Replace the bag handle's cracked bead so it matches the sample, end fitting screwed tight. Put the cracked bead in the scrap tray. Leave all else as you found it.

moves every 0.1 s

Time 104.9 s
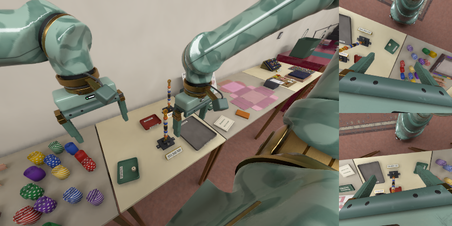C541 R517576321499600500423499436110e582483305 L456564308501600501424501435110e417506245 E460540

R502501498 L501501497
B500498499
B500492497
B501484493
L503501500 B502476489
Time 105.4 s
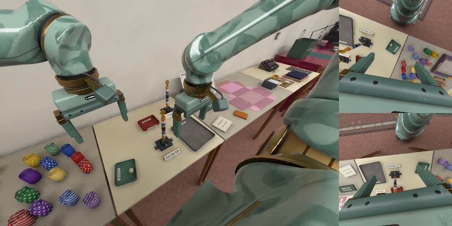C541 R517576321499600500423499436110e581483305 L456564308501600501424501435110e417506245 E460540

B502469485
B502462483
B502457481
B502453479
B502450477
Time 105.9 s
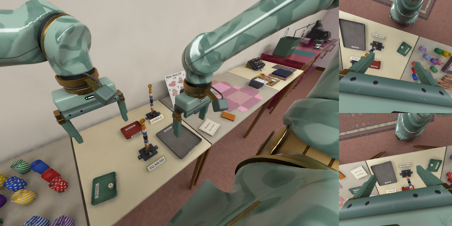C541 R517576321499600500423499436110e580483304 L456565308501600501424501435110e415506243 E460540

B502447476
B502447476
R502500499 B502448476
B503450477
B503454479
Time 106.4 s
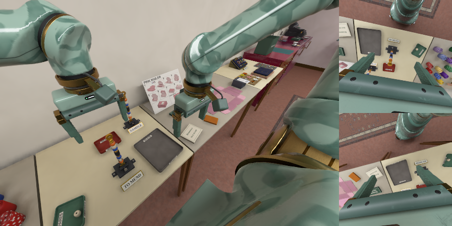C541 R517576321499600500423499436110e579483304 L456565308500600501424501435110e415506243 E460540

B502458482
B501464484
B501471487
B501478490
B501486493
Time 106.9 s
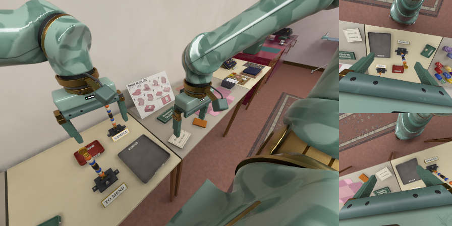C541 R517576321499600499423499436110e581483304 L456565308500600501424501435110e416506244 E460540

hold
hold
hold
hold
hold
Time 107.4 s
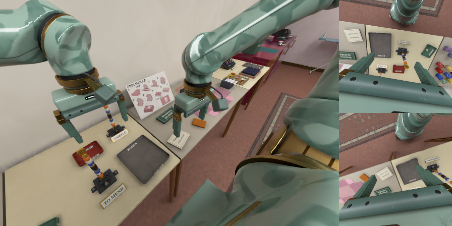C541 R517576321499600500423499436110e582483305 L456564308501600501424501435110e417506245 E460540

hold
hold
hold
R501501498 L500501497
R502504499 L501504498
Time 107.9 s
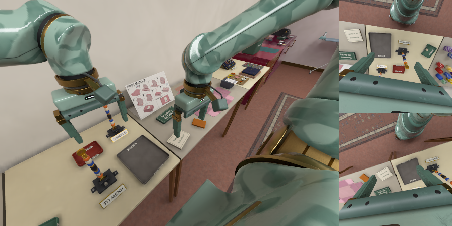C541 R517576321499600500423499436110e582483305 L456565308501600501424501435110e417506245 E460540

R502509499e485507511 L501509498e501513505
R502514499e485513509 L501515498e501519506
R501519498e485519509 L500520498e500524506
R501523499e485521512 L501524499e499527507
R502528499e483522515 L501529499e498530508
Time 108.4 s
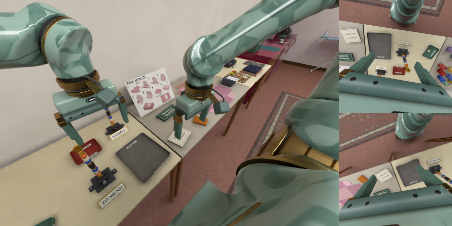C541 R518577320499600500423499436110e582481304 L457566307501600501424501435110e417505244 E460540

R502526499e484521514 L501527498e498528508
R502522499500500500500e485521512 L501524498e498527507
R501519499e487521511 L501520498e498525507
R502520498e487521512 L501521498e498526507
R502520499e487521512 L501521498e498525507
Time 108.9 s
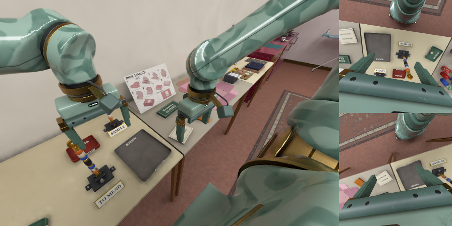C541 R520578318499600499424499436110e582481303 L458567305500600501424501435110e417505244 E460540

R502520499e487521511 L501521498e498526507
R502521499e486521511 L501521498e497527507
R501521499e487521512 L501521499e497527508
R501522499e486522514 L501522499e497526508
R501521500499500499500e485522515 L502521498e497526507
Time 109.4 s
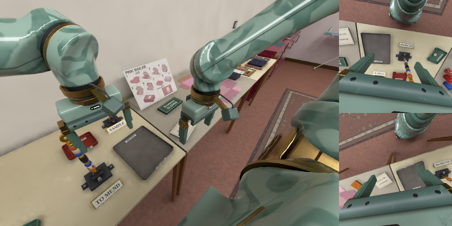C541 R521578316499600500423499436110e584481300 L461567302500600501424501435110e417504243 E460540

R502524499e483522517 L501522498e496526507
R501524499498500498500e482522517 L501520498e496525507
R500527499498500498500e480524520 L501522498e495527508
R500527500498499498500e481524520 L501522498e495527508
R499527501498499499500e481524520 L501522499e495527508
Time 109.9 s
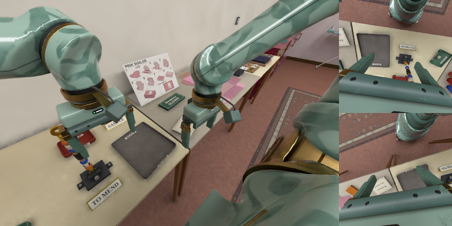C541 R523579313502600496424499436110e583481301 L463566299501600501424501435110e418504242 E460540

R499527501498500499500e480524520 L501522498e495526508
R499526501498500498500e480524520 L501521498e494526508
R500523501e483524517 L501518498e495524507
R500516501499500499500e487521513 L502513498e496520506
R501509499e489513511 Le497513504
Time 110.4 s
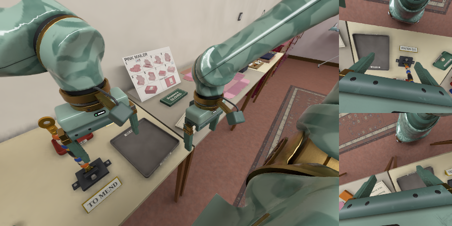C541 R525579311504600493423499436110e584481301 L467564295501600501424501435110e419502240 E460540

hold
hold
L501502498
hold
hold
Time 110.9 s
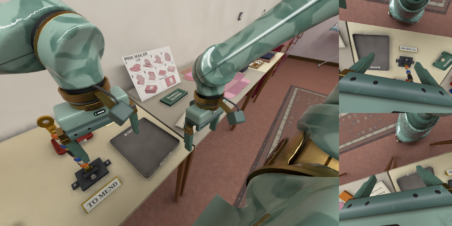C541 R525579311504600493423499436110e584481301 L467563295500600501424501435110e419502240 E460540

E508499
E531494
E564488
E598482
E621478
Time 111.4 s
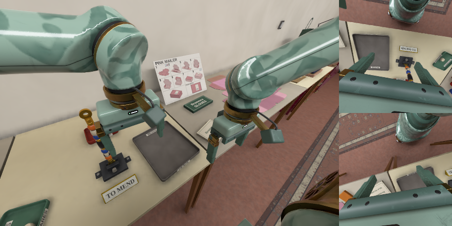C539 R546580301502600493409499458110e599483276 L485564301501600500409501458110e424503260 E475537

E629477
E618479
E590484
E554490
hold
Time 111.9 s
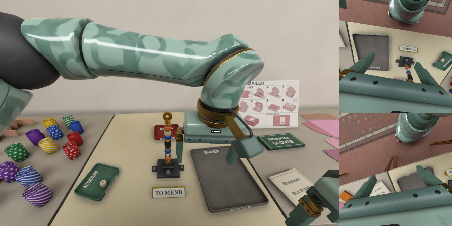C534 R575582268498600492400499508110e610484220 L522566298501600500400501507110e449505292 E504532

hold
hold
hold
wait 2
L498499500500496500497
L496496503500492500491
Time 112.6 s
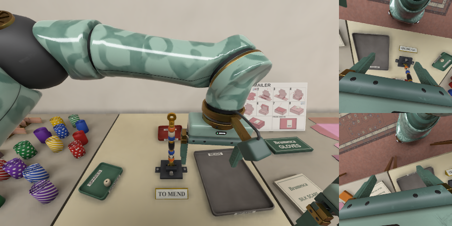C533 R576583267498600492400499510110e610485218 L523566298501600500400501505101e450505293 E505532

L493493507500487500500
L491491509500483500494
L490490510500480500500
L490490511500479500494
L491490511501480500500
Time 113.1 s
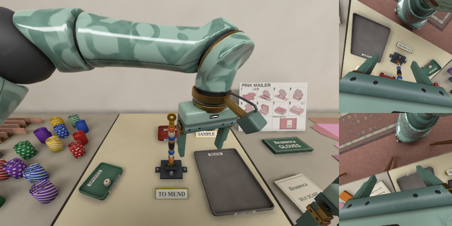C533 R576583267498600492400499510110e610485218 L519561304501600500404501473089e446503292 E505532

L490490510501480500494
L490490510500480500500
L490490511500480500494
L491490511500480500500
L491490510500480500494
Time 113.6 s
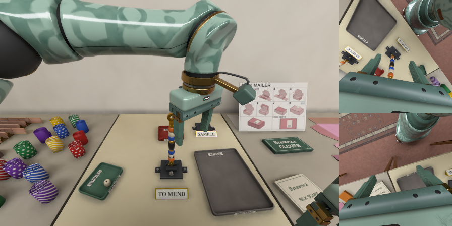C533 R576583267498600492400499510110e610485218 L514555310501600500419501441071e443501291 E505532

L490490510500480500500
L490490510500480500494
L490490510500480501500
L490490510500480501494
L491490510501480500500
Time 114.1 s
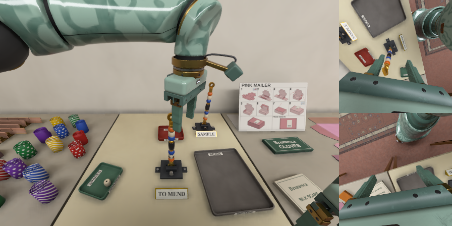C533 R576583267498600492400499510110e610485218 L509549316500600500446500416059e440499290 E505532

L491490509501480500493
L493493507500480500500
L495496504500480500494
L496497503500480500500
L496497503500480500494
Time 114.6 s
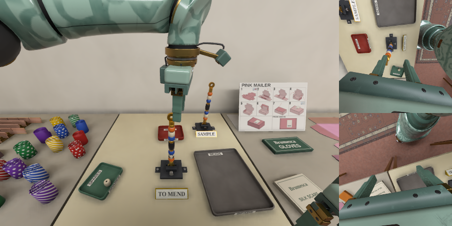C533 R576583267498600492400499510110e610485218 L506546320500600500479500402040e439497289 E505532

L496497502500480500500
L495498503500481500500
L491497509500488500500
L487496515
L489500512501499500500
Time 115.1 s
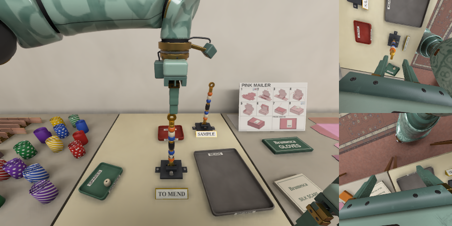C533 R576583267498600492400499510110e610485218 L502544326500600499501499400040e438497288 E505532

L494504504
L498505499
hold
L500502498
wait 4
L499502497
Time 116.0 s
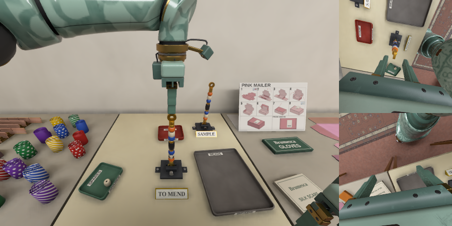C533 R576583267498600492400499510110e610485218 L501545327500600500501500400040e437497289 E505532

L499502496
L499502496
hold
hold
hold
R501500498500499500500
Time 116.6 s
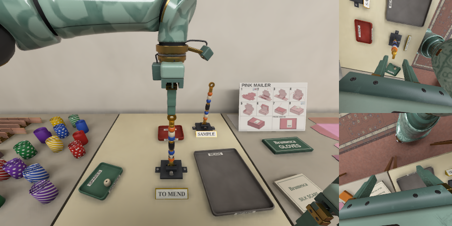C533 R576583267498600492400499509110e610485218 L501545326500600500501500400040e437498289 E505532

R503499499502498501500
R507497502504496501500
R510496505506494502500e509508502
R513495508508491502500e512511498
R517494512510489503500e516516493
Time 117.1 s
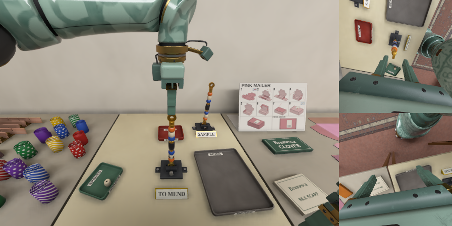C533 R580581270495600501400495498110e614488212 L501545326500600500501500400040e437498289 E505532

R520494512511486503500e519522490
R521494513513483502500e521526489
R521496513514480501500
R520498514515478501500
R517501516516475499500e525544497
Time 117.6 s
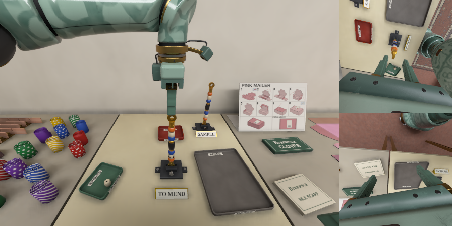C533 R590579278487597522407496463110e624503199 L501545326500600500501500400040e437498289 E505532

R513503519517471497500e526550503
R508505522518468495500e526555511
R502506526519466493500e524558521
R495506531519464491500e522561533
R487505535520461487500e519562542
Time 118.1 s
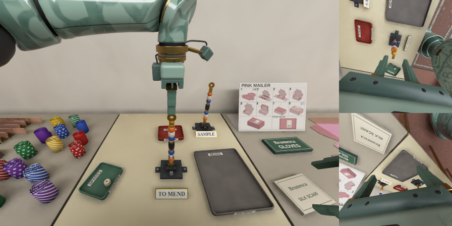C533 R591581293477588542445524420110e634527199 L501545326500600500501500400040e437498289 E505532

R481503538520459484500e514556551
R475499539521459481500e508548558
R470495539521459478500e502538563
R467490539521459475500e496527566
R465485539521460472500e492514566
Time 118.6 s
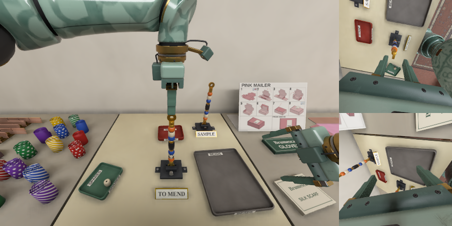C533 R577578314473580554525560424110e637545221 L501545326500600500501500400040e437497289 E505532

R464483536521462470500e487503564
R465480532520464469500e484494559
R468478529519467468500e481488555
R471477525518471468500e480482548
R474478521517474470500e480480540
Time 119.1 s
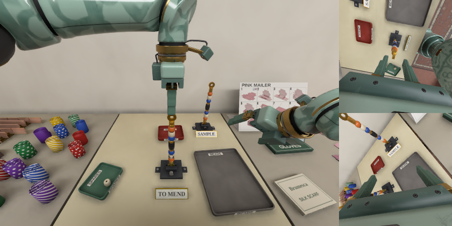C533 R561568330481573566588542478110e630541246 L501545326500600500501500400040e437498289 E505532

R478478518515478472500e479477534
R482480514512482475500e481479528
R486482511510485478500e483483523
R489487508508489483500e486488518
R492490506506493488500e488492515
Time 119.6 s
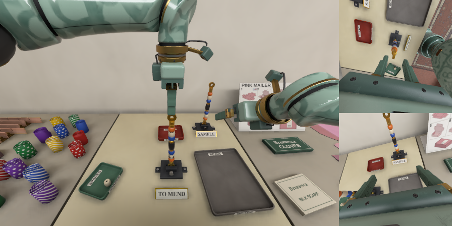C533 R553559337489566575599505510110e623530257 L501546326500600500501500400040e437498289 E505532

R495493502504496493500e491496511
R498498499502498497500
L500501498
R500501498500500500500
R499500498
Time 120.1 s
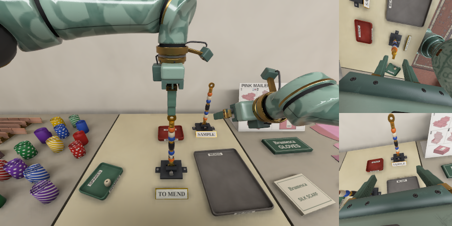C533 R553559338491564576599500512110e622528258 L501546326500600500501500400040e437498289 E505532

L499501498500500500495
L501504499
L502509500500499500490
L503514501
L502517502500499500495
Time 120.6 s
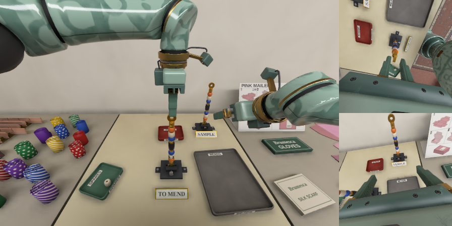C533 R553559338491564576599500512110e622528259 L502550327500600500502500400020e437499290 E505532

L501517501
L500514499
L500509498
hold
hold
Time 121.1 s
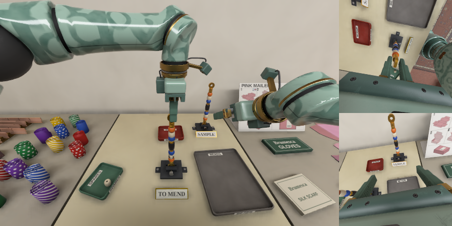C533 R553559338491564576599500512110e622528259 L503554328500600500503500400020e437502292 E505532

L499500498500500500480
hold
hold
hold
L500501498500498500500
L500501498500481500500
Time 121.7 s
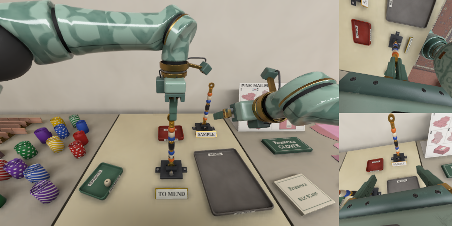C533 R553559338491564576599500512110e622528259 L503554328500600500503500400006e437502292 E505532

L500501498501461500500
L500501498501464500500
L500501498500483500500
hold
hold
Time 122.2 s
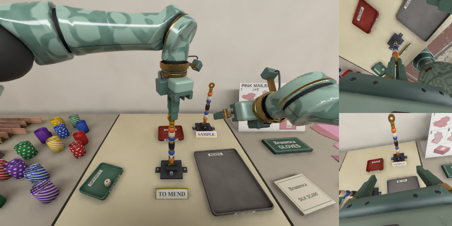C533 R553559338491564576599500512110e622528259 L503554328500600500543500410006e438502292 E505532

L500501497500492500500
L500501497501482500500
L500501497501467500500
L500501497501455500500
L500501497501448500500
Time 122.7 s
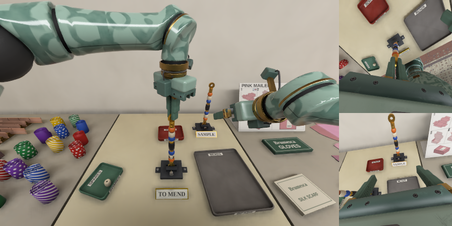C533 R553559338491564576599500512110e622528258 L503554328500600500576500435006e437503292 E505532

L501501496501447500500
L501501496501447500500
L502501496501447501500
L502501496501446501500
L503501496501446501500
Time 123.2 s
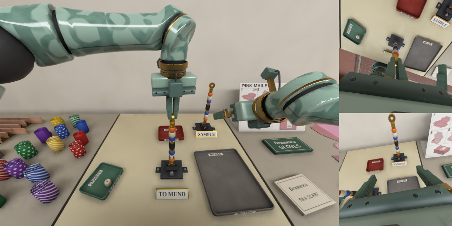C533 R553559338491564576599500512110e622528258 L502554328500600499597500525006e437503293 E505532

L503501496501447501500
L504501496501447501500
L504501496501447501500
L505501496501446501500
L505501497501446501500
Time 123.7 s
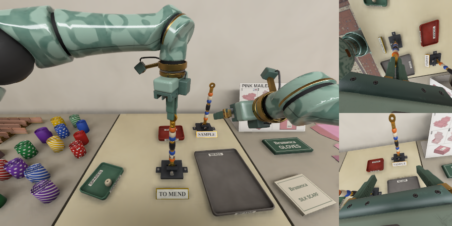C533 R553559338491564576599500512110e622528259 L502554328501600499536500593006e437504293 E505532

L505501497501447501500
L505501498501447502500
L506501499501449502500
L506501499500460501500
L505501500500475501529
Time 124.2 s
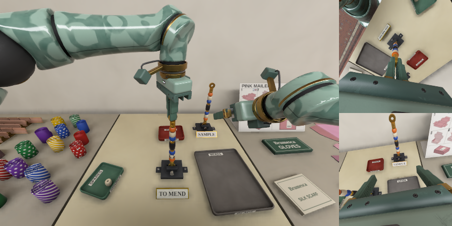C533 R553558338491564576599500512110e622528259 L502554328501600500450501587006e436505294 E505532

L505501500500495501500
L505501499499513501500
L500501497499533501500
L498500497500548500500
L499501498500555500500
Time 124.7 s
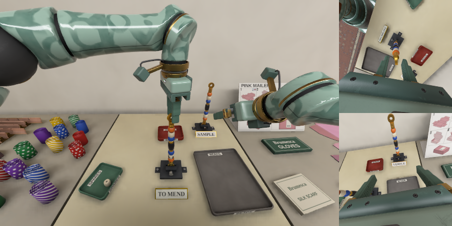C533 R553559338491564576599500512110e622528259 L503554328500600500481500598035e437504293 E505532

L500501498500557500500
L500501498500557500500
L499501498499557500500
L499501498499557500500
L499501498500557500500
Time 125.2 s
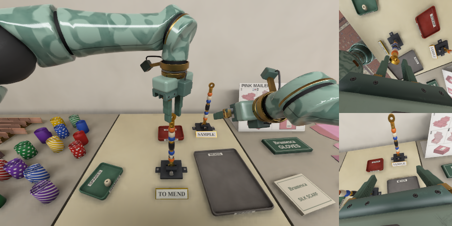C533 R553559338491564576599500512110e622528259 L503554328500600499574500568035e437503293 E505532

L499501498500557500500
L500501498500557500500
L500501498500558500500
L500501498500558500500
L500501498499557500500
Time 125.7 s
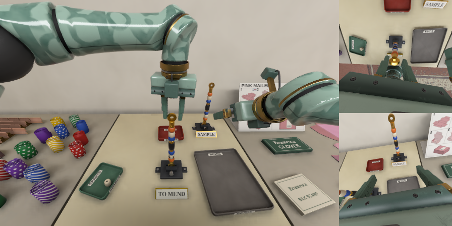C533 R553559338491564576599500512110e622528259 L503554328500600500596500472035e437503292 E505532

L500501498499554500466
L499500498499542499500
L499500498500526499500
L500501496500506500500
L500501497501487500500
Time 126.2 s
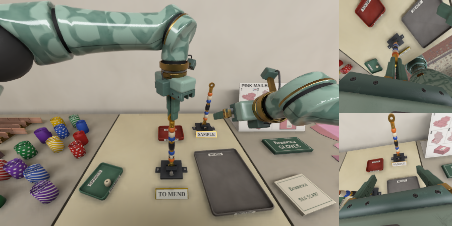C533 R553559338491564576599500512110e622528258 L503554328500600500563500422006e437502292 E505532

L500500497501467500500
L500500497501451500500
L501500496501443500500
L501500496501442501500
L502500496501442501500
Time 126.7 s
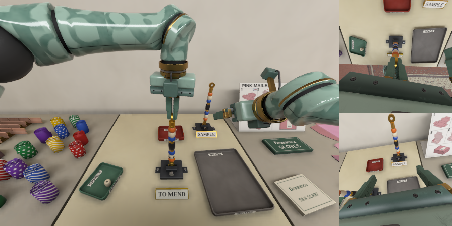C533 R553559338491564576599500512110e622528258 L502554328500600499600500491006e437503292 E505532

L502500496501442501500
L503500496501442501500
L503500496501442501500
L504500496501441501500
L504500496501441501500
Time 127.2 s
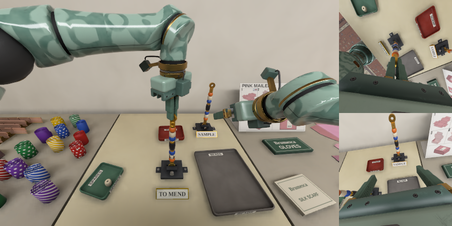C533 R553559338491564576599500512110e622528258 L502554328501600499560500580006e437504293 E505532

L505500497501442501500
L505500497501442501500
L505500498501442501500
L505500498500444501500
L506500499500457501500
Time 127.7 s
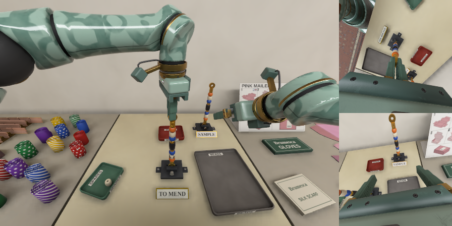C533 R553558338491564576599500512110e622528259 L502554328501600500464500593006e436505294 E505532

L505500500500472501500
L505501500500486501500
L505501500500494501500
hold
hold
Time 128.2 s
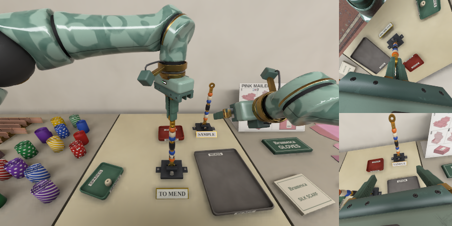C533 R553558338491564576599500512110e622528259 L502554328501600500441500581006e436505294 E505532

L505501500500507501529
L505501500500518501500
L504501499499534501500
L499500498499548501500
L497500497499555500500
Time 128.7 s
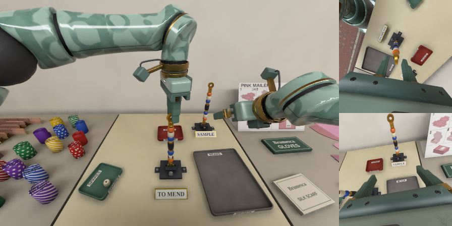C533 R553559338490564576599500512110e621528259 L503554328500600500481500598035e437504293 E505532

L499501498500557500500
L500502498500557500500
L499501498500557500500
L499501497499557500500
L499501497499557500500
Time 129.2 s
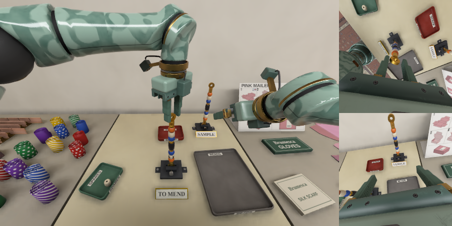C533 R553559338491564576599500512110e622528259 L502554328500600500574500567035e437503293 E505532

L499501498500557500500
L499501498500557500500
L499501498500557500500
L499500498499557500500
L499500498499557500500
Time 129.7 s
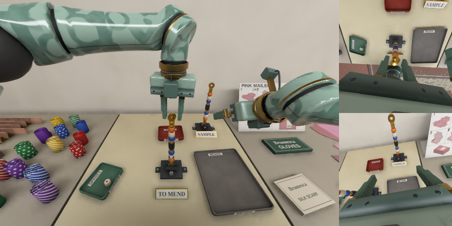C533 R553559338491564576599500512110e622528259 L502554328500600500596500472035e437503292 E505532

L499501497499555500466
L499501497500543499500
L499501498500526499500
L500501498500505500500
L500501498501487500500
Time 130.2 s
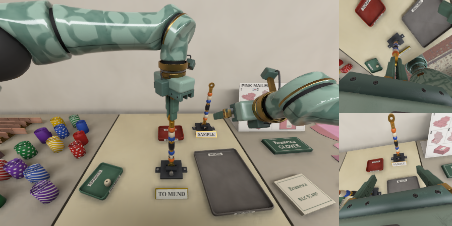C533 R553559338491564576599500512110e622528259 L502554328500600500563500422006e437502292 E505532

L500501498501467500500
L500501498501452500500
L500501498501445500500
L500501498501443500500
L500501498501443500500
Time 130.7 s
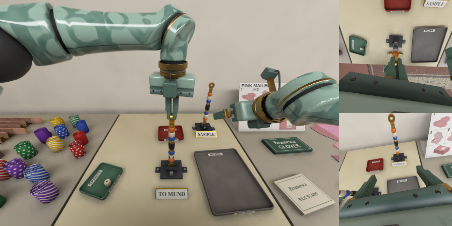C533 R553559338491564576599500512110e622528259 L502554328500600499600500492006e436503292 E505532

L500501498501443501500
L500501498501443501500
L500501498501443501500
L500501498501443501500
L500501498501443501500
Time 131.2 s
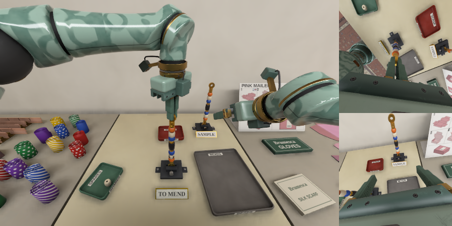C533 R553559338491564576599500512110e622528259 L502554328501600499559500580006e436504293 E505532

L500501498501443502500
L500501498501443502500
L500501498501443502500
L500501498500445502500
L500501498500458502500
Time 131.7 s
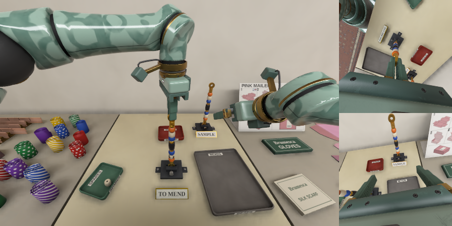C533 R553559338491564576599500512110e622528259 L502554328501600500464501593006e436505293 E505532

L500501498500474502529
L500501498500494502500
L500501498500513501500
L499501497499533501500
L499501497499548501500
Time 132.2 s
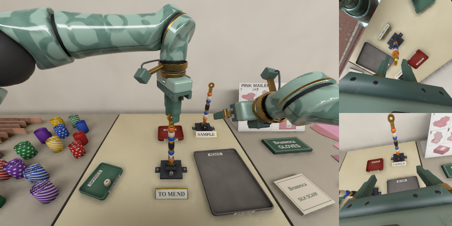C533 R553559338491564576599500512110e622528259 L502554328500600500463500593035e436504293 E505532

L499501498500556500500
L500501498500557500500
L499501498499557500500
L500501497499557500500
L500501498500558500500
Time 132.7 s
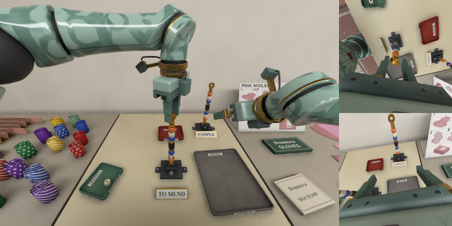C533 R553559338491564576599500512110e622528259 L502554328500600500559500581035e436503293 E505532

L499501498500558500500
L499501498500557500500
L500500498499557500500
L500500498499557500500
L500501498500557500500
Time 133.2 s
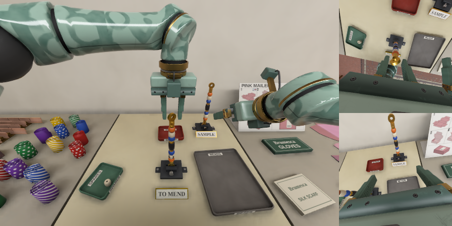C533 R553559338491564576599500512110e622528259 L502554328500600500600500491035e437503292 E505532

L499501497500557499500
L499501497499555499466
L499501498499542500500
L500501498500526500500
L500501498501505500500
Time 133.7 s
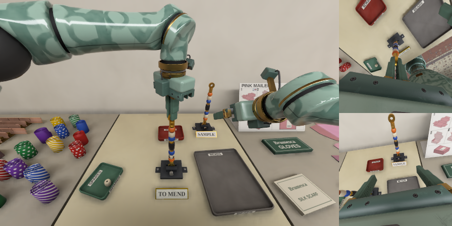C533 R553559338491564576599500512110e622528259 L502554328500600499562499422006e436502292 E505532

L500501498501487500500
L500501498501467500500
L500501498501452501500
L500501498501444501500
L500501498501443501500
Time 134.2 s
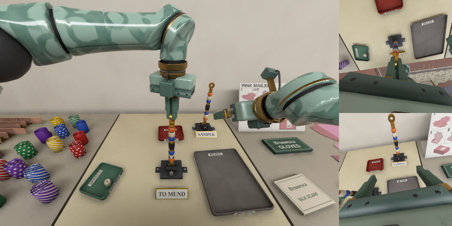C533 R553559338491564576599500512110e622528259 L502554328501600499596499471006e436503292 E505532

L500501498501443501500
L500501498501443501500
L500501498501443502500
L500501498501443502500
L500501498501443502500
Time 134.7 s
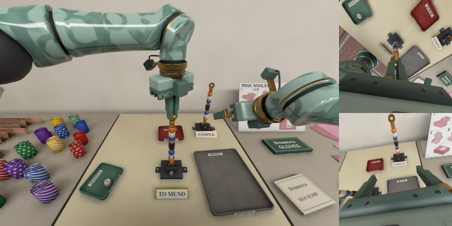C533 R553559338491564576599500512110e622528259 L502554328501600499575499566006e436504293 E505532

L500501498501442502500
L500501498500442502500
L500501498500443502500
L500501498500443502500
L500501498500445502500
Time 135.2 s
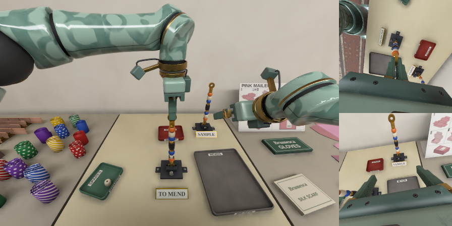C533 R553559338491564576599500512110e622528259 L502554328502600500482500598006e436504293 E505532

L500501498500458502500
L500501498499473501500
L500501497499486501500
hold
hold
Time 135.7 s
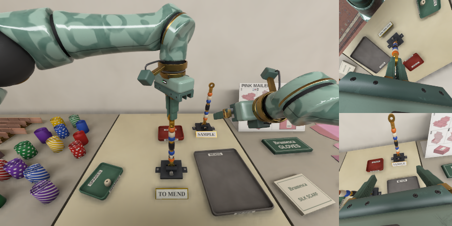C533 R553559338491564576599500512110e622528259 L502554328501600501441500581006e435505293 E505532

hold
L500501497499509501529
L500501497499519501500
L500501498499535501500
L499501498499548501500
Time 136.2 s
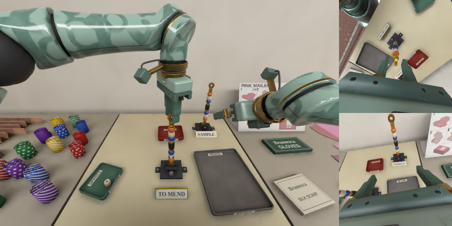C533 R553559338491564576599500512110e622528259 L502554328500600500464500593035e436504293 E505532

L499501498499555501500
L499501498499557500500
L500501498499557500500
L499501498500557500500
L500501497500557500500
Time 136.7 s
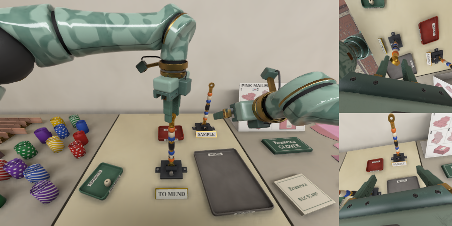C533 R553559338491564576599500512110e622528259 L502554328500600500559500581035e436503293 E505532

L499501497500557500500
L499501498499557500500
L499500498499558500500
L500500498500558500500
L500501498500557499500
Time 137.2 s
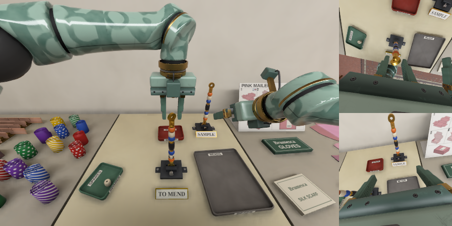C533 R553559338491564576599500512110e622528259 L502554328500600500600500491035e436503292 E505532

L500501498499557500500
L499501498499555500466
L500501498500542500500
L500501498500526500500
L500501497500505500500
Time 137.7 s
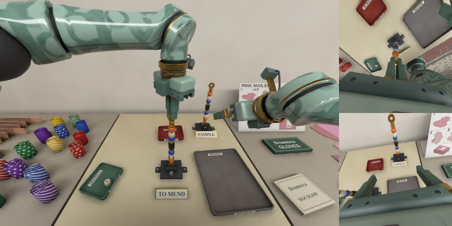C533 R553559338491564576599500512110e622528259 L502554328500600500562500422006e437502292 E505532

L499501497500487500500
L499501497500467500500
L499501497501452500500
L500501497501444500500
L500501497501443500500
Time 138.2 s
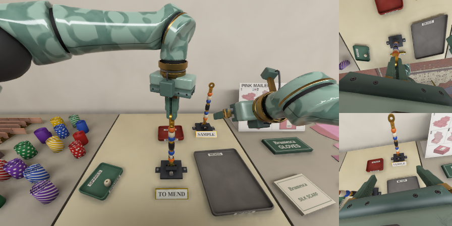C533 R553559338491564576599500512110e622528258 L502554328500600499596500470006e437503292 E505532

L500501497501443500500
L500501497501443500500
L500501497501443501500
L500501497501442501500
L500501497501442501500
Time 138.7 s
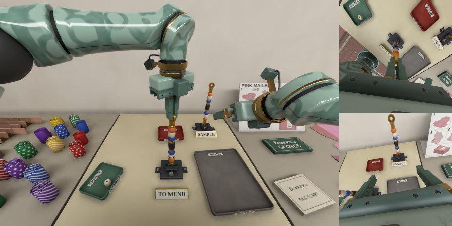C533 R553559338491564576599500512110e622528258 L502554328501600499576500565006e436503293 E505532

L500501497501443501500
L500501498501443501500
L500501498501442502500
L500501498501442502500
L500501498501445502500
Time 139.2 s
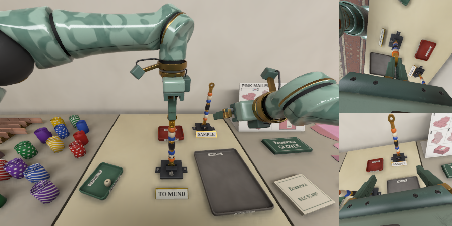C533 R553559338491564576599500512110e622528259 L502554328501600500484501599006e436504293 E505532

L500501498500458502500
L500501498500473502500
L500501498500486501500
hold
hold
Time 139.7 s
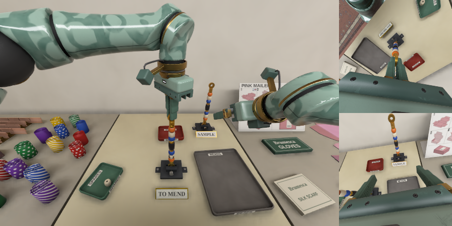C533 R553559338491564576599500512110e622528259 L502554328501600500442501582006e435505294 E505532

hold
L500501498500508501529
L500501498500518501500
L500501498499534501500
L500501498499548501500
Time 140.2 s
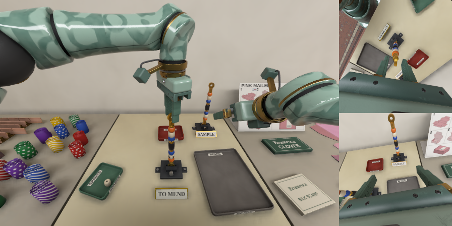C533 R553559338491564576599500512110e622528259 L502554328501600500465500594035e436504293 E505532

L499501498500556501500
L499501498500557500500
L500500497500557500500
L500501498499557500500
L500501498499557500500
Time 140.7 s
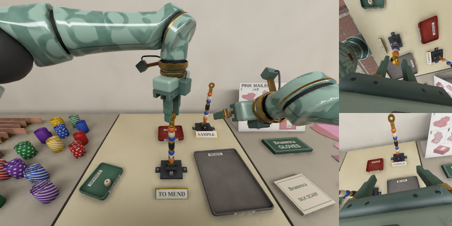C533 R553559338491564576599500512110e622528259 L502554328500600500561500580035e437503293 E505532

L499501498500557500500
L499501498500557500500
L499501497500557500500
L500501497499558500500
L500500498499558500500
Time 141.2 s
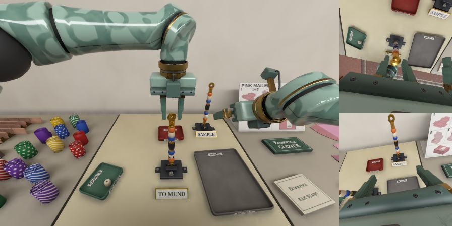C533 R553559338491564576599500512110e622528259 L502554328500600500599500490035e436503292 E505532

L500501498499557499500
L499501498500554499466
L499501498500542500500
L499500498500526500500
L500501498500506500500
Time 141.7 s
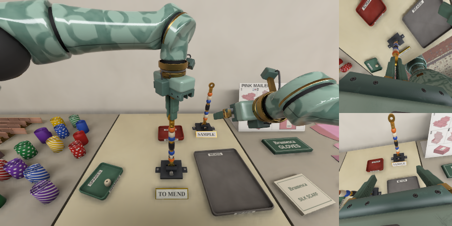C533 R553559338491564576599500512110e622528259 L502554328500600500561500421006e436502292 E505532

L500501498500487500500
L500501498501467500500
L500501498501451501500
L499501498501444501500
L499501498501443501500
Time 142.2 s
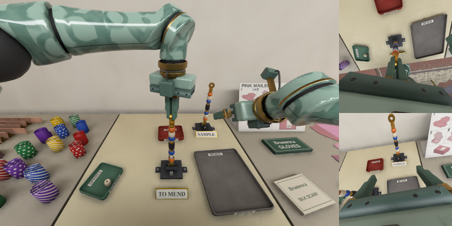C533 R553559338491564576599500512110e622528259 L502554328501600499595499470006e436503292 E505532

L499501498501443501500
L499501498501443501500
L499501498501443501500
L499501498501443502500
L499501498501443502500
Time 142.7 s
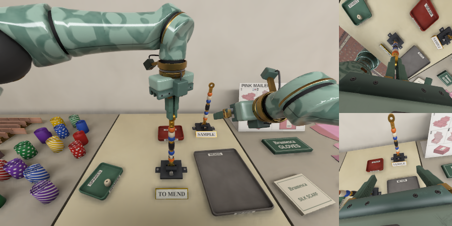C533 R553559338491564576599500512110e622528259 L502554328501600500576499565006e436503293 E505532

L499501498500443502500
L499501498500442502500
L499501498500442502500
L499501497500443502500
L499501497500445501500
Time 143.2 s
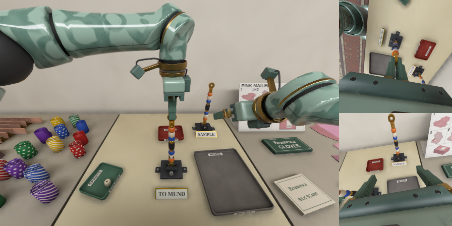C533 R553559338491564576599500512110e622528259 L502554328501600500484500599006e435504293 E505532

L499501497500458501500
L499501497499473501500
L499499497499487501500
L499498497499495501500
hold
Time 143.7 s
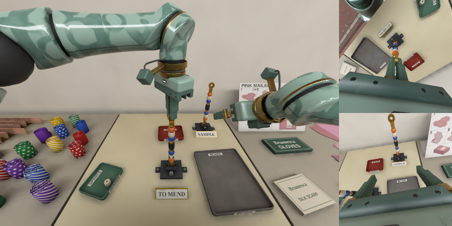C533 R553559338491564576599500512110e622528258 L502554328501600501443500582006e435505293 E505532

L499497497
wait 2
L499497497499508501529
L499498497499518501500
L499498497499534501500
L500502497499548501500
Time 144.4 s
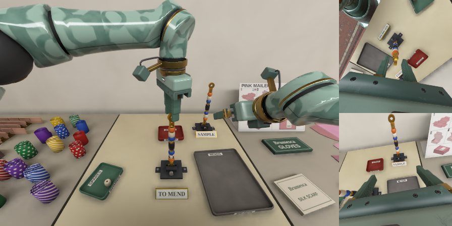C533 R553559338491564576599500512110e622528259 L502553328501600500465500594035e436504293 E505532

L500503498499556501500
L499502498499557501500
L499502498500557500500
L499502498500557500500
L499502498499557500500
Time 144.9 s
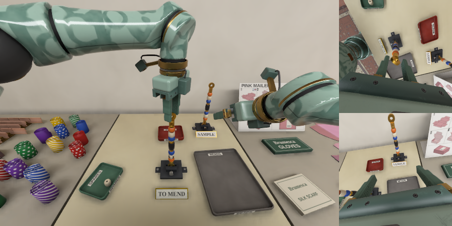C533 R553559338491564576599500512110e622528259 L502553328500600500560500580035e436503293 E505532

L500501498499557500500
L500501498500557500500
L500501498500558500500
L499501497499558500500
L500502498499557500500
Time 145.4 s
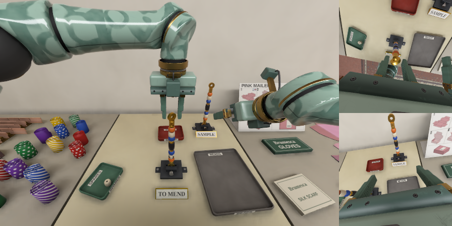C533 R553559338491564576599500512110e622528259 L502553328500600500599500489035e437502292 E505532

L500502498500557499500
L500501498500554499487
L499501497500542500500
L499501497500527500500
L500501498500513500500
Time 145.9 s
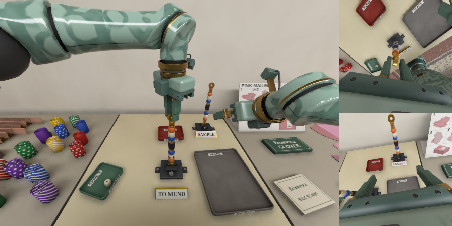C533 R553559338491564576599500512110e622528259 L502554328500600500561500421022e436502292 E505532

hold
L499501498500501500500
L499501497500500500479
hold
hold
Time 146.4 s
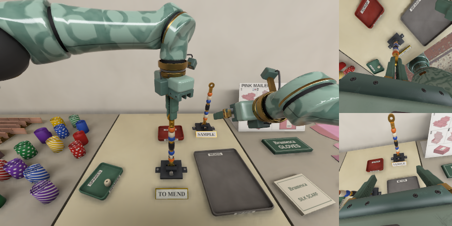C533 R553559338491564576599500512110e622528258 L502554328500600500557500418006e436502292 E505532

hold
L500501498500499500500
L500501498500492500500
L500501498500483500500
L500501498500466500500
L500501498500452500500
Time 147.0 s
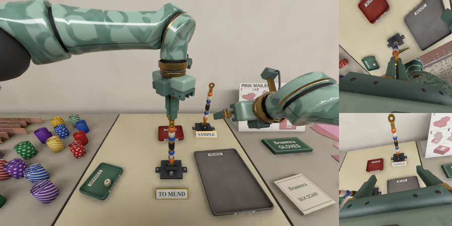C533 R553559338491564576599500512110e622528259 L502554328500600500576500435006e436502292 E505532

L500501498500445500500
L500501498501443500500
L500501498501443500500
L500501498501443500500
L499501498501443501500
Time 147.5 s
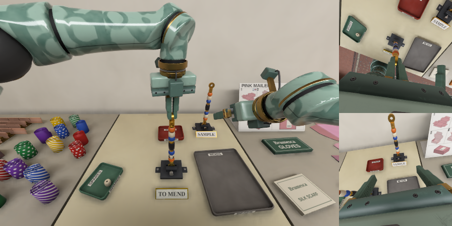C533 R553559338491564576599500512110e622528259 L502554328501600500596500530006e436503292 E505532

L499501498501443501500
L499501498501442501500
L499501498501442501500
L500501498501443501500
L500501498501443501500
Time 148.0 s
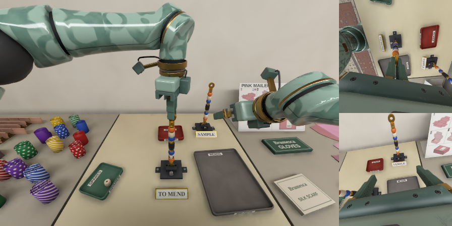C533 R553559338491564576599500512110e622528259 L502554328501600500524500597006e436504293 E505532

L499501498501443501500
L499501498501445501500
L499501498500458501500
L500501497500473501500
L500499497500487500500
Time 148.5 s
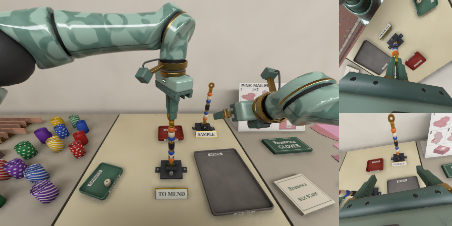C533 R553559338491564576599500512110e622528259 L502554328500600500446500584006e436504293 E505532

L500498498500495500500
L499498498
hold
hold
hold
L500498498
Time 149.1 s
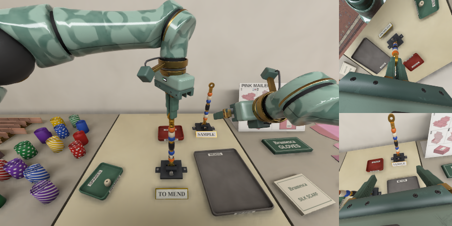C533 R553559338491564576599500512110e622528259 L502553328500600500442500582006e436504293 E505532

L500495498
L500492497
L498489497
L488483497
L479479496500501500500
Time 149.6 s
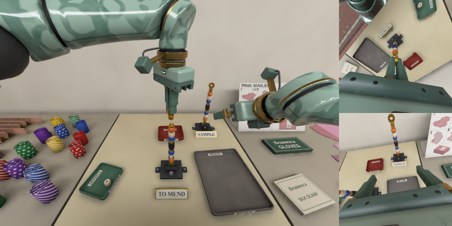C533 R553559338490564576599500512110e621528258 L500547328500600500443500582006e435501291 E505532

L476484495500506500500
L479492495500511500500
L485498497499516500500
L491500497499519500500
L494501497500520500500
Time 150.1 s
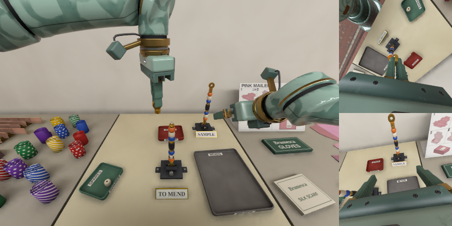C533 R553559338491564576599500512110e622528258 L491542327500600500461501592006e428498289 E505532

L493501497500520500500
L489500497500520500500
L485500496500520500500
L482500496500520500500
L480500495500520500500
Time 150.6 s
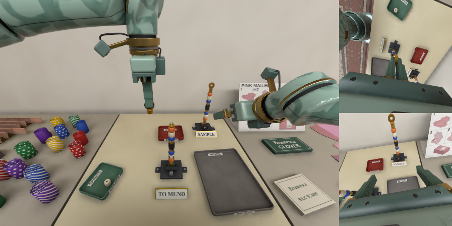C533 R553559338490564576599500512110e622528259 L485542326500600500497500600006e422498287 E505532

L480500496500520500500
L480500496499520501500
L480501496499520501500
L480500496500520500500
L479500495500520500500
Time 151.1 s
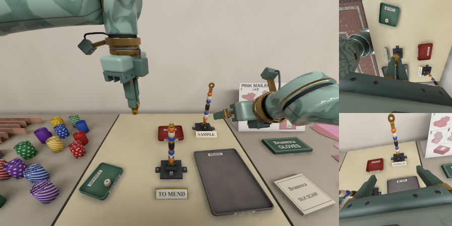C533 R553559338490564576599500512110e622528258 L475542325500600500533500594006e413498284 E505532

L479500495500520500500
L480500496500520500500
L480500496500520500500
L480500496499520500500
R498500497500500500493 L480500496499520500500
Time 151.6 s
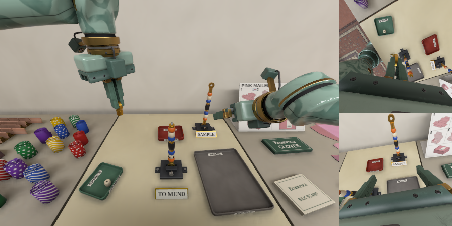C533 R553559338490564576599500512110e622528259 L464542324500600500564500577006e404499280 E505532

R492500494500498500500 L480500496500521500500
R483500489500494500483 L480500496500521500500
R469500480500490500500 L479499496500520500500
R457500473500486500481 L480499496500520500500
R450500469500484500500 L480500495500520500500
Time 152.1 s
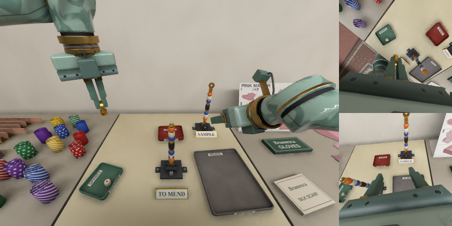C533 R541559331481564574597500525067e619527261 L454541323500600500588500548006e397500275 E505532

R448500467500484500482 L480500496500520500500
R448500466499484500500 L480500496500520500500
R450500467499484500490 L480500496500520500500
R459499473500486501500 L480500496500520500500
R469499480500489501500 L480499496500520500500
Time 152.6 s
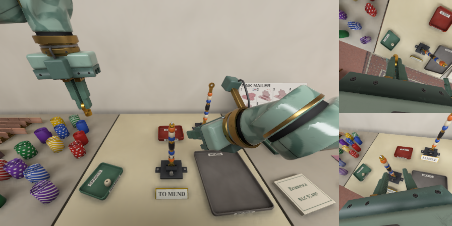C533 R516559316462565566586500551039e610523271 L443541322500600500599500514006e390501270 E505532

R481500487500494500500e492501509 L480500496499520500500
R490501492500497500500 L481500496500520501500
R495500495 L484500496500516500500
R498500497 L489499497500511500500e501506507
L495500497500506500500
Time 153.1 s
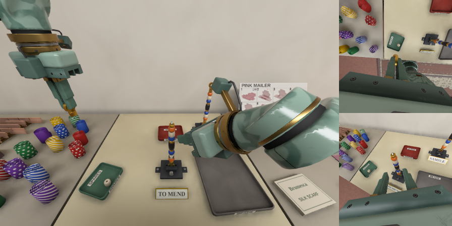C533 R511558312457564564583500556039e606521272 L434540321500600500599500484006e385503266 E505532

hold
hold
L500500498
hold
hold
hold
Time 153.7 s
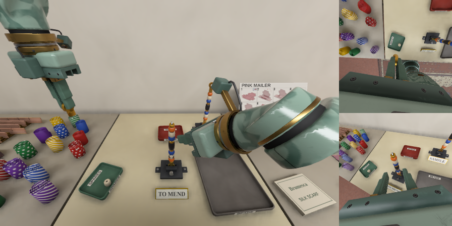C533 R511558313457565564583500556039e606521272 L434540321500600500598500482006e385503266 E505532

R499500498500499500500
hold
L501500498
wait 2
L500500498
hold
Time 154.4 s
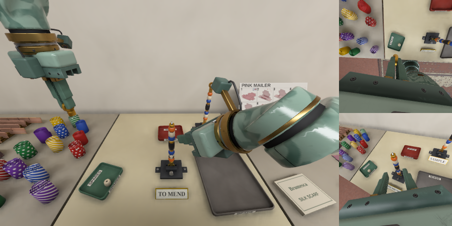C533 R511558313457565563583500556039e607521272 L434540321500600500598500482006e385503266 E505532

R497500501
R493501507
R487502516
R482503525
R480503528
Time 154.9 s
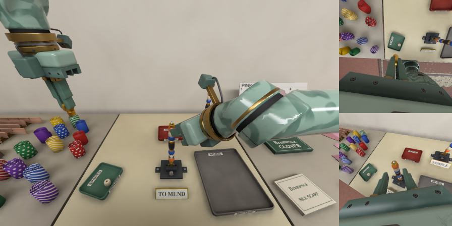C533 R505559321457565563583500556039e602522276 L434540321500600500598500482006e385503266 E505532

R482502525
R487501517
R492500508
R496500503
hold
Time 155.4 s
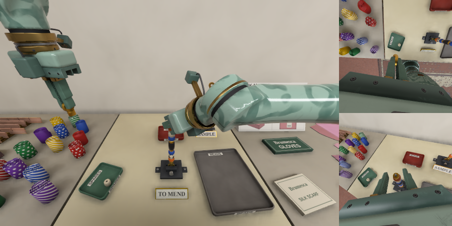C533 R500559328457565563583500556039e596524281 L434540321500600500598500482006e385503266 E505532

hold
R500500499
hold
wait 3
R499501497
R499501496
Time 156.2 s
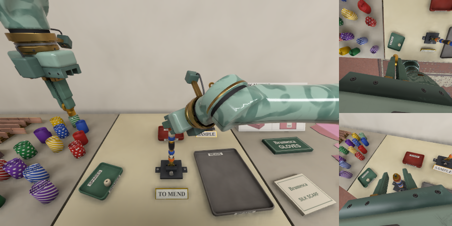C533 R500559328457564563583500556039e596524281 L434540321500600500598500482006e385503266 E505532

hold
R500500497
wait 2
R499500499500500500485
R500501499500500500472
R500501499
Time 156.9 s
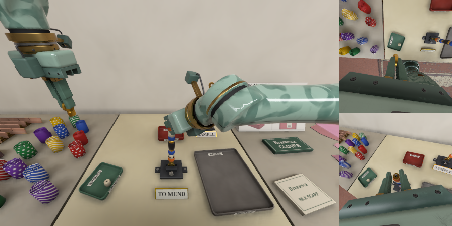C533 R500559328457564563583500556016e596524281 L434540321500600500598500482006e385503266 E505532

hold
hold
R499500498
R499497498
R500491498
R500482498
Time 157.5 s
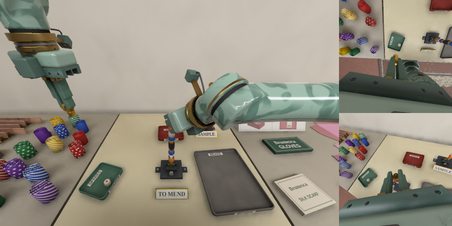C533 R500558328457565563583500556015e596523280 L434540321500600500598500482006e385503266 E505532

R502475499
R515472502
R531475505
R543494507
R547515508500501500500
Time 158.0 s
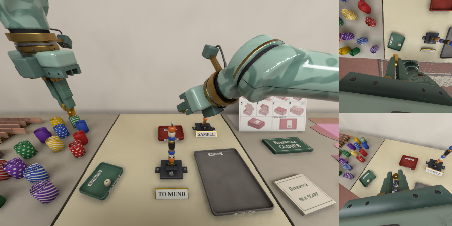C533 R511547331457564563583500556015e604520274 L434540321500600500598500482006e385503266 E505532

R544532509500507500500
R540540509500512500500
R537544507500513500500
R537545506500512499500
R538545506500511499500
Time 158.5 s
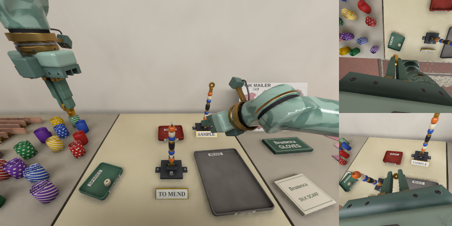C533 R533567336468564570591500542015e617534266 L434540321500600500598500482006e385503266 E505532

R537545507500511500500
R537546507500510500500
R537545506500510500500
R537544506500511500500
R535542505500512500500
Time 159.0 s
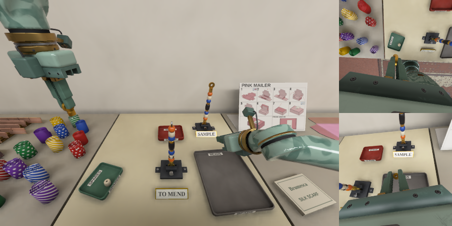C533 R552590340481564574597500524015e624548258 L434540321500600500598500482006e385503266 E505532

R528537504500510499500
R522532503500508499500
R516530502
R512531501e496512503
R507529499
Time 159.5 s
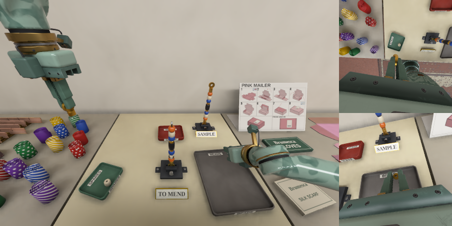C533 R563607343490565576599500513015e625555255 L434540321500600500598500482006e385503266 E505532

R503526498
R500518498
R500511499
R500505499
hold
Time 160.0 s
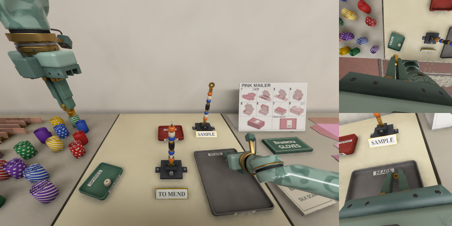C533 R564616343490565576599500513015e624559255 L434540321500600500598500482006e385503266 E505532

hold
hold
R500502498
R500503498
R499504498
R499504498
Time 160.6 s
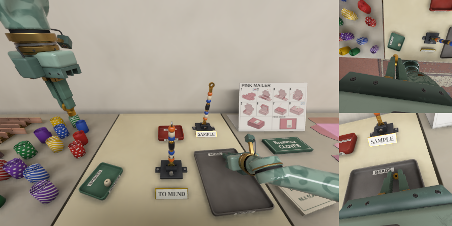C533 R564617343490565576599500513015e624560255 L434540321500600500598500482006e385503266 E505532

hold
hold
hold
R500502498
R500503498
hold
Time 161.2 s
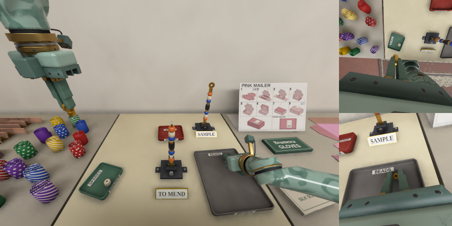C533 R564617343490564576599500513015e624560255 L434540321500600500598500482006e385503266 E505532

hold
R500502498500500500515
hold
hold
R499501499
R500497497500500500503
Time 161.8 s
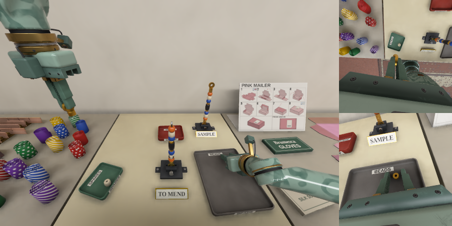C533 R564618343490564576599500513030e624560255 L434540321500600500598500482006e385503266 E505532

R500489494
R496478490500500500503
R488466485
R479462483500498500500
R471466484500493500500
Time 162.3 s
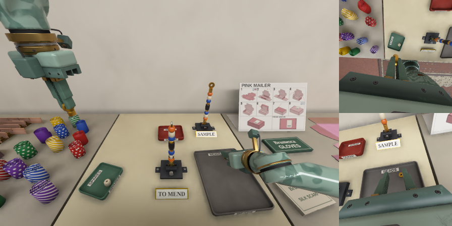C533 R560605338490564576599500514036e626555254 L434540321500600500598500482006e385503266 E505532

R464470484499489500500
R459469484499488500500
R455467482500489500500e486484524
R455467482500489500500
R455468482500489500500
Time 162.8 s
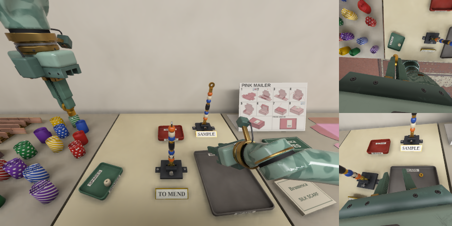C533 R539588330475565572595500533036e621547262 L434540321500600500598500482006e385503266 E505532

R455467482500489500500
R455467482500490500500
R455467481500489501500
R458470484500489501500
R462473488500490500500
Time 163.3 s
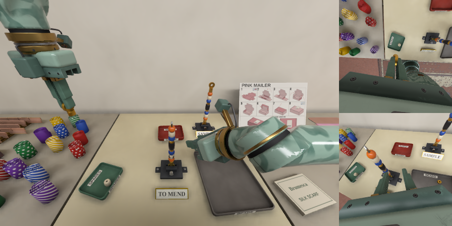C533 R517571321462564566587500550036e610536273 L434540321500600500598500482006e385503266 E505532

R466479496500492500500
R469485504
R475491512
R481496516
R487499515
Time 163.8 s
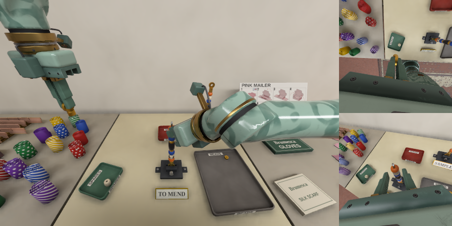C533 R503564325457565563583500556036e598530281 L434540321500600500598500482006e385503266 E505532

R492501509
R496501503 L500500498
R498500500
hold
R500500499
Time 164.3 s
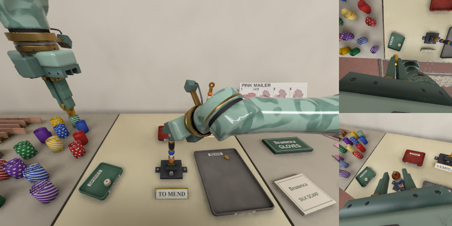C533 R500564328457565563583500556036e596531282 L434540321500600500598500482006e385503266 E505532

hold
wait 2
R500501498500500500494
R501501498500500500482
hold
hold
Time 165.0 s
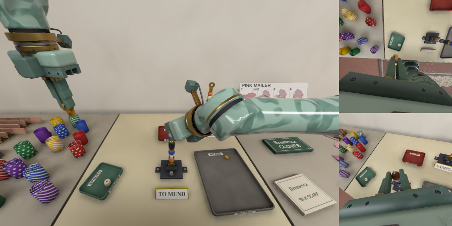C533 R501564329457564563583500556022e596531282 L434540321500600500598500482006e385503266 E505532

hold
R500499498500500500495
R500493498
R500484498
R500471498
R502461499
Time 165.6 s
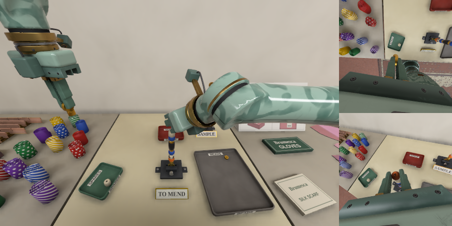C533 R501556328457565563583500556022e596527281 L434540321500600500598500482006e385503266 E505532

R514461502
R529471506
R540494508
R543517509500501500500
R539533508500506500500
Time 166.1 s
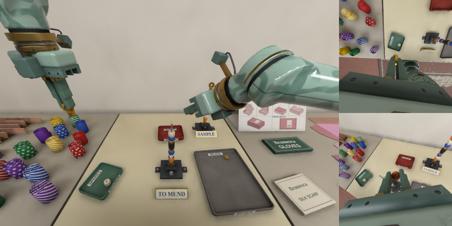C533 R517551333458564564583500555022e607526274 L434540321500600500598500482006e385503266 E505532

R534541507500512500500
R530546506500514499500
R529548506500512499500
R529548506500511500500
R530548505500511500500
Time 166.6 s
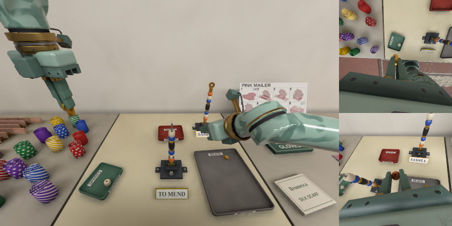C533 R533575337472564571593501536022e615540269 L434540321500600500598500482006e385503266 E505532

R529548505500511500500
R528548505500511499500
R528546505500512499500
R526543504500513500500
R521537503500510500500
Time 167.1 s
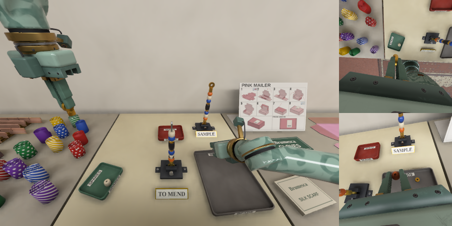C533 R548598341488565575599501516022e619554264 L434540321500600500598500482006e385503266 E505532

R515532502500506500500e497514500
R511530501
R508530500
R505528499
R501524498
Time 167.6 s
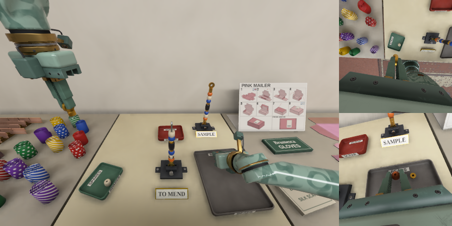C533 R552614342490565576599500512022e619561262 L434540321500600500598500482006e385503266 E505532

R499517498
R499510498
hold
R500502498
hold
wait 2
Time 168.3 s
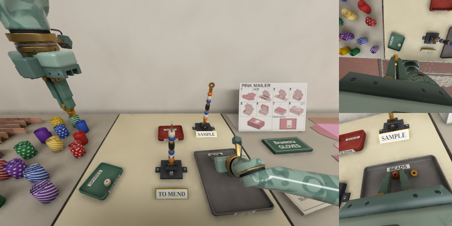C533 R552617342490565576599501512022e618564262 L434540321500600500598500482006e385503266 E505532

R500500499500500500515
hold
hold
hold
R500497496
R500489494
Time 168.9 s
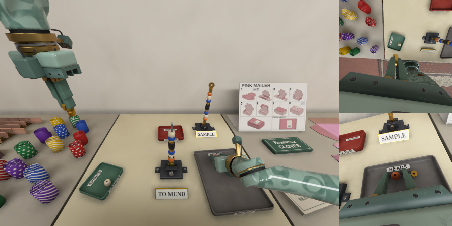C533 R552617342490565576599501512037e619563261 L434540321500600500598500482006e385503266 E505532

R496478490
R489466485
R481462482500497499500
R474466482500491500500
R467470483500487500500
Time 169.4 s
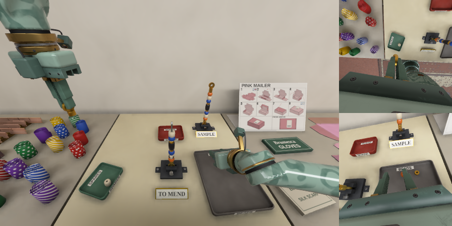C533 R546601335486565575598500518037e620557262 L434540321500600500598500482006e385503266 E505532

R462468482500487500500
R458466480500487500500
R457465479500487500500
R457465480500487500500e480478522
R457465480500487500500
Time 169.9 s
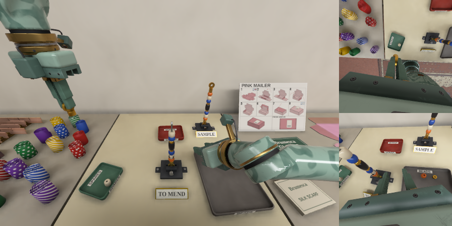C533 R525584326469564570592500540037e613547271 L434540321500600500598500482006e385503266 E505532

R460468482500487500500
R464472485500487501500
R468478493500490501500
R471484503
R475490512
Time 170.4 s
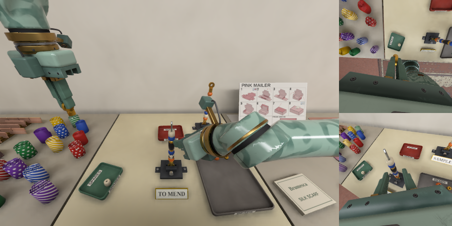C533 R507570321457564563583500556037e603537279 L434540321500600500598500482006e385503266 E505532

R480496517
R487500515500500500500
R493501509
R496500503
R498500500
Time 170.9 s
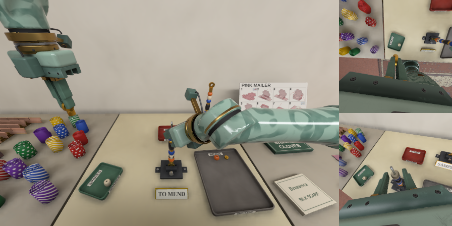C533 R501569328457565563583500556037e596536283 L434540321500600500598500482006e385503266 E505532

R499500499
hold
hold
hold
R500500498500500500481
hold
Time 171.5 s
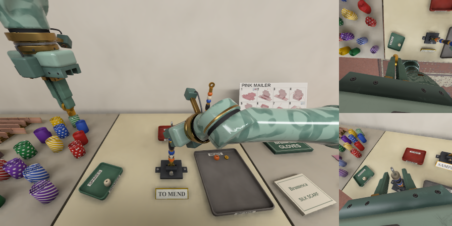C533 R501569328457565563583500556022e596536283 L434540321500600500598500482006e385503266 E505532

hold
hold
R500498498500500500496
R499493498
R499484498
R500474498
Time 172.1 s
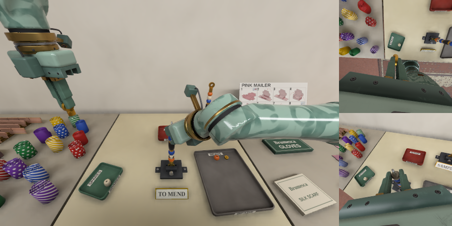C533 R500566328457565563583500556021e596534283 L434540321500600500598500482006e385503266 E505532

R500467499
R499462499
R508462502
R524466506
R536485509500501500500
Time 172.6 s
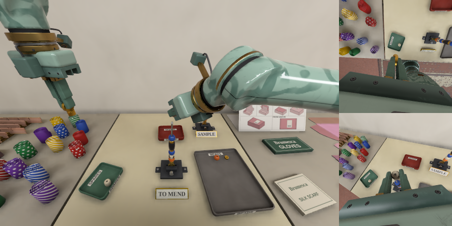C533 R505548330457565563583500556021e599524279 L434540321500600500598500482006e385503266 E505532

R540510510
R537533510500505500500
R531545508500511500500
R525551506500515500500
R522553505500514499500
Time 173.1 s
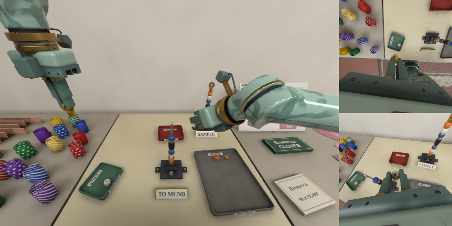C533 R522563335465565568589501545021e610535273 L434540321500600500598500482006e385503266 E505532

R523554505500513499500
R523555504500512500500
R523554504500513500500
R522552504501513499500
R519547503501512499500
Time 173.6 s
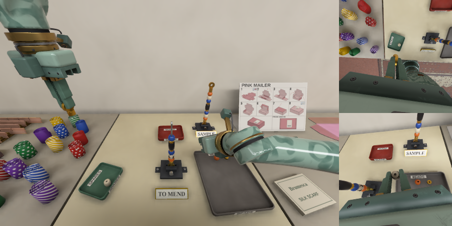C533 R534591339482565574597500523021e612551271 L434540321500600500598500482006e385503266 E505532

R516541502500511500500
R511536501500508500500
R508534501
R505532500
R503529499
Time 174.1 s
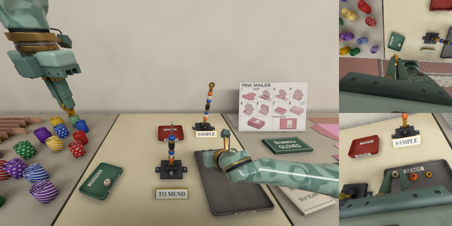C533 R540610341491565576599500512021e612563269 L434540321500600500598500482006e385503266 E505532

R501523497
R500515498
R500508498
hold
R500501498
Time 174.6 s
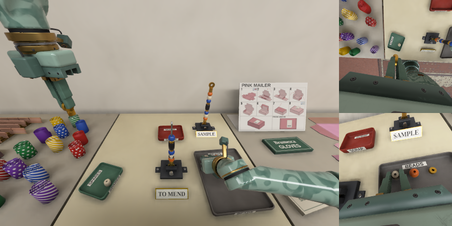C533 R540617341491565576599500512021e611566268 L434540321500600500598500482006e385503266 E505532

hold
hold
R500501499500500500516
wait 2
R499500498
R499496496
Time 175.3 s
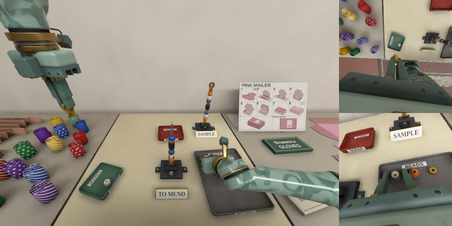C533 R541617341491565576599500512037e611567268 L434540321500600500598500482006e385503266 E505532

R500488494
R498477489
R491465483
R482462481500496500500
R476467482500489500500
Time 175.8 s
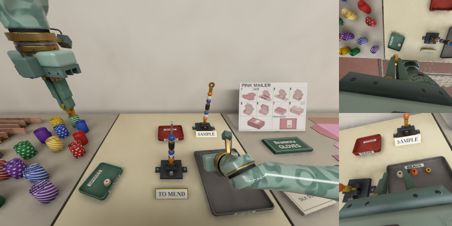C533 R537604335489564576599500514037e612561269 L434540321500600500598500482006e385503266 E505532

R471469482500485500500e496480509
R466466479500484500500
R461463476499484500500
R460462476499484500500
R463465479500484500500
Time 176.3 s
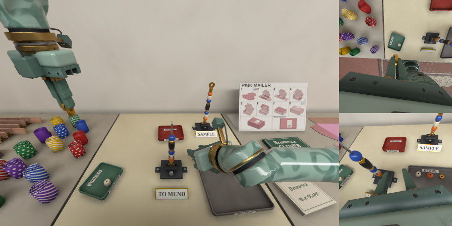C533 R520586325469565570591500541037e609549275 L434540321500600500598500482006e385503266 E505532

R467470483500484500500
R470477491500487501500
R471482501500493501500
R475488510
R480494516
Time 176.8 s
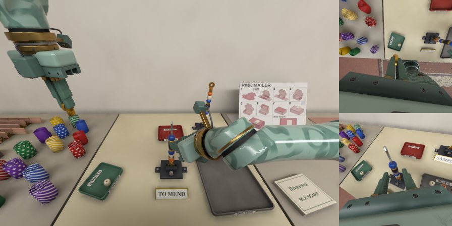C533 R505574323457565563583500556037e600541281 L434540321500600500598500482006e385503266 E505532

R487499515500500500500
R492501509
R496501504
hold
hold
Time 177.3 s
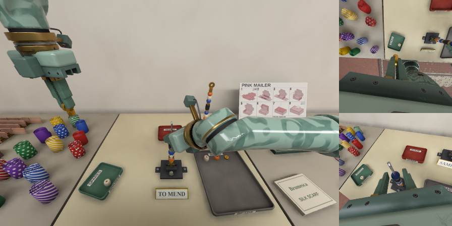C533 R501574329457565563583500556037e596541283 L434540321500600500598500482006e385503266 E505532

hold
R499500500500500500493
R497500501500500500481
hold
hold
hold
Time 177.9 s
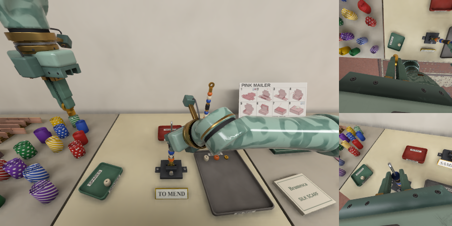C533 R500574329457565563583500556022e595541284 L434540321500600500598500482006e385503266 E505532

R499500500500500500495
R499494500
R499485500
R499470499
R500459499
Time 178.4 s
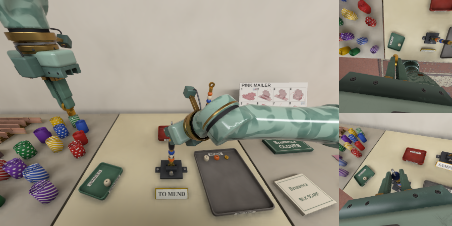C533 R500566329457565562582501557022e595537283 L434540321500600500598500482006e385503266 E505532

R500452499
R503453498501501500500
R517459499
R533470500
R544493501
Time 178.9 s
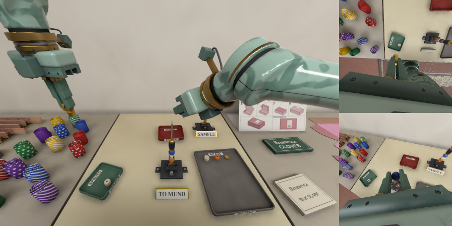C533 R509546329457564563583500556022e600524278 L434540321500600500598500482006e385503266 E505532

R547515501500501500500
R545533502500506500500
R541541502500512500500
R539545501500513500500
R538546501500512499500
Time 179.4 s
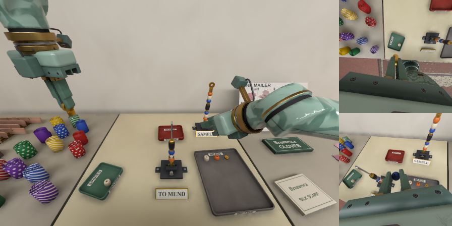C533 R532565331467564569590501543022e617537267 L434540321500600500598500482006e385503266 E505532

R538546501500511499500
R537546501500510500500
R537546500500510500500
R537546501500510500500
R537545501500511500500
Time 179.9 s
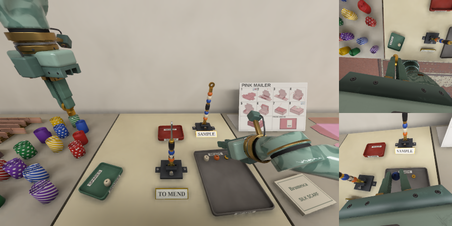C533 R551588332480564574597500526022e625550255 L434540321500600500598500482006e385503266 E505532

R535543501500511500500
R529538500500510499500
R523534499500508499500
R517531499500505500500
R513531499500502500500
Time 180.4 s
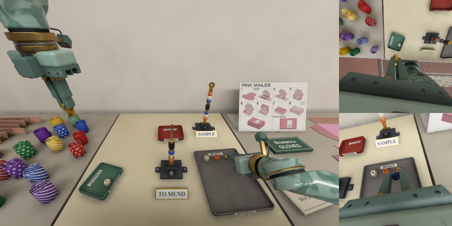C533 R564607333490565576599500512022e628558248 L434540321500600500598500482006e385503266 E505532

R508529498
R503526498
R500519498
R499511499
R500505499
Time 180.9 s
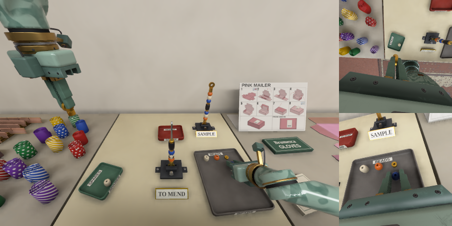C533 R565617333491565576599500512022e628563247 L434540321500600500598500482006e385503266 E505532

R500502498
hold
hold
hold
R500501499500500500515
hold
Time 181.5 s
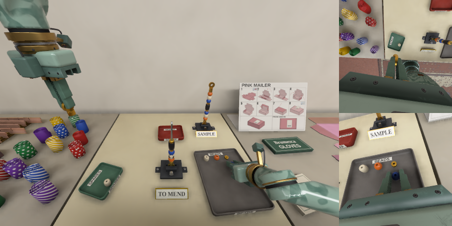C533 R566617333491565576599500512035e628563247 L434540321500600500598500482006e385503266 E505532

hold
R499500498
R499496497
R500488494
R495477490
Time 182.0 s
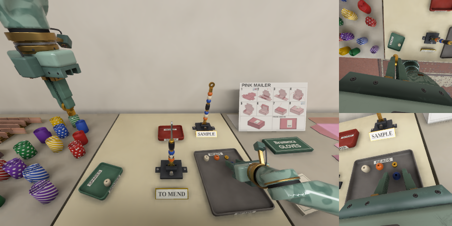C533 R566614332491565576599500512037e628562246 L434540321500600500598500482006e385503266 E505532

R485467486e497489511
R473465486500496500500e493489518
R463471488500490500500
R456475490500487500500
R451475490500487500500
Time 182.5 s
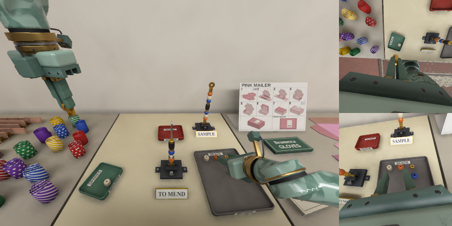C533 R549598326480565574597500526037e626557252 L434540321500600500598500482006e385503266 E505532

R447473489500487500500
R446473488500487500500
R447473488500488500500
R447473488500488500500
R450475490500488500500
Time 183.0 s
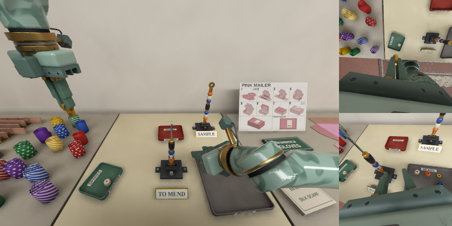C533 R521584321465565568589500546037e614552270 L434540321500600500598500482006e385503266 E505532

R455478492500487501500
R460482498500490501500
R466487506
R471492513500498500500
R478496517
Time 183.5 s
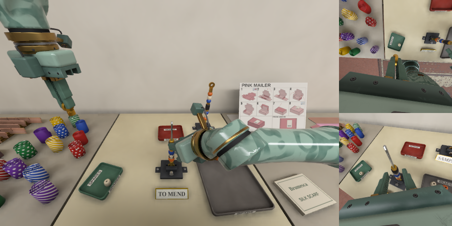C533 R503576324457565563583500556037e600546281 L434540321500600500598500482006e385503266 E505532

R486499516
R492500510
R496501504
R498500500
R499500499
hold
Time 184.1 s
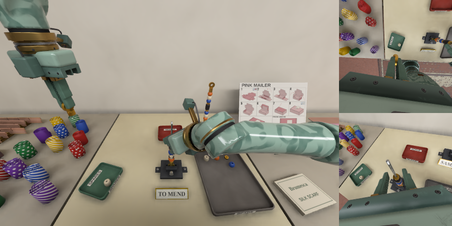C533 R500576329457565563583500556037e595546284 L434540321500600500598500482006e385503266 E505532

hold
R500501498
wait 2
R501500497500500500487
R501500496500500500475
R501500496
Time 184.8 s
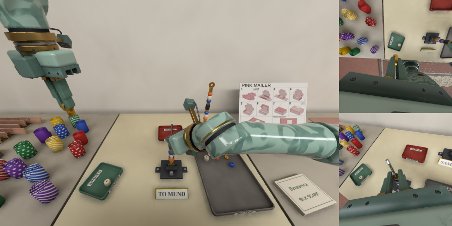C533 R501576329457564563583500556015e596547283 L434540321500600500598500482006e385503266 E505532

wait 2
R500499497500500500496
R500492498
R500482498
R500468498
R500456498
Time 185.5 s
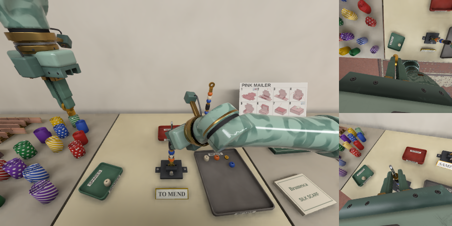C533 R501569328457564563583500556015e596541283 L434540321500600500598500482006e385503266 E505532

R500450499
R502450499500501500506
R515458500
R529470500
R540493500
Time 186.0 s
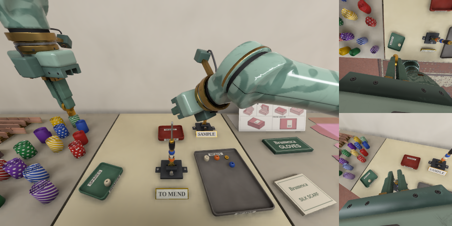C533 R507547329457565563583500556012e600527279 L434540321500600500598500482006e385503266 E505532

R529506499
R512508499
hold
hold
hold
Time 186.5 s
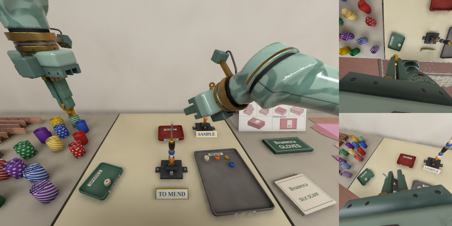C533 R514549329457564563583500556012e606530276 L434540321500600500598500482006e385503266 E505532

R501502498500500500503 L501501498
R499508495 L500501498
R496516491500500500509
R493529486
R490541481500500500512
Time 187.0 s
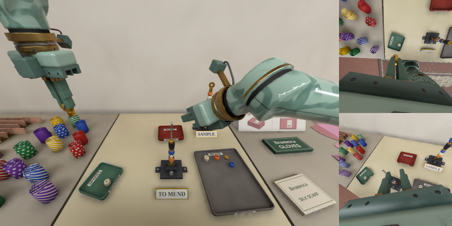C533 R513555327457564563583500556024e606533276 L434540321500600500598500482006e385503266 E505532

R488548480
R487546483
R484537493
R482526504
R483514513
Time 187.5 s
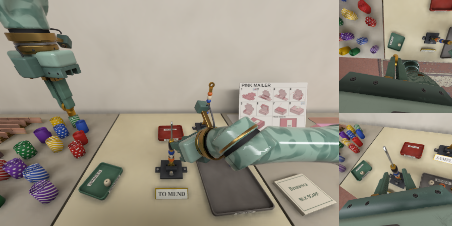C533 R505575323457564563583500556036e601546281 L434540321500600500598500482006e385503266 E505532

R485505516501500500500
R490500512
R494500506
hold
R499500499
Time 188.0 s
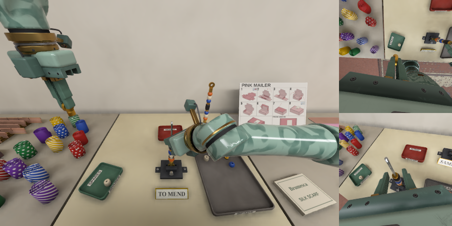C533 R501577328457564564583500556036e596547283 L434540321500600500598500482006e385503266 E505532

hold
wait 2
R499499499500500500489
R498499499
hold
hold
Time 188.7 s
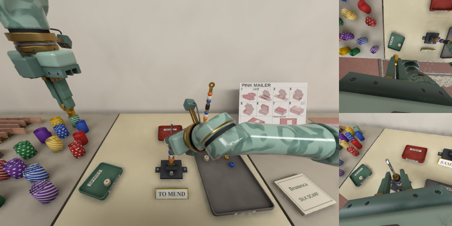C533 R500576329457564564583500556025e596547284 L434540321500600500598500482006e385503266 E505532

hold
hold
hold
R499500498500500500487
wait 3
R500496498
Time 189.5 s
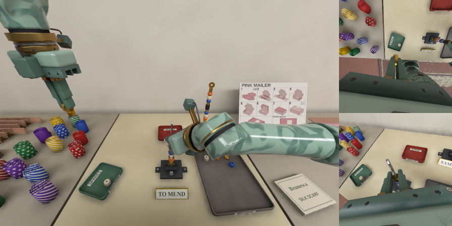C533 R500576329457564564583500556015e595547284 L434540321500600500598500482006e385503266 E505532

R500488498500500500496
R500475498
R500462498
R500453498
R500449499
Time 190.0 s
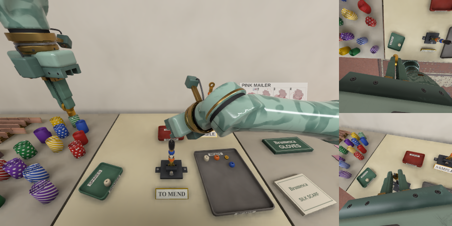C533 R500559329457564564583500556015e595536283 L434540321500600500598500482006e385503266 E505532

R508453499
R523462500
R536481500500500500500
R543505500
R542526500500503500500
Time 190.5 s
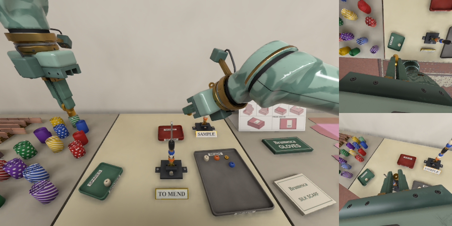C533 R516549329457564564583500556015e605530276 L434540321500600500598500482006e385503266 E505532

R538538501500509500500
R533544501500513499500
R530547501500513499500
R529548500500512500500
R530549500500511500500
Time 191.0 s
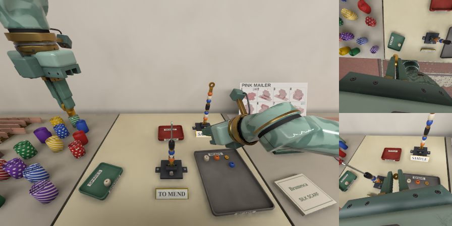C533 R532572331471564571593500538015e616544268 L434540321500600500598500482006e385503266 E505532

R530549500500511500500
R529548500500511500500
R529546499500511499500
R528544499500513499500
R524540499500512500500
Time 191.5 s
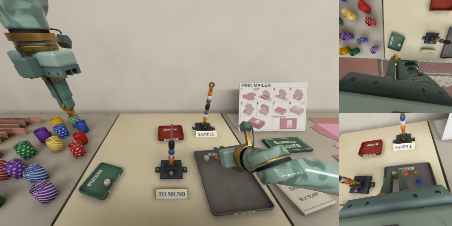C533 R548596332487564576598500517015e622557259 L434540321500600500598500482006e385503266 E505532

R518535499500508500500
R513531499
R510530499
R507529499
R503526498
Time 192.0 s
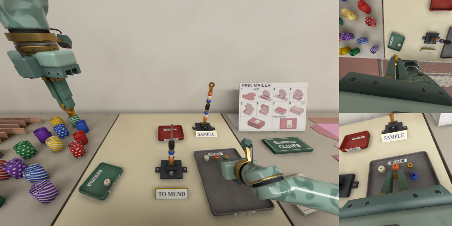C533 R554612332490564576599500513015e623565255 L434540321500600500598500482006e385503266 E505532

R501520498
R499513498
R500507498
hold
R500501499
R499501499
hold
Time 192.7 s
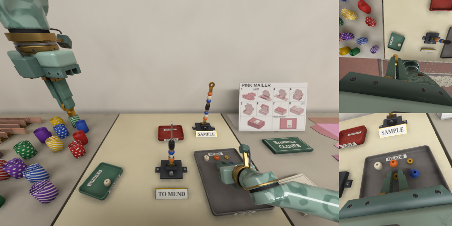C533 R554617332490564576599500513015e622568254 L434540321500600500598500482006e385503266 E505532

hold
R500500498
R500500498500500500516
hold
hold
hold
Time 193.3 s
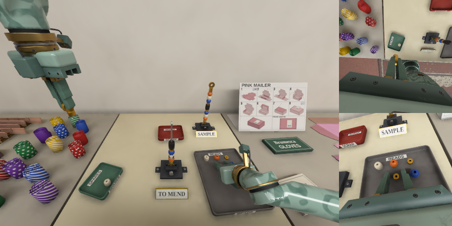C533 R554617332490564576599500513031e622568254 L434540321500600500598500482006e385503266 E505532

R500496497
R500489494
R495478490500500500506
R485469486
R474467485500496500500
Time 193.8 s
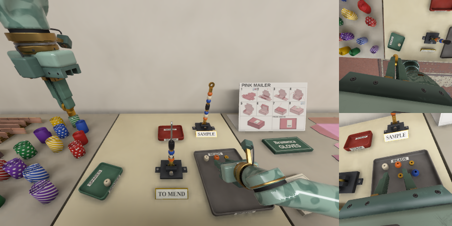C533 R550607328489564576599500513037e623565255 L434540321500600500598500482006e385503266 E505532

R465473487500489500500
R458477489500484500500
R452477488500483500500
R448476487500484500500
R446475486500484500500
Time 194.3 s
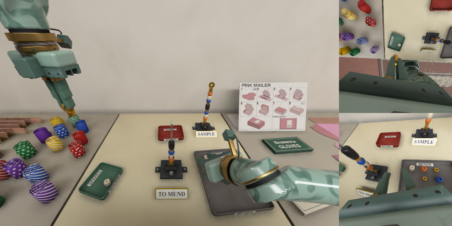C533 R527594322470564571592500539037e616561265 L434540321500600500598500482006e385503266 E505532

R449477488500484500500
R455481491500485500500
R462485497500488500500
R467488505
R472492512
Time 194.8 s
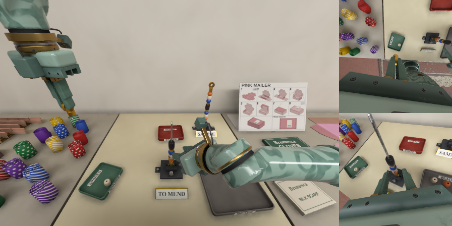C533 R506585322457564564583499556037e603556278 L434540321500600500598500482006e385503266 E505532

R478497517
R485499516
R492500510
R496500504
hold
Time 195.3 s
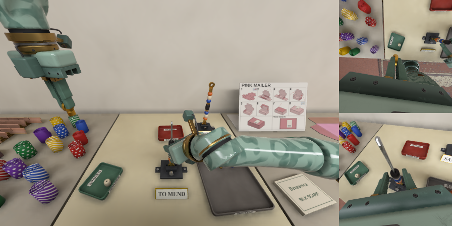C533 R500585328457564564583500556037e596556283 L434540321500600500598500482006e385503266 E505532

R500501499
R500501499
hold
hold
hold
R500500498500500500481
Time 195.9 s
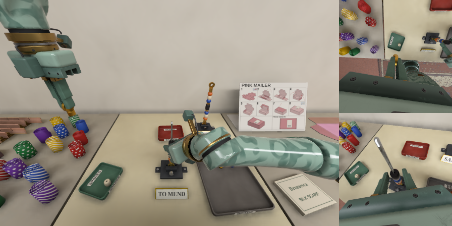C533 R500585329457564564583500556037e596556283 L434540321500600500598500482006e385503266 E505532

hold
hold
hold
R500496498500500500496
R500489498
R500478498
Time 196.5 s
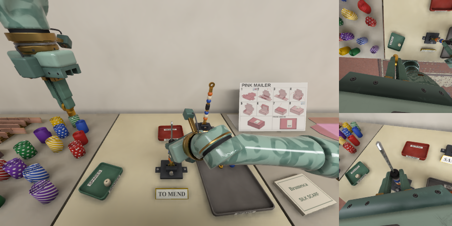C533 R501583329457564563583500556021e596554283 L434540321500600500598500482006e385503266 E505532

R500465498
R500455498
R499451498
R499451498
R500451499
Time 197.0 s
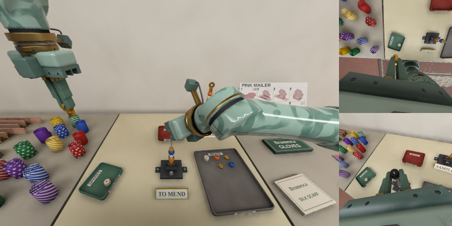C533 R500561329457564563583500556021e595538284 L434540321500600500598500482006e385503266 E505532

R508455499
R524463499
R538484499
R543510500500501500500
R538533500500505500500
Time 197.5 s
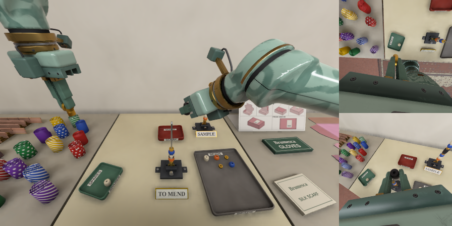C533 R514549329457564564583500556021e605533277 L434540321500600500598500482006e385503266 E505532

R531545501500511500500
R526551500500515500500
R524553500500515500500
R523554499500513499500
R523555499499512499500
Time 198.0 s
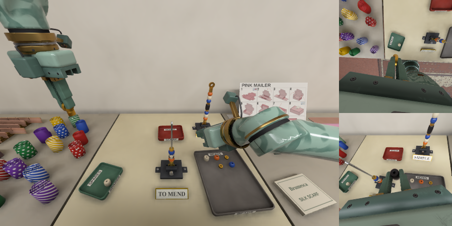C533 R528574330472564572593500536021e613548271 L434540321500600500598500482006e385503266 E505532

R523554499500513500500
R522553499500513500500
R520548498500512499500
R516541498500511499500
R512535499500508500500
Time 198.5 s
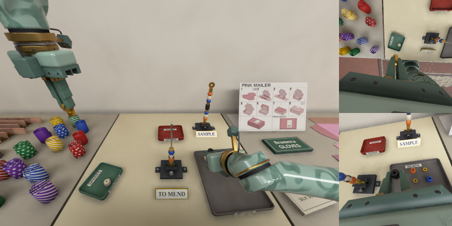C533 R539599331488564576599500515021e615563266 L434540321500600500598500482006e385503266 E505532

R508533499
R506532498
R503530497
R501524498
R499515498
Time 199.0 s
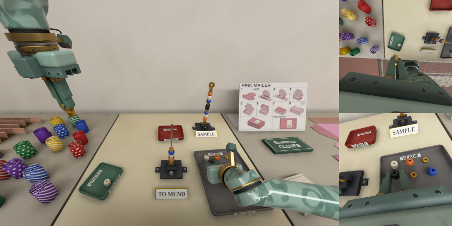C533 R542615331491564576599500512021e615571262 L434540321500600500598500482006e385503266 E505532

R499507498
R500503498
hold
R500501498
hold
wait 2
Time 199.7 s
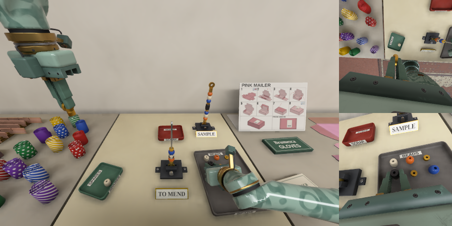C533 R542617331491564576599500512021e615572262 L434540321500600500598500482006e385503266 E505532

R499500499500500500516
hold
hold
hold
R500496496
R500488493
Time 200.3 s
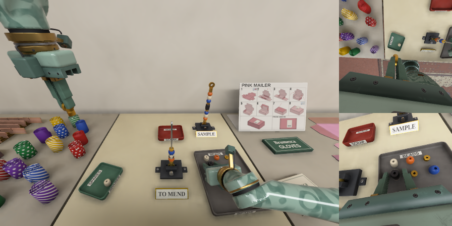C533 R542616331490564576599500512037e615571262 L434540321500600500598500482006e385503266 E505532

R495477490500499500500
R486468486500498500500
R476466485501493500500
R468472487500486500500
R462475488500482500500
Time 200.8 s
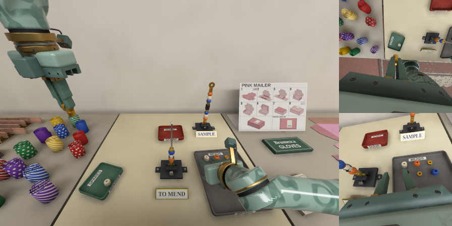C533 R533602325483564575597500523037e614566266 L434540321500600500598500482006e385503266 E505532

R455473487500480500500e485482521
R453474486500480500500
R456477489500480500500
R462481495500484500500
R467485503500491500500
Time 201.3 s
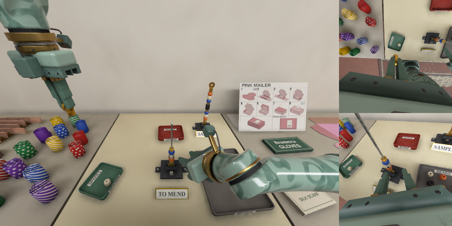C533 R512590320459564565585500553037e606558276 L434540321500600500598500482006e385503266 E505532

R471491511
R477496517500499500500
R484499517
R491500511
R496500505
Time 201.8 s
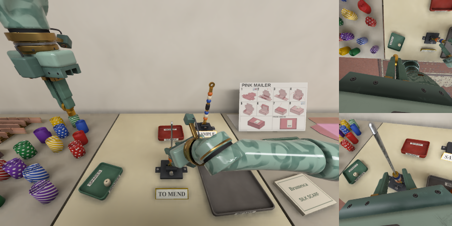C533 R501587328457564563583500556037e596556282 L434540321500600500598500482006e385503266 E505532

R498500501
hold
hold
hold
R500500498500500500475
hold
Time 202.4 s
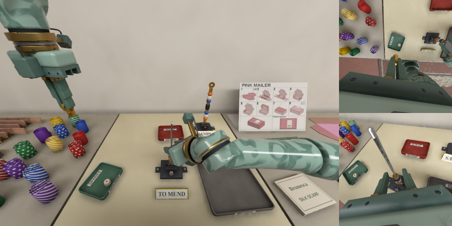C533 R501587329457564564583500556031e596556283 L434540321500600500598500482006e385503266 E505532

hold
hold
R500496498
R500489498500500500495
R500476499
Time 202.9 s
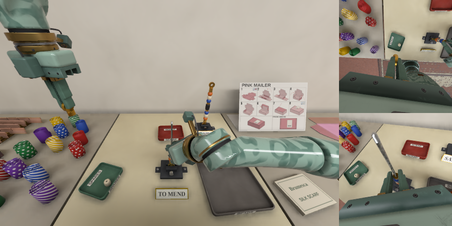C533 R501585329457564563583500556016e596554283 L434540321500600500598500482006e385503266 E505532

R500462499
R500452499
R499448499
R499448499
R500448499
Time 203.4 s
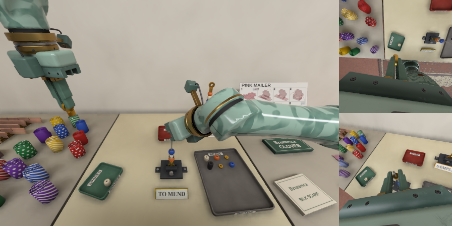C533 R500562328457565563583500556016e595537284 L434540321500600500598500482006e385503266 E505532

R508453498
R523461496
R536481493
R543505492
R542527493500504500500
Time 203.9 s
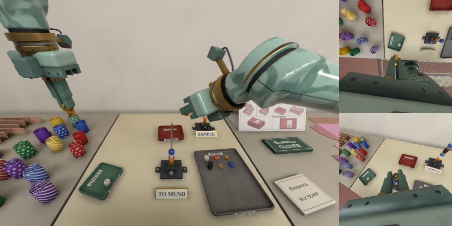C533 R513548327457564564583500556016e606530276 L434540321500600500598500482006e385503266 E505532

R538538494499510500500
R533544495499513500500
R531546495500513500500
R531548494500511499500
R531548494500511499500
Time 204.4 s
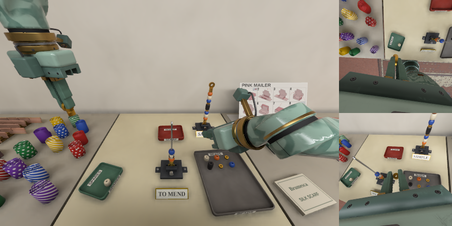C533 R531570325470564571592500540016e618543266 L434540321500600500598500482006e385503266 E505532

R530548494500511500500
R530548495500511500500
R530547495500511500500
R529545495500512499500
R525540495500511499500
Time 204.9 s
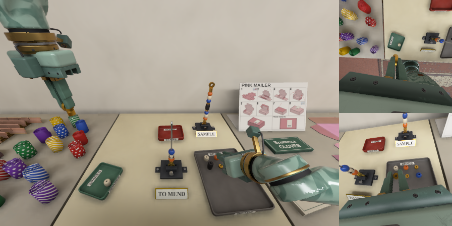C533 R547594323484564575598500520016e624557255 L434540321500600500598500482006e385503266 E505532

R519534495500508499500
R514531496500505500500
R511530497
R507529497
R503527497
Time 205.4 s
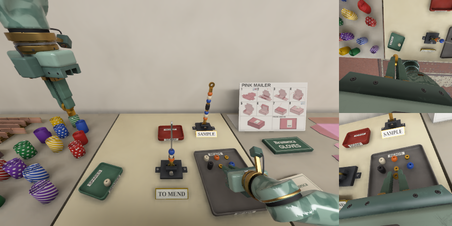C533 R555610322491564576599500512016e626565249 L434540321500600500598500482006e385503266 E505532

R500521498
R499514498
R499507498
R500503499
R500501499
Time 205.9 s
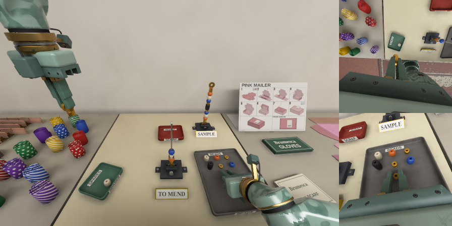C533 R555617322491564576599500512016e625568249 L434540321500600500598500482006e385503266 E505532

hold
hold
R500500498500500500515
hold
hold
R499501499
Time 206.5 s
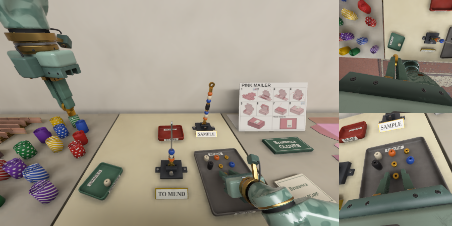C533 R555617322491564576599500512031e625567249 L434540321500600500598500482006e385503266 E505532

R499497497500500500503
R500489494
R495479491500499500504
R483471490
R472471491500495500500
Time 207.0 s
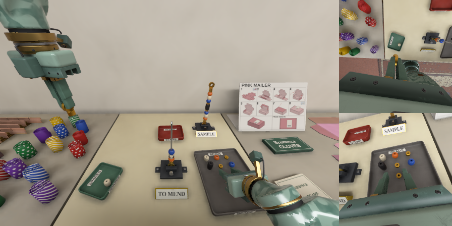C533 R552609320490564576599500513038e625565250 L434540321500600500598500482006e385503266 E505532

R463478495500488500500
R456483497500484500500
R449484498500483500500
R445483498500483500500
R444483498500483500500
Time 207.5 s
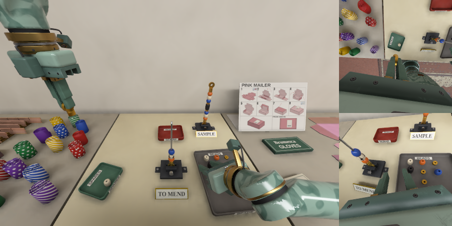C533 R529599318471564571593500538038e616564264 L434540321500600500598500482006e385503266 E505532

R449485498500484500500
R456487500500486500500
R463490505500490500500e476492522
R467493511e475494521
R473496516
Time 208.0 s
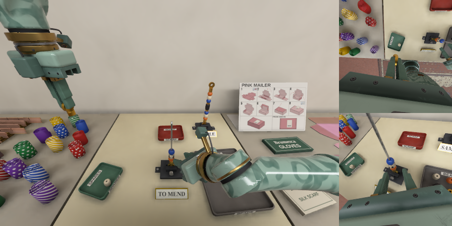C533 R507592321457565563583500556038e602560278 L434540321500600500598500482006e385503266 E505532

R480499518
R487500515
R492500509
R496500504
hold
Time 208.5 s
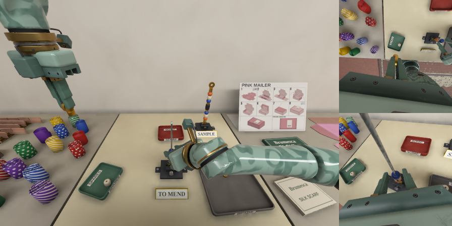C533 R501592328457565563583500556038e596559282 L434540321500600500598500482006e385503266 E505532

hold
R500501499
hold
hold
hold
R500500497500499500481
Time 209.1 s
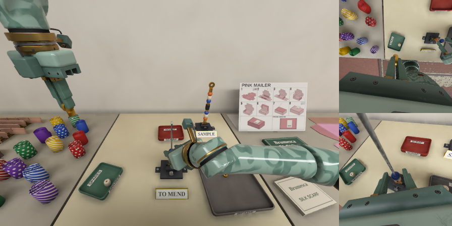C533 R501592329457564563583500556038e596559282 L434540321500600500598500482006e385503266 E505532

hold
hold
hold
R499497499
R499491499500501500495
R500479498
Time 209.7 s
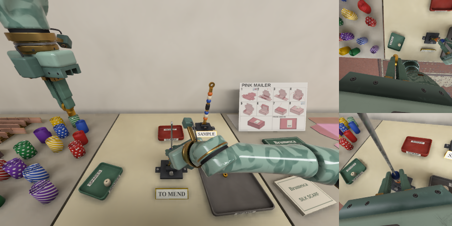C533 R500591329457565563583500556022e596558282 L434540321500600500598500482006e385503266 E505532

R500466498
R500458499
R499455499501500500500
R499454499
R500453499
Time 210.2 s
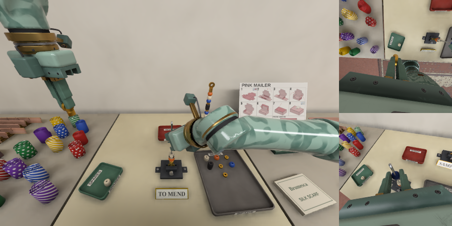C533 R500570329457564563583500556022e595544284 L434540321500600500598500482006e385503266 E505532

R500453499
R499453499
R508457497
R524464493
R537484490
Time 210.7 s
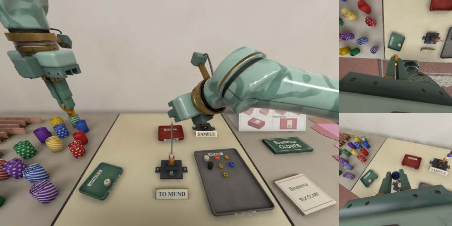C533 R505548328457564564583500556022e598528280 L434540321500600500598500482006e385503266 E505532

R542510489500501500500
R539533491499505500500
R532545493499511500500
R527551494500515500500
R525553494500514499500
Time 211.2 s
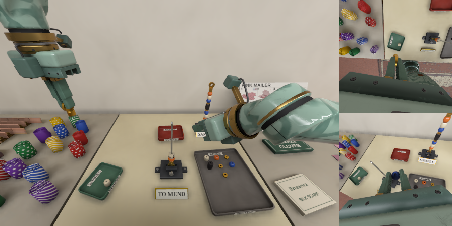C533 R523563324465564569589500545022e613539271 L434540321500600500598500482006e385503266 E505532

R524554493500513499500
R524555493500512500500
R524554493500512500500
R524553494500513499500
R521548494500513499500
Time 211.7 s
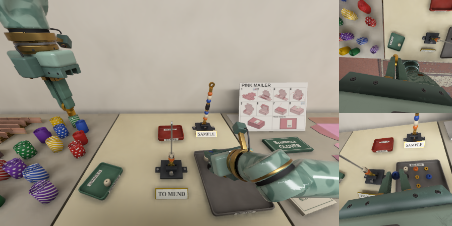C533 R536590322482564575597500524022e617556265 L434540321500600500598500482006e385503266 E505532

R517541495500511500500
R513535496500508500500
R509534496
R506532496
R503530497
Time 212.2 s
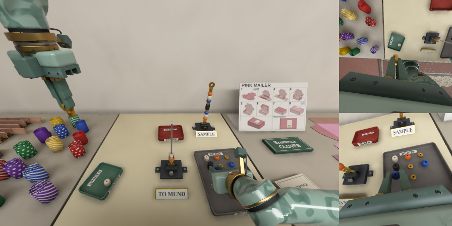C533 R543610321491564576599500512022e618567260 L434540321500600500598500482006e385503266 E505532

R501523498
R500515498
R499508498
R499504498
hold
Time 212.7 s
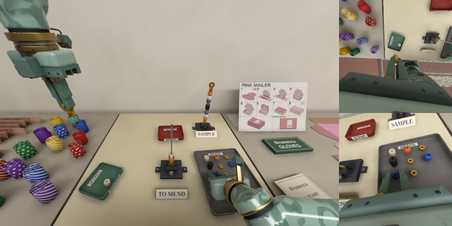C533 R543617321491564576599500512022e618571259 L434540321500600500598500482006e385503266 E505532

hold
R500501499500500500515
hold
hold
hold
R500499497
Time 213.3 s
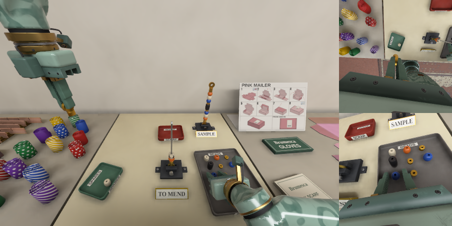C533 R543617321490564576599500512037e618571259 L434540321500600500598500482006e385503266 E505532

R500492495
R498483492
R488474491500498500500
R477470491500495500500
R468476494500489500500
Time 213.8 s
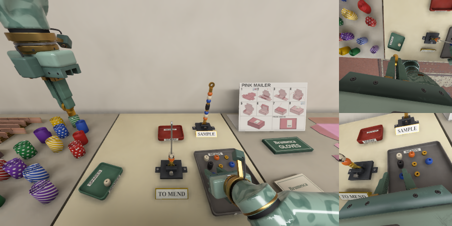C533 R537606318487564576598500517037e617568262 L434540321500600500598500482006e385503266 E505532

R463484497500483500500
R457487499500480500500
R452487500500480500500
R453488500500480500500
R459490502500481500500
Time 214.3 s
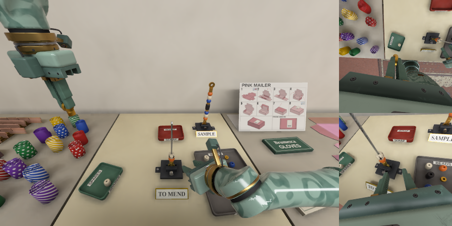C533 R515599318462564567587500550037e609563272 L434540321500600500598500482006e385503266 E505532

R465492507500487500500
R469494513
R474497518
R480499520
R488500515
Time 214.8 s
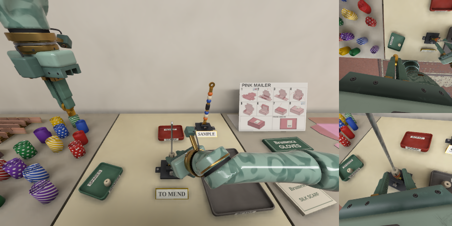C533 R502597327457564563583500556037e598560280 L434540321500600500598500482006e385503266 E505532

R494500507
R498501502
R499501500
hold
hold
hold
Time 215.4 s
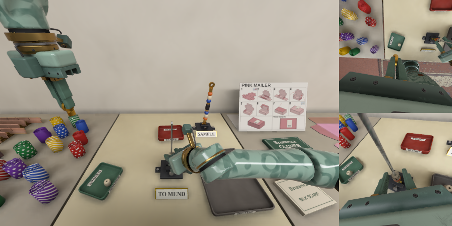C533 R501597329457564563583500556037e596560282 L434540321500600500598500482006e385503266 E505532

R500500498500500500481
hold
hold
hold
R500496498
R500489498500500500496
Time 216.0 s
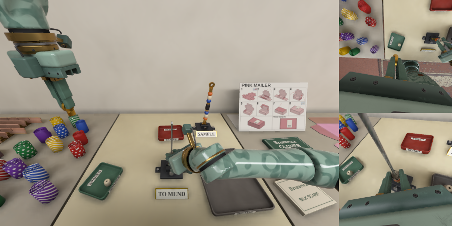C533 R501596329457564563583500556021e596560282 L434540321500600500598500482006e385503266 E505532

R500476498
R500462498
R500453498
R500450499
R499449499
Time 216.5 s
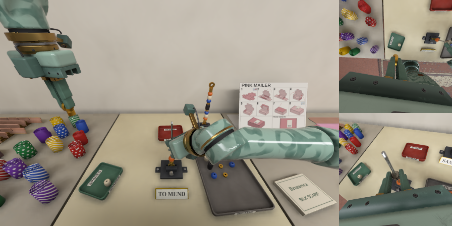C533 R501578329457564563583500556021e596546283 L434540321500600500598500482006e385503266 E505532

R499448499
R499449499
R500449499
R500454507
R500462522
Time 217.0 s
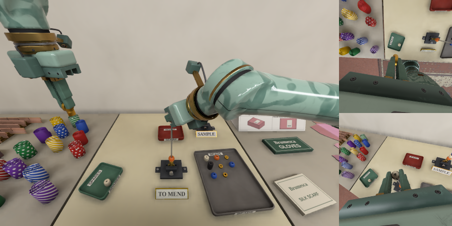C533 R501552330457565563582500557021e595528282 L434540321500600500598500482006e385503266 E505532

R500481535
R501503543
R504523544501502500500
R505536540501503500500
R505542535501503500500
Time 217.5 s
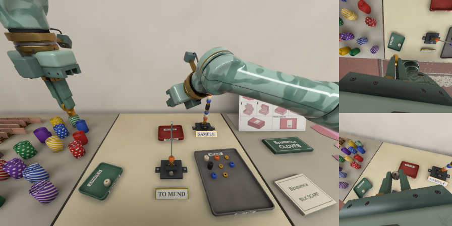C533 R502554351458565564584500555021e590534286 L434540321500600500598500482006e385503266 E505532

R505545533501503500500
R505547532501503500500
R504548530500503500500
R502548528
R500549527501502500500
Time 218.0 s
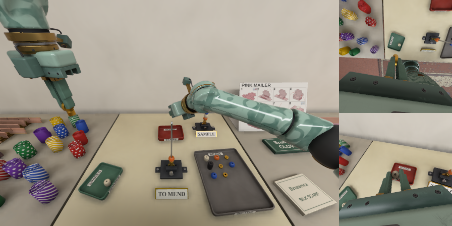C533 R504576368461565565586501551021e585548288 L434540321500600500598500482006e385503266 E505532

R499550525
R497551522
R497550518500501500500
R496546513
R497540509
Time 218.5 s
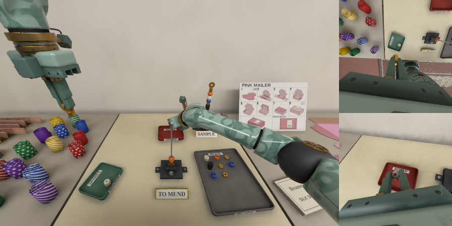C533 R502600381462564566587501549021e574561289 L434540321500600500598500482006e385503266 E505532

R498536504
R499532500
R499529497
R500521495
R500512494
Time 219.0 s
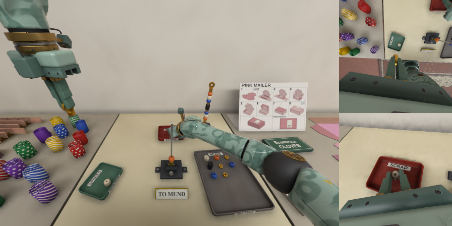C533 R502615384462564567587500549021e568568288 L434540321500600500598500482006e385503266 E505532

R500506494
hold
R500501495
hold
hold
R500502495499500499516
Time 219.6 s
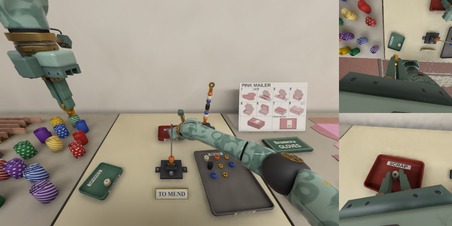C533 R502617384462564567587500549022e568569288 L434540321500600500598500482006e385503266 E505532

hold
R500500495500500500500
hold
R501495493
R502488492
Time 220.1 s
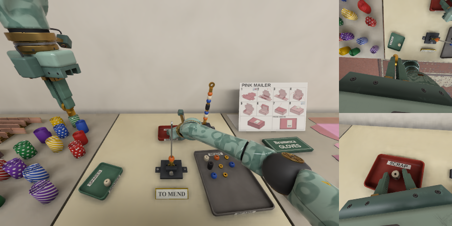C533 R502616383462564567587500549037e568569288 L434540321500600500598500482006e385503266 E505532

R506479484
R513473472
R518474461500499500500e538491493
R522481453500497500500
R523489448499496500500
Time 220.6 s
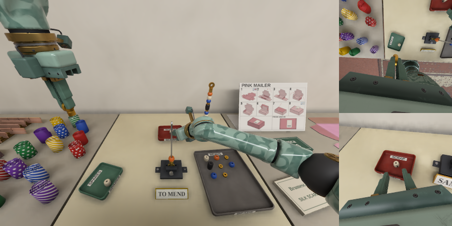C533 R510604367461564567586500551037e587565285 L434540321500600500598500482006e385503266 E505532

R523492446499495500500
R520492445499495500500
R517493443499496500500
R513494442499496500500
R508494441499495500500
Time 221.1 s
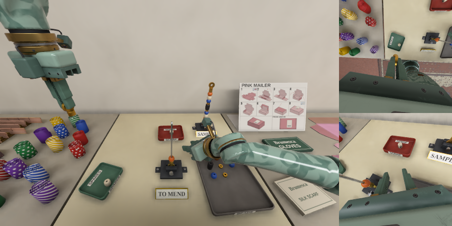C533 R519600339456564563582500557037e608564272 L434540321500600500598500482006e385503266 E505532

R499495441499494500500
R490496442499494499500
R476498447500493499500
R462500456500492500500
R451501466499491500500
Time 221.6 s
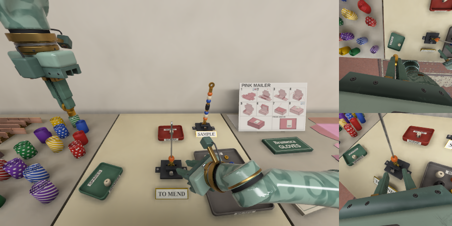C533 R508598314449564558575500566037e610566270 L434540321500600500598500482006e385503266 E505532

R445502476499491500500
R442502483500491500500
R442504488500491500500
R442505492500490500500
R441507496500489500500
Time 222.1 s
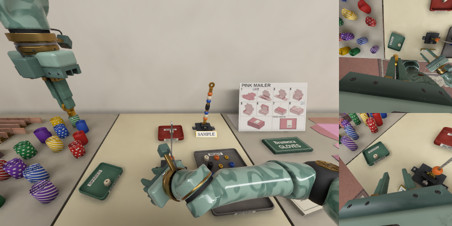C533 R479600308440564548563500578037e586570283 L434540321500600500598500482006e385503266 E505532

R442508499500489500500e454505512
R443509502500489500500e455504509
R446509503500488500500e458501506
R450510503500488501500
R458511503500491501500
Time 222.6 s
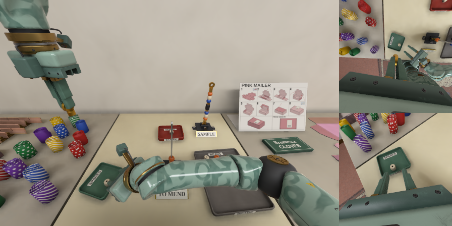C533 R451604310432565535546500589037e562571288 L434540321500600500598500482006e385503266 E505532

R469514503500495501500
R480513503
R490510502
R497506501
hold
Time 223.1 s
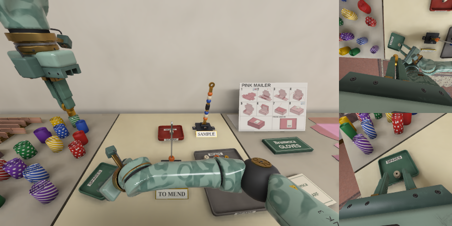C533 R443609312431564533543500590037e553573287 L434540321500600500598500482006e385503266 E505532

hold
R500501498
hold
hold
R501501498
hold
hold
R501501498
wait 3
R497508499
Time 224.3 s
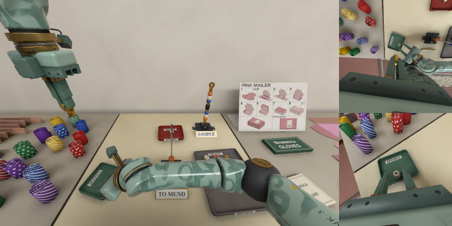C533 R443609312431564533544501590037e553573287 L434540321500600500598500482006e385503266 E505532

R494514501500500499497
R492518502
R493516502501500500500
R496510500
hold
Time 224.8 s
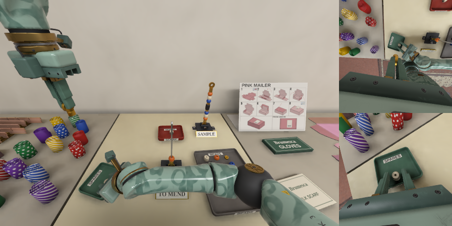C533 R440616314431564533544500590034e550576285 L434540321500600500598500482006e385503266 E505532

hold
R500501497500500500484
hold
hold
R501500498
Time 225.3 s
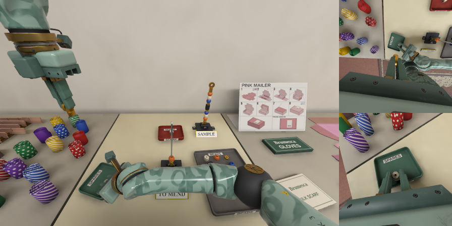C533 R440616313431564534544500590021e549576285 L434540321500600500598500482006e385503266 E505532

R501499498
R501492498500500499496
R502482498
R509468499500500500500
R518459501500501500500
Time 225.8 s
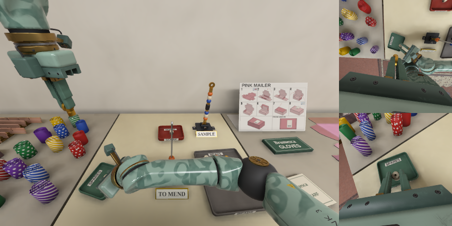C533 R442606314431564534544500590021e551572287 L434540321500600500598500482006e385503266 E505532

R527460502500505500500
R532465503500510500500e526485506
R538467504500512500500e529487504
R543466505500511499500
R545464505500511499500
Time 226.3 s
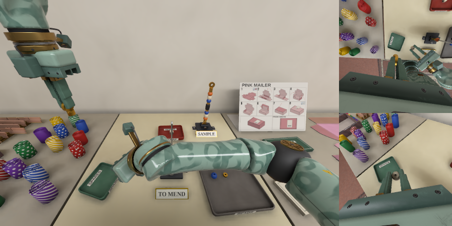C533 R461587316437564545558500581021e565561291 L434540320500600500598500482006e385503266 E505532

R546463504499511500500
R546463504499511500500
R546463505500511500500
R545463505500511499500
R545463505500511499500
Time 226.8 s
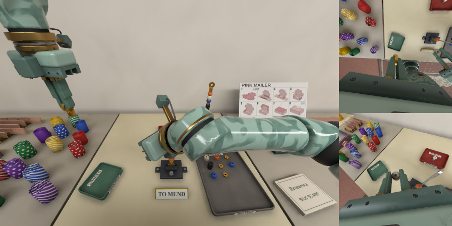C533 R484568319447564556573500569021e583546289 L434540320500600500598500482006e385503266 E505532

R546463505500511500500
R545464504500510500500
R537469504500509500500
R528477502499507499500
R517486501
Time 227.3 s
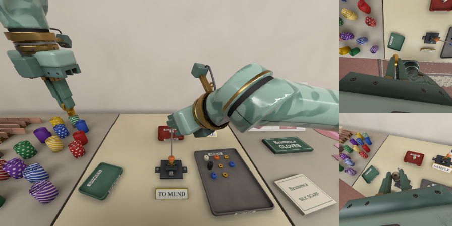C533 R503553322456564563582500557021e597532282 L434540321500600500598500482006e385503266 E505532

R509493500500502500500
R504497499
R501499498500501500500
hold
hold
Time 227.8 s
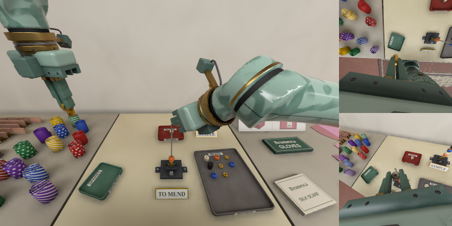C533 R505552322457564563583500556021e599531280 L434540320500600500598500482006e385503266 E505532

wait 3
R499499498
hold
hold
R499500498
hold
hold
R496499503
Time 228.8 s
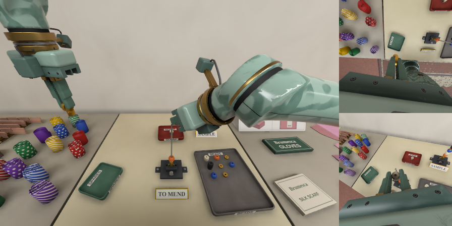C533 R505551322457564563583500556021e599530280 L434540320500600500598500482006e385503266 E505532

R493498508
R490499511
R491500511
R493502508
R496505504
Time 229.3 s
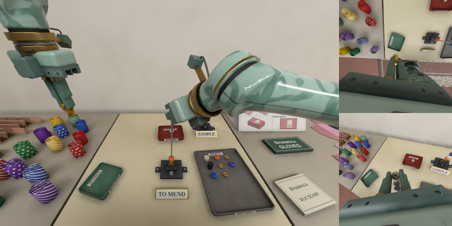C533 R501551328457565563583500556021e595531283 L434540320500600500598500482006e385503266 E505532

R498507500
R499507498
R499508498
R499511498
R500521498
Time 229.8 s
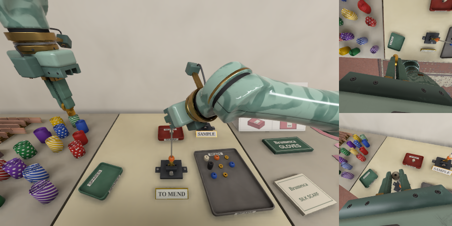C533 R500555328457564563583500556021e594534284 L434540320500600500598500482006e385503266 E505532

R500533497e501534502
R500543498
R500548497
R500550497
R500550497
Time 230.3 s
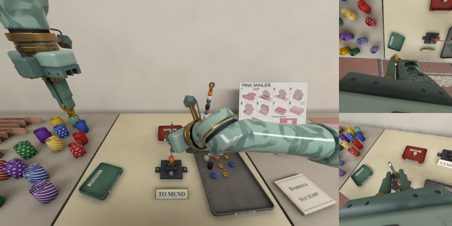C533 R500577328457564563583500556021e595551284 L434540321500600500598500482006e385503266 E505532

R499547497
R500543497
R500531497
R500520497
R499509498
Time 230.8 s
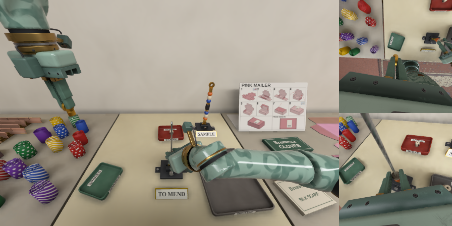C533 R500595328457564564583500556021e595564281 L434540321500600500598500482006e385503266 E505532

hold
hold
R499500497500500500516
hold
R500500498
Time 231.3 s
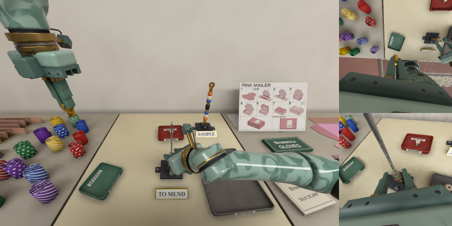C533 R500596328457564564583500556036e595564281 L434540321500600500598500482006e385503266 E505532

hold
R501500498
R504500492
R509500486
R520502477
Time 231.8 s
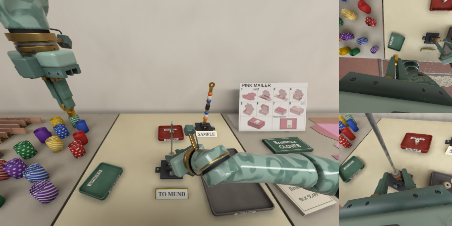C533 R502596326457564564583500556036e597564280 L434540321500600500598500482006e385503266 E505532

R529504473500501500500
R534507478500506500500
R535509487500513500500
R539512493500517500500
R544513495500519499500
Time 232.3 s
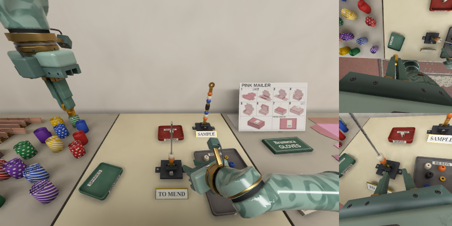C533 R520599318467564570590500543036e610567269 L434540321500600500598500482006e385503266 E505532

R544513495500519499500
R540512495500518500500
R534512496500516500500
R529513498500513499500
R522514500500508499500
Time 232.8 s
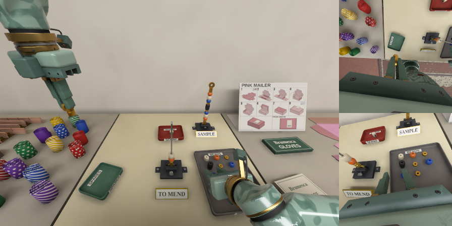C533 R539605316488564576599500515036e617571260 L434540321500600500598500482006e385503266 E505532

R515515502
R507512502
R502507501
R500503500
R499502499
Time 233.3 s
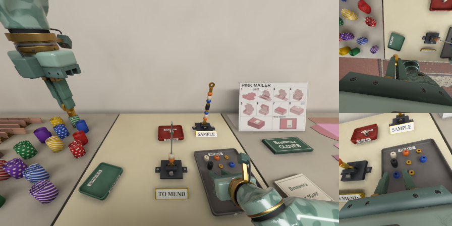C533 R543610318491564576599500512036e619571257 L434540321500600500598500482006e385503266 E505532

hold
hold
hold
R499507501
R499513504500500500497
R498517505
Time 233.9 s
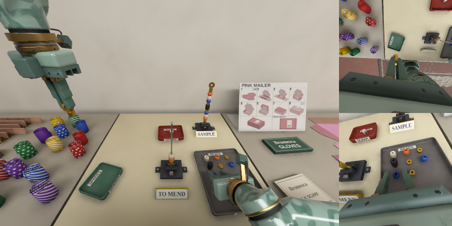C533 R543613319491564576599500512033e618572257 L434540321500600500598500482006e385503266 E505532

R498516505
R499510503
R500504500
hold
R499501498500500500485
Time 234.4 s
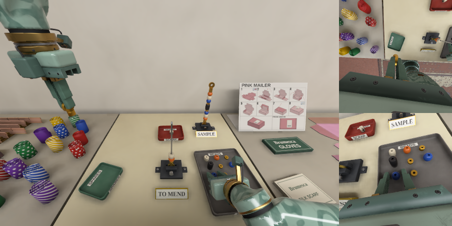C533 R543617321491564576599500512033e617574257 L434540321500600500598500482006e385503266 E505532

hold
hold
R500500498
R500499498
R500492498500500500496
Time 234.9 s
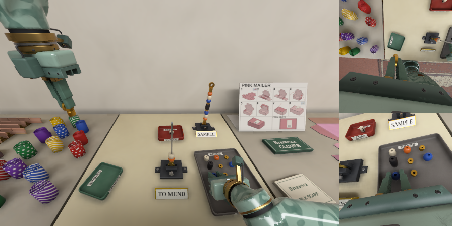C533 R543617321491564576599500512022e617574257 L434540321500600500598500482006e385503266 E505532

R499483499
R494469499
R488458499500499500500
R482456500500495500500
R477460500500490500500
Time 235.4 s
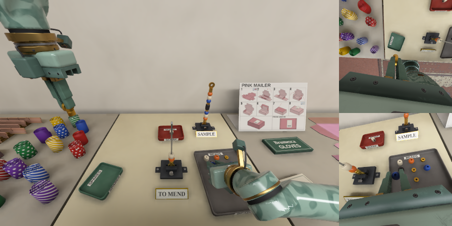C533 R538599321487564576599500517022e616568262 L434540321500600500598500482006e385503266 E505532

R472460500500488500500
R469457500500488500500
R467454500500488500500
R466454500500488500500
R466454499500489500500
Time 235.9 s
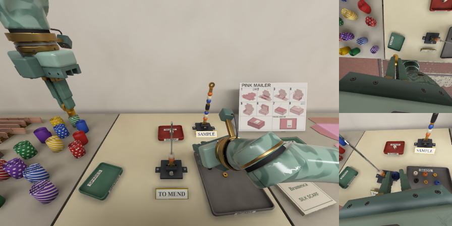C533 R522576322471564571593500538022e609554273 L434540321500600500598500482006e385503266 E505532

R467454499500489500500
R467454499500489501500
R469456499500489501500
R475465499500491500500
R482474499500493500500
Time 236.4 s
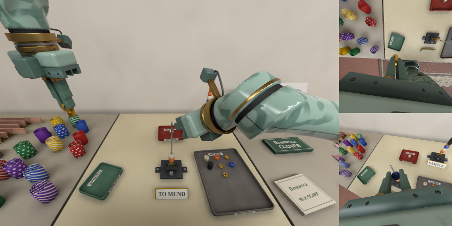C533 R507555322459565565584500554022e599539281 L434540321500600500598500482006e385503266 E505532

R489485498
R494492498500498501500
hold
R499499498
R499500498
hold
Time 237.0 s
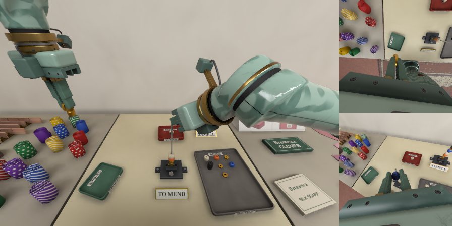C533 R505551322457564563583500556022e597536282 L434540321500600500598500482006e385503266 E505532

hold
R500500498
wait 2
R496500503
R493500508
R490501511
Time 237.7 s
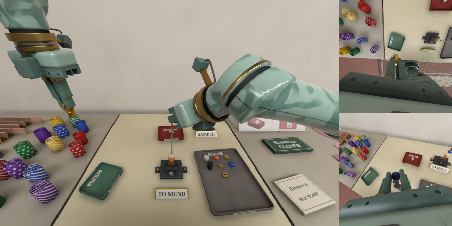C533 R503551325457564563583500556022e596536283 L434540321500600500598500482006e385503266 E505532

R491502511
R493505507
R496507503
R498507500
R499507499
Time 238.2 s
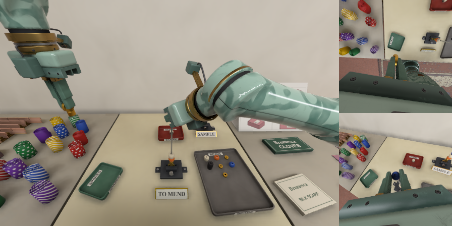C533 R500554329457564563583500556022e593539285 L434540321500600500598500482006e385503266 E505532

R500510498
R500515497
R500527497
R500540498
R499550498
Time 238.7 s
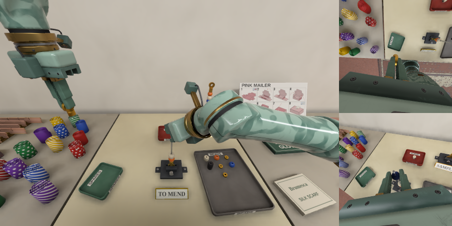C533 R500568329457564563583500556022e594547285 L434540321500600500598500482006e385503266 E505532

R500552498
R500552497
R500548497
R499536497
R499522497
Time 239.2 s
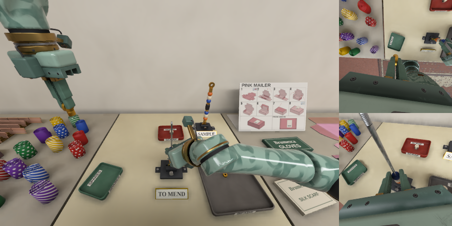C533 R500590329457564564583500556022e595565281 L434540321500600500598500482006e385503266 E505532

R500511497500499500500
R500504497
hold
R500501497499500499500
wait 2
R499501497499500500516
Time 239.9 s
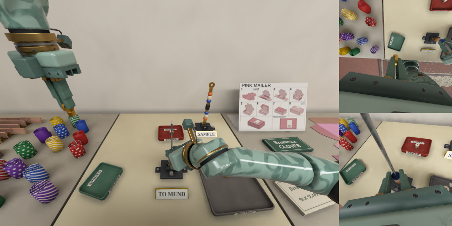C533 R500592329457564564583500556022e595566280 L434540321500600500598500482006e385503266 E505532

hold
R500500498
hold
R501500498
R504500492
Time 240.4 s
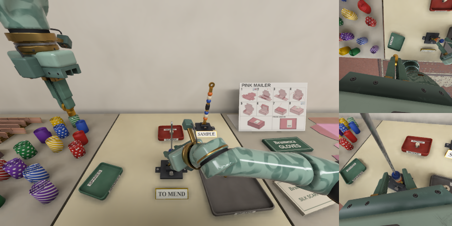C533 R500592328457564563583501556038e595566280 L434540321500600500598500482006e385503266 E505532

R510500484
R523502476
R535506473500501499500
R542509479500507500500
R544512488500514500500
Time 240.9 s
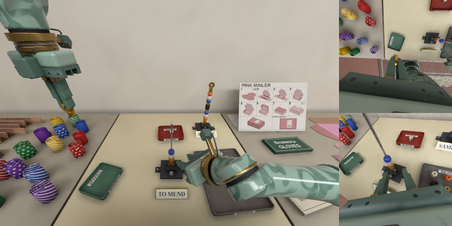C533 R514594319459564565585500553038e607567272 L434540321500600500598500482006e385503266 E505532

R549515495500517499500
R555517497500517499500
R558518496500517500500
R556517495500517500500
R547515496500516499500
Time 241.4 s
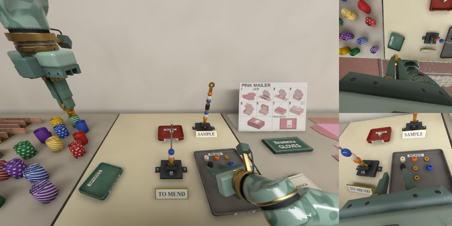C533 R541602317480564574597501526038e622568254 L434540321500600500598500482006e385503266 E505532

R536513498500514499500
R527515501500509500500
R520517503
R512514502
R505509501
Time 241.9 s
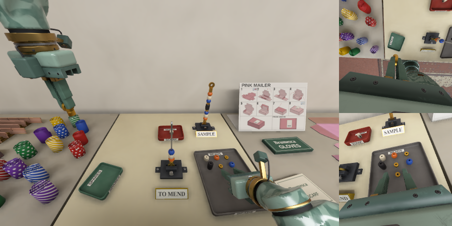C533 R555609318490564576599500513038e627568245 L434540321500600500598500482006e385503266 E505532

R500505500
R499503500
hold
hold
hold
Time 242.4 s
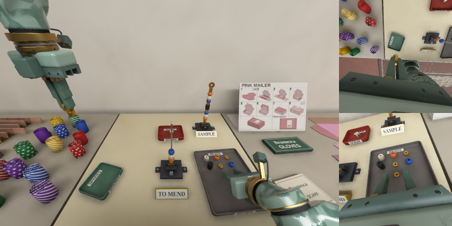C533 R555610319490564576599500513038e627568245 L434540321500600500598500482006e385503266 E505532

R499507502500500500495
R498514505500500500490
R498517507
R499516507
R499510503
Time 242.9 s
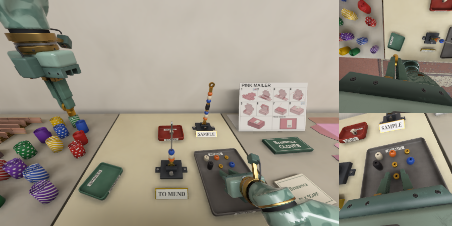C533 R555617322490564576599500513028e625571246 L434540321500600500598500482006e385503266 E505532

R499504500
hold
R500501498500500499484
hold
R500500498500500500500
hold
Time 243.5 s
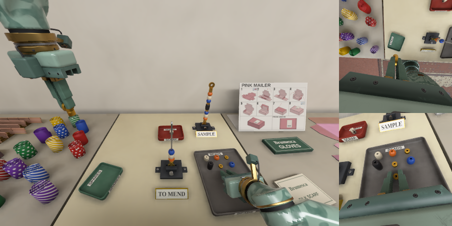C533 R555617322490564576599500513016e625572246 L434540321500600500598500482006e385503266 E505532

R500499499
R500492499500500500495
R498482499
R492467499
R483456499500499500500
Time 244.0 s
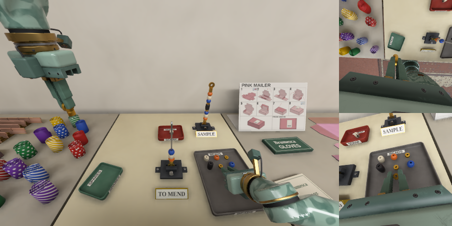C533 R554610322490564576599500513015e625569248 L434540321500600500598500482006e385503266 E505532

R474455500500495500500
R468460500500490500500
R464461500500488500500
R460458500500488500500
R458456500500489500500
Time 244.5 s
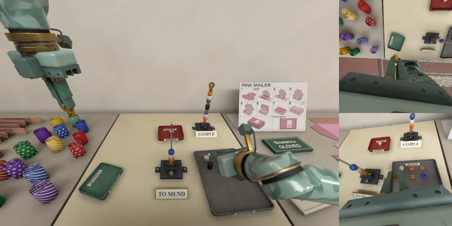C533 R537587323479564574596500528015e618562262 L434540321500600500598500482006e385503266 E505532

R457456499500489500500
R458456499500489500500
R458456499500489500500
R458456499500489501500
R459458499500489501500
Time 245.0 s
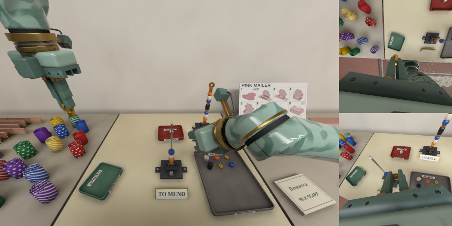C533 R516565323465565568589500546015e605547278 L434540321500600500598500482006e385503266 E505532

R466464498500491501500
R474472498500493501500
R484483498500495500500
R491491499
R496496498
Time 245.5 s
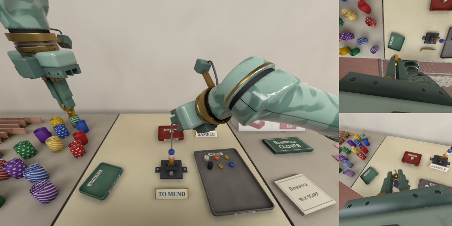C533 R504552324457565563583500556015e596538283 L434540321500600500598500482006e385503266 E505532

R499499498501500501500
R500500498
R500500498500500500500
hold
hold
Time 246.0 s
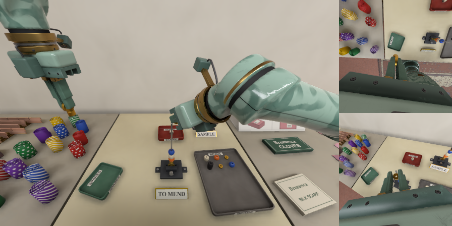C533 R504551324457564563583500556015e596538283 L434540321500600500598500482006e385503266 E505532

hold
hold
R497500502
R494501506
R492502509
R492503509
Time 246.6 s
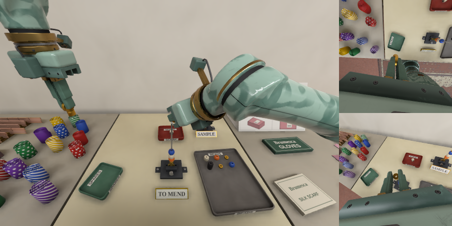C533 R502552326457564563583500556015e594539284 L434540321500600500598500482006e385503266 E505532

R494504506
R497506502
R498506499
R499507498
R500508498
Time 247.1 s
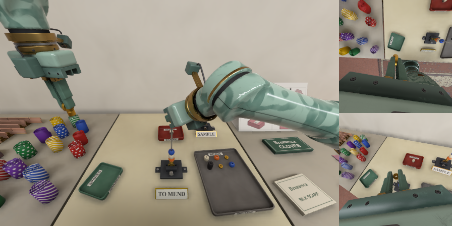C533 R500555329457564563583500556015e592541285 L434540321500600500598500482006e385503266 E505532

R500511498
R500522497
R500534498
R499544498
R500547497
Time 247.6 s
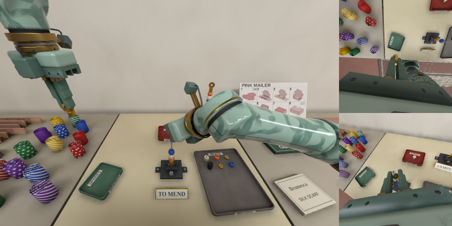C533 R500568329457564563583500556015e593551285 L434540321500600500598500482006e385503266 E505532

R500547497
R500543497
R499532497
R499519497e500519495
R500509497
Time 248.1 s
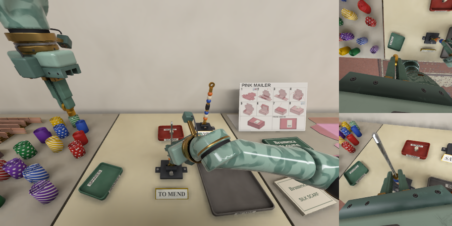C533 R500586329457564564583500556015e594565281 L434540321500600500598500482006e385503266 E505532

hold
hold
hold
R499501498499499499516
hold
hold
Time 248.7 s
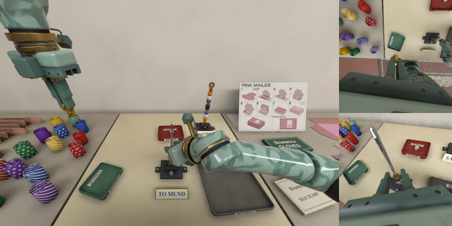C533 R500587329457564563583500556031e594565281 L434540321500600500598500482006e385503266 E505532

R500500498
R502500494
R506500489
R515502482500500500506
R526506476
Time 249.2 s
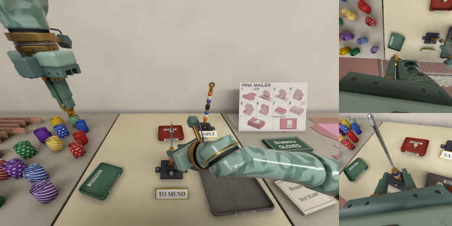C533 R505588324457564563583500557037e597565279 L434540321500600500598500482006e385503266 E505532

R533510479500504500500
R534513490500511500500
R536518500500517500500
R541523505500519500500
R544524506500519500500
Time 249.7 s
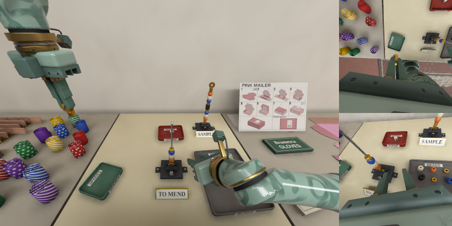C533 R524596322472564572593501536037e609570269 L434540321500600500598500482006e385503266 E505532

R542522506500518499500
R536520506500517499500
R530519506500514499500
R523519505500509500500
R516519505500504500500
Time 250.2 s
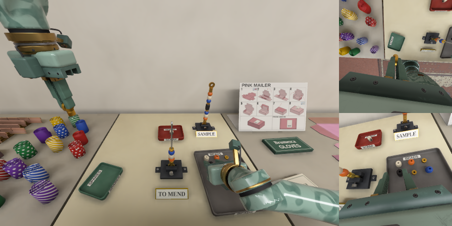C533 R540606326490564576599500513037e615574260 L434540321500600500598500482006e385503266 E505532

R510516504
R503510502
R500505501
hold
R500501499
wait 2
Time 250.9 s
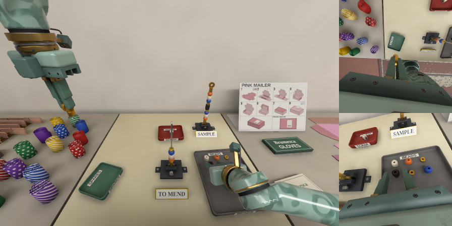C533 R542610328490564576599500513037e616575258 L434540321500600500598500482006e385503266 E505532

R499507501
R498513505500500500497
R498517507
R499516506
R499511502
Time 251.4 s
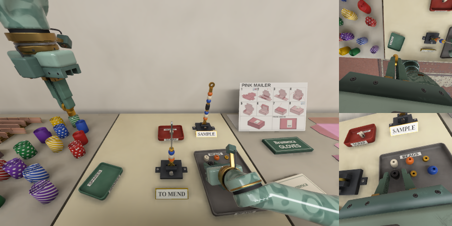C533 R542616331490564576599500513034e614577259 L434540321500600500598500482006e385503266 E505532

hold
hold
R500500498501500500483
hold
hold
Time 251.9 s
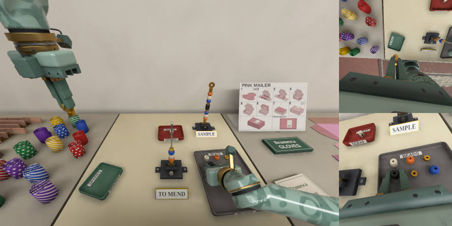C533 R542617331490564576599500513021e614578258 L434540321500600500598500482006e385503266 E505532

hold
R500499499
R500493499
R499483498
R494469497
R489458496
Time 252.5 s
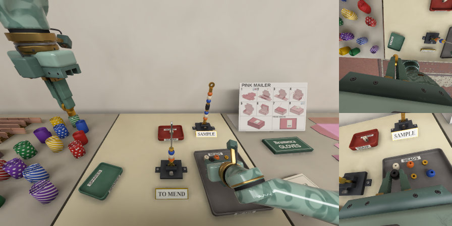C533 R541608331490564576599500513021e614575260 L434540321500600500598500482006e385503266 E505532

R483456495499495500500
R478459493500490500500
R474459492500488500500
R471457491500488500500
R469455490500488500500
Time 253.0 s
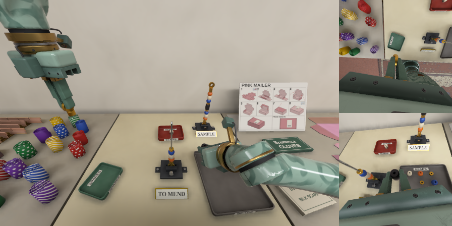C533 R528586327477564573595500530021e611565269 L434540321500600500598500482006e385503266 E505532

R468454489500489500500
R468453489500489500500
R468453489500488500500
R469454490500488500500
R470456490500489501500
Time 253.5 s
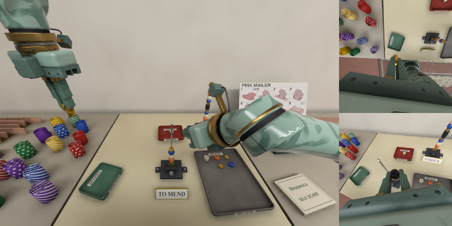C533 R512562323463564567587499549021e603548279 L434540321500600500598500482006e385503266 E505532

R476465491500491501500
R483475492500494500500
R490485495500496500500
R494492497
R497497498
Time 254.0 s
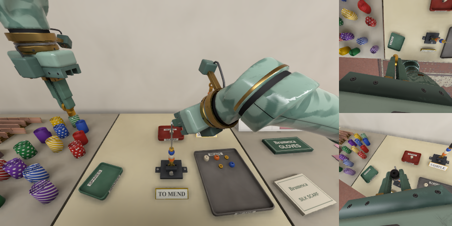C533 R506552321457564564583500556021e597540283 L434540321500600500598500482006e385503266 E505532

hold
hold
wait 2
R495500504
R491500510
R488501515
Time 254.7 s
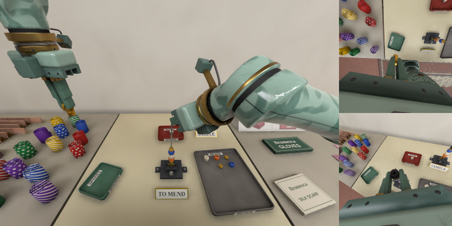C533 R504551323457564564583500556021e595540284 L434540321500600500598500482006e385503266 E505532

R488502515
R491504510
R494506505
R497506501
R499507499
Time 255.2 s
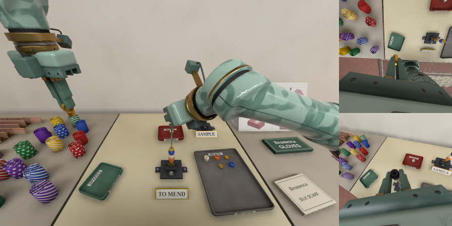C533 R500554329457564564583500556021e591542286 L434540321500600500598500482006e385503266 E505532

R500507497
R500510497
R499520498
R499531498e501533498
R499541498e500541496
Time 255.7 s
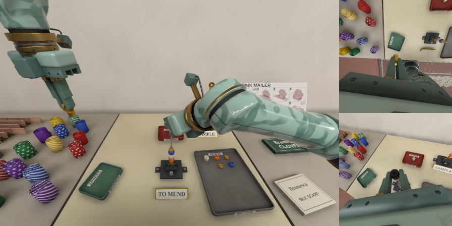C533 R500562329457564564583500556021e592549285 L434540321500600500598500482006e385503266 E505532

R499546497
R499545497
R499541497500499500500
R499530497
R499519497
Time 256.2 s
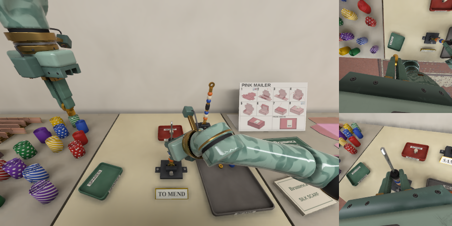C533 R500583329457564564583500556021e593565282 L434540321500600500598500482006e385503266 E505532

R499508497
R499503497
hold
hold
R499501497499500500516
hold
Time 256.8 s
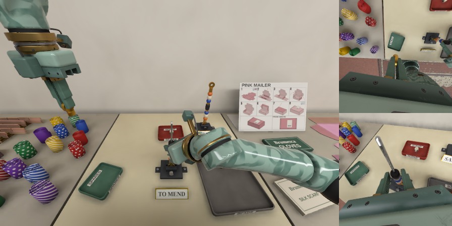C533 R500585328457564563583500556037e593567281 L434540321500600500598500482006e385503266 E505532

hold
hold
R503499494
R507499488
R517502481
R530507476
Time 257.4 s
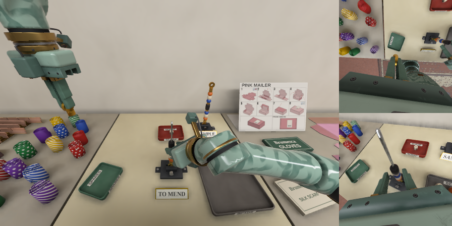C533 R504585325457564563583500556037e597566279 L434540321500600500598500482006e385503266 E505532

R540512480500505500500
R544516492500512500500
R546520502500516499500
R551523506500516499500
R554525507500516500500
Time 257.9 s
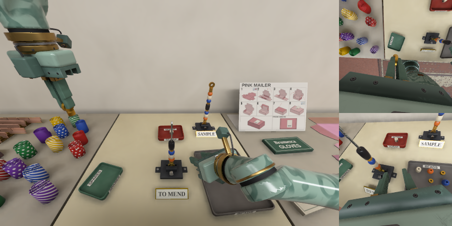C533 R527593322470564571592500539037e613570265 L434540321500600500598500482006e385503266 E505532

R556525507500516500500
R550523506500516500500
R540519505500516499500
R530518506500512499500
R523520507
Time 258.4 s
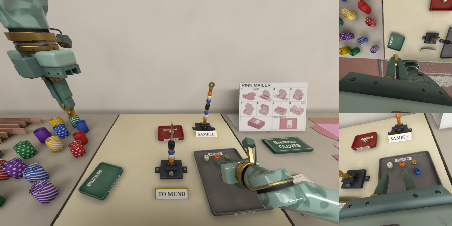C533 R550604326489564576599500514037e622572252 L434540321500600500598500482006e385503266 E505532

R516519506500502500500
R508512503
R501507501
hold
hold
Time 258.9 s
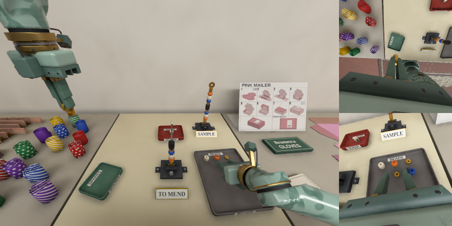C533 R554610328491564576599500512037e623572249 L434540321500600500598500482006e385503266 E505532

hold
R499507502500500500495
R499514506500500500491
R499517508
R499516507
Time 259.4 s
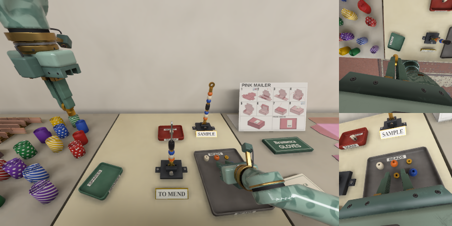C533 R554614331491564576599500512028e622574250 L434540321500600500598500482006e385503266 E505532

R500510503
hold
hold
R499501498500500500484
hold
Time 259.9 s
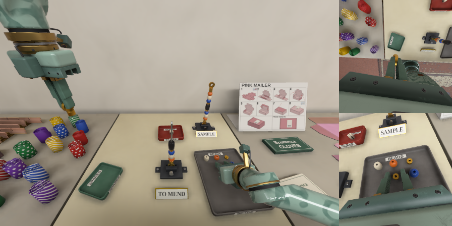C533 R554617332491564576599500512026e621575250 L434540321500600500598500482006e385503266 E505532

hold
hold
R500499498
R500491498500500500496
R498481499
R492467498
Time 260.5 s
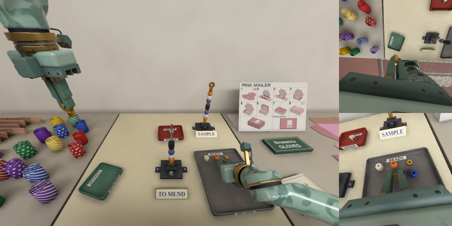C533 R554613332491564576599500512015e621574251 L434540321500600500598500482006e385503266 E505532

R484456497500499500500
R475455495500494500500
R469459494500489500500
R464460493500488500500
R461458492500489500500
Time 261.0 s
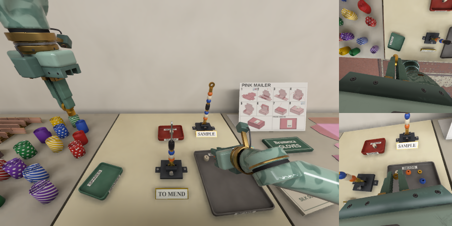C533 R541592330481564574597500524015e618567260 L434540321500600500598500482006e385503266 E505532

R458457492500489500500
R458456492500489500500
R459456492500489500500
R459456491500489500500
R459456491500489500500
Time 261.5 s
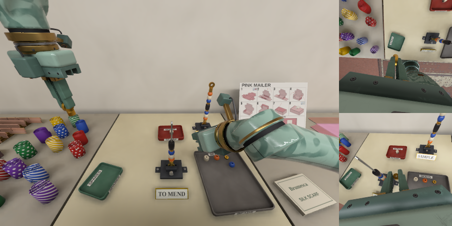C533 R520569326468564569591499542015e606554276 L434540321500600500598500482006e385503266 E505532

R460457491500489501500
R466464492500491501500
R474472494500493501500
R484483495500495500500
R491491497
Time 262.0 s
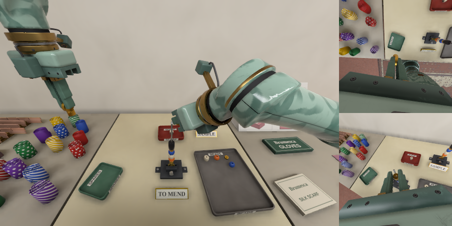C533 R505552324458565564583500555015e595541284 L434540321500600500598500482006e385503266 E505532

hold
R498499498
hold
hold
hold
R498500501
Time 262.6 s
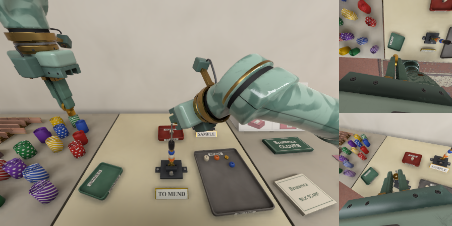C533 R504551324458565563583500556015e594540284 L434540321500600500598500482006e385503266 E505532

R495500505
R492501508
R492502509
R494504506
R497506502
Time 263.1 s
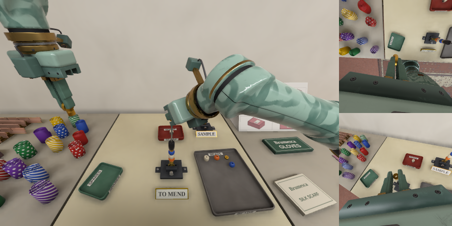C533 R500553328458565563583500556015e591542286 L434540321500600500598500482006e385503266 E505532

R499507499
R499507498
R499508498
R499511498e499520500
R500521498500499500500
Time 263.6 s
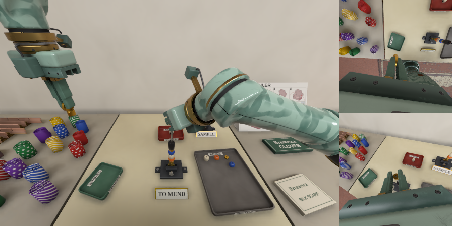C533 R500557329457564564583500556015e591546286 L434540321500600500598500482006e385503266 E505532

R500532497
R500540497
R499540497
R499531497
R499519497
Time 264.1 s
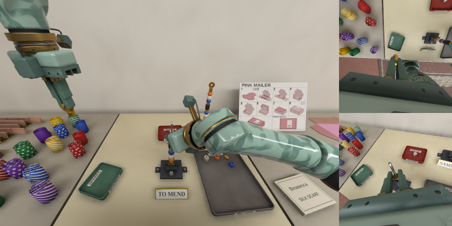C533 R500575329457564563583500556015e592559284 L434540321500600500598500482006e385503266 E505532

R499509497
hold
hold
R499501497500500500516
hold
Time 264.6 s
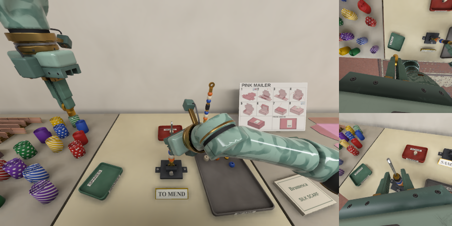C533 R500577328457564564583500556031e592561283 L434540321500600500598500482006e385503266 E505532

hold
R500499498
R501499497
R505499491
R511501484500500500506
R524505478
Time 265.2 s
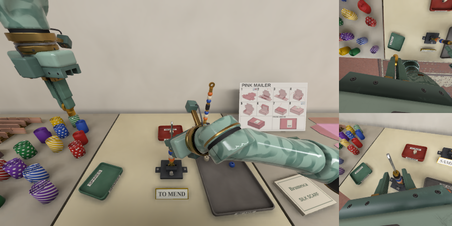C533 R502576325457564564583500556037e595561282 L434540321500600500598500482006e385503266 E505532

R536510477500501500500
R544516486500506500500
R547521497499512500500
R549525504499514500500e528516468
R552526506500513500500
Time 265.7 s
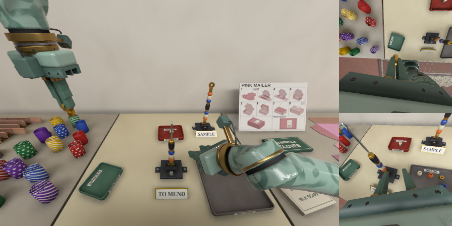C533 R524585321465564569589500545037e612566267 L434540321500600500598500482006e385503266 E505532

R554527506500513499500
R554527506500513499500
R553528507500513500500
R552527507500512500500
R547524506500512500500
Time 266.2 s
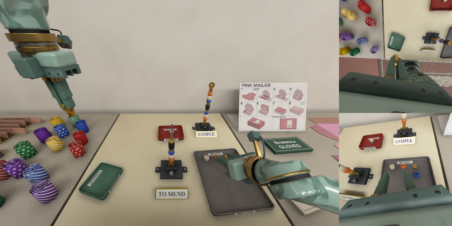C533 R552599326481564574597501524037e626568247 L434540321500600500598500482006e385503266 E505532

R539521505500512499500
R529521505500508499500
R520521506
R511517505
R505510503
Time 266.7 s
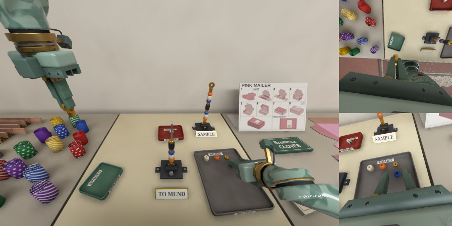C533 R566609329490564576599500513037e629568240 L434540321500600500598500482006e385503266 E505532

R500505500
R499502499
hold
hold
hold
R499507502
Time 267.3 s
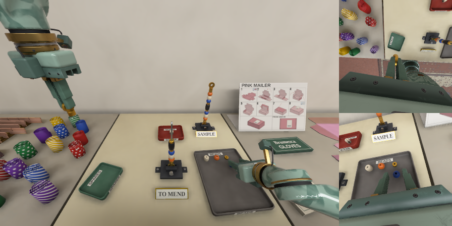C533 R566610330490564576599500513037e629568240 L434540321500600500598500482006e385503266 E505532

R499514505500500500497
R499518507
R498516506
R499510503
R499504500
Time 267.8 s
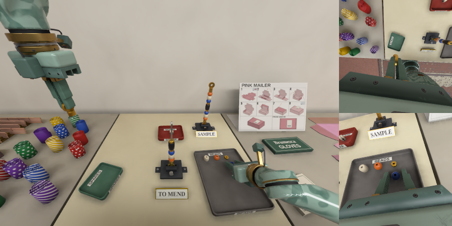C533 R566617333490565576599500513034e626572242 L434540321500600500598500482006e385503266 E505532

hold
R500501499500500500484
hold
hold
R499500498
R499499498
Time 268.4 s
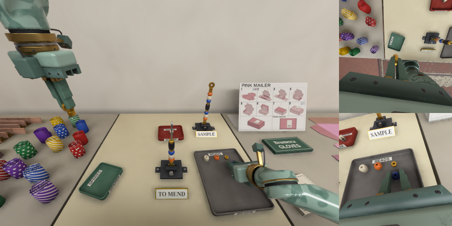C533 R566617333490565576599500513022e626572242 L434540321500600500598500482006e385503266 E505532

R500492498
R499483499
R492469498
R483459496
R474458494500496500500
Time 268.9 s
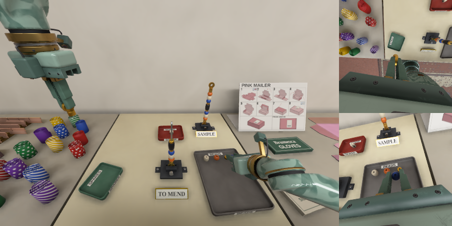C533 R561603333490564576599500513022e627569245 L434540321500600500598500482006e385503266 E505532

R468463493500491500500
R462465493500489500500
R458463492500490501500
R456462491500490501500
R456462491500490500500
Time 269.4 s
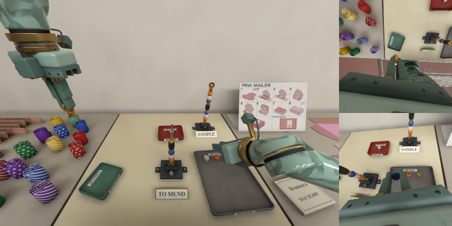C533 R541584329476564573595500531022e621564258 L434540321500600500598500482006e385503266 E505532

R456462491500490500500
R456462491500491500500
R456462490500491500500
R456462490500490500500
R457462490500490501500
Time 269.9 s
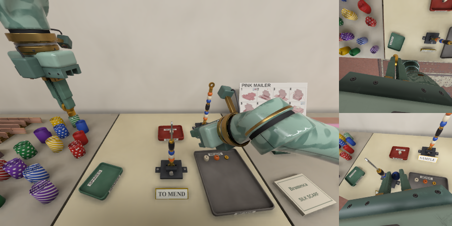C533 R519564325465565567588500547022e608553275 L434540321500600500598500482006e385503266 E505532

R459463491501491501500
R466470492501493501500
R474478493500494500500
R485486495
R492492497500498500500
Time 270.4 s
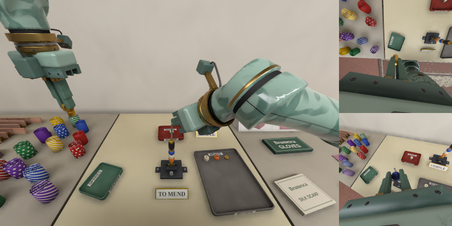C533 R505552322458565564583500556022e596541283 L434540321500600500598500482006e385503266 E505532

R497497498
R498499498
hold
hold
hold
R497500502
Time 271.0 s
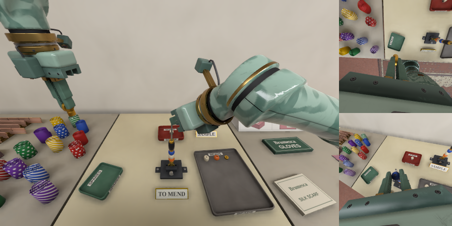C533 R504552322457564563583500556022e595541284 L434540321500600500598500482006e385503266 E505532

R493500507
R490501511
R490502512
R493504508
R496507503
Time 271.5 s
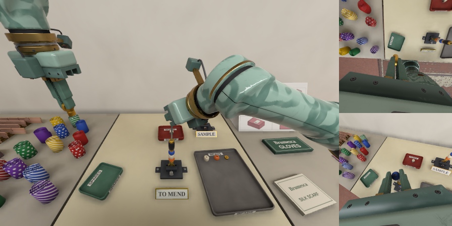C533 R500553328457565563583500556022e591542286 L434540321500600500598500482006e385503266 E505532

R498507500
R499507499
R499507498
R500510497
R500520498
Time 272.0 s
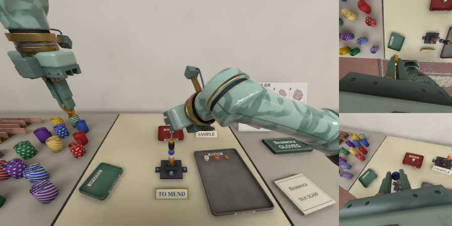C533 R500557329457564564583500556022e591545286 L434540321500600500598500482006e385503266 E505532

R499529498
R499536497
R499537497
R499528497
R499518497
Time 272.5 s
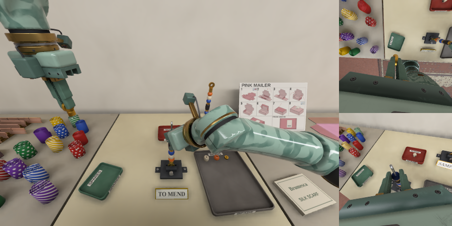C533 R500573329457564564583500556021e592557284 L434540321500600500598500482006e385503266 E505532

R499508497
hold
hold
R499500497500499500516
hold
hold
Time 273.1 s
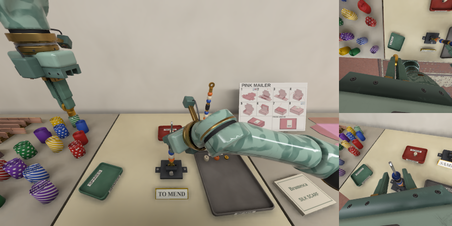C533 R500574328457564563583500556037e593559284 L434540321500600500598500482006e385503266 E505532

hold
R501500497
R505500491
R510501485e510508493
R521507481500501500500e520512486
R531514481500503500500e528515480
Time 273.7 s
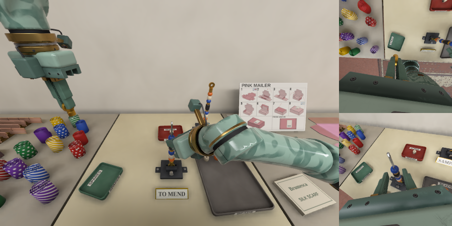C533 R505575324457564564583500556037e597560281 L434540321500600500598500482006e385503266 E505532

R536522492500509500500
R535527505499514500500
R536533514499517500500
R539537517500517500500
R541539518500517499500
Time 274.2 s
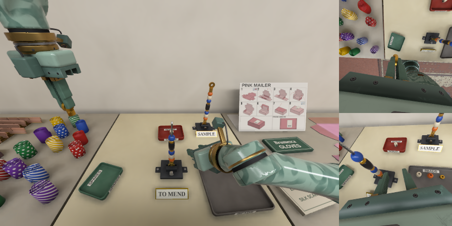C533 R524590327472564571593501536037e608569270 L434540321500600500598500482006e385503266 E505532

R539537517500516499500
R533531514500515499500
R525526511501513500500
R517523510501508500500
R512523509
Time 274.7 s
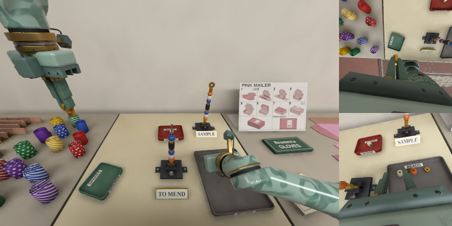C533 R539605335490564576599500513037e612576263 L434540321500600500598500482006e385503266 E505532

R507516506
R502509503
R499504500
R499502499
hold
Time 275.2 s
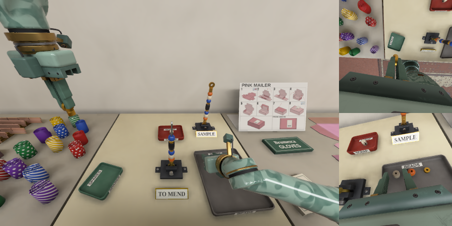C533 R541610337490564576599500513037e612577261 L434540321500600500598500482006e385503266 E505532

hold
hold
R499507501500500500497
R498514505500500500496
R498518506
R498516506
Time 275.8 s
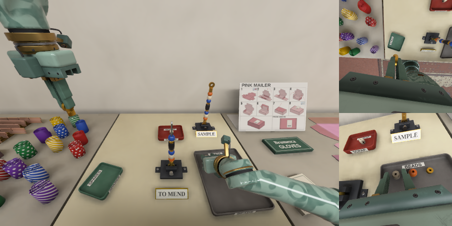C533 R541615340490564576599500513033e611579262 L434540321500600500598500482006e385503266 E505532

R499509503
R499503500
hold
R500501498500500500484
hold
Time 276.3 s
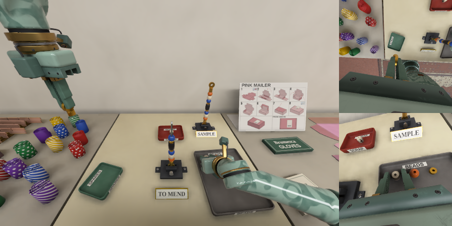C533 R540617341490564576599500513022e610580262 L434540321500600500598500482006e385503266 E505532

hold
hold
R499499498500500500496
R499492498
R499482498
R495468496
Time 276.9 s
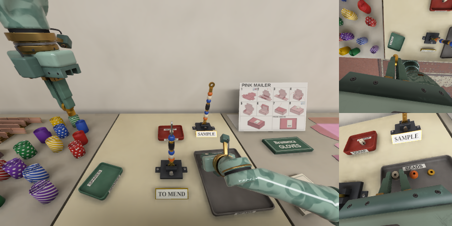C533 R540612341490564576599500513021e610579262 L434540321500600500598500482006e385503266 E505532

R489458494
R483456491500495500500
R478459488499490500500
R474459486499488500500
R471456484500488500500
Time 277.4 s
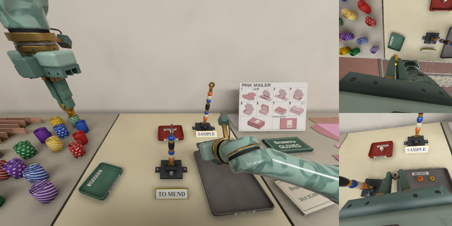C533 R530590336480564574597500526021e609569269 L434540321500600500598500482006e385503266 E505532

R469455483500488500500
R468455483500489500500
R469454483500489500500
R469454483500489500500
R469454483500488500500
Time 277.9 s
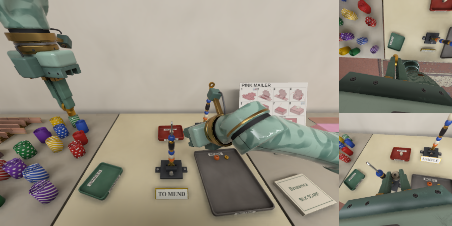C533 R514566327466564569589500545021e602554279 L434540321500600500598500482006e385503266 E505532

R471457483500489500500
R476465485500491501500
R482474489500494501500
R489485493500496501500
R495492495500498500500
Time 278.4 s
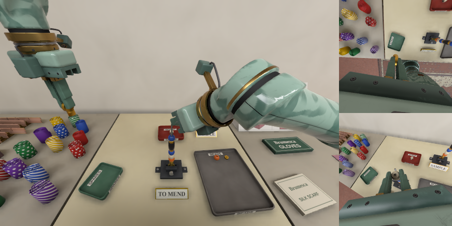C533 R505552322457564564583500555021e596542284 L434540321500600500598500482006e385503266 E505532

R498496497500499500500
hold
R499500498
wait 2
R496500503
R493500508
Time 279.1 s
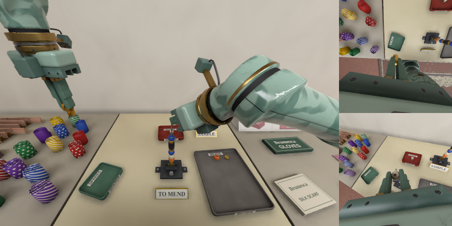C533 R504551323457564564583500556021e595541284 L434540321500600500598500482006e385503266 E505532

R490501511
R491502511
R493504508
R496506504
R498507500
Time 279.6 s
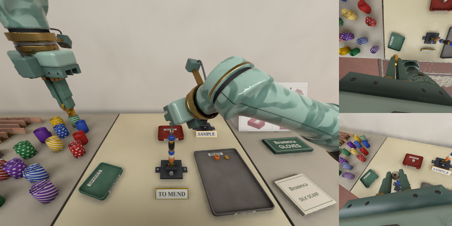C533 R500553328457564564583500556021e591544286 L434540321500600500598500482006e385503266 E505532

R499508498
R499510497
R500514498
R499527498e500530498
R499535498
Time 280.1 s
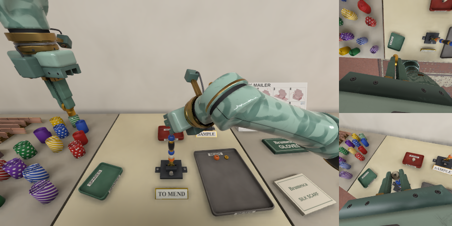C533 R500560329457564564583500556021e591549286 L434540321500600500598500482006e385503266 E505532

R499531497
R499521497
R499510497
R499504497499499500500
hold
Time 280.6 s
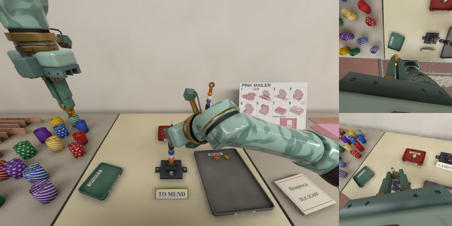C533 R500569329457564564583500556021e592557284 L434540321500600500598500482006e385503266 E505532

hold
R499501497499500500516
hold
hold
hold
R501499497
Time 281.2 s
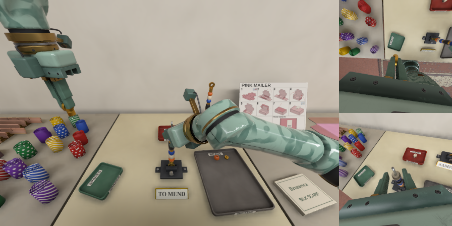C533 R500569328457564563583500556037e592557284 L434540321500600500598500482006e385503266 E505532

R504499492
R510500485
R522506479
R532513479500501500500
R537521490500506500500
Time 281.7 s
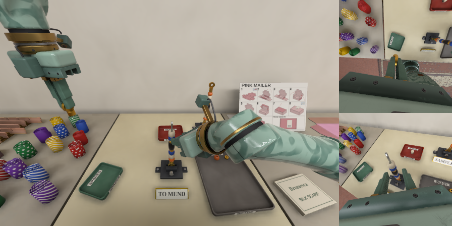C533 R508572322457564564583500556037e601558279 L434540321500600500598500482006e385503266 E505532

R538526503500512499500
R539531512500514499500
R542534514500514500500
R544536515500513500500
R544535515500513499500
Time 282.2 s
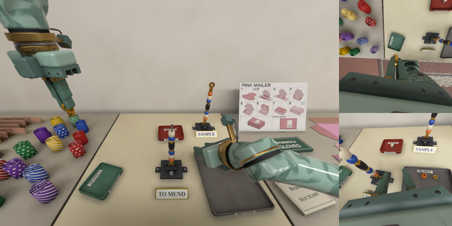C533 R530587328472564572593501536037e613567266 L434540321500600500598500482006e385503266 E505532

R543534515500513499500
R541533514500513500500
R536530512500512500500
R529526510500511500500
R520523509
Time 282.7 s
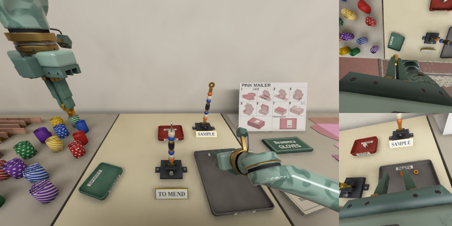C533 R549603335488564576599500515037e619572256 L434540321500600500598500482006e385503266 E505532

R512521508500503500500
R506516505
R502509503
hold
R499502499
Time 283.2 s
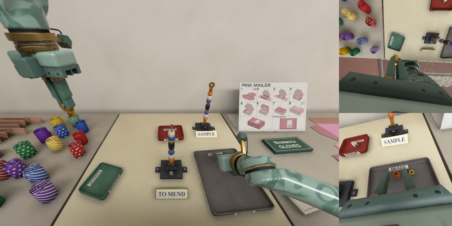C533 R553610339490564576599500512037e619575254 L434540321500600500598500482006e385503266 E505532

hold
hold
hold
R499506502
R499513505500500500497
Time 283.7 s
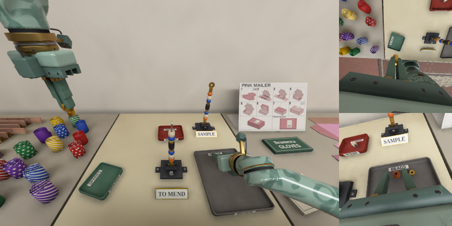C533 R553612340490565576599500512037e619575254 L434540321500600500598500482006e385503266 E505532

R498517506
R498516506
R499510503
hold
hold
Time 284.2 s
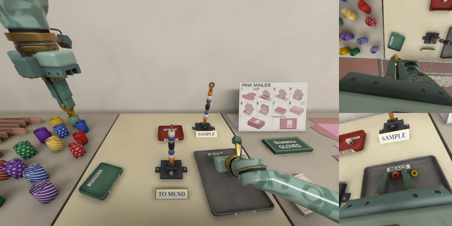C533 R552617342490565576599500512034e617578255 L434540321500600500598500482006e385503266 E505532

R500500498501500500485
hold
hold
hold
hold
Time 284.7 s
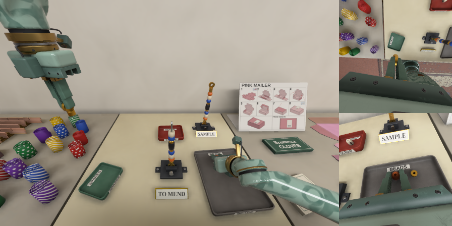C533 R552617342490564576599500512022e617578255 L434540321500600500598500482006e385503266 E505532

hold
R499499499
R499491499500500500495
R498481498
R493467495
R485456492500499499500
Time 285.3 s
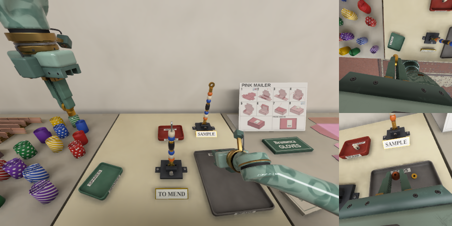C533 R550607341490564576599500513022e617575256 L434540321500600500598500482006e385503266 E505532

R476455489500494499500
R470460487499489500500
R466460486500488500500
R462457484500489501500
R460456483500489500500
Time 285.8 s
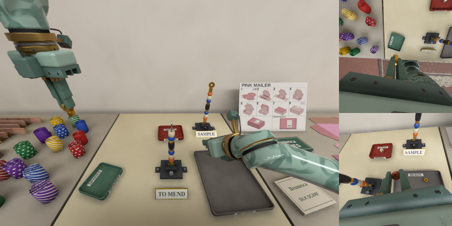C533 R534585335477564573596500530022e614566266 L434540321500600500598500482006e385503266 E505532

R460457483500489500500
R461457483500489500500
R461456482500489501500
R461456482499489501500
R462457483499489500500
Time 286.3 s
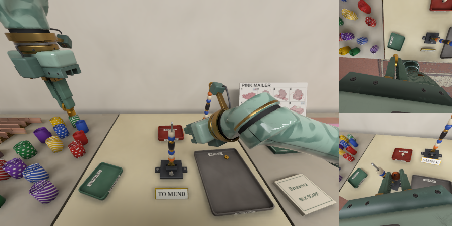C533 R514562326463564567588500548022e603552279 L434540321500600500598500482006e385503266 E505532

R467464485500491500500e477482516
R475472488501493500500e480491512
R484483492500495501500e488498507
R492491495e494502503
R497496497500499500500
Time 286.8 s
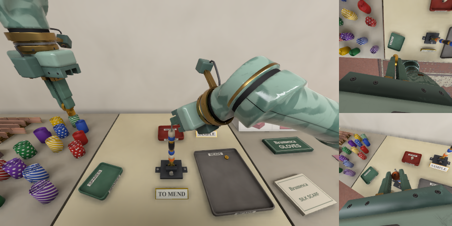C533 R505552322457564563583500556022e595543284 L434540321500600500598500482006e385503266 E505532

R498498497
hold
hold
R500500498
hold
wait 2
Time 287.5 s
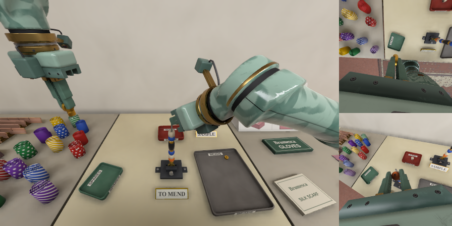C533 R504552322457564563583500556022e595542284 L434540321500600500598500482006e385503266 E505532

R497500502
R493500507
R491501511
R491502511
R493504507
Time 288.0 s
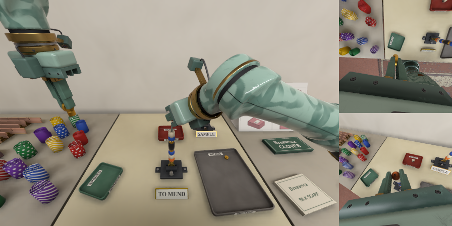C533 R501552327457565563583500556022e591543286 L434540321500600500598500482006e385503266 E505532

R496507503
R498507500
R499507499
R499507498
R500508498
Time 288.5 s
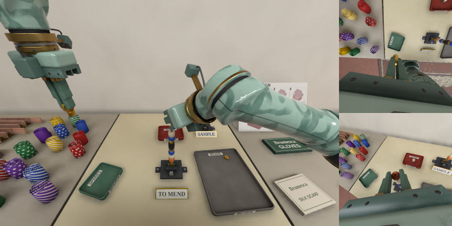C533 R500556329457564564583500556022e591546286 L434540321500600500598500482006e385503266 E505532

R500515497
R500521497
R500521497
R500515497
hold
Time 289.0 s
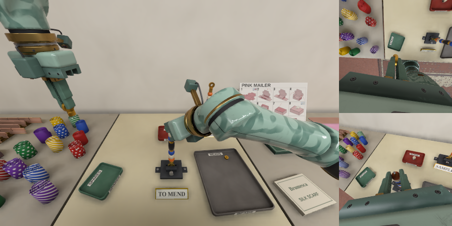C533 R500564328457564564583500556022e591553285 L434540321500600500598500482006e385503266 E505532

R499502498
hold
hold
R500501497500500500515
hold
hold
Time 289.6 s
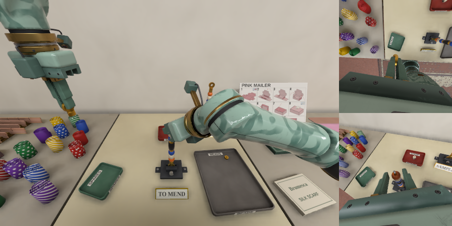C533 R500565328457564564583500556037e592553285 L434540321500600500598500482006e385503266 E505532

hold
R500499498
R504499492
R510501485
R522506479
R533512478e532517479
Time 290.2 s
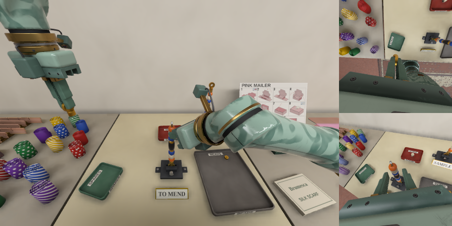C533 R507566323457564564583500556037e597553283 L434540321500600500598500482006e385503266 E505532

R539519489500505500500e532522476
R540525502500510500500e527523476
R541530510499512500500e525524474
R543532512499512500500
R546533513500511499500
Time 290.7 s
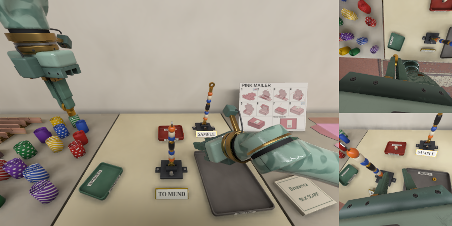C533 R528580326468564570591501541037e612563269 L434540321500600500598500482006e385503266 E505532

R546533513500511499500
R545533513500511500500
R544533512500511500500
R545533512500511499500
R544531512500510500500
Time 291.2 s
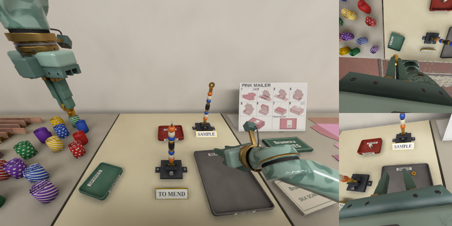C533 R552597333483565574597500523037e622569253 L434540321500600500598500482006e385503266 E505532

R538528512501510500500
R531526510501509500500
R521524509500506499500
R514521508
R506514505500501500500
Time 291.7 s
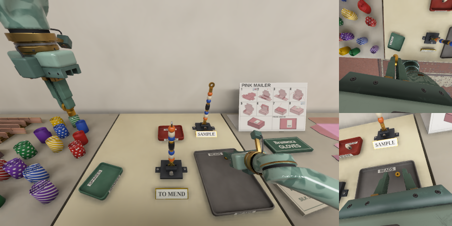C533 R565609339491564576599500513037e625571247 L434540321500600500598500482006e385503266 E505532

R502508502
R499504500
hold
hold
hold
R499507502500500500495
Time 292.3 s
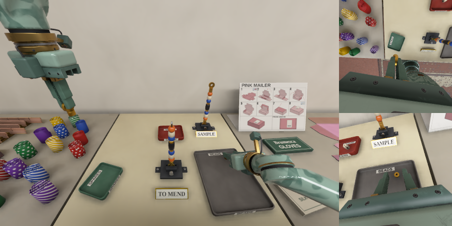C533 R565610340491564576599500512037e624572247 L434540321500600500598500482006e385503266 E505532

R499514505500500500491
R498517506
R498515506
R499510503
hold
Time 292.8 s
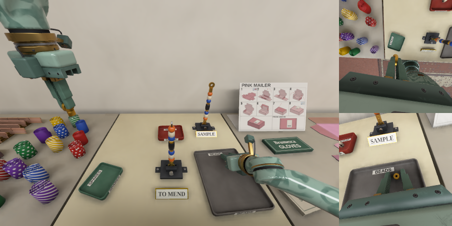C533 R564617343490564576599500512028e622576248 L434540321500600500598500482006e385503266 E505532

hold
R500500498500500500484
hold
hold
hold
R500499499
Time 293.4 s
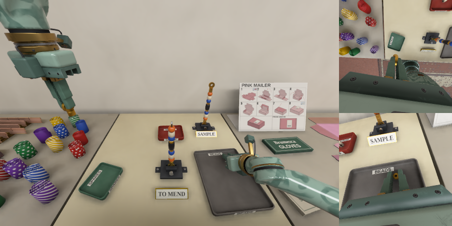C533 R564617343490564576599500512016e622576248 L434540321500600500598500482006e385503266 E505532

R500492499500500500495
R498482498
R491468496
R483458493501499500500
R474459491500495500500
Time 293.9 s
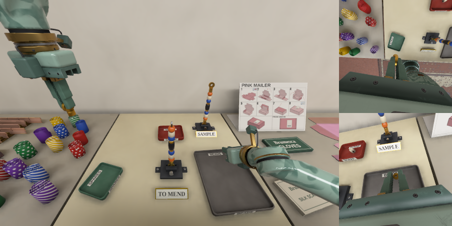C533 R560603341489564576599500514016e622572251 L434540321500600500598500482006e385503266 E505532

R468463489500491500500
R463465488500490500500
R459463486500490500500
R457462485500490500500
R456462485500490500500
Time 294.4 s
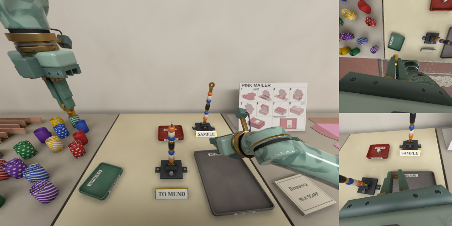C533 R540584335477564573595500531016e618566261 L434540321500600500598500482006e385503266 E505532

R457462485500490500500
R457462485500490500500
R457462485500491501500
R457462485500491501500
R457462484500491500500
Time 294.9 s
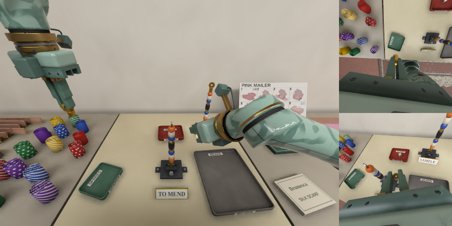C533 R518564328465564568589500546016e606554276 L434540321500600500598500482006e385503266 E505532

R459464484500491500500
R466470487500492500500
R475477490500494501500
R485486493500496501500
R492493495
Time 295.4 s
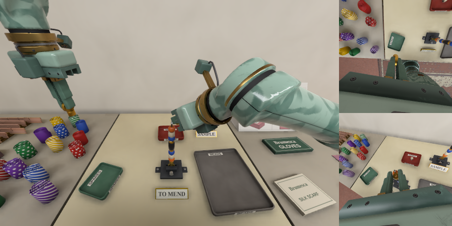C533 R504552324457564564583500556016e595543284 L434540321500600500598500482006e385503266 E505532

R496497497
hold
hold
R500500498
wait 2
R497500502
R494500506
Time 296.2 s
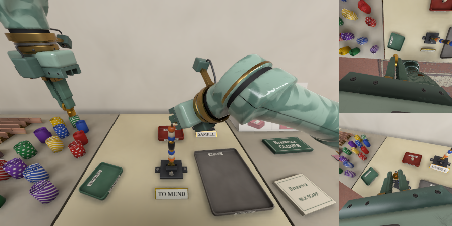C533 R503551325457564563583500556016e594542285 L434540321500600500598500482006e385503266 E505532

R492501508
R493502508
R495504505
R497506502
R498507500
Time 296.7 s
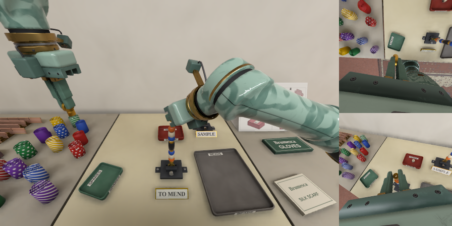C533 R501553328457564564583500556016e591544286 L434540321500600500598500482006e385503266 E505532

R499507499
R499507498
R500508497
R500510497
R500511498
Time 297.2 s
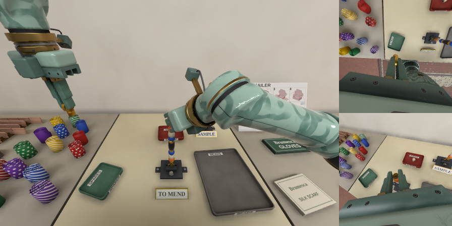C533 R500558328457564564583500556016e591547286 L434540321500600500598500482006e385503266 E505532

R500508498
hold
hold
hold
R499500498500499500515
hold
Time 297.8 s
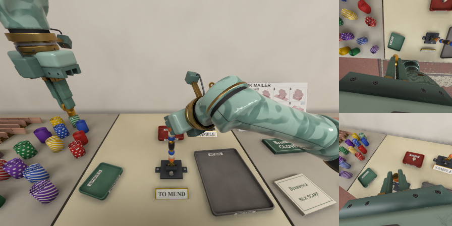C533 R500559328457564563583500556016e591549286 L434540321500600500598500482006e385503266 E505532

R500500498500500500500
hold
hold
hold
R500500497
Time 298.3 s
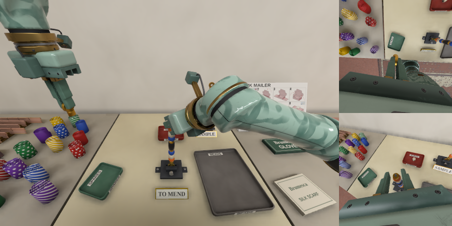C533 R501559328457564563583500556031e591549286 L434540321500600500598500482006e385503266 E505532

R503500492
R509500486500500500506 L501500498
R521500481e518509490 L508500499500497500500
R531500479500501500500 L517501500500493500500
R537500490500506500500 L530502501500488500500
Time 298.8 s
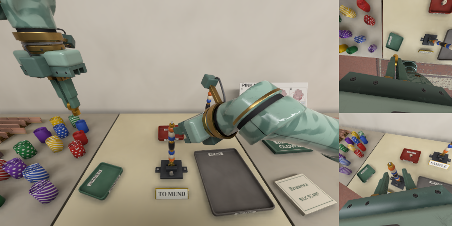C533 R510559321458564564583500555037e599549281 L439540321500600500599500489006e387502267 E505532

R539500504500512500500 L539501502501484500500
R542500514500515500500 L544501503501482500500
R547500519500516500500 L546502504500482500500
R551500520500516499500 L547502504500481500500
R551500520500515499500 L547502503501481499500
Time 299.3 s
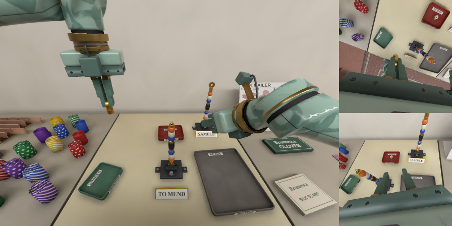C533 R534559330476564573595500531037e612548272 L462540323499600500598501521006e401499278 E505532

R549500519500515500500 L546502502501481499500
R545500518500514500500 L545502502500481499500
R535500513500511500500 L546501503500481500500
R522500508500507500500 L545502504501482500500
R510500502 L541502503501482500500
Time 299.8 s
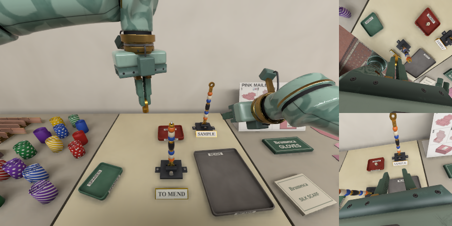C533 R552559338490564576599500513037e619548264 L485541326499600500585501552006e421498287 E505532

L535501502501482499500
L528501501501483499500
L523503500501486499500
L520506500500492500500
L519507500
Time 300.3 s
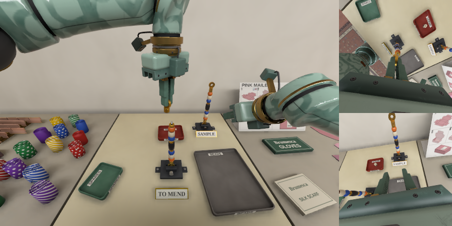C533 R552559338490564576599500513037e619548264 L499542327499600500571501570006e435499290 E505532

L513507499
L506506498
L500504498
L499503498
hold
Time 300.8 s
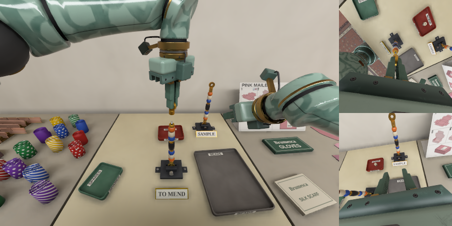C533 R552559338490564576599500513037e619548264 L502544327499600500571501570006e438500291 E505532

R500500499
hold
hold
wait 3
L499501497
hold
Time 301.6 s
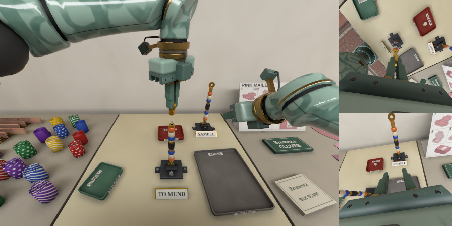C533 R552559338490564576599500513037e619548264 L502544327499600500571501570006e438500291 E505532

hold
L499501498
hold
L499503498
L500508498
L500514498
L500516498
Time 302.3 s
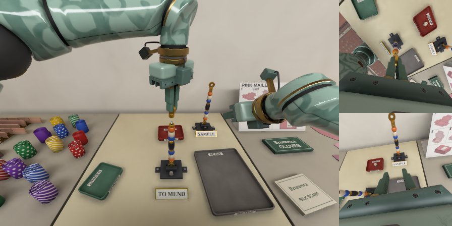C533 R552559338490564576599500513037e619548264 L502548327499600500571501570006e437502292 E505532

L500515497
L500512497
L500510497
L500508498
L499507498500501500500
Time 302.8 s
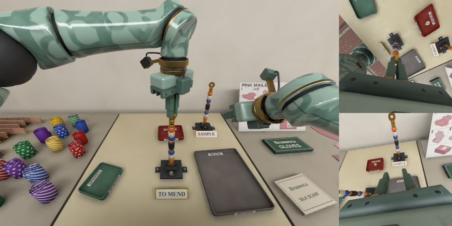C533 R553559338490564576599500513037e619548264 L502553327499600500571501570006e436505293 E505532

L499504498500507500500
L499503498500517500500
L499503498500533500500
R499500498 L499502498500547500500
L500502498500554500500
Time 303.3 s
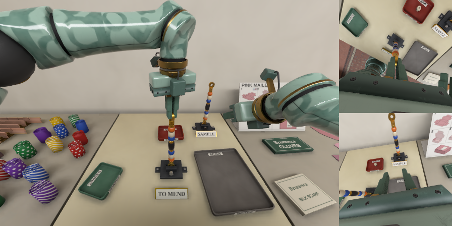C533 R552559338490564576599500513037e619548264 L502553327500600500597500525006e436505293 E505532

L500502498500555500500
L500502498500556500500
L499502497499556500500
L499502497499556500500
L499502497499556500500
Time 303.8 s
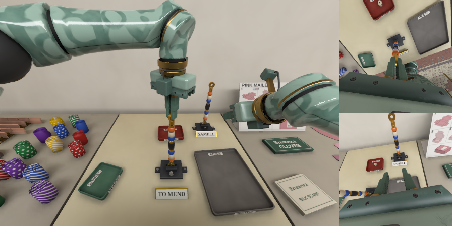C533 R552559338490564576599500513037e619548264 L502553327501600501574500433006e436503293 E505532

L499502497499556500500
L499502497499555501500
L499501497499555501500
L499501497499556501500
L499501497499556501500
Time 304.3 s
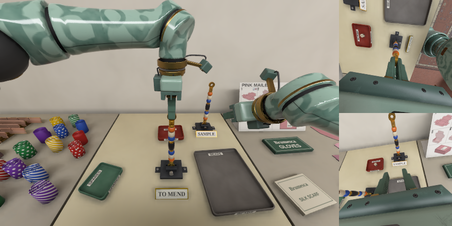C533 R552559338490564576599500513037e619548264 L502553327501600501484501401006e435503292 E505532

L499501497499555501500
L499501497499555501500
L499501497499555501500
L499501497499555501500
L499501497500555501500
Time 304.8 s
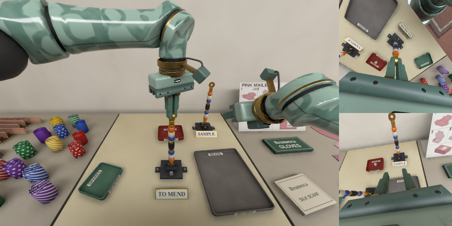C533 R552559338490564576599500513037e619548264 L502553327501600500409501459006e436502292 E505532

L499500497500555501500
L499500497500553501500
L499500497500541501500
L499500497500527501500
L499499498500513501500
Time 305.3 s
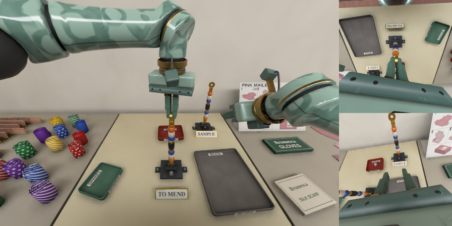C533 R552559338490564576599500513037e619548264 L502553327501600500404501529006e436502291 E505532

L499498498
L499497497
hold
hold
hold
L499497497500492501529
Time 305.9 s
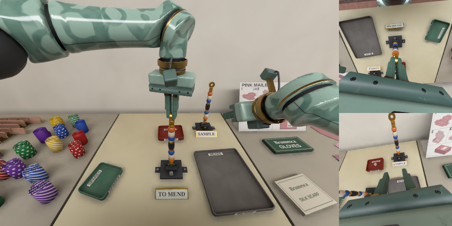C533 R552559338490564576599500513037e619548264 L502553327501600500405501530006e436502291 E505532

L499497497500482501500
L499498497500466501500
L499503498500452501500
L499503499500445500500
L500502498501443500500
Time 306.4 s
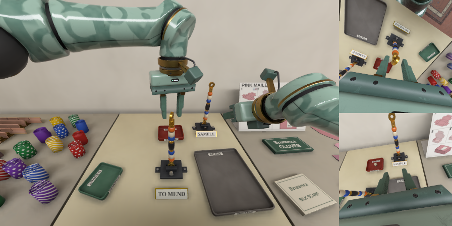C533 R552559338490564576599500513037e619548264 L502552327500600500406500466035e436501291 E505532

L500502497501443500500
L500502497500443500500
L499502498500443500500
L499502498501443500500
L500501498501443500500
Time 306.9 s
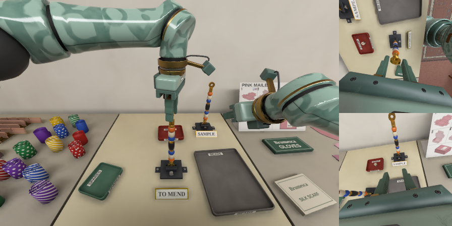C533 R552559338490564576599500513037e619548264 L502553327500600500480500402035e436502292 E505532

L500501498501443500500
L500502498501442500500
L499502498501442500500
L499501498500443500500
L499501497500446500466
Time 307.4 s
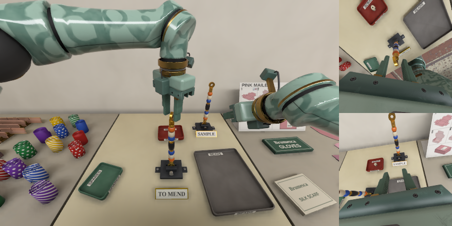C533 R552559338490564576599500513037e619548264 L502553328500600500573500432035e436503292 E505532

L500501497501458500500
L500501498501474500500
L499501498500494500500
L500501498500513500500
L500501498500533500500
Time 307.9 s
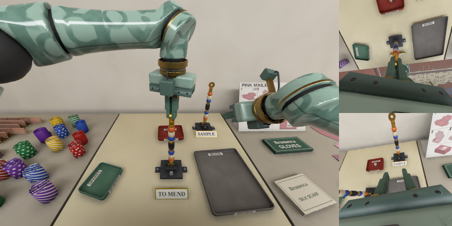C533 R552559338490564576599500513037e619548264 L502553327500600500591500460006e436503293 E505532

L500501498500547500500
L500501498499554500500
L500501498499556500500
L500501498499556500500
L500501498499556500500
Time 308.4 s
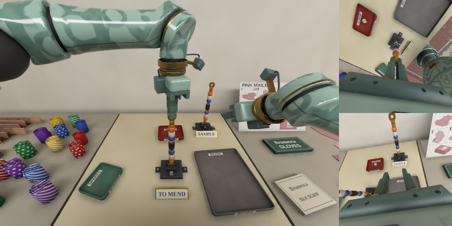C533 R552559338490564576599500513037e619548264 L502553327500600501523501403006e436502292 E505532

L500501498499556500500
L500501497499556500500
L500501497499556500500
L500501497499556501500
L500501497499556501500
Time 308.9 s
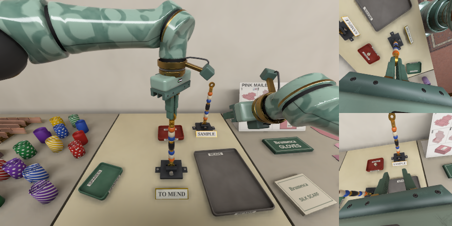C533 R552559338490564576599500513037e619548264 L502553327501600501430501428006e436502292 E505532

L500501497499556501500
L500501497499556501500
L499501497499553501500
L499501497499541501500
L499501497499526501529
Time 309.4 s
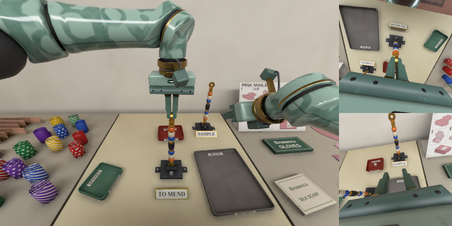C533 R552559338490564576599500513037e619548264 L502553328501600500401501512006e436502291 E505532

L499501497499506501500
L499501497499487501500
L499501497500467501500
L500501498500452501500
L500501498500444500500
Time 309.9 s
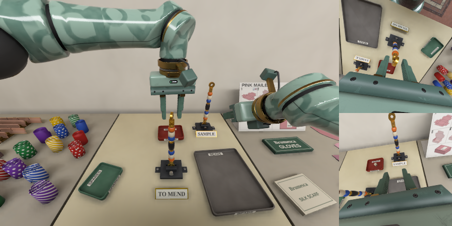C533 R552559338490564576599500513037e619548264 L502553327500600500402500480035e436502292 E505532

L500501498501443500500
L499501498501443500500
L499501498501443500500
L499501498501443500500
L500501497501443500500
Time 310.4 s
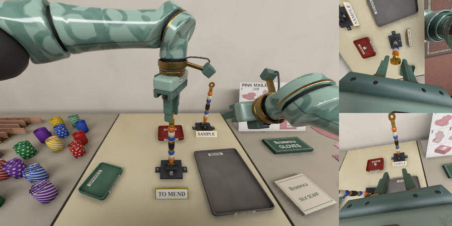C533 R552559338490564576599500513037e619548264 L502553328500600500466500406035e436502292 E505532

L500501497500442499500
L500501498500443499500
L499501498501443500500
L499501498501443501500
L500501498501443500500
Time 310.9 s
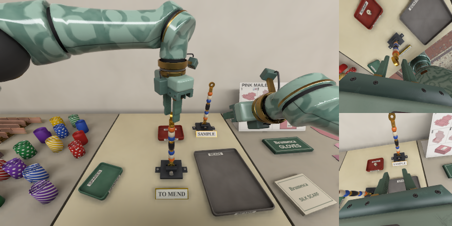C533 R552559338490564576599500513037e619548264 L502553327500600500562500422035e436503292 E505532

L500501498500445500466
L499501498500457500500
L499501497500474500500
L499501498501495500500
L499501498500513500500
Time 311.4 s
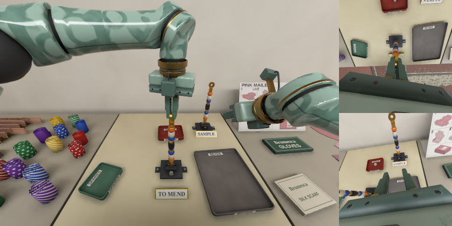C533 R552559338490564576599500513037e619548264 L502553327500600500596500471006e436503292 E505532

L499501498500533500500
L499501498500548500500
L500501498500556500500
L500501498500557500500
L500501498499557500500
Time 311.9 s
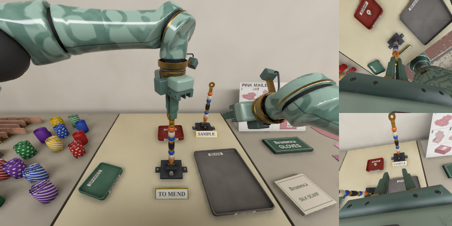C533 R552559338490564576599500513037e619548264 L502553327500600500546500411006e436503292 E505532

L499501498499557500500
L499501498499557500500
L499501497499557500500
L499501497499557500500
L500501497499557500500
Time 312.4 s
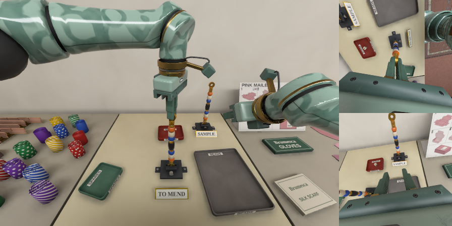C533 R552559338490564576599500513037e619548264 L502553327501600500448501415006e436502292 E505532

L499501497499557500500
L499501497499557501500
L499501497499557501500
L499501497499555501500
L499501497499543501500
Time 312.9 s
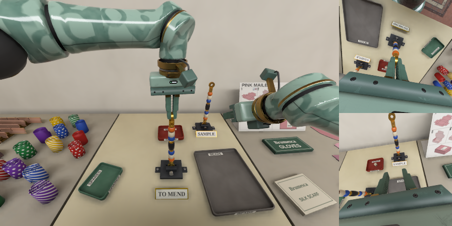C533 R552559338490564576599500513037e619548264 L502553327501600500400501499006e436502291 E505532

L499501497499527501500
L499501497499513501500
hold
hold
L499501497499492501529
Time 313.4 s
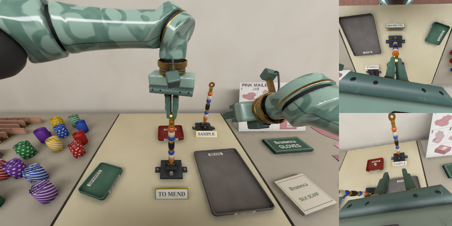C533 R552559338490564576599500513037e619548264 L502553327501600500403501524006e436502291 E505532

L499501497499482501500
L499501497499466501500
L499501498500452500500
L499501498501444500500
L499501498501443500500
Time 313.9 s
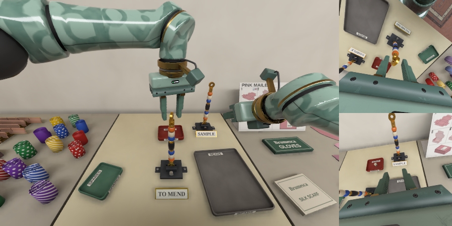C533 R552559338490564576599500513037e619548264 L502553327500600500408500460035e436502292 E505532

L500501498500443500500
L500501498500443500500
L500501498501443500500
L500501498501443500500
L500501498501443500500
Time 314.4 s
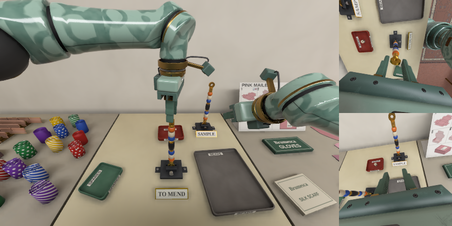C533 R552559338490564576599500513037e619548264 L502553327500600500486500401035e436502292 E505532

L499501498500443500500
L499501498501443500500
L499500498501443500500
L500500497501443500500
L500501498501445500466
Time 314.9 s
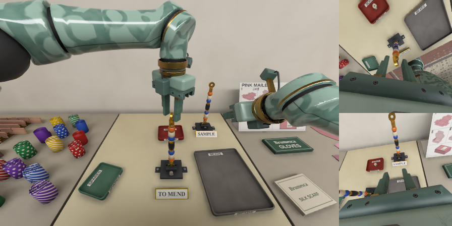C533 R552559338490564576599500513037e619548264 L502553327500600500577500436035e436503292 E505532

L499502498500457500500
L499501498500474500500
L499501498500494500500
L499501498500513500500
L499501498500533500500
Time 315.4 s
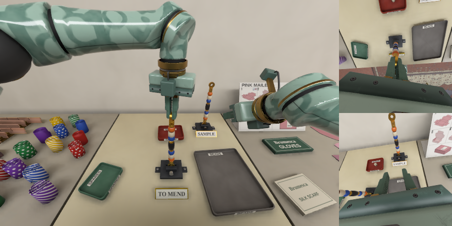C533 R552559338490564576599500513037e619548264 L502553327500600500594500465006e436503292 E505532

L499501498500548500500
L499501498500556500500
L499501498500557500500
L499501498500557500500
L499501498500557500500
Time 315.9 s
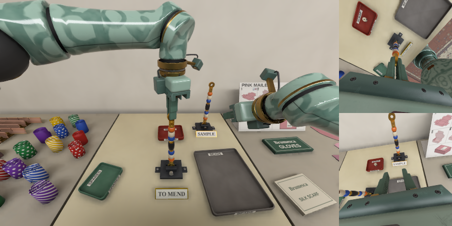C533 R552559338490564576599500513037e619548264 L502553327501600500527500404006e436502292 E505532

L499501498500557500500
L499501498500557501500
L499501498500557501500
L499501498499557500500
L499501498499557500500
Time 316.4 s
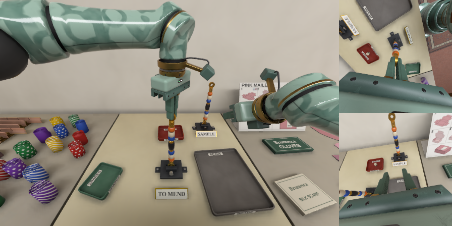C533 R552559338490564576599500513037e619548264 L502553327501600500432500427006e436502292 E505532

L499501498500558500500
L499501498500558500500
L499501498499555500500
L499501498499542500500
L499501498499526500529
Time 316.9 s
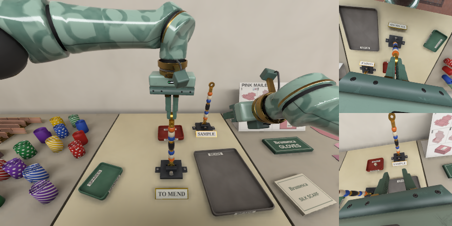C533 R552559338490564576599500513037e619548264 L502553328500600500401500513006e436502292 E505532

L499501498499505500500
L499501497500487500500
L499501497500467500500
L500500497500452500500
L500501498500444500500
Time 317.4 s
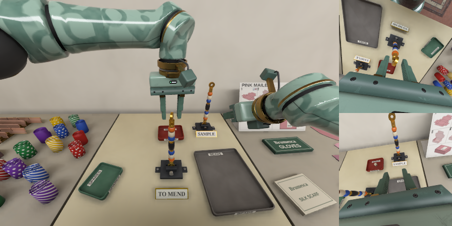C533 R552559338490564576599500513037e619548264 L502553327500600500402500480035e436502292 E505532

L500501498500443500500
L499501498500443500500
L499501498501443500500
L499501498501443500500
L500501498501443500500
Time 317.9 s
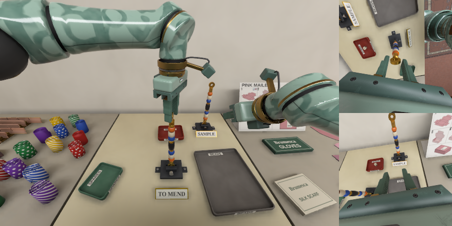C533 R552559338490564576599500513037e619548264 L502553327500600500466500406035e436502292 E505532

L500501498500442500500
L500501497500442500500
L500501497501443500500
L499501498501443500500
L499501498501443500500
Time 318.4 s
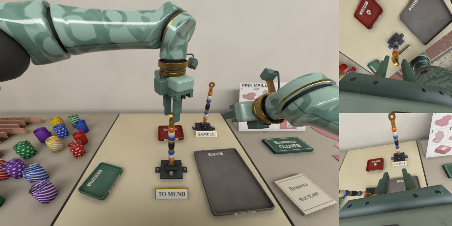C533 R552559338490564576599500513037e619548264 L502553327500600500563500422035e436503292 E505532

L499501498500445500466
L500501498500458500500
L500501498500474500500
L499501499501495500500
L499501499501513500500
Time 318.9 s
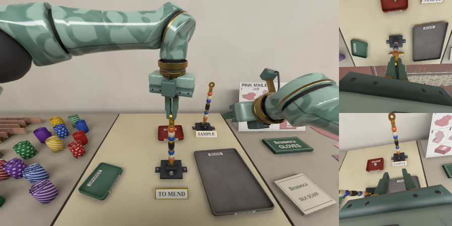C533 R552559338490564576599500513037e619548264 L502553327500600500596500471006e436503292 E505532

L499501499500533500500
L499501499500548499500
L499501499500556499500
L500501498499558500500
L500501498499558500500
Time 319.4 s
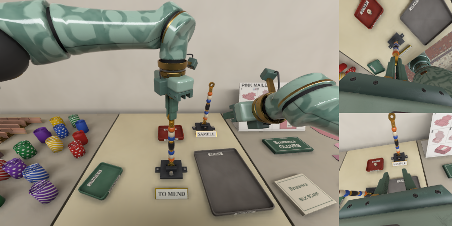C533 R552559338490564576599500513037e619548264 L502553327500600501546501411006e436502292 E505532

L500501498499558500500
L500501498499558500500
L500501498498557500500
L500501497498557500500
L500501497499557501500
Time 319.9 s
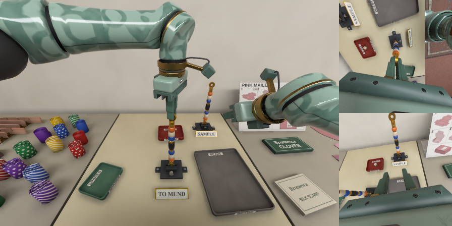C533 R552559338490564576599500513037e619548264 L502553328501600501448501415006e436502292 E505532

L500501497498557501500
L499501497498557501500
L499501497499557501500
L499501497499555501500
L499501497499542501500
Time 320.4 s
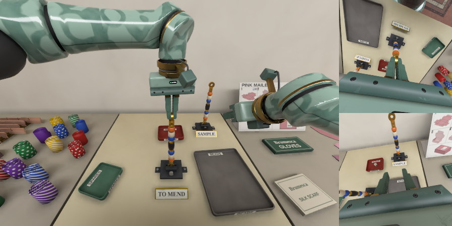C533 R552559338490564576599500513037e619548264 L502553328501600501400501499006e435502291 E505532

L499501496499527502500
L499501497499514502500
hold
hold
hold
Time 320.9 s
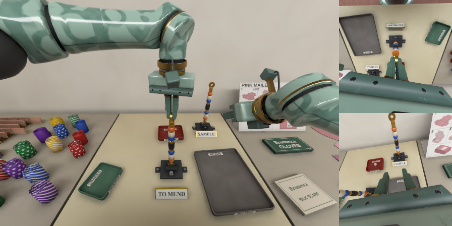C533 R552559338490564576599500513037e619548264 L502553328501600500403501524006e436502292 E505532

L498501496499492501529
L498501496499482501500
L499501497499465502500
L500501498500451501500
L500501498500444501500
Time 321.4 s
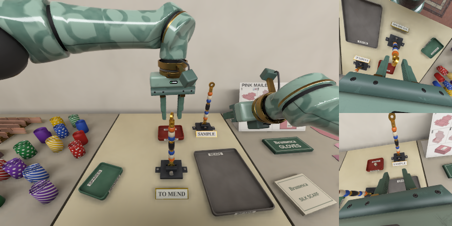C533 R552559338490564576599500513037e619548264 L502553327500600500402500479035e436502292 E505532

L499501498500443500500
L499501498501443500500
L499501498501443500500
L500501498501443500500
L500501498501443500500
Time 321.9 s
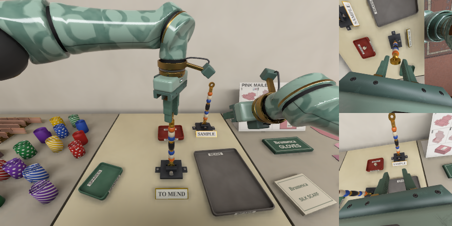C533 R552559338490564576599500513037e619548264 L502553327500600500466500406035e436502292 E505532

L500501498500443500500
L499501498500443500500
L499501498501443500500
L500500498501443500500
L500500497501443500500
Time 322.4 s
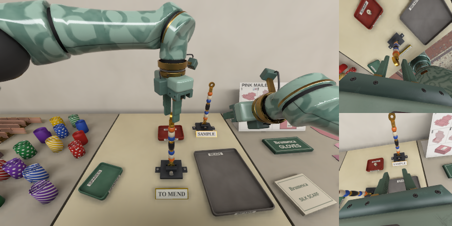C533 R552559338490564576599500513037e619548264 L502553328500600500563500422035e436503292 E505532

L500501498501445500466
L499501498501458500500
L499501498500474500500
L499501498500494500500
L499501498500513500500
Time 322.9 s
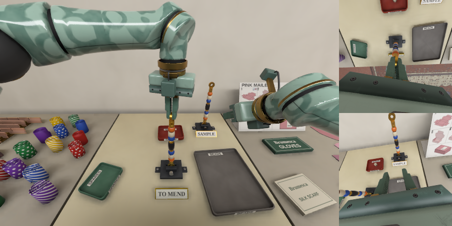C533 R552559338490564576599500513037e619548264 L502553327501600500596500472006e436503292 E505532

L499501498500533501500
L499501498500548501500
L499501498500556501500
L499501498500557501500
L499501498500557501500
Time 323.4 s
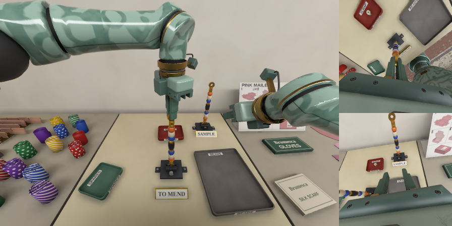C533 R552559338490564576599500513037e619548264 L502553327501600500546500411006e436503292 E505532

L499501498500557501500
L499501498499557501500
L499501498500557501500
L499501498500557501500
L499501498500557500500
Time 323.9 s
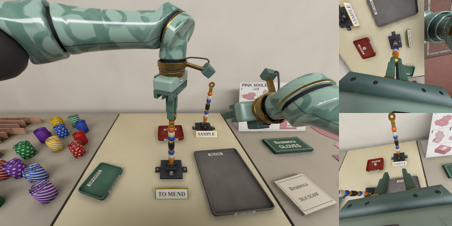C533 R552559338490564576599500513037e619548264 L502553327501600500448500415006e436502292 E505532

L499501498500557500500
L499501498500557500500
L499501498500558500500
L499501498500555500500
L499501498500542500500
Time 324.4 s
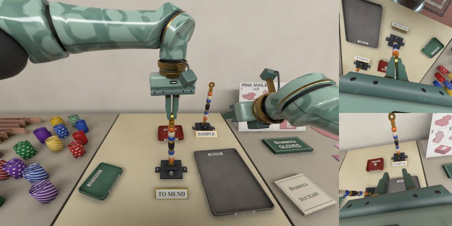C533 R552559338490564576599500513037e619548264 L502553327500600500400500499006e436502292 E505532

L499501498500526500529
L499501498500506500500
L499501498500487500500
L499501498500467500500
L500501498500452500500
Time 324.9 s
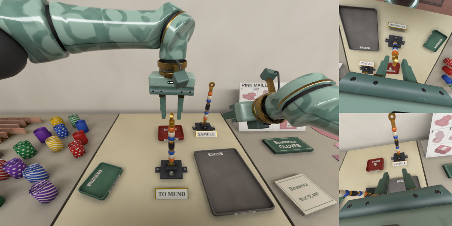C533 R552559338490564576599500513037e619548264 L502554328500600500400500499035e436502292 E505532

L500501497500444500500
L500501497500443500500
L499501498501443500500
L499501498501443500500
L500501498501443500500
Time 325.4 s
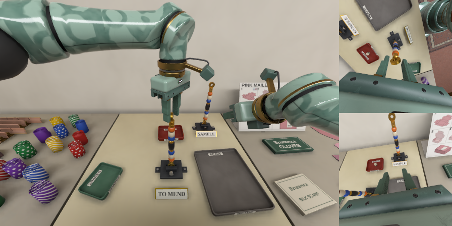C533 R552559338490564576599500513037e619548264 L502554327500600500447500415035e436502292 E505532

L500501498500443500500
L500501498500443500500
L499501498501442500500
L499500498501442500500
L500500497501443500500
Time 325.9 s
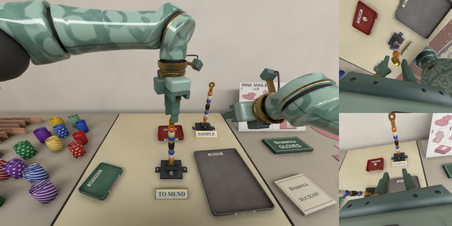C533 R552559338490564576599500513037e619548264 L502553328500600500546500411035e436502292 E505532

L500501497501443500500
L500501498501445500466
L499501498500458500500
L499501498500474500500
L499501498500494500500
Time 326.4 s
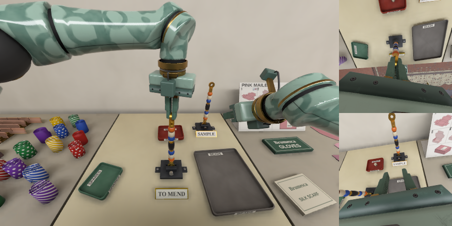C533 R552559338490564576599500513037e619548264 L502553327500600500596500472006e436503292 E505532

L499501498500513500500
L499501498500533500500
L499501498500548500500
L499501498500556500500
L499501498500557500500
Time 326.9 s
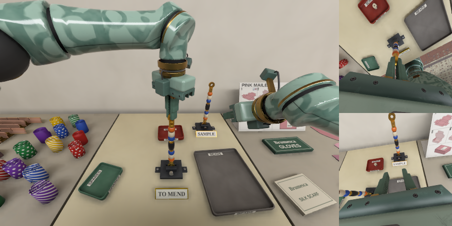C533 R552559338490564576599500513037e619548264 L502553327500600500563500422006e436503292 E505532

L499501498499557500500
L499501498499557500500
L499501498499557500500
L499501498499557500500
L499501498499557500500
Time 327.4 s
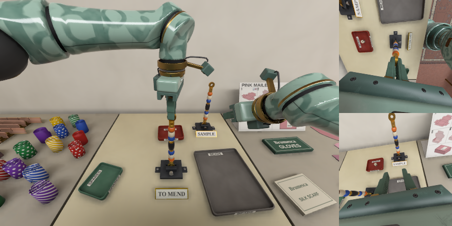C533 R552559338490564576599500513037e619548264 L502553328501600500467500406006e436502292 E505532

L499501498499558501500
L499501498499557501500
L499501498499557501500
L499501498499557501500
L499501497499555501500
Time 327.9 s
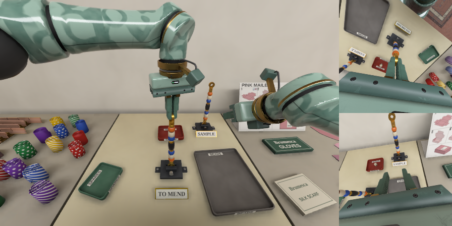C533 R552559338490564576599500513037e619548264 L502553328501600500402501480006e436502292 E505532

L499501497499542501500
L499501497499527501500
L499501497499514501500
hold
hold
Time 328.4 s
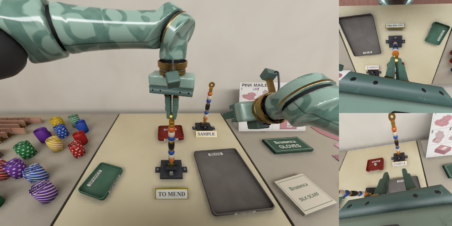C533 R552559338490564576599500513037e619548264 L502553327501600500403501525006e436502291 E505532

hold
L499501497499492501529
L499501497499482501500
L499501498500465501500
L499501498500451500500
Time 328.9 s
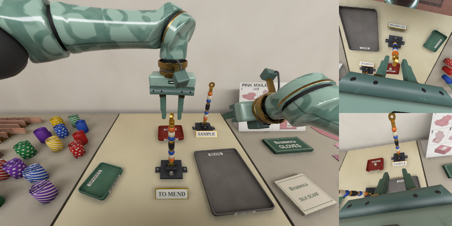C533 R552559338490564576599500513037e619548264 L502553327500600500400500499035e436502292 E505532

L499501498500444500500
L499501498501443500500
L500501498501443500500
L500501498501443500500
L499501498500443500500
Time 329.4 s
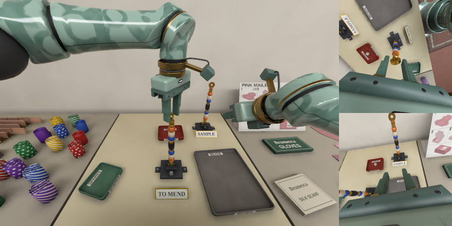C533 R552559338490564576599500513037e619548264 L502553328500600500448500415035e436502292 E505532

L499501498500443500500
L500501498501443500500
L500501497501443500500
L500501497501443500500
L500501498501443500500
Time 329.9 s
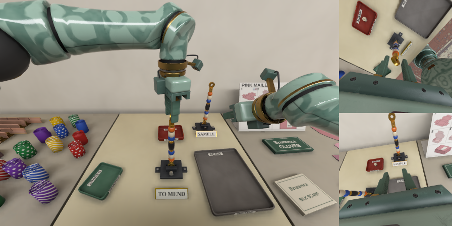C533 R552559338490564576599500513037e619548264 L502554327500600500545500411035e436502292 E505532

L500501498501443500500
L499501498501445500466
L499501498500458500500
L499501498500476500500
L499501499500508500500
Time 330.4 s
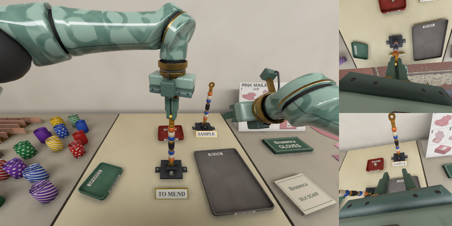C533 R552559338490564576599500513037e619548264 L502554327500600500596500470006e436503293 E505532

L499501499500536500500
L499501498500551500500
L499501498500551500500
L499501498500533500500
hold
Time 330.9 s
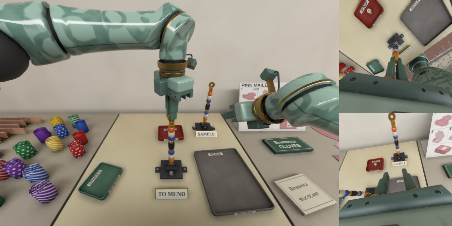C533 R552559338490564576599500513037e619548264 L502554327501600500555500416006e436503292 E505532

hold
hold
L500501498500515500500
L500501498500531500500
L500501498500539500500
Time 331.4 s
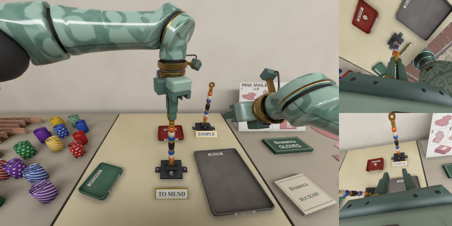C533 R552559338490564576599500513037e619548264 L502554327501600500534500406006e436503292 E505532

L499501498500536500500
L499501498500523500500
L499501498500509500500
hold
hold
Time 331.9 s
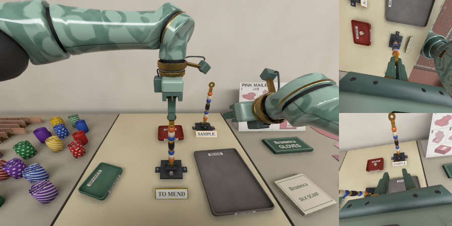C533 R552559338490564576599500513037e619548264 L502554327501600500500500400006e436502292 E505532

L500501498500515500500
L500501498500531500500
L500501498500539500500
L500501498500536500500
L499501498500523500500
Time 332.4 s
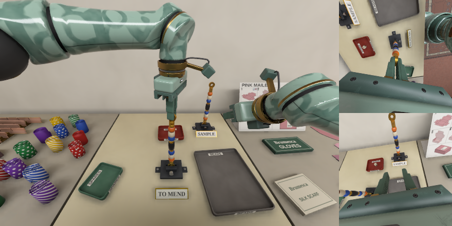C533 R552559338490564576599500513037e619548264 L502554327501600500454500411006e436502292 E505532

L499501498500509500500
hold
hold
L500501498500515500500
L500501498500531500500
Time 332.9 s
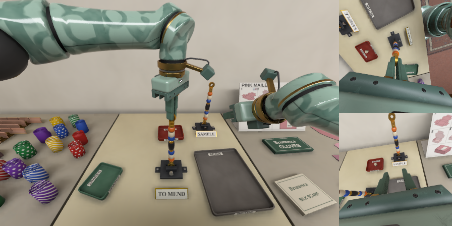C533 R552559338490564576599500513037e619548264 L502554328500600500441500419006e436502292 E505532

L499501497500539500500
L499501497500536500500
L499501497499523500500
hold
hold
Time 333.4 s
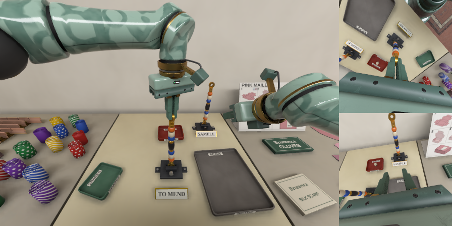C533 R552559338490564576599500513037e619548264 L502554328500600500410500456006e436502292 E505532

L499501497500500500500
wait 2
L499501497500515500500
L499501497499531500500
L499501497499539500500
L499501497499536500500
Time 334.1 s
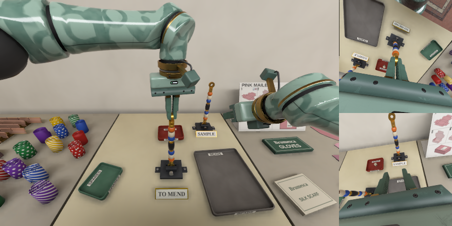C533 R552559338490564576599500513037e619548264 L502554328500600500401500490006e436502292 E505532

L499501497499523500500
hold
hold
hold
L499501497499515500500
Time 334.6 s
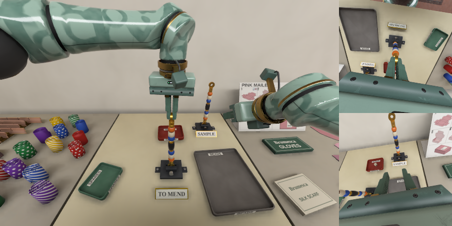C533 R552559338490564576599500513037e619548264 L502554328500600500401500510006e436502291 E505532

L499501497499527500500
L499501497499521500500
L499501497499508500500
hold
hold
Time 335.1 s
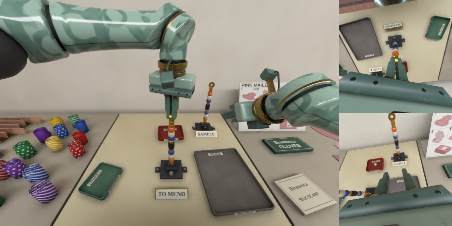C533 R552559338490564576599500513037e619548264 L502554328500600500407500536006e436502291 E505532

L499501497499492500529
L499501497499482500500
L499501497500466500500
L499501498500452500500
L499500498500444500500
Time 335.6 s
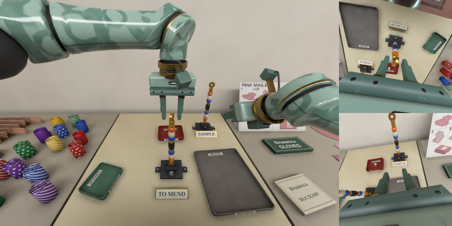C533 R552559338490564576599500513037e619548264 L502554327500600500400500492035e436502292 E505532

L500500498500443500500
L500501498500443500500
L500502498501443500500
L499501498501443500500
L499501498501443500500
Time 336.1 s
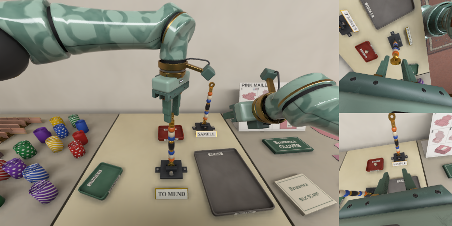C533 R552559338490564576599500513037e619548264 L502554327500600500454500411035e436502292 E505532

L499501498500443500500
L500501498500443500500
L500500498501443500500
L500501497501443500500
L500501497501443500500
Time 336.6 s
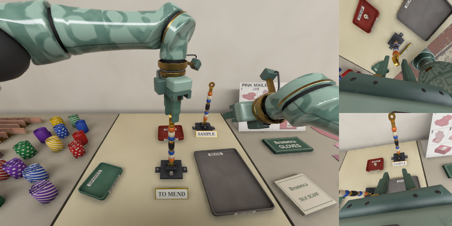C533 R552559338490564576599500513037e619548264 L502554327500600500552500415035e436503292 E505532

L499501498501445500466
L499501498501457500500
L499501498500475500500
L499501499500502500500
L499501499500525500500
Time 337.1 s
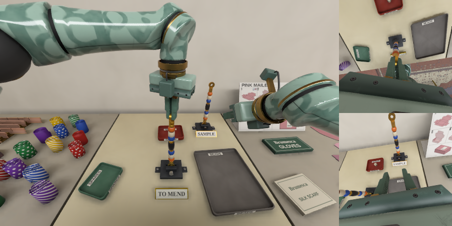C533 R552559338490564576599500513037e619548264 L502554327500600500590500456006e436503292 E505532

L499501499500537500500
L500501499499538500500
L500501498500530499500
hold
hold
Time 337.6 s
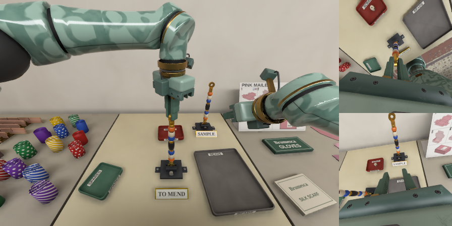C533 R552559338490564576599500513037e619548264 L502554327501600500565500424011e436503292 E505532

hold
L499501498500507500525
hold
hold
hold
hold
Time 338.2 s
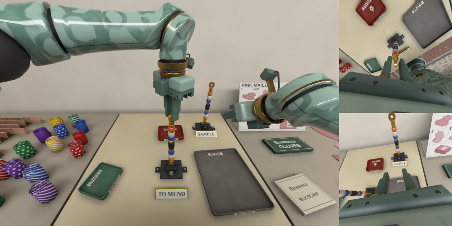C533 R552559338490564576599500513037e619548264 L502554328501600500563500422035e436503292 E505532

hold
L499498497
L499492497
L498480497500501500500
L496468496
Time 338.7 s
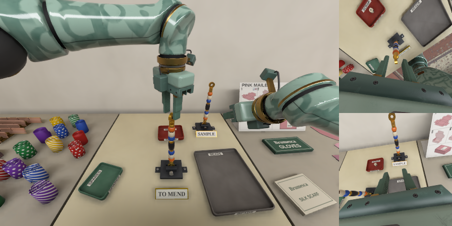C533 R552559338490564576599500513037e619548264 L501550327500600500560500420036e436501291 E505532

L486466493
L471474489
L458484485
L453492483
L453497483
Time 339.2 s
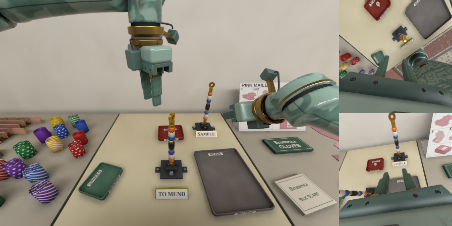C533 R552559338490564576599500513037e620548264 L486537323501600501560500420036e423494284 E505532

R500500498500501500500 L455498483
L462498486
L473499489
L485500493
L494501496
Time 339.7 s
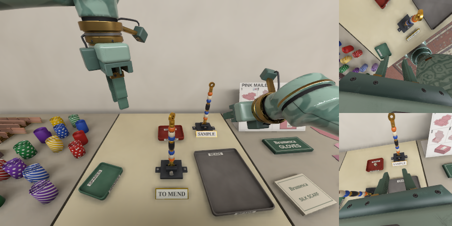C533 R553559338490564576599500512037e619548264 L470536317501600501560500420036e407495278 E505532

hold
hold
hold
hold
hold
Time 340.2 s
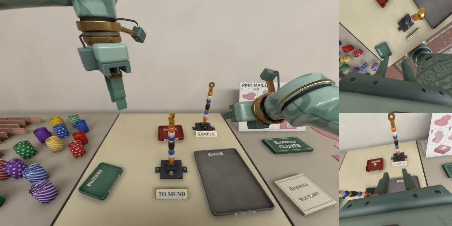C533 R552559338490564576599500512037e619548264 L469536317500600500560500420036e407495278 E505532

hold
hold
hold
hold
hold
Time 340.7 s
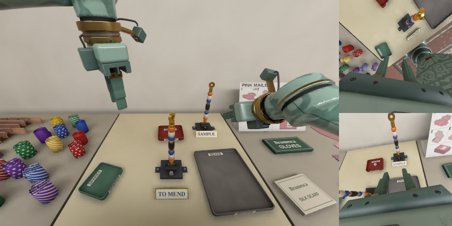C533 R552559338490564576599500512037e619548264 L469536317500600500560500420036e407495278 E505532

done
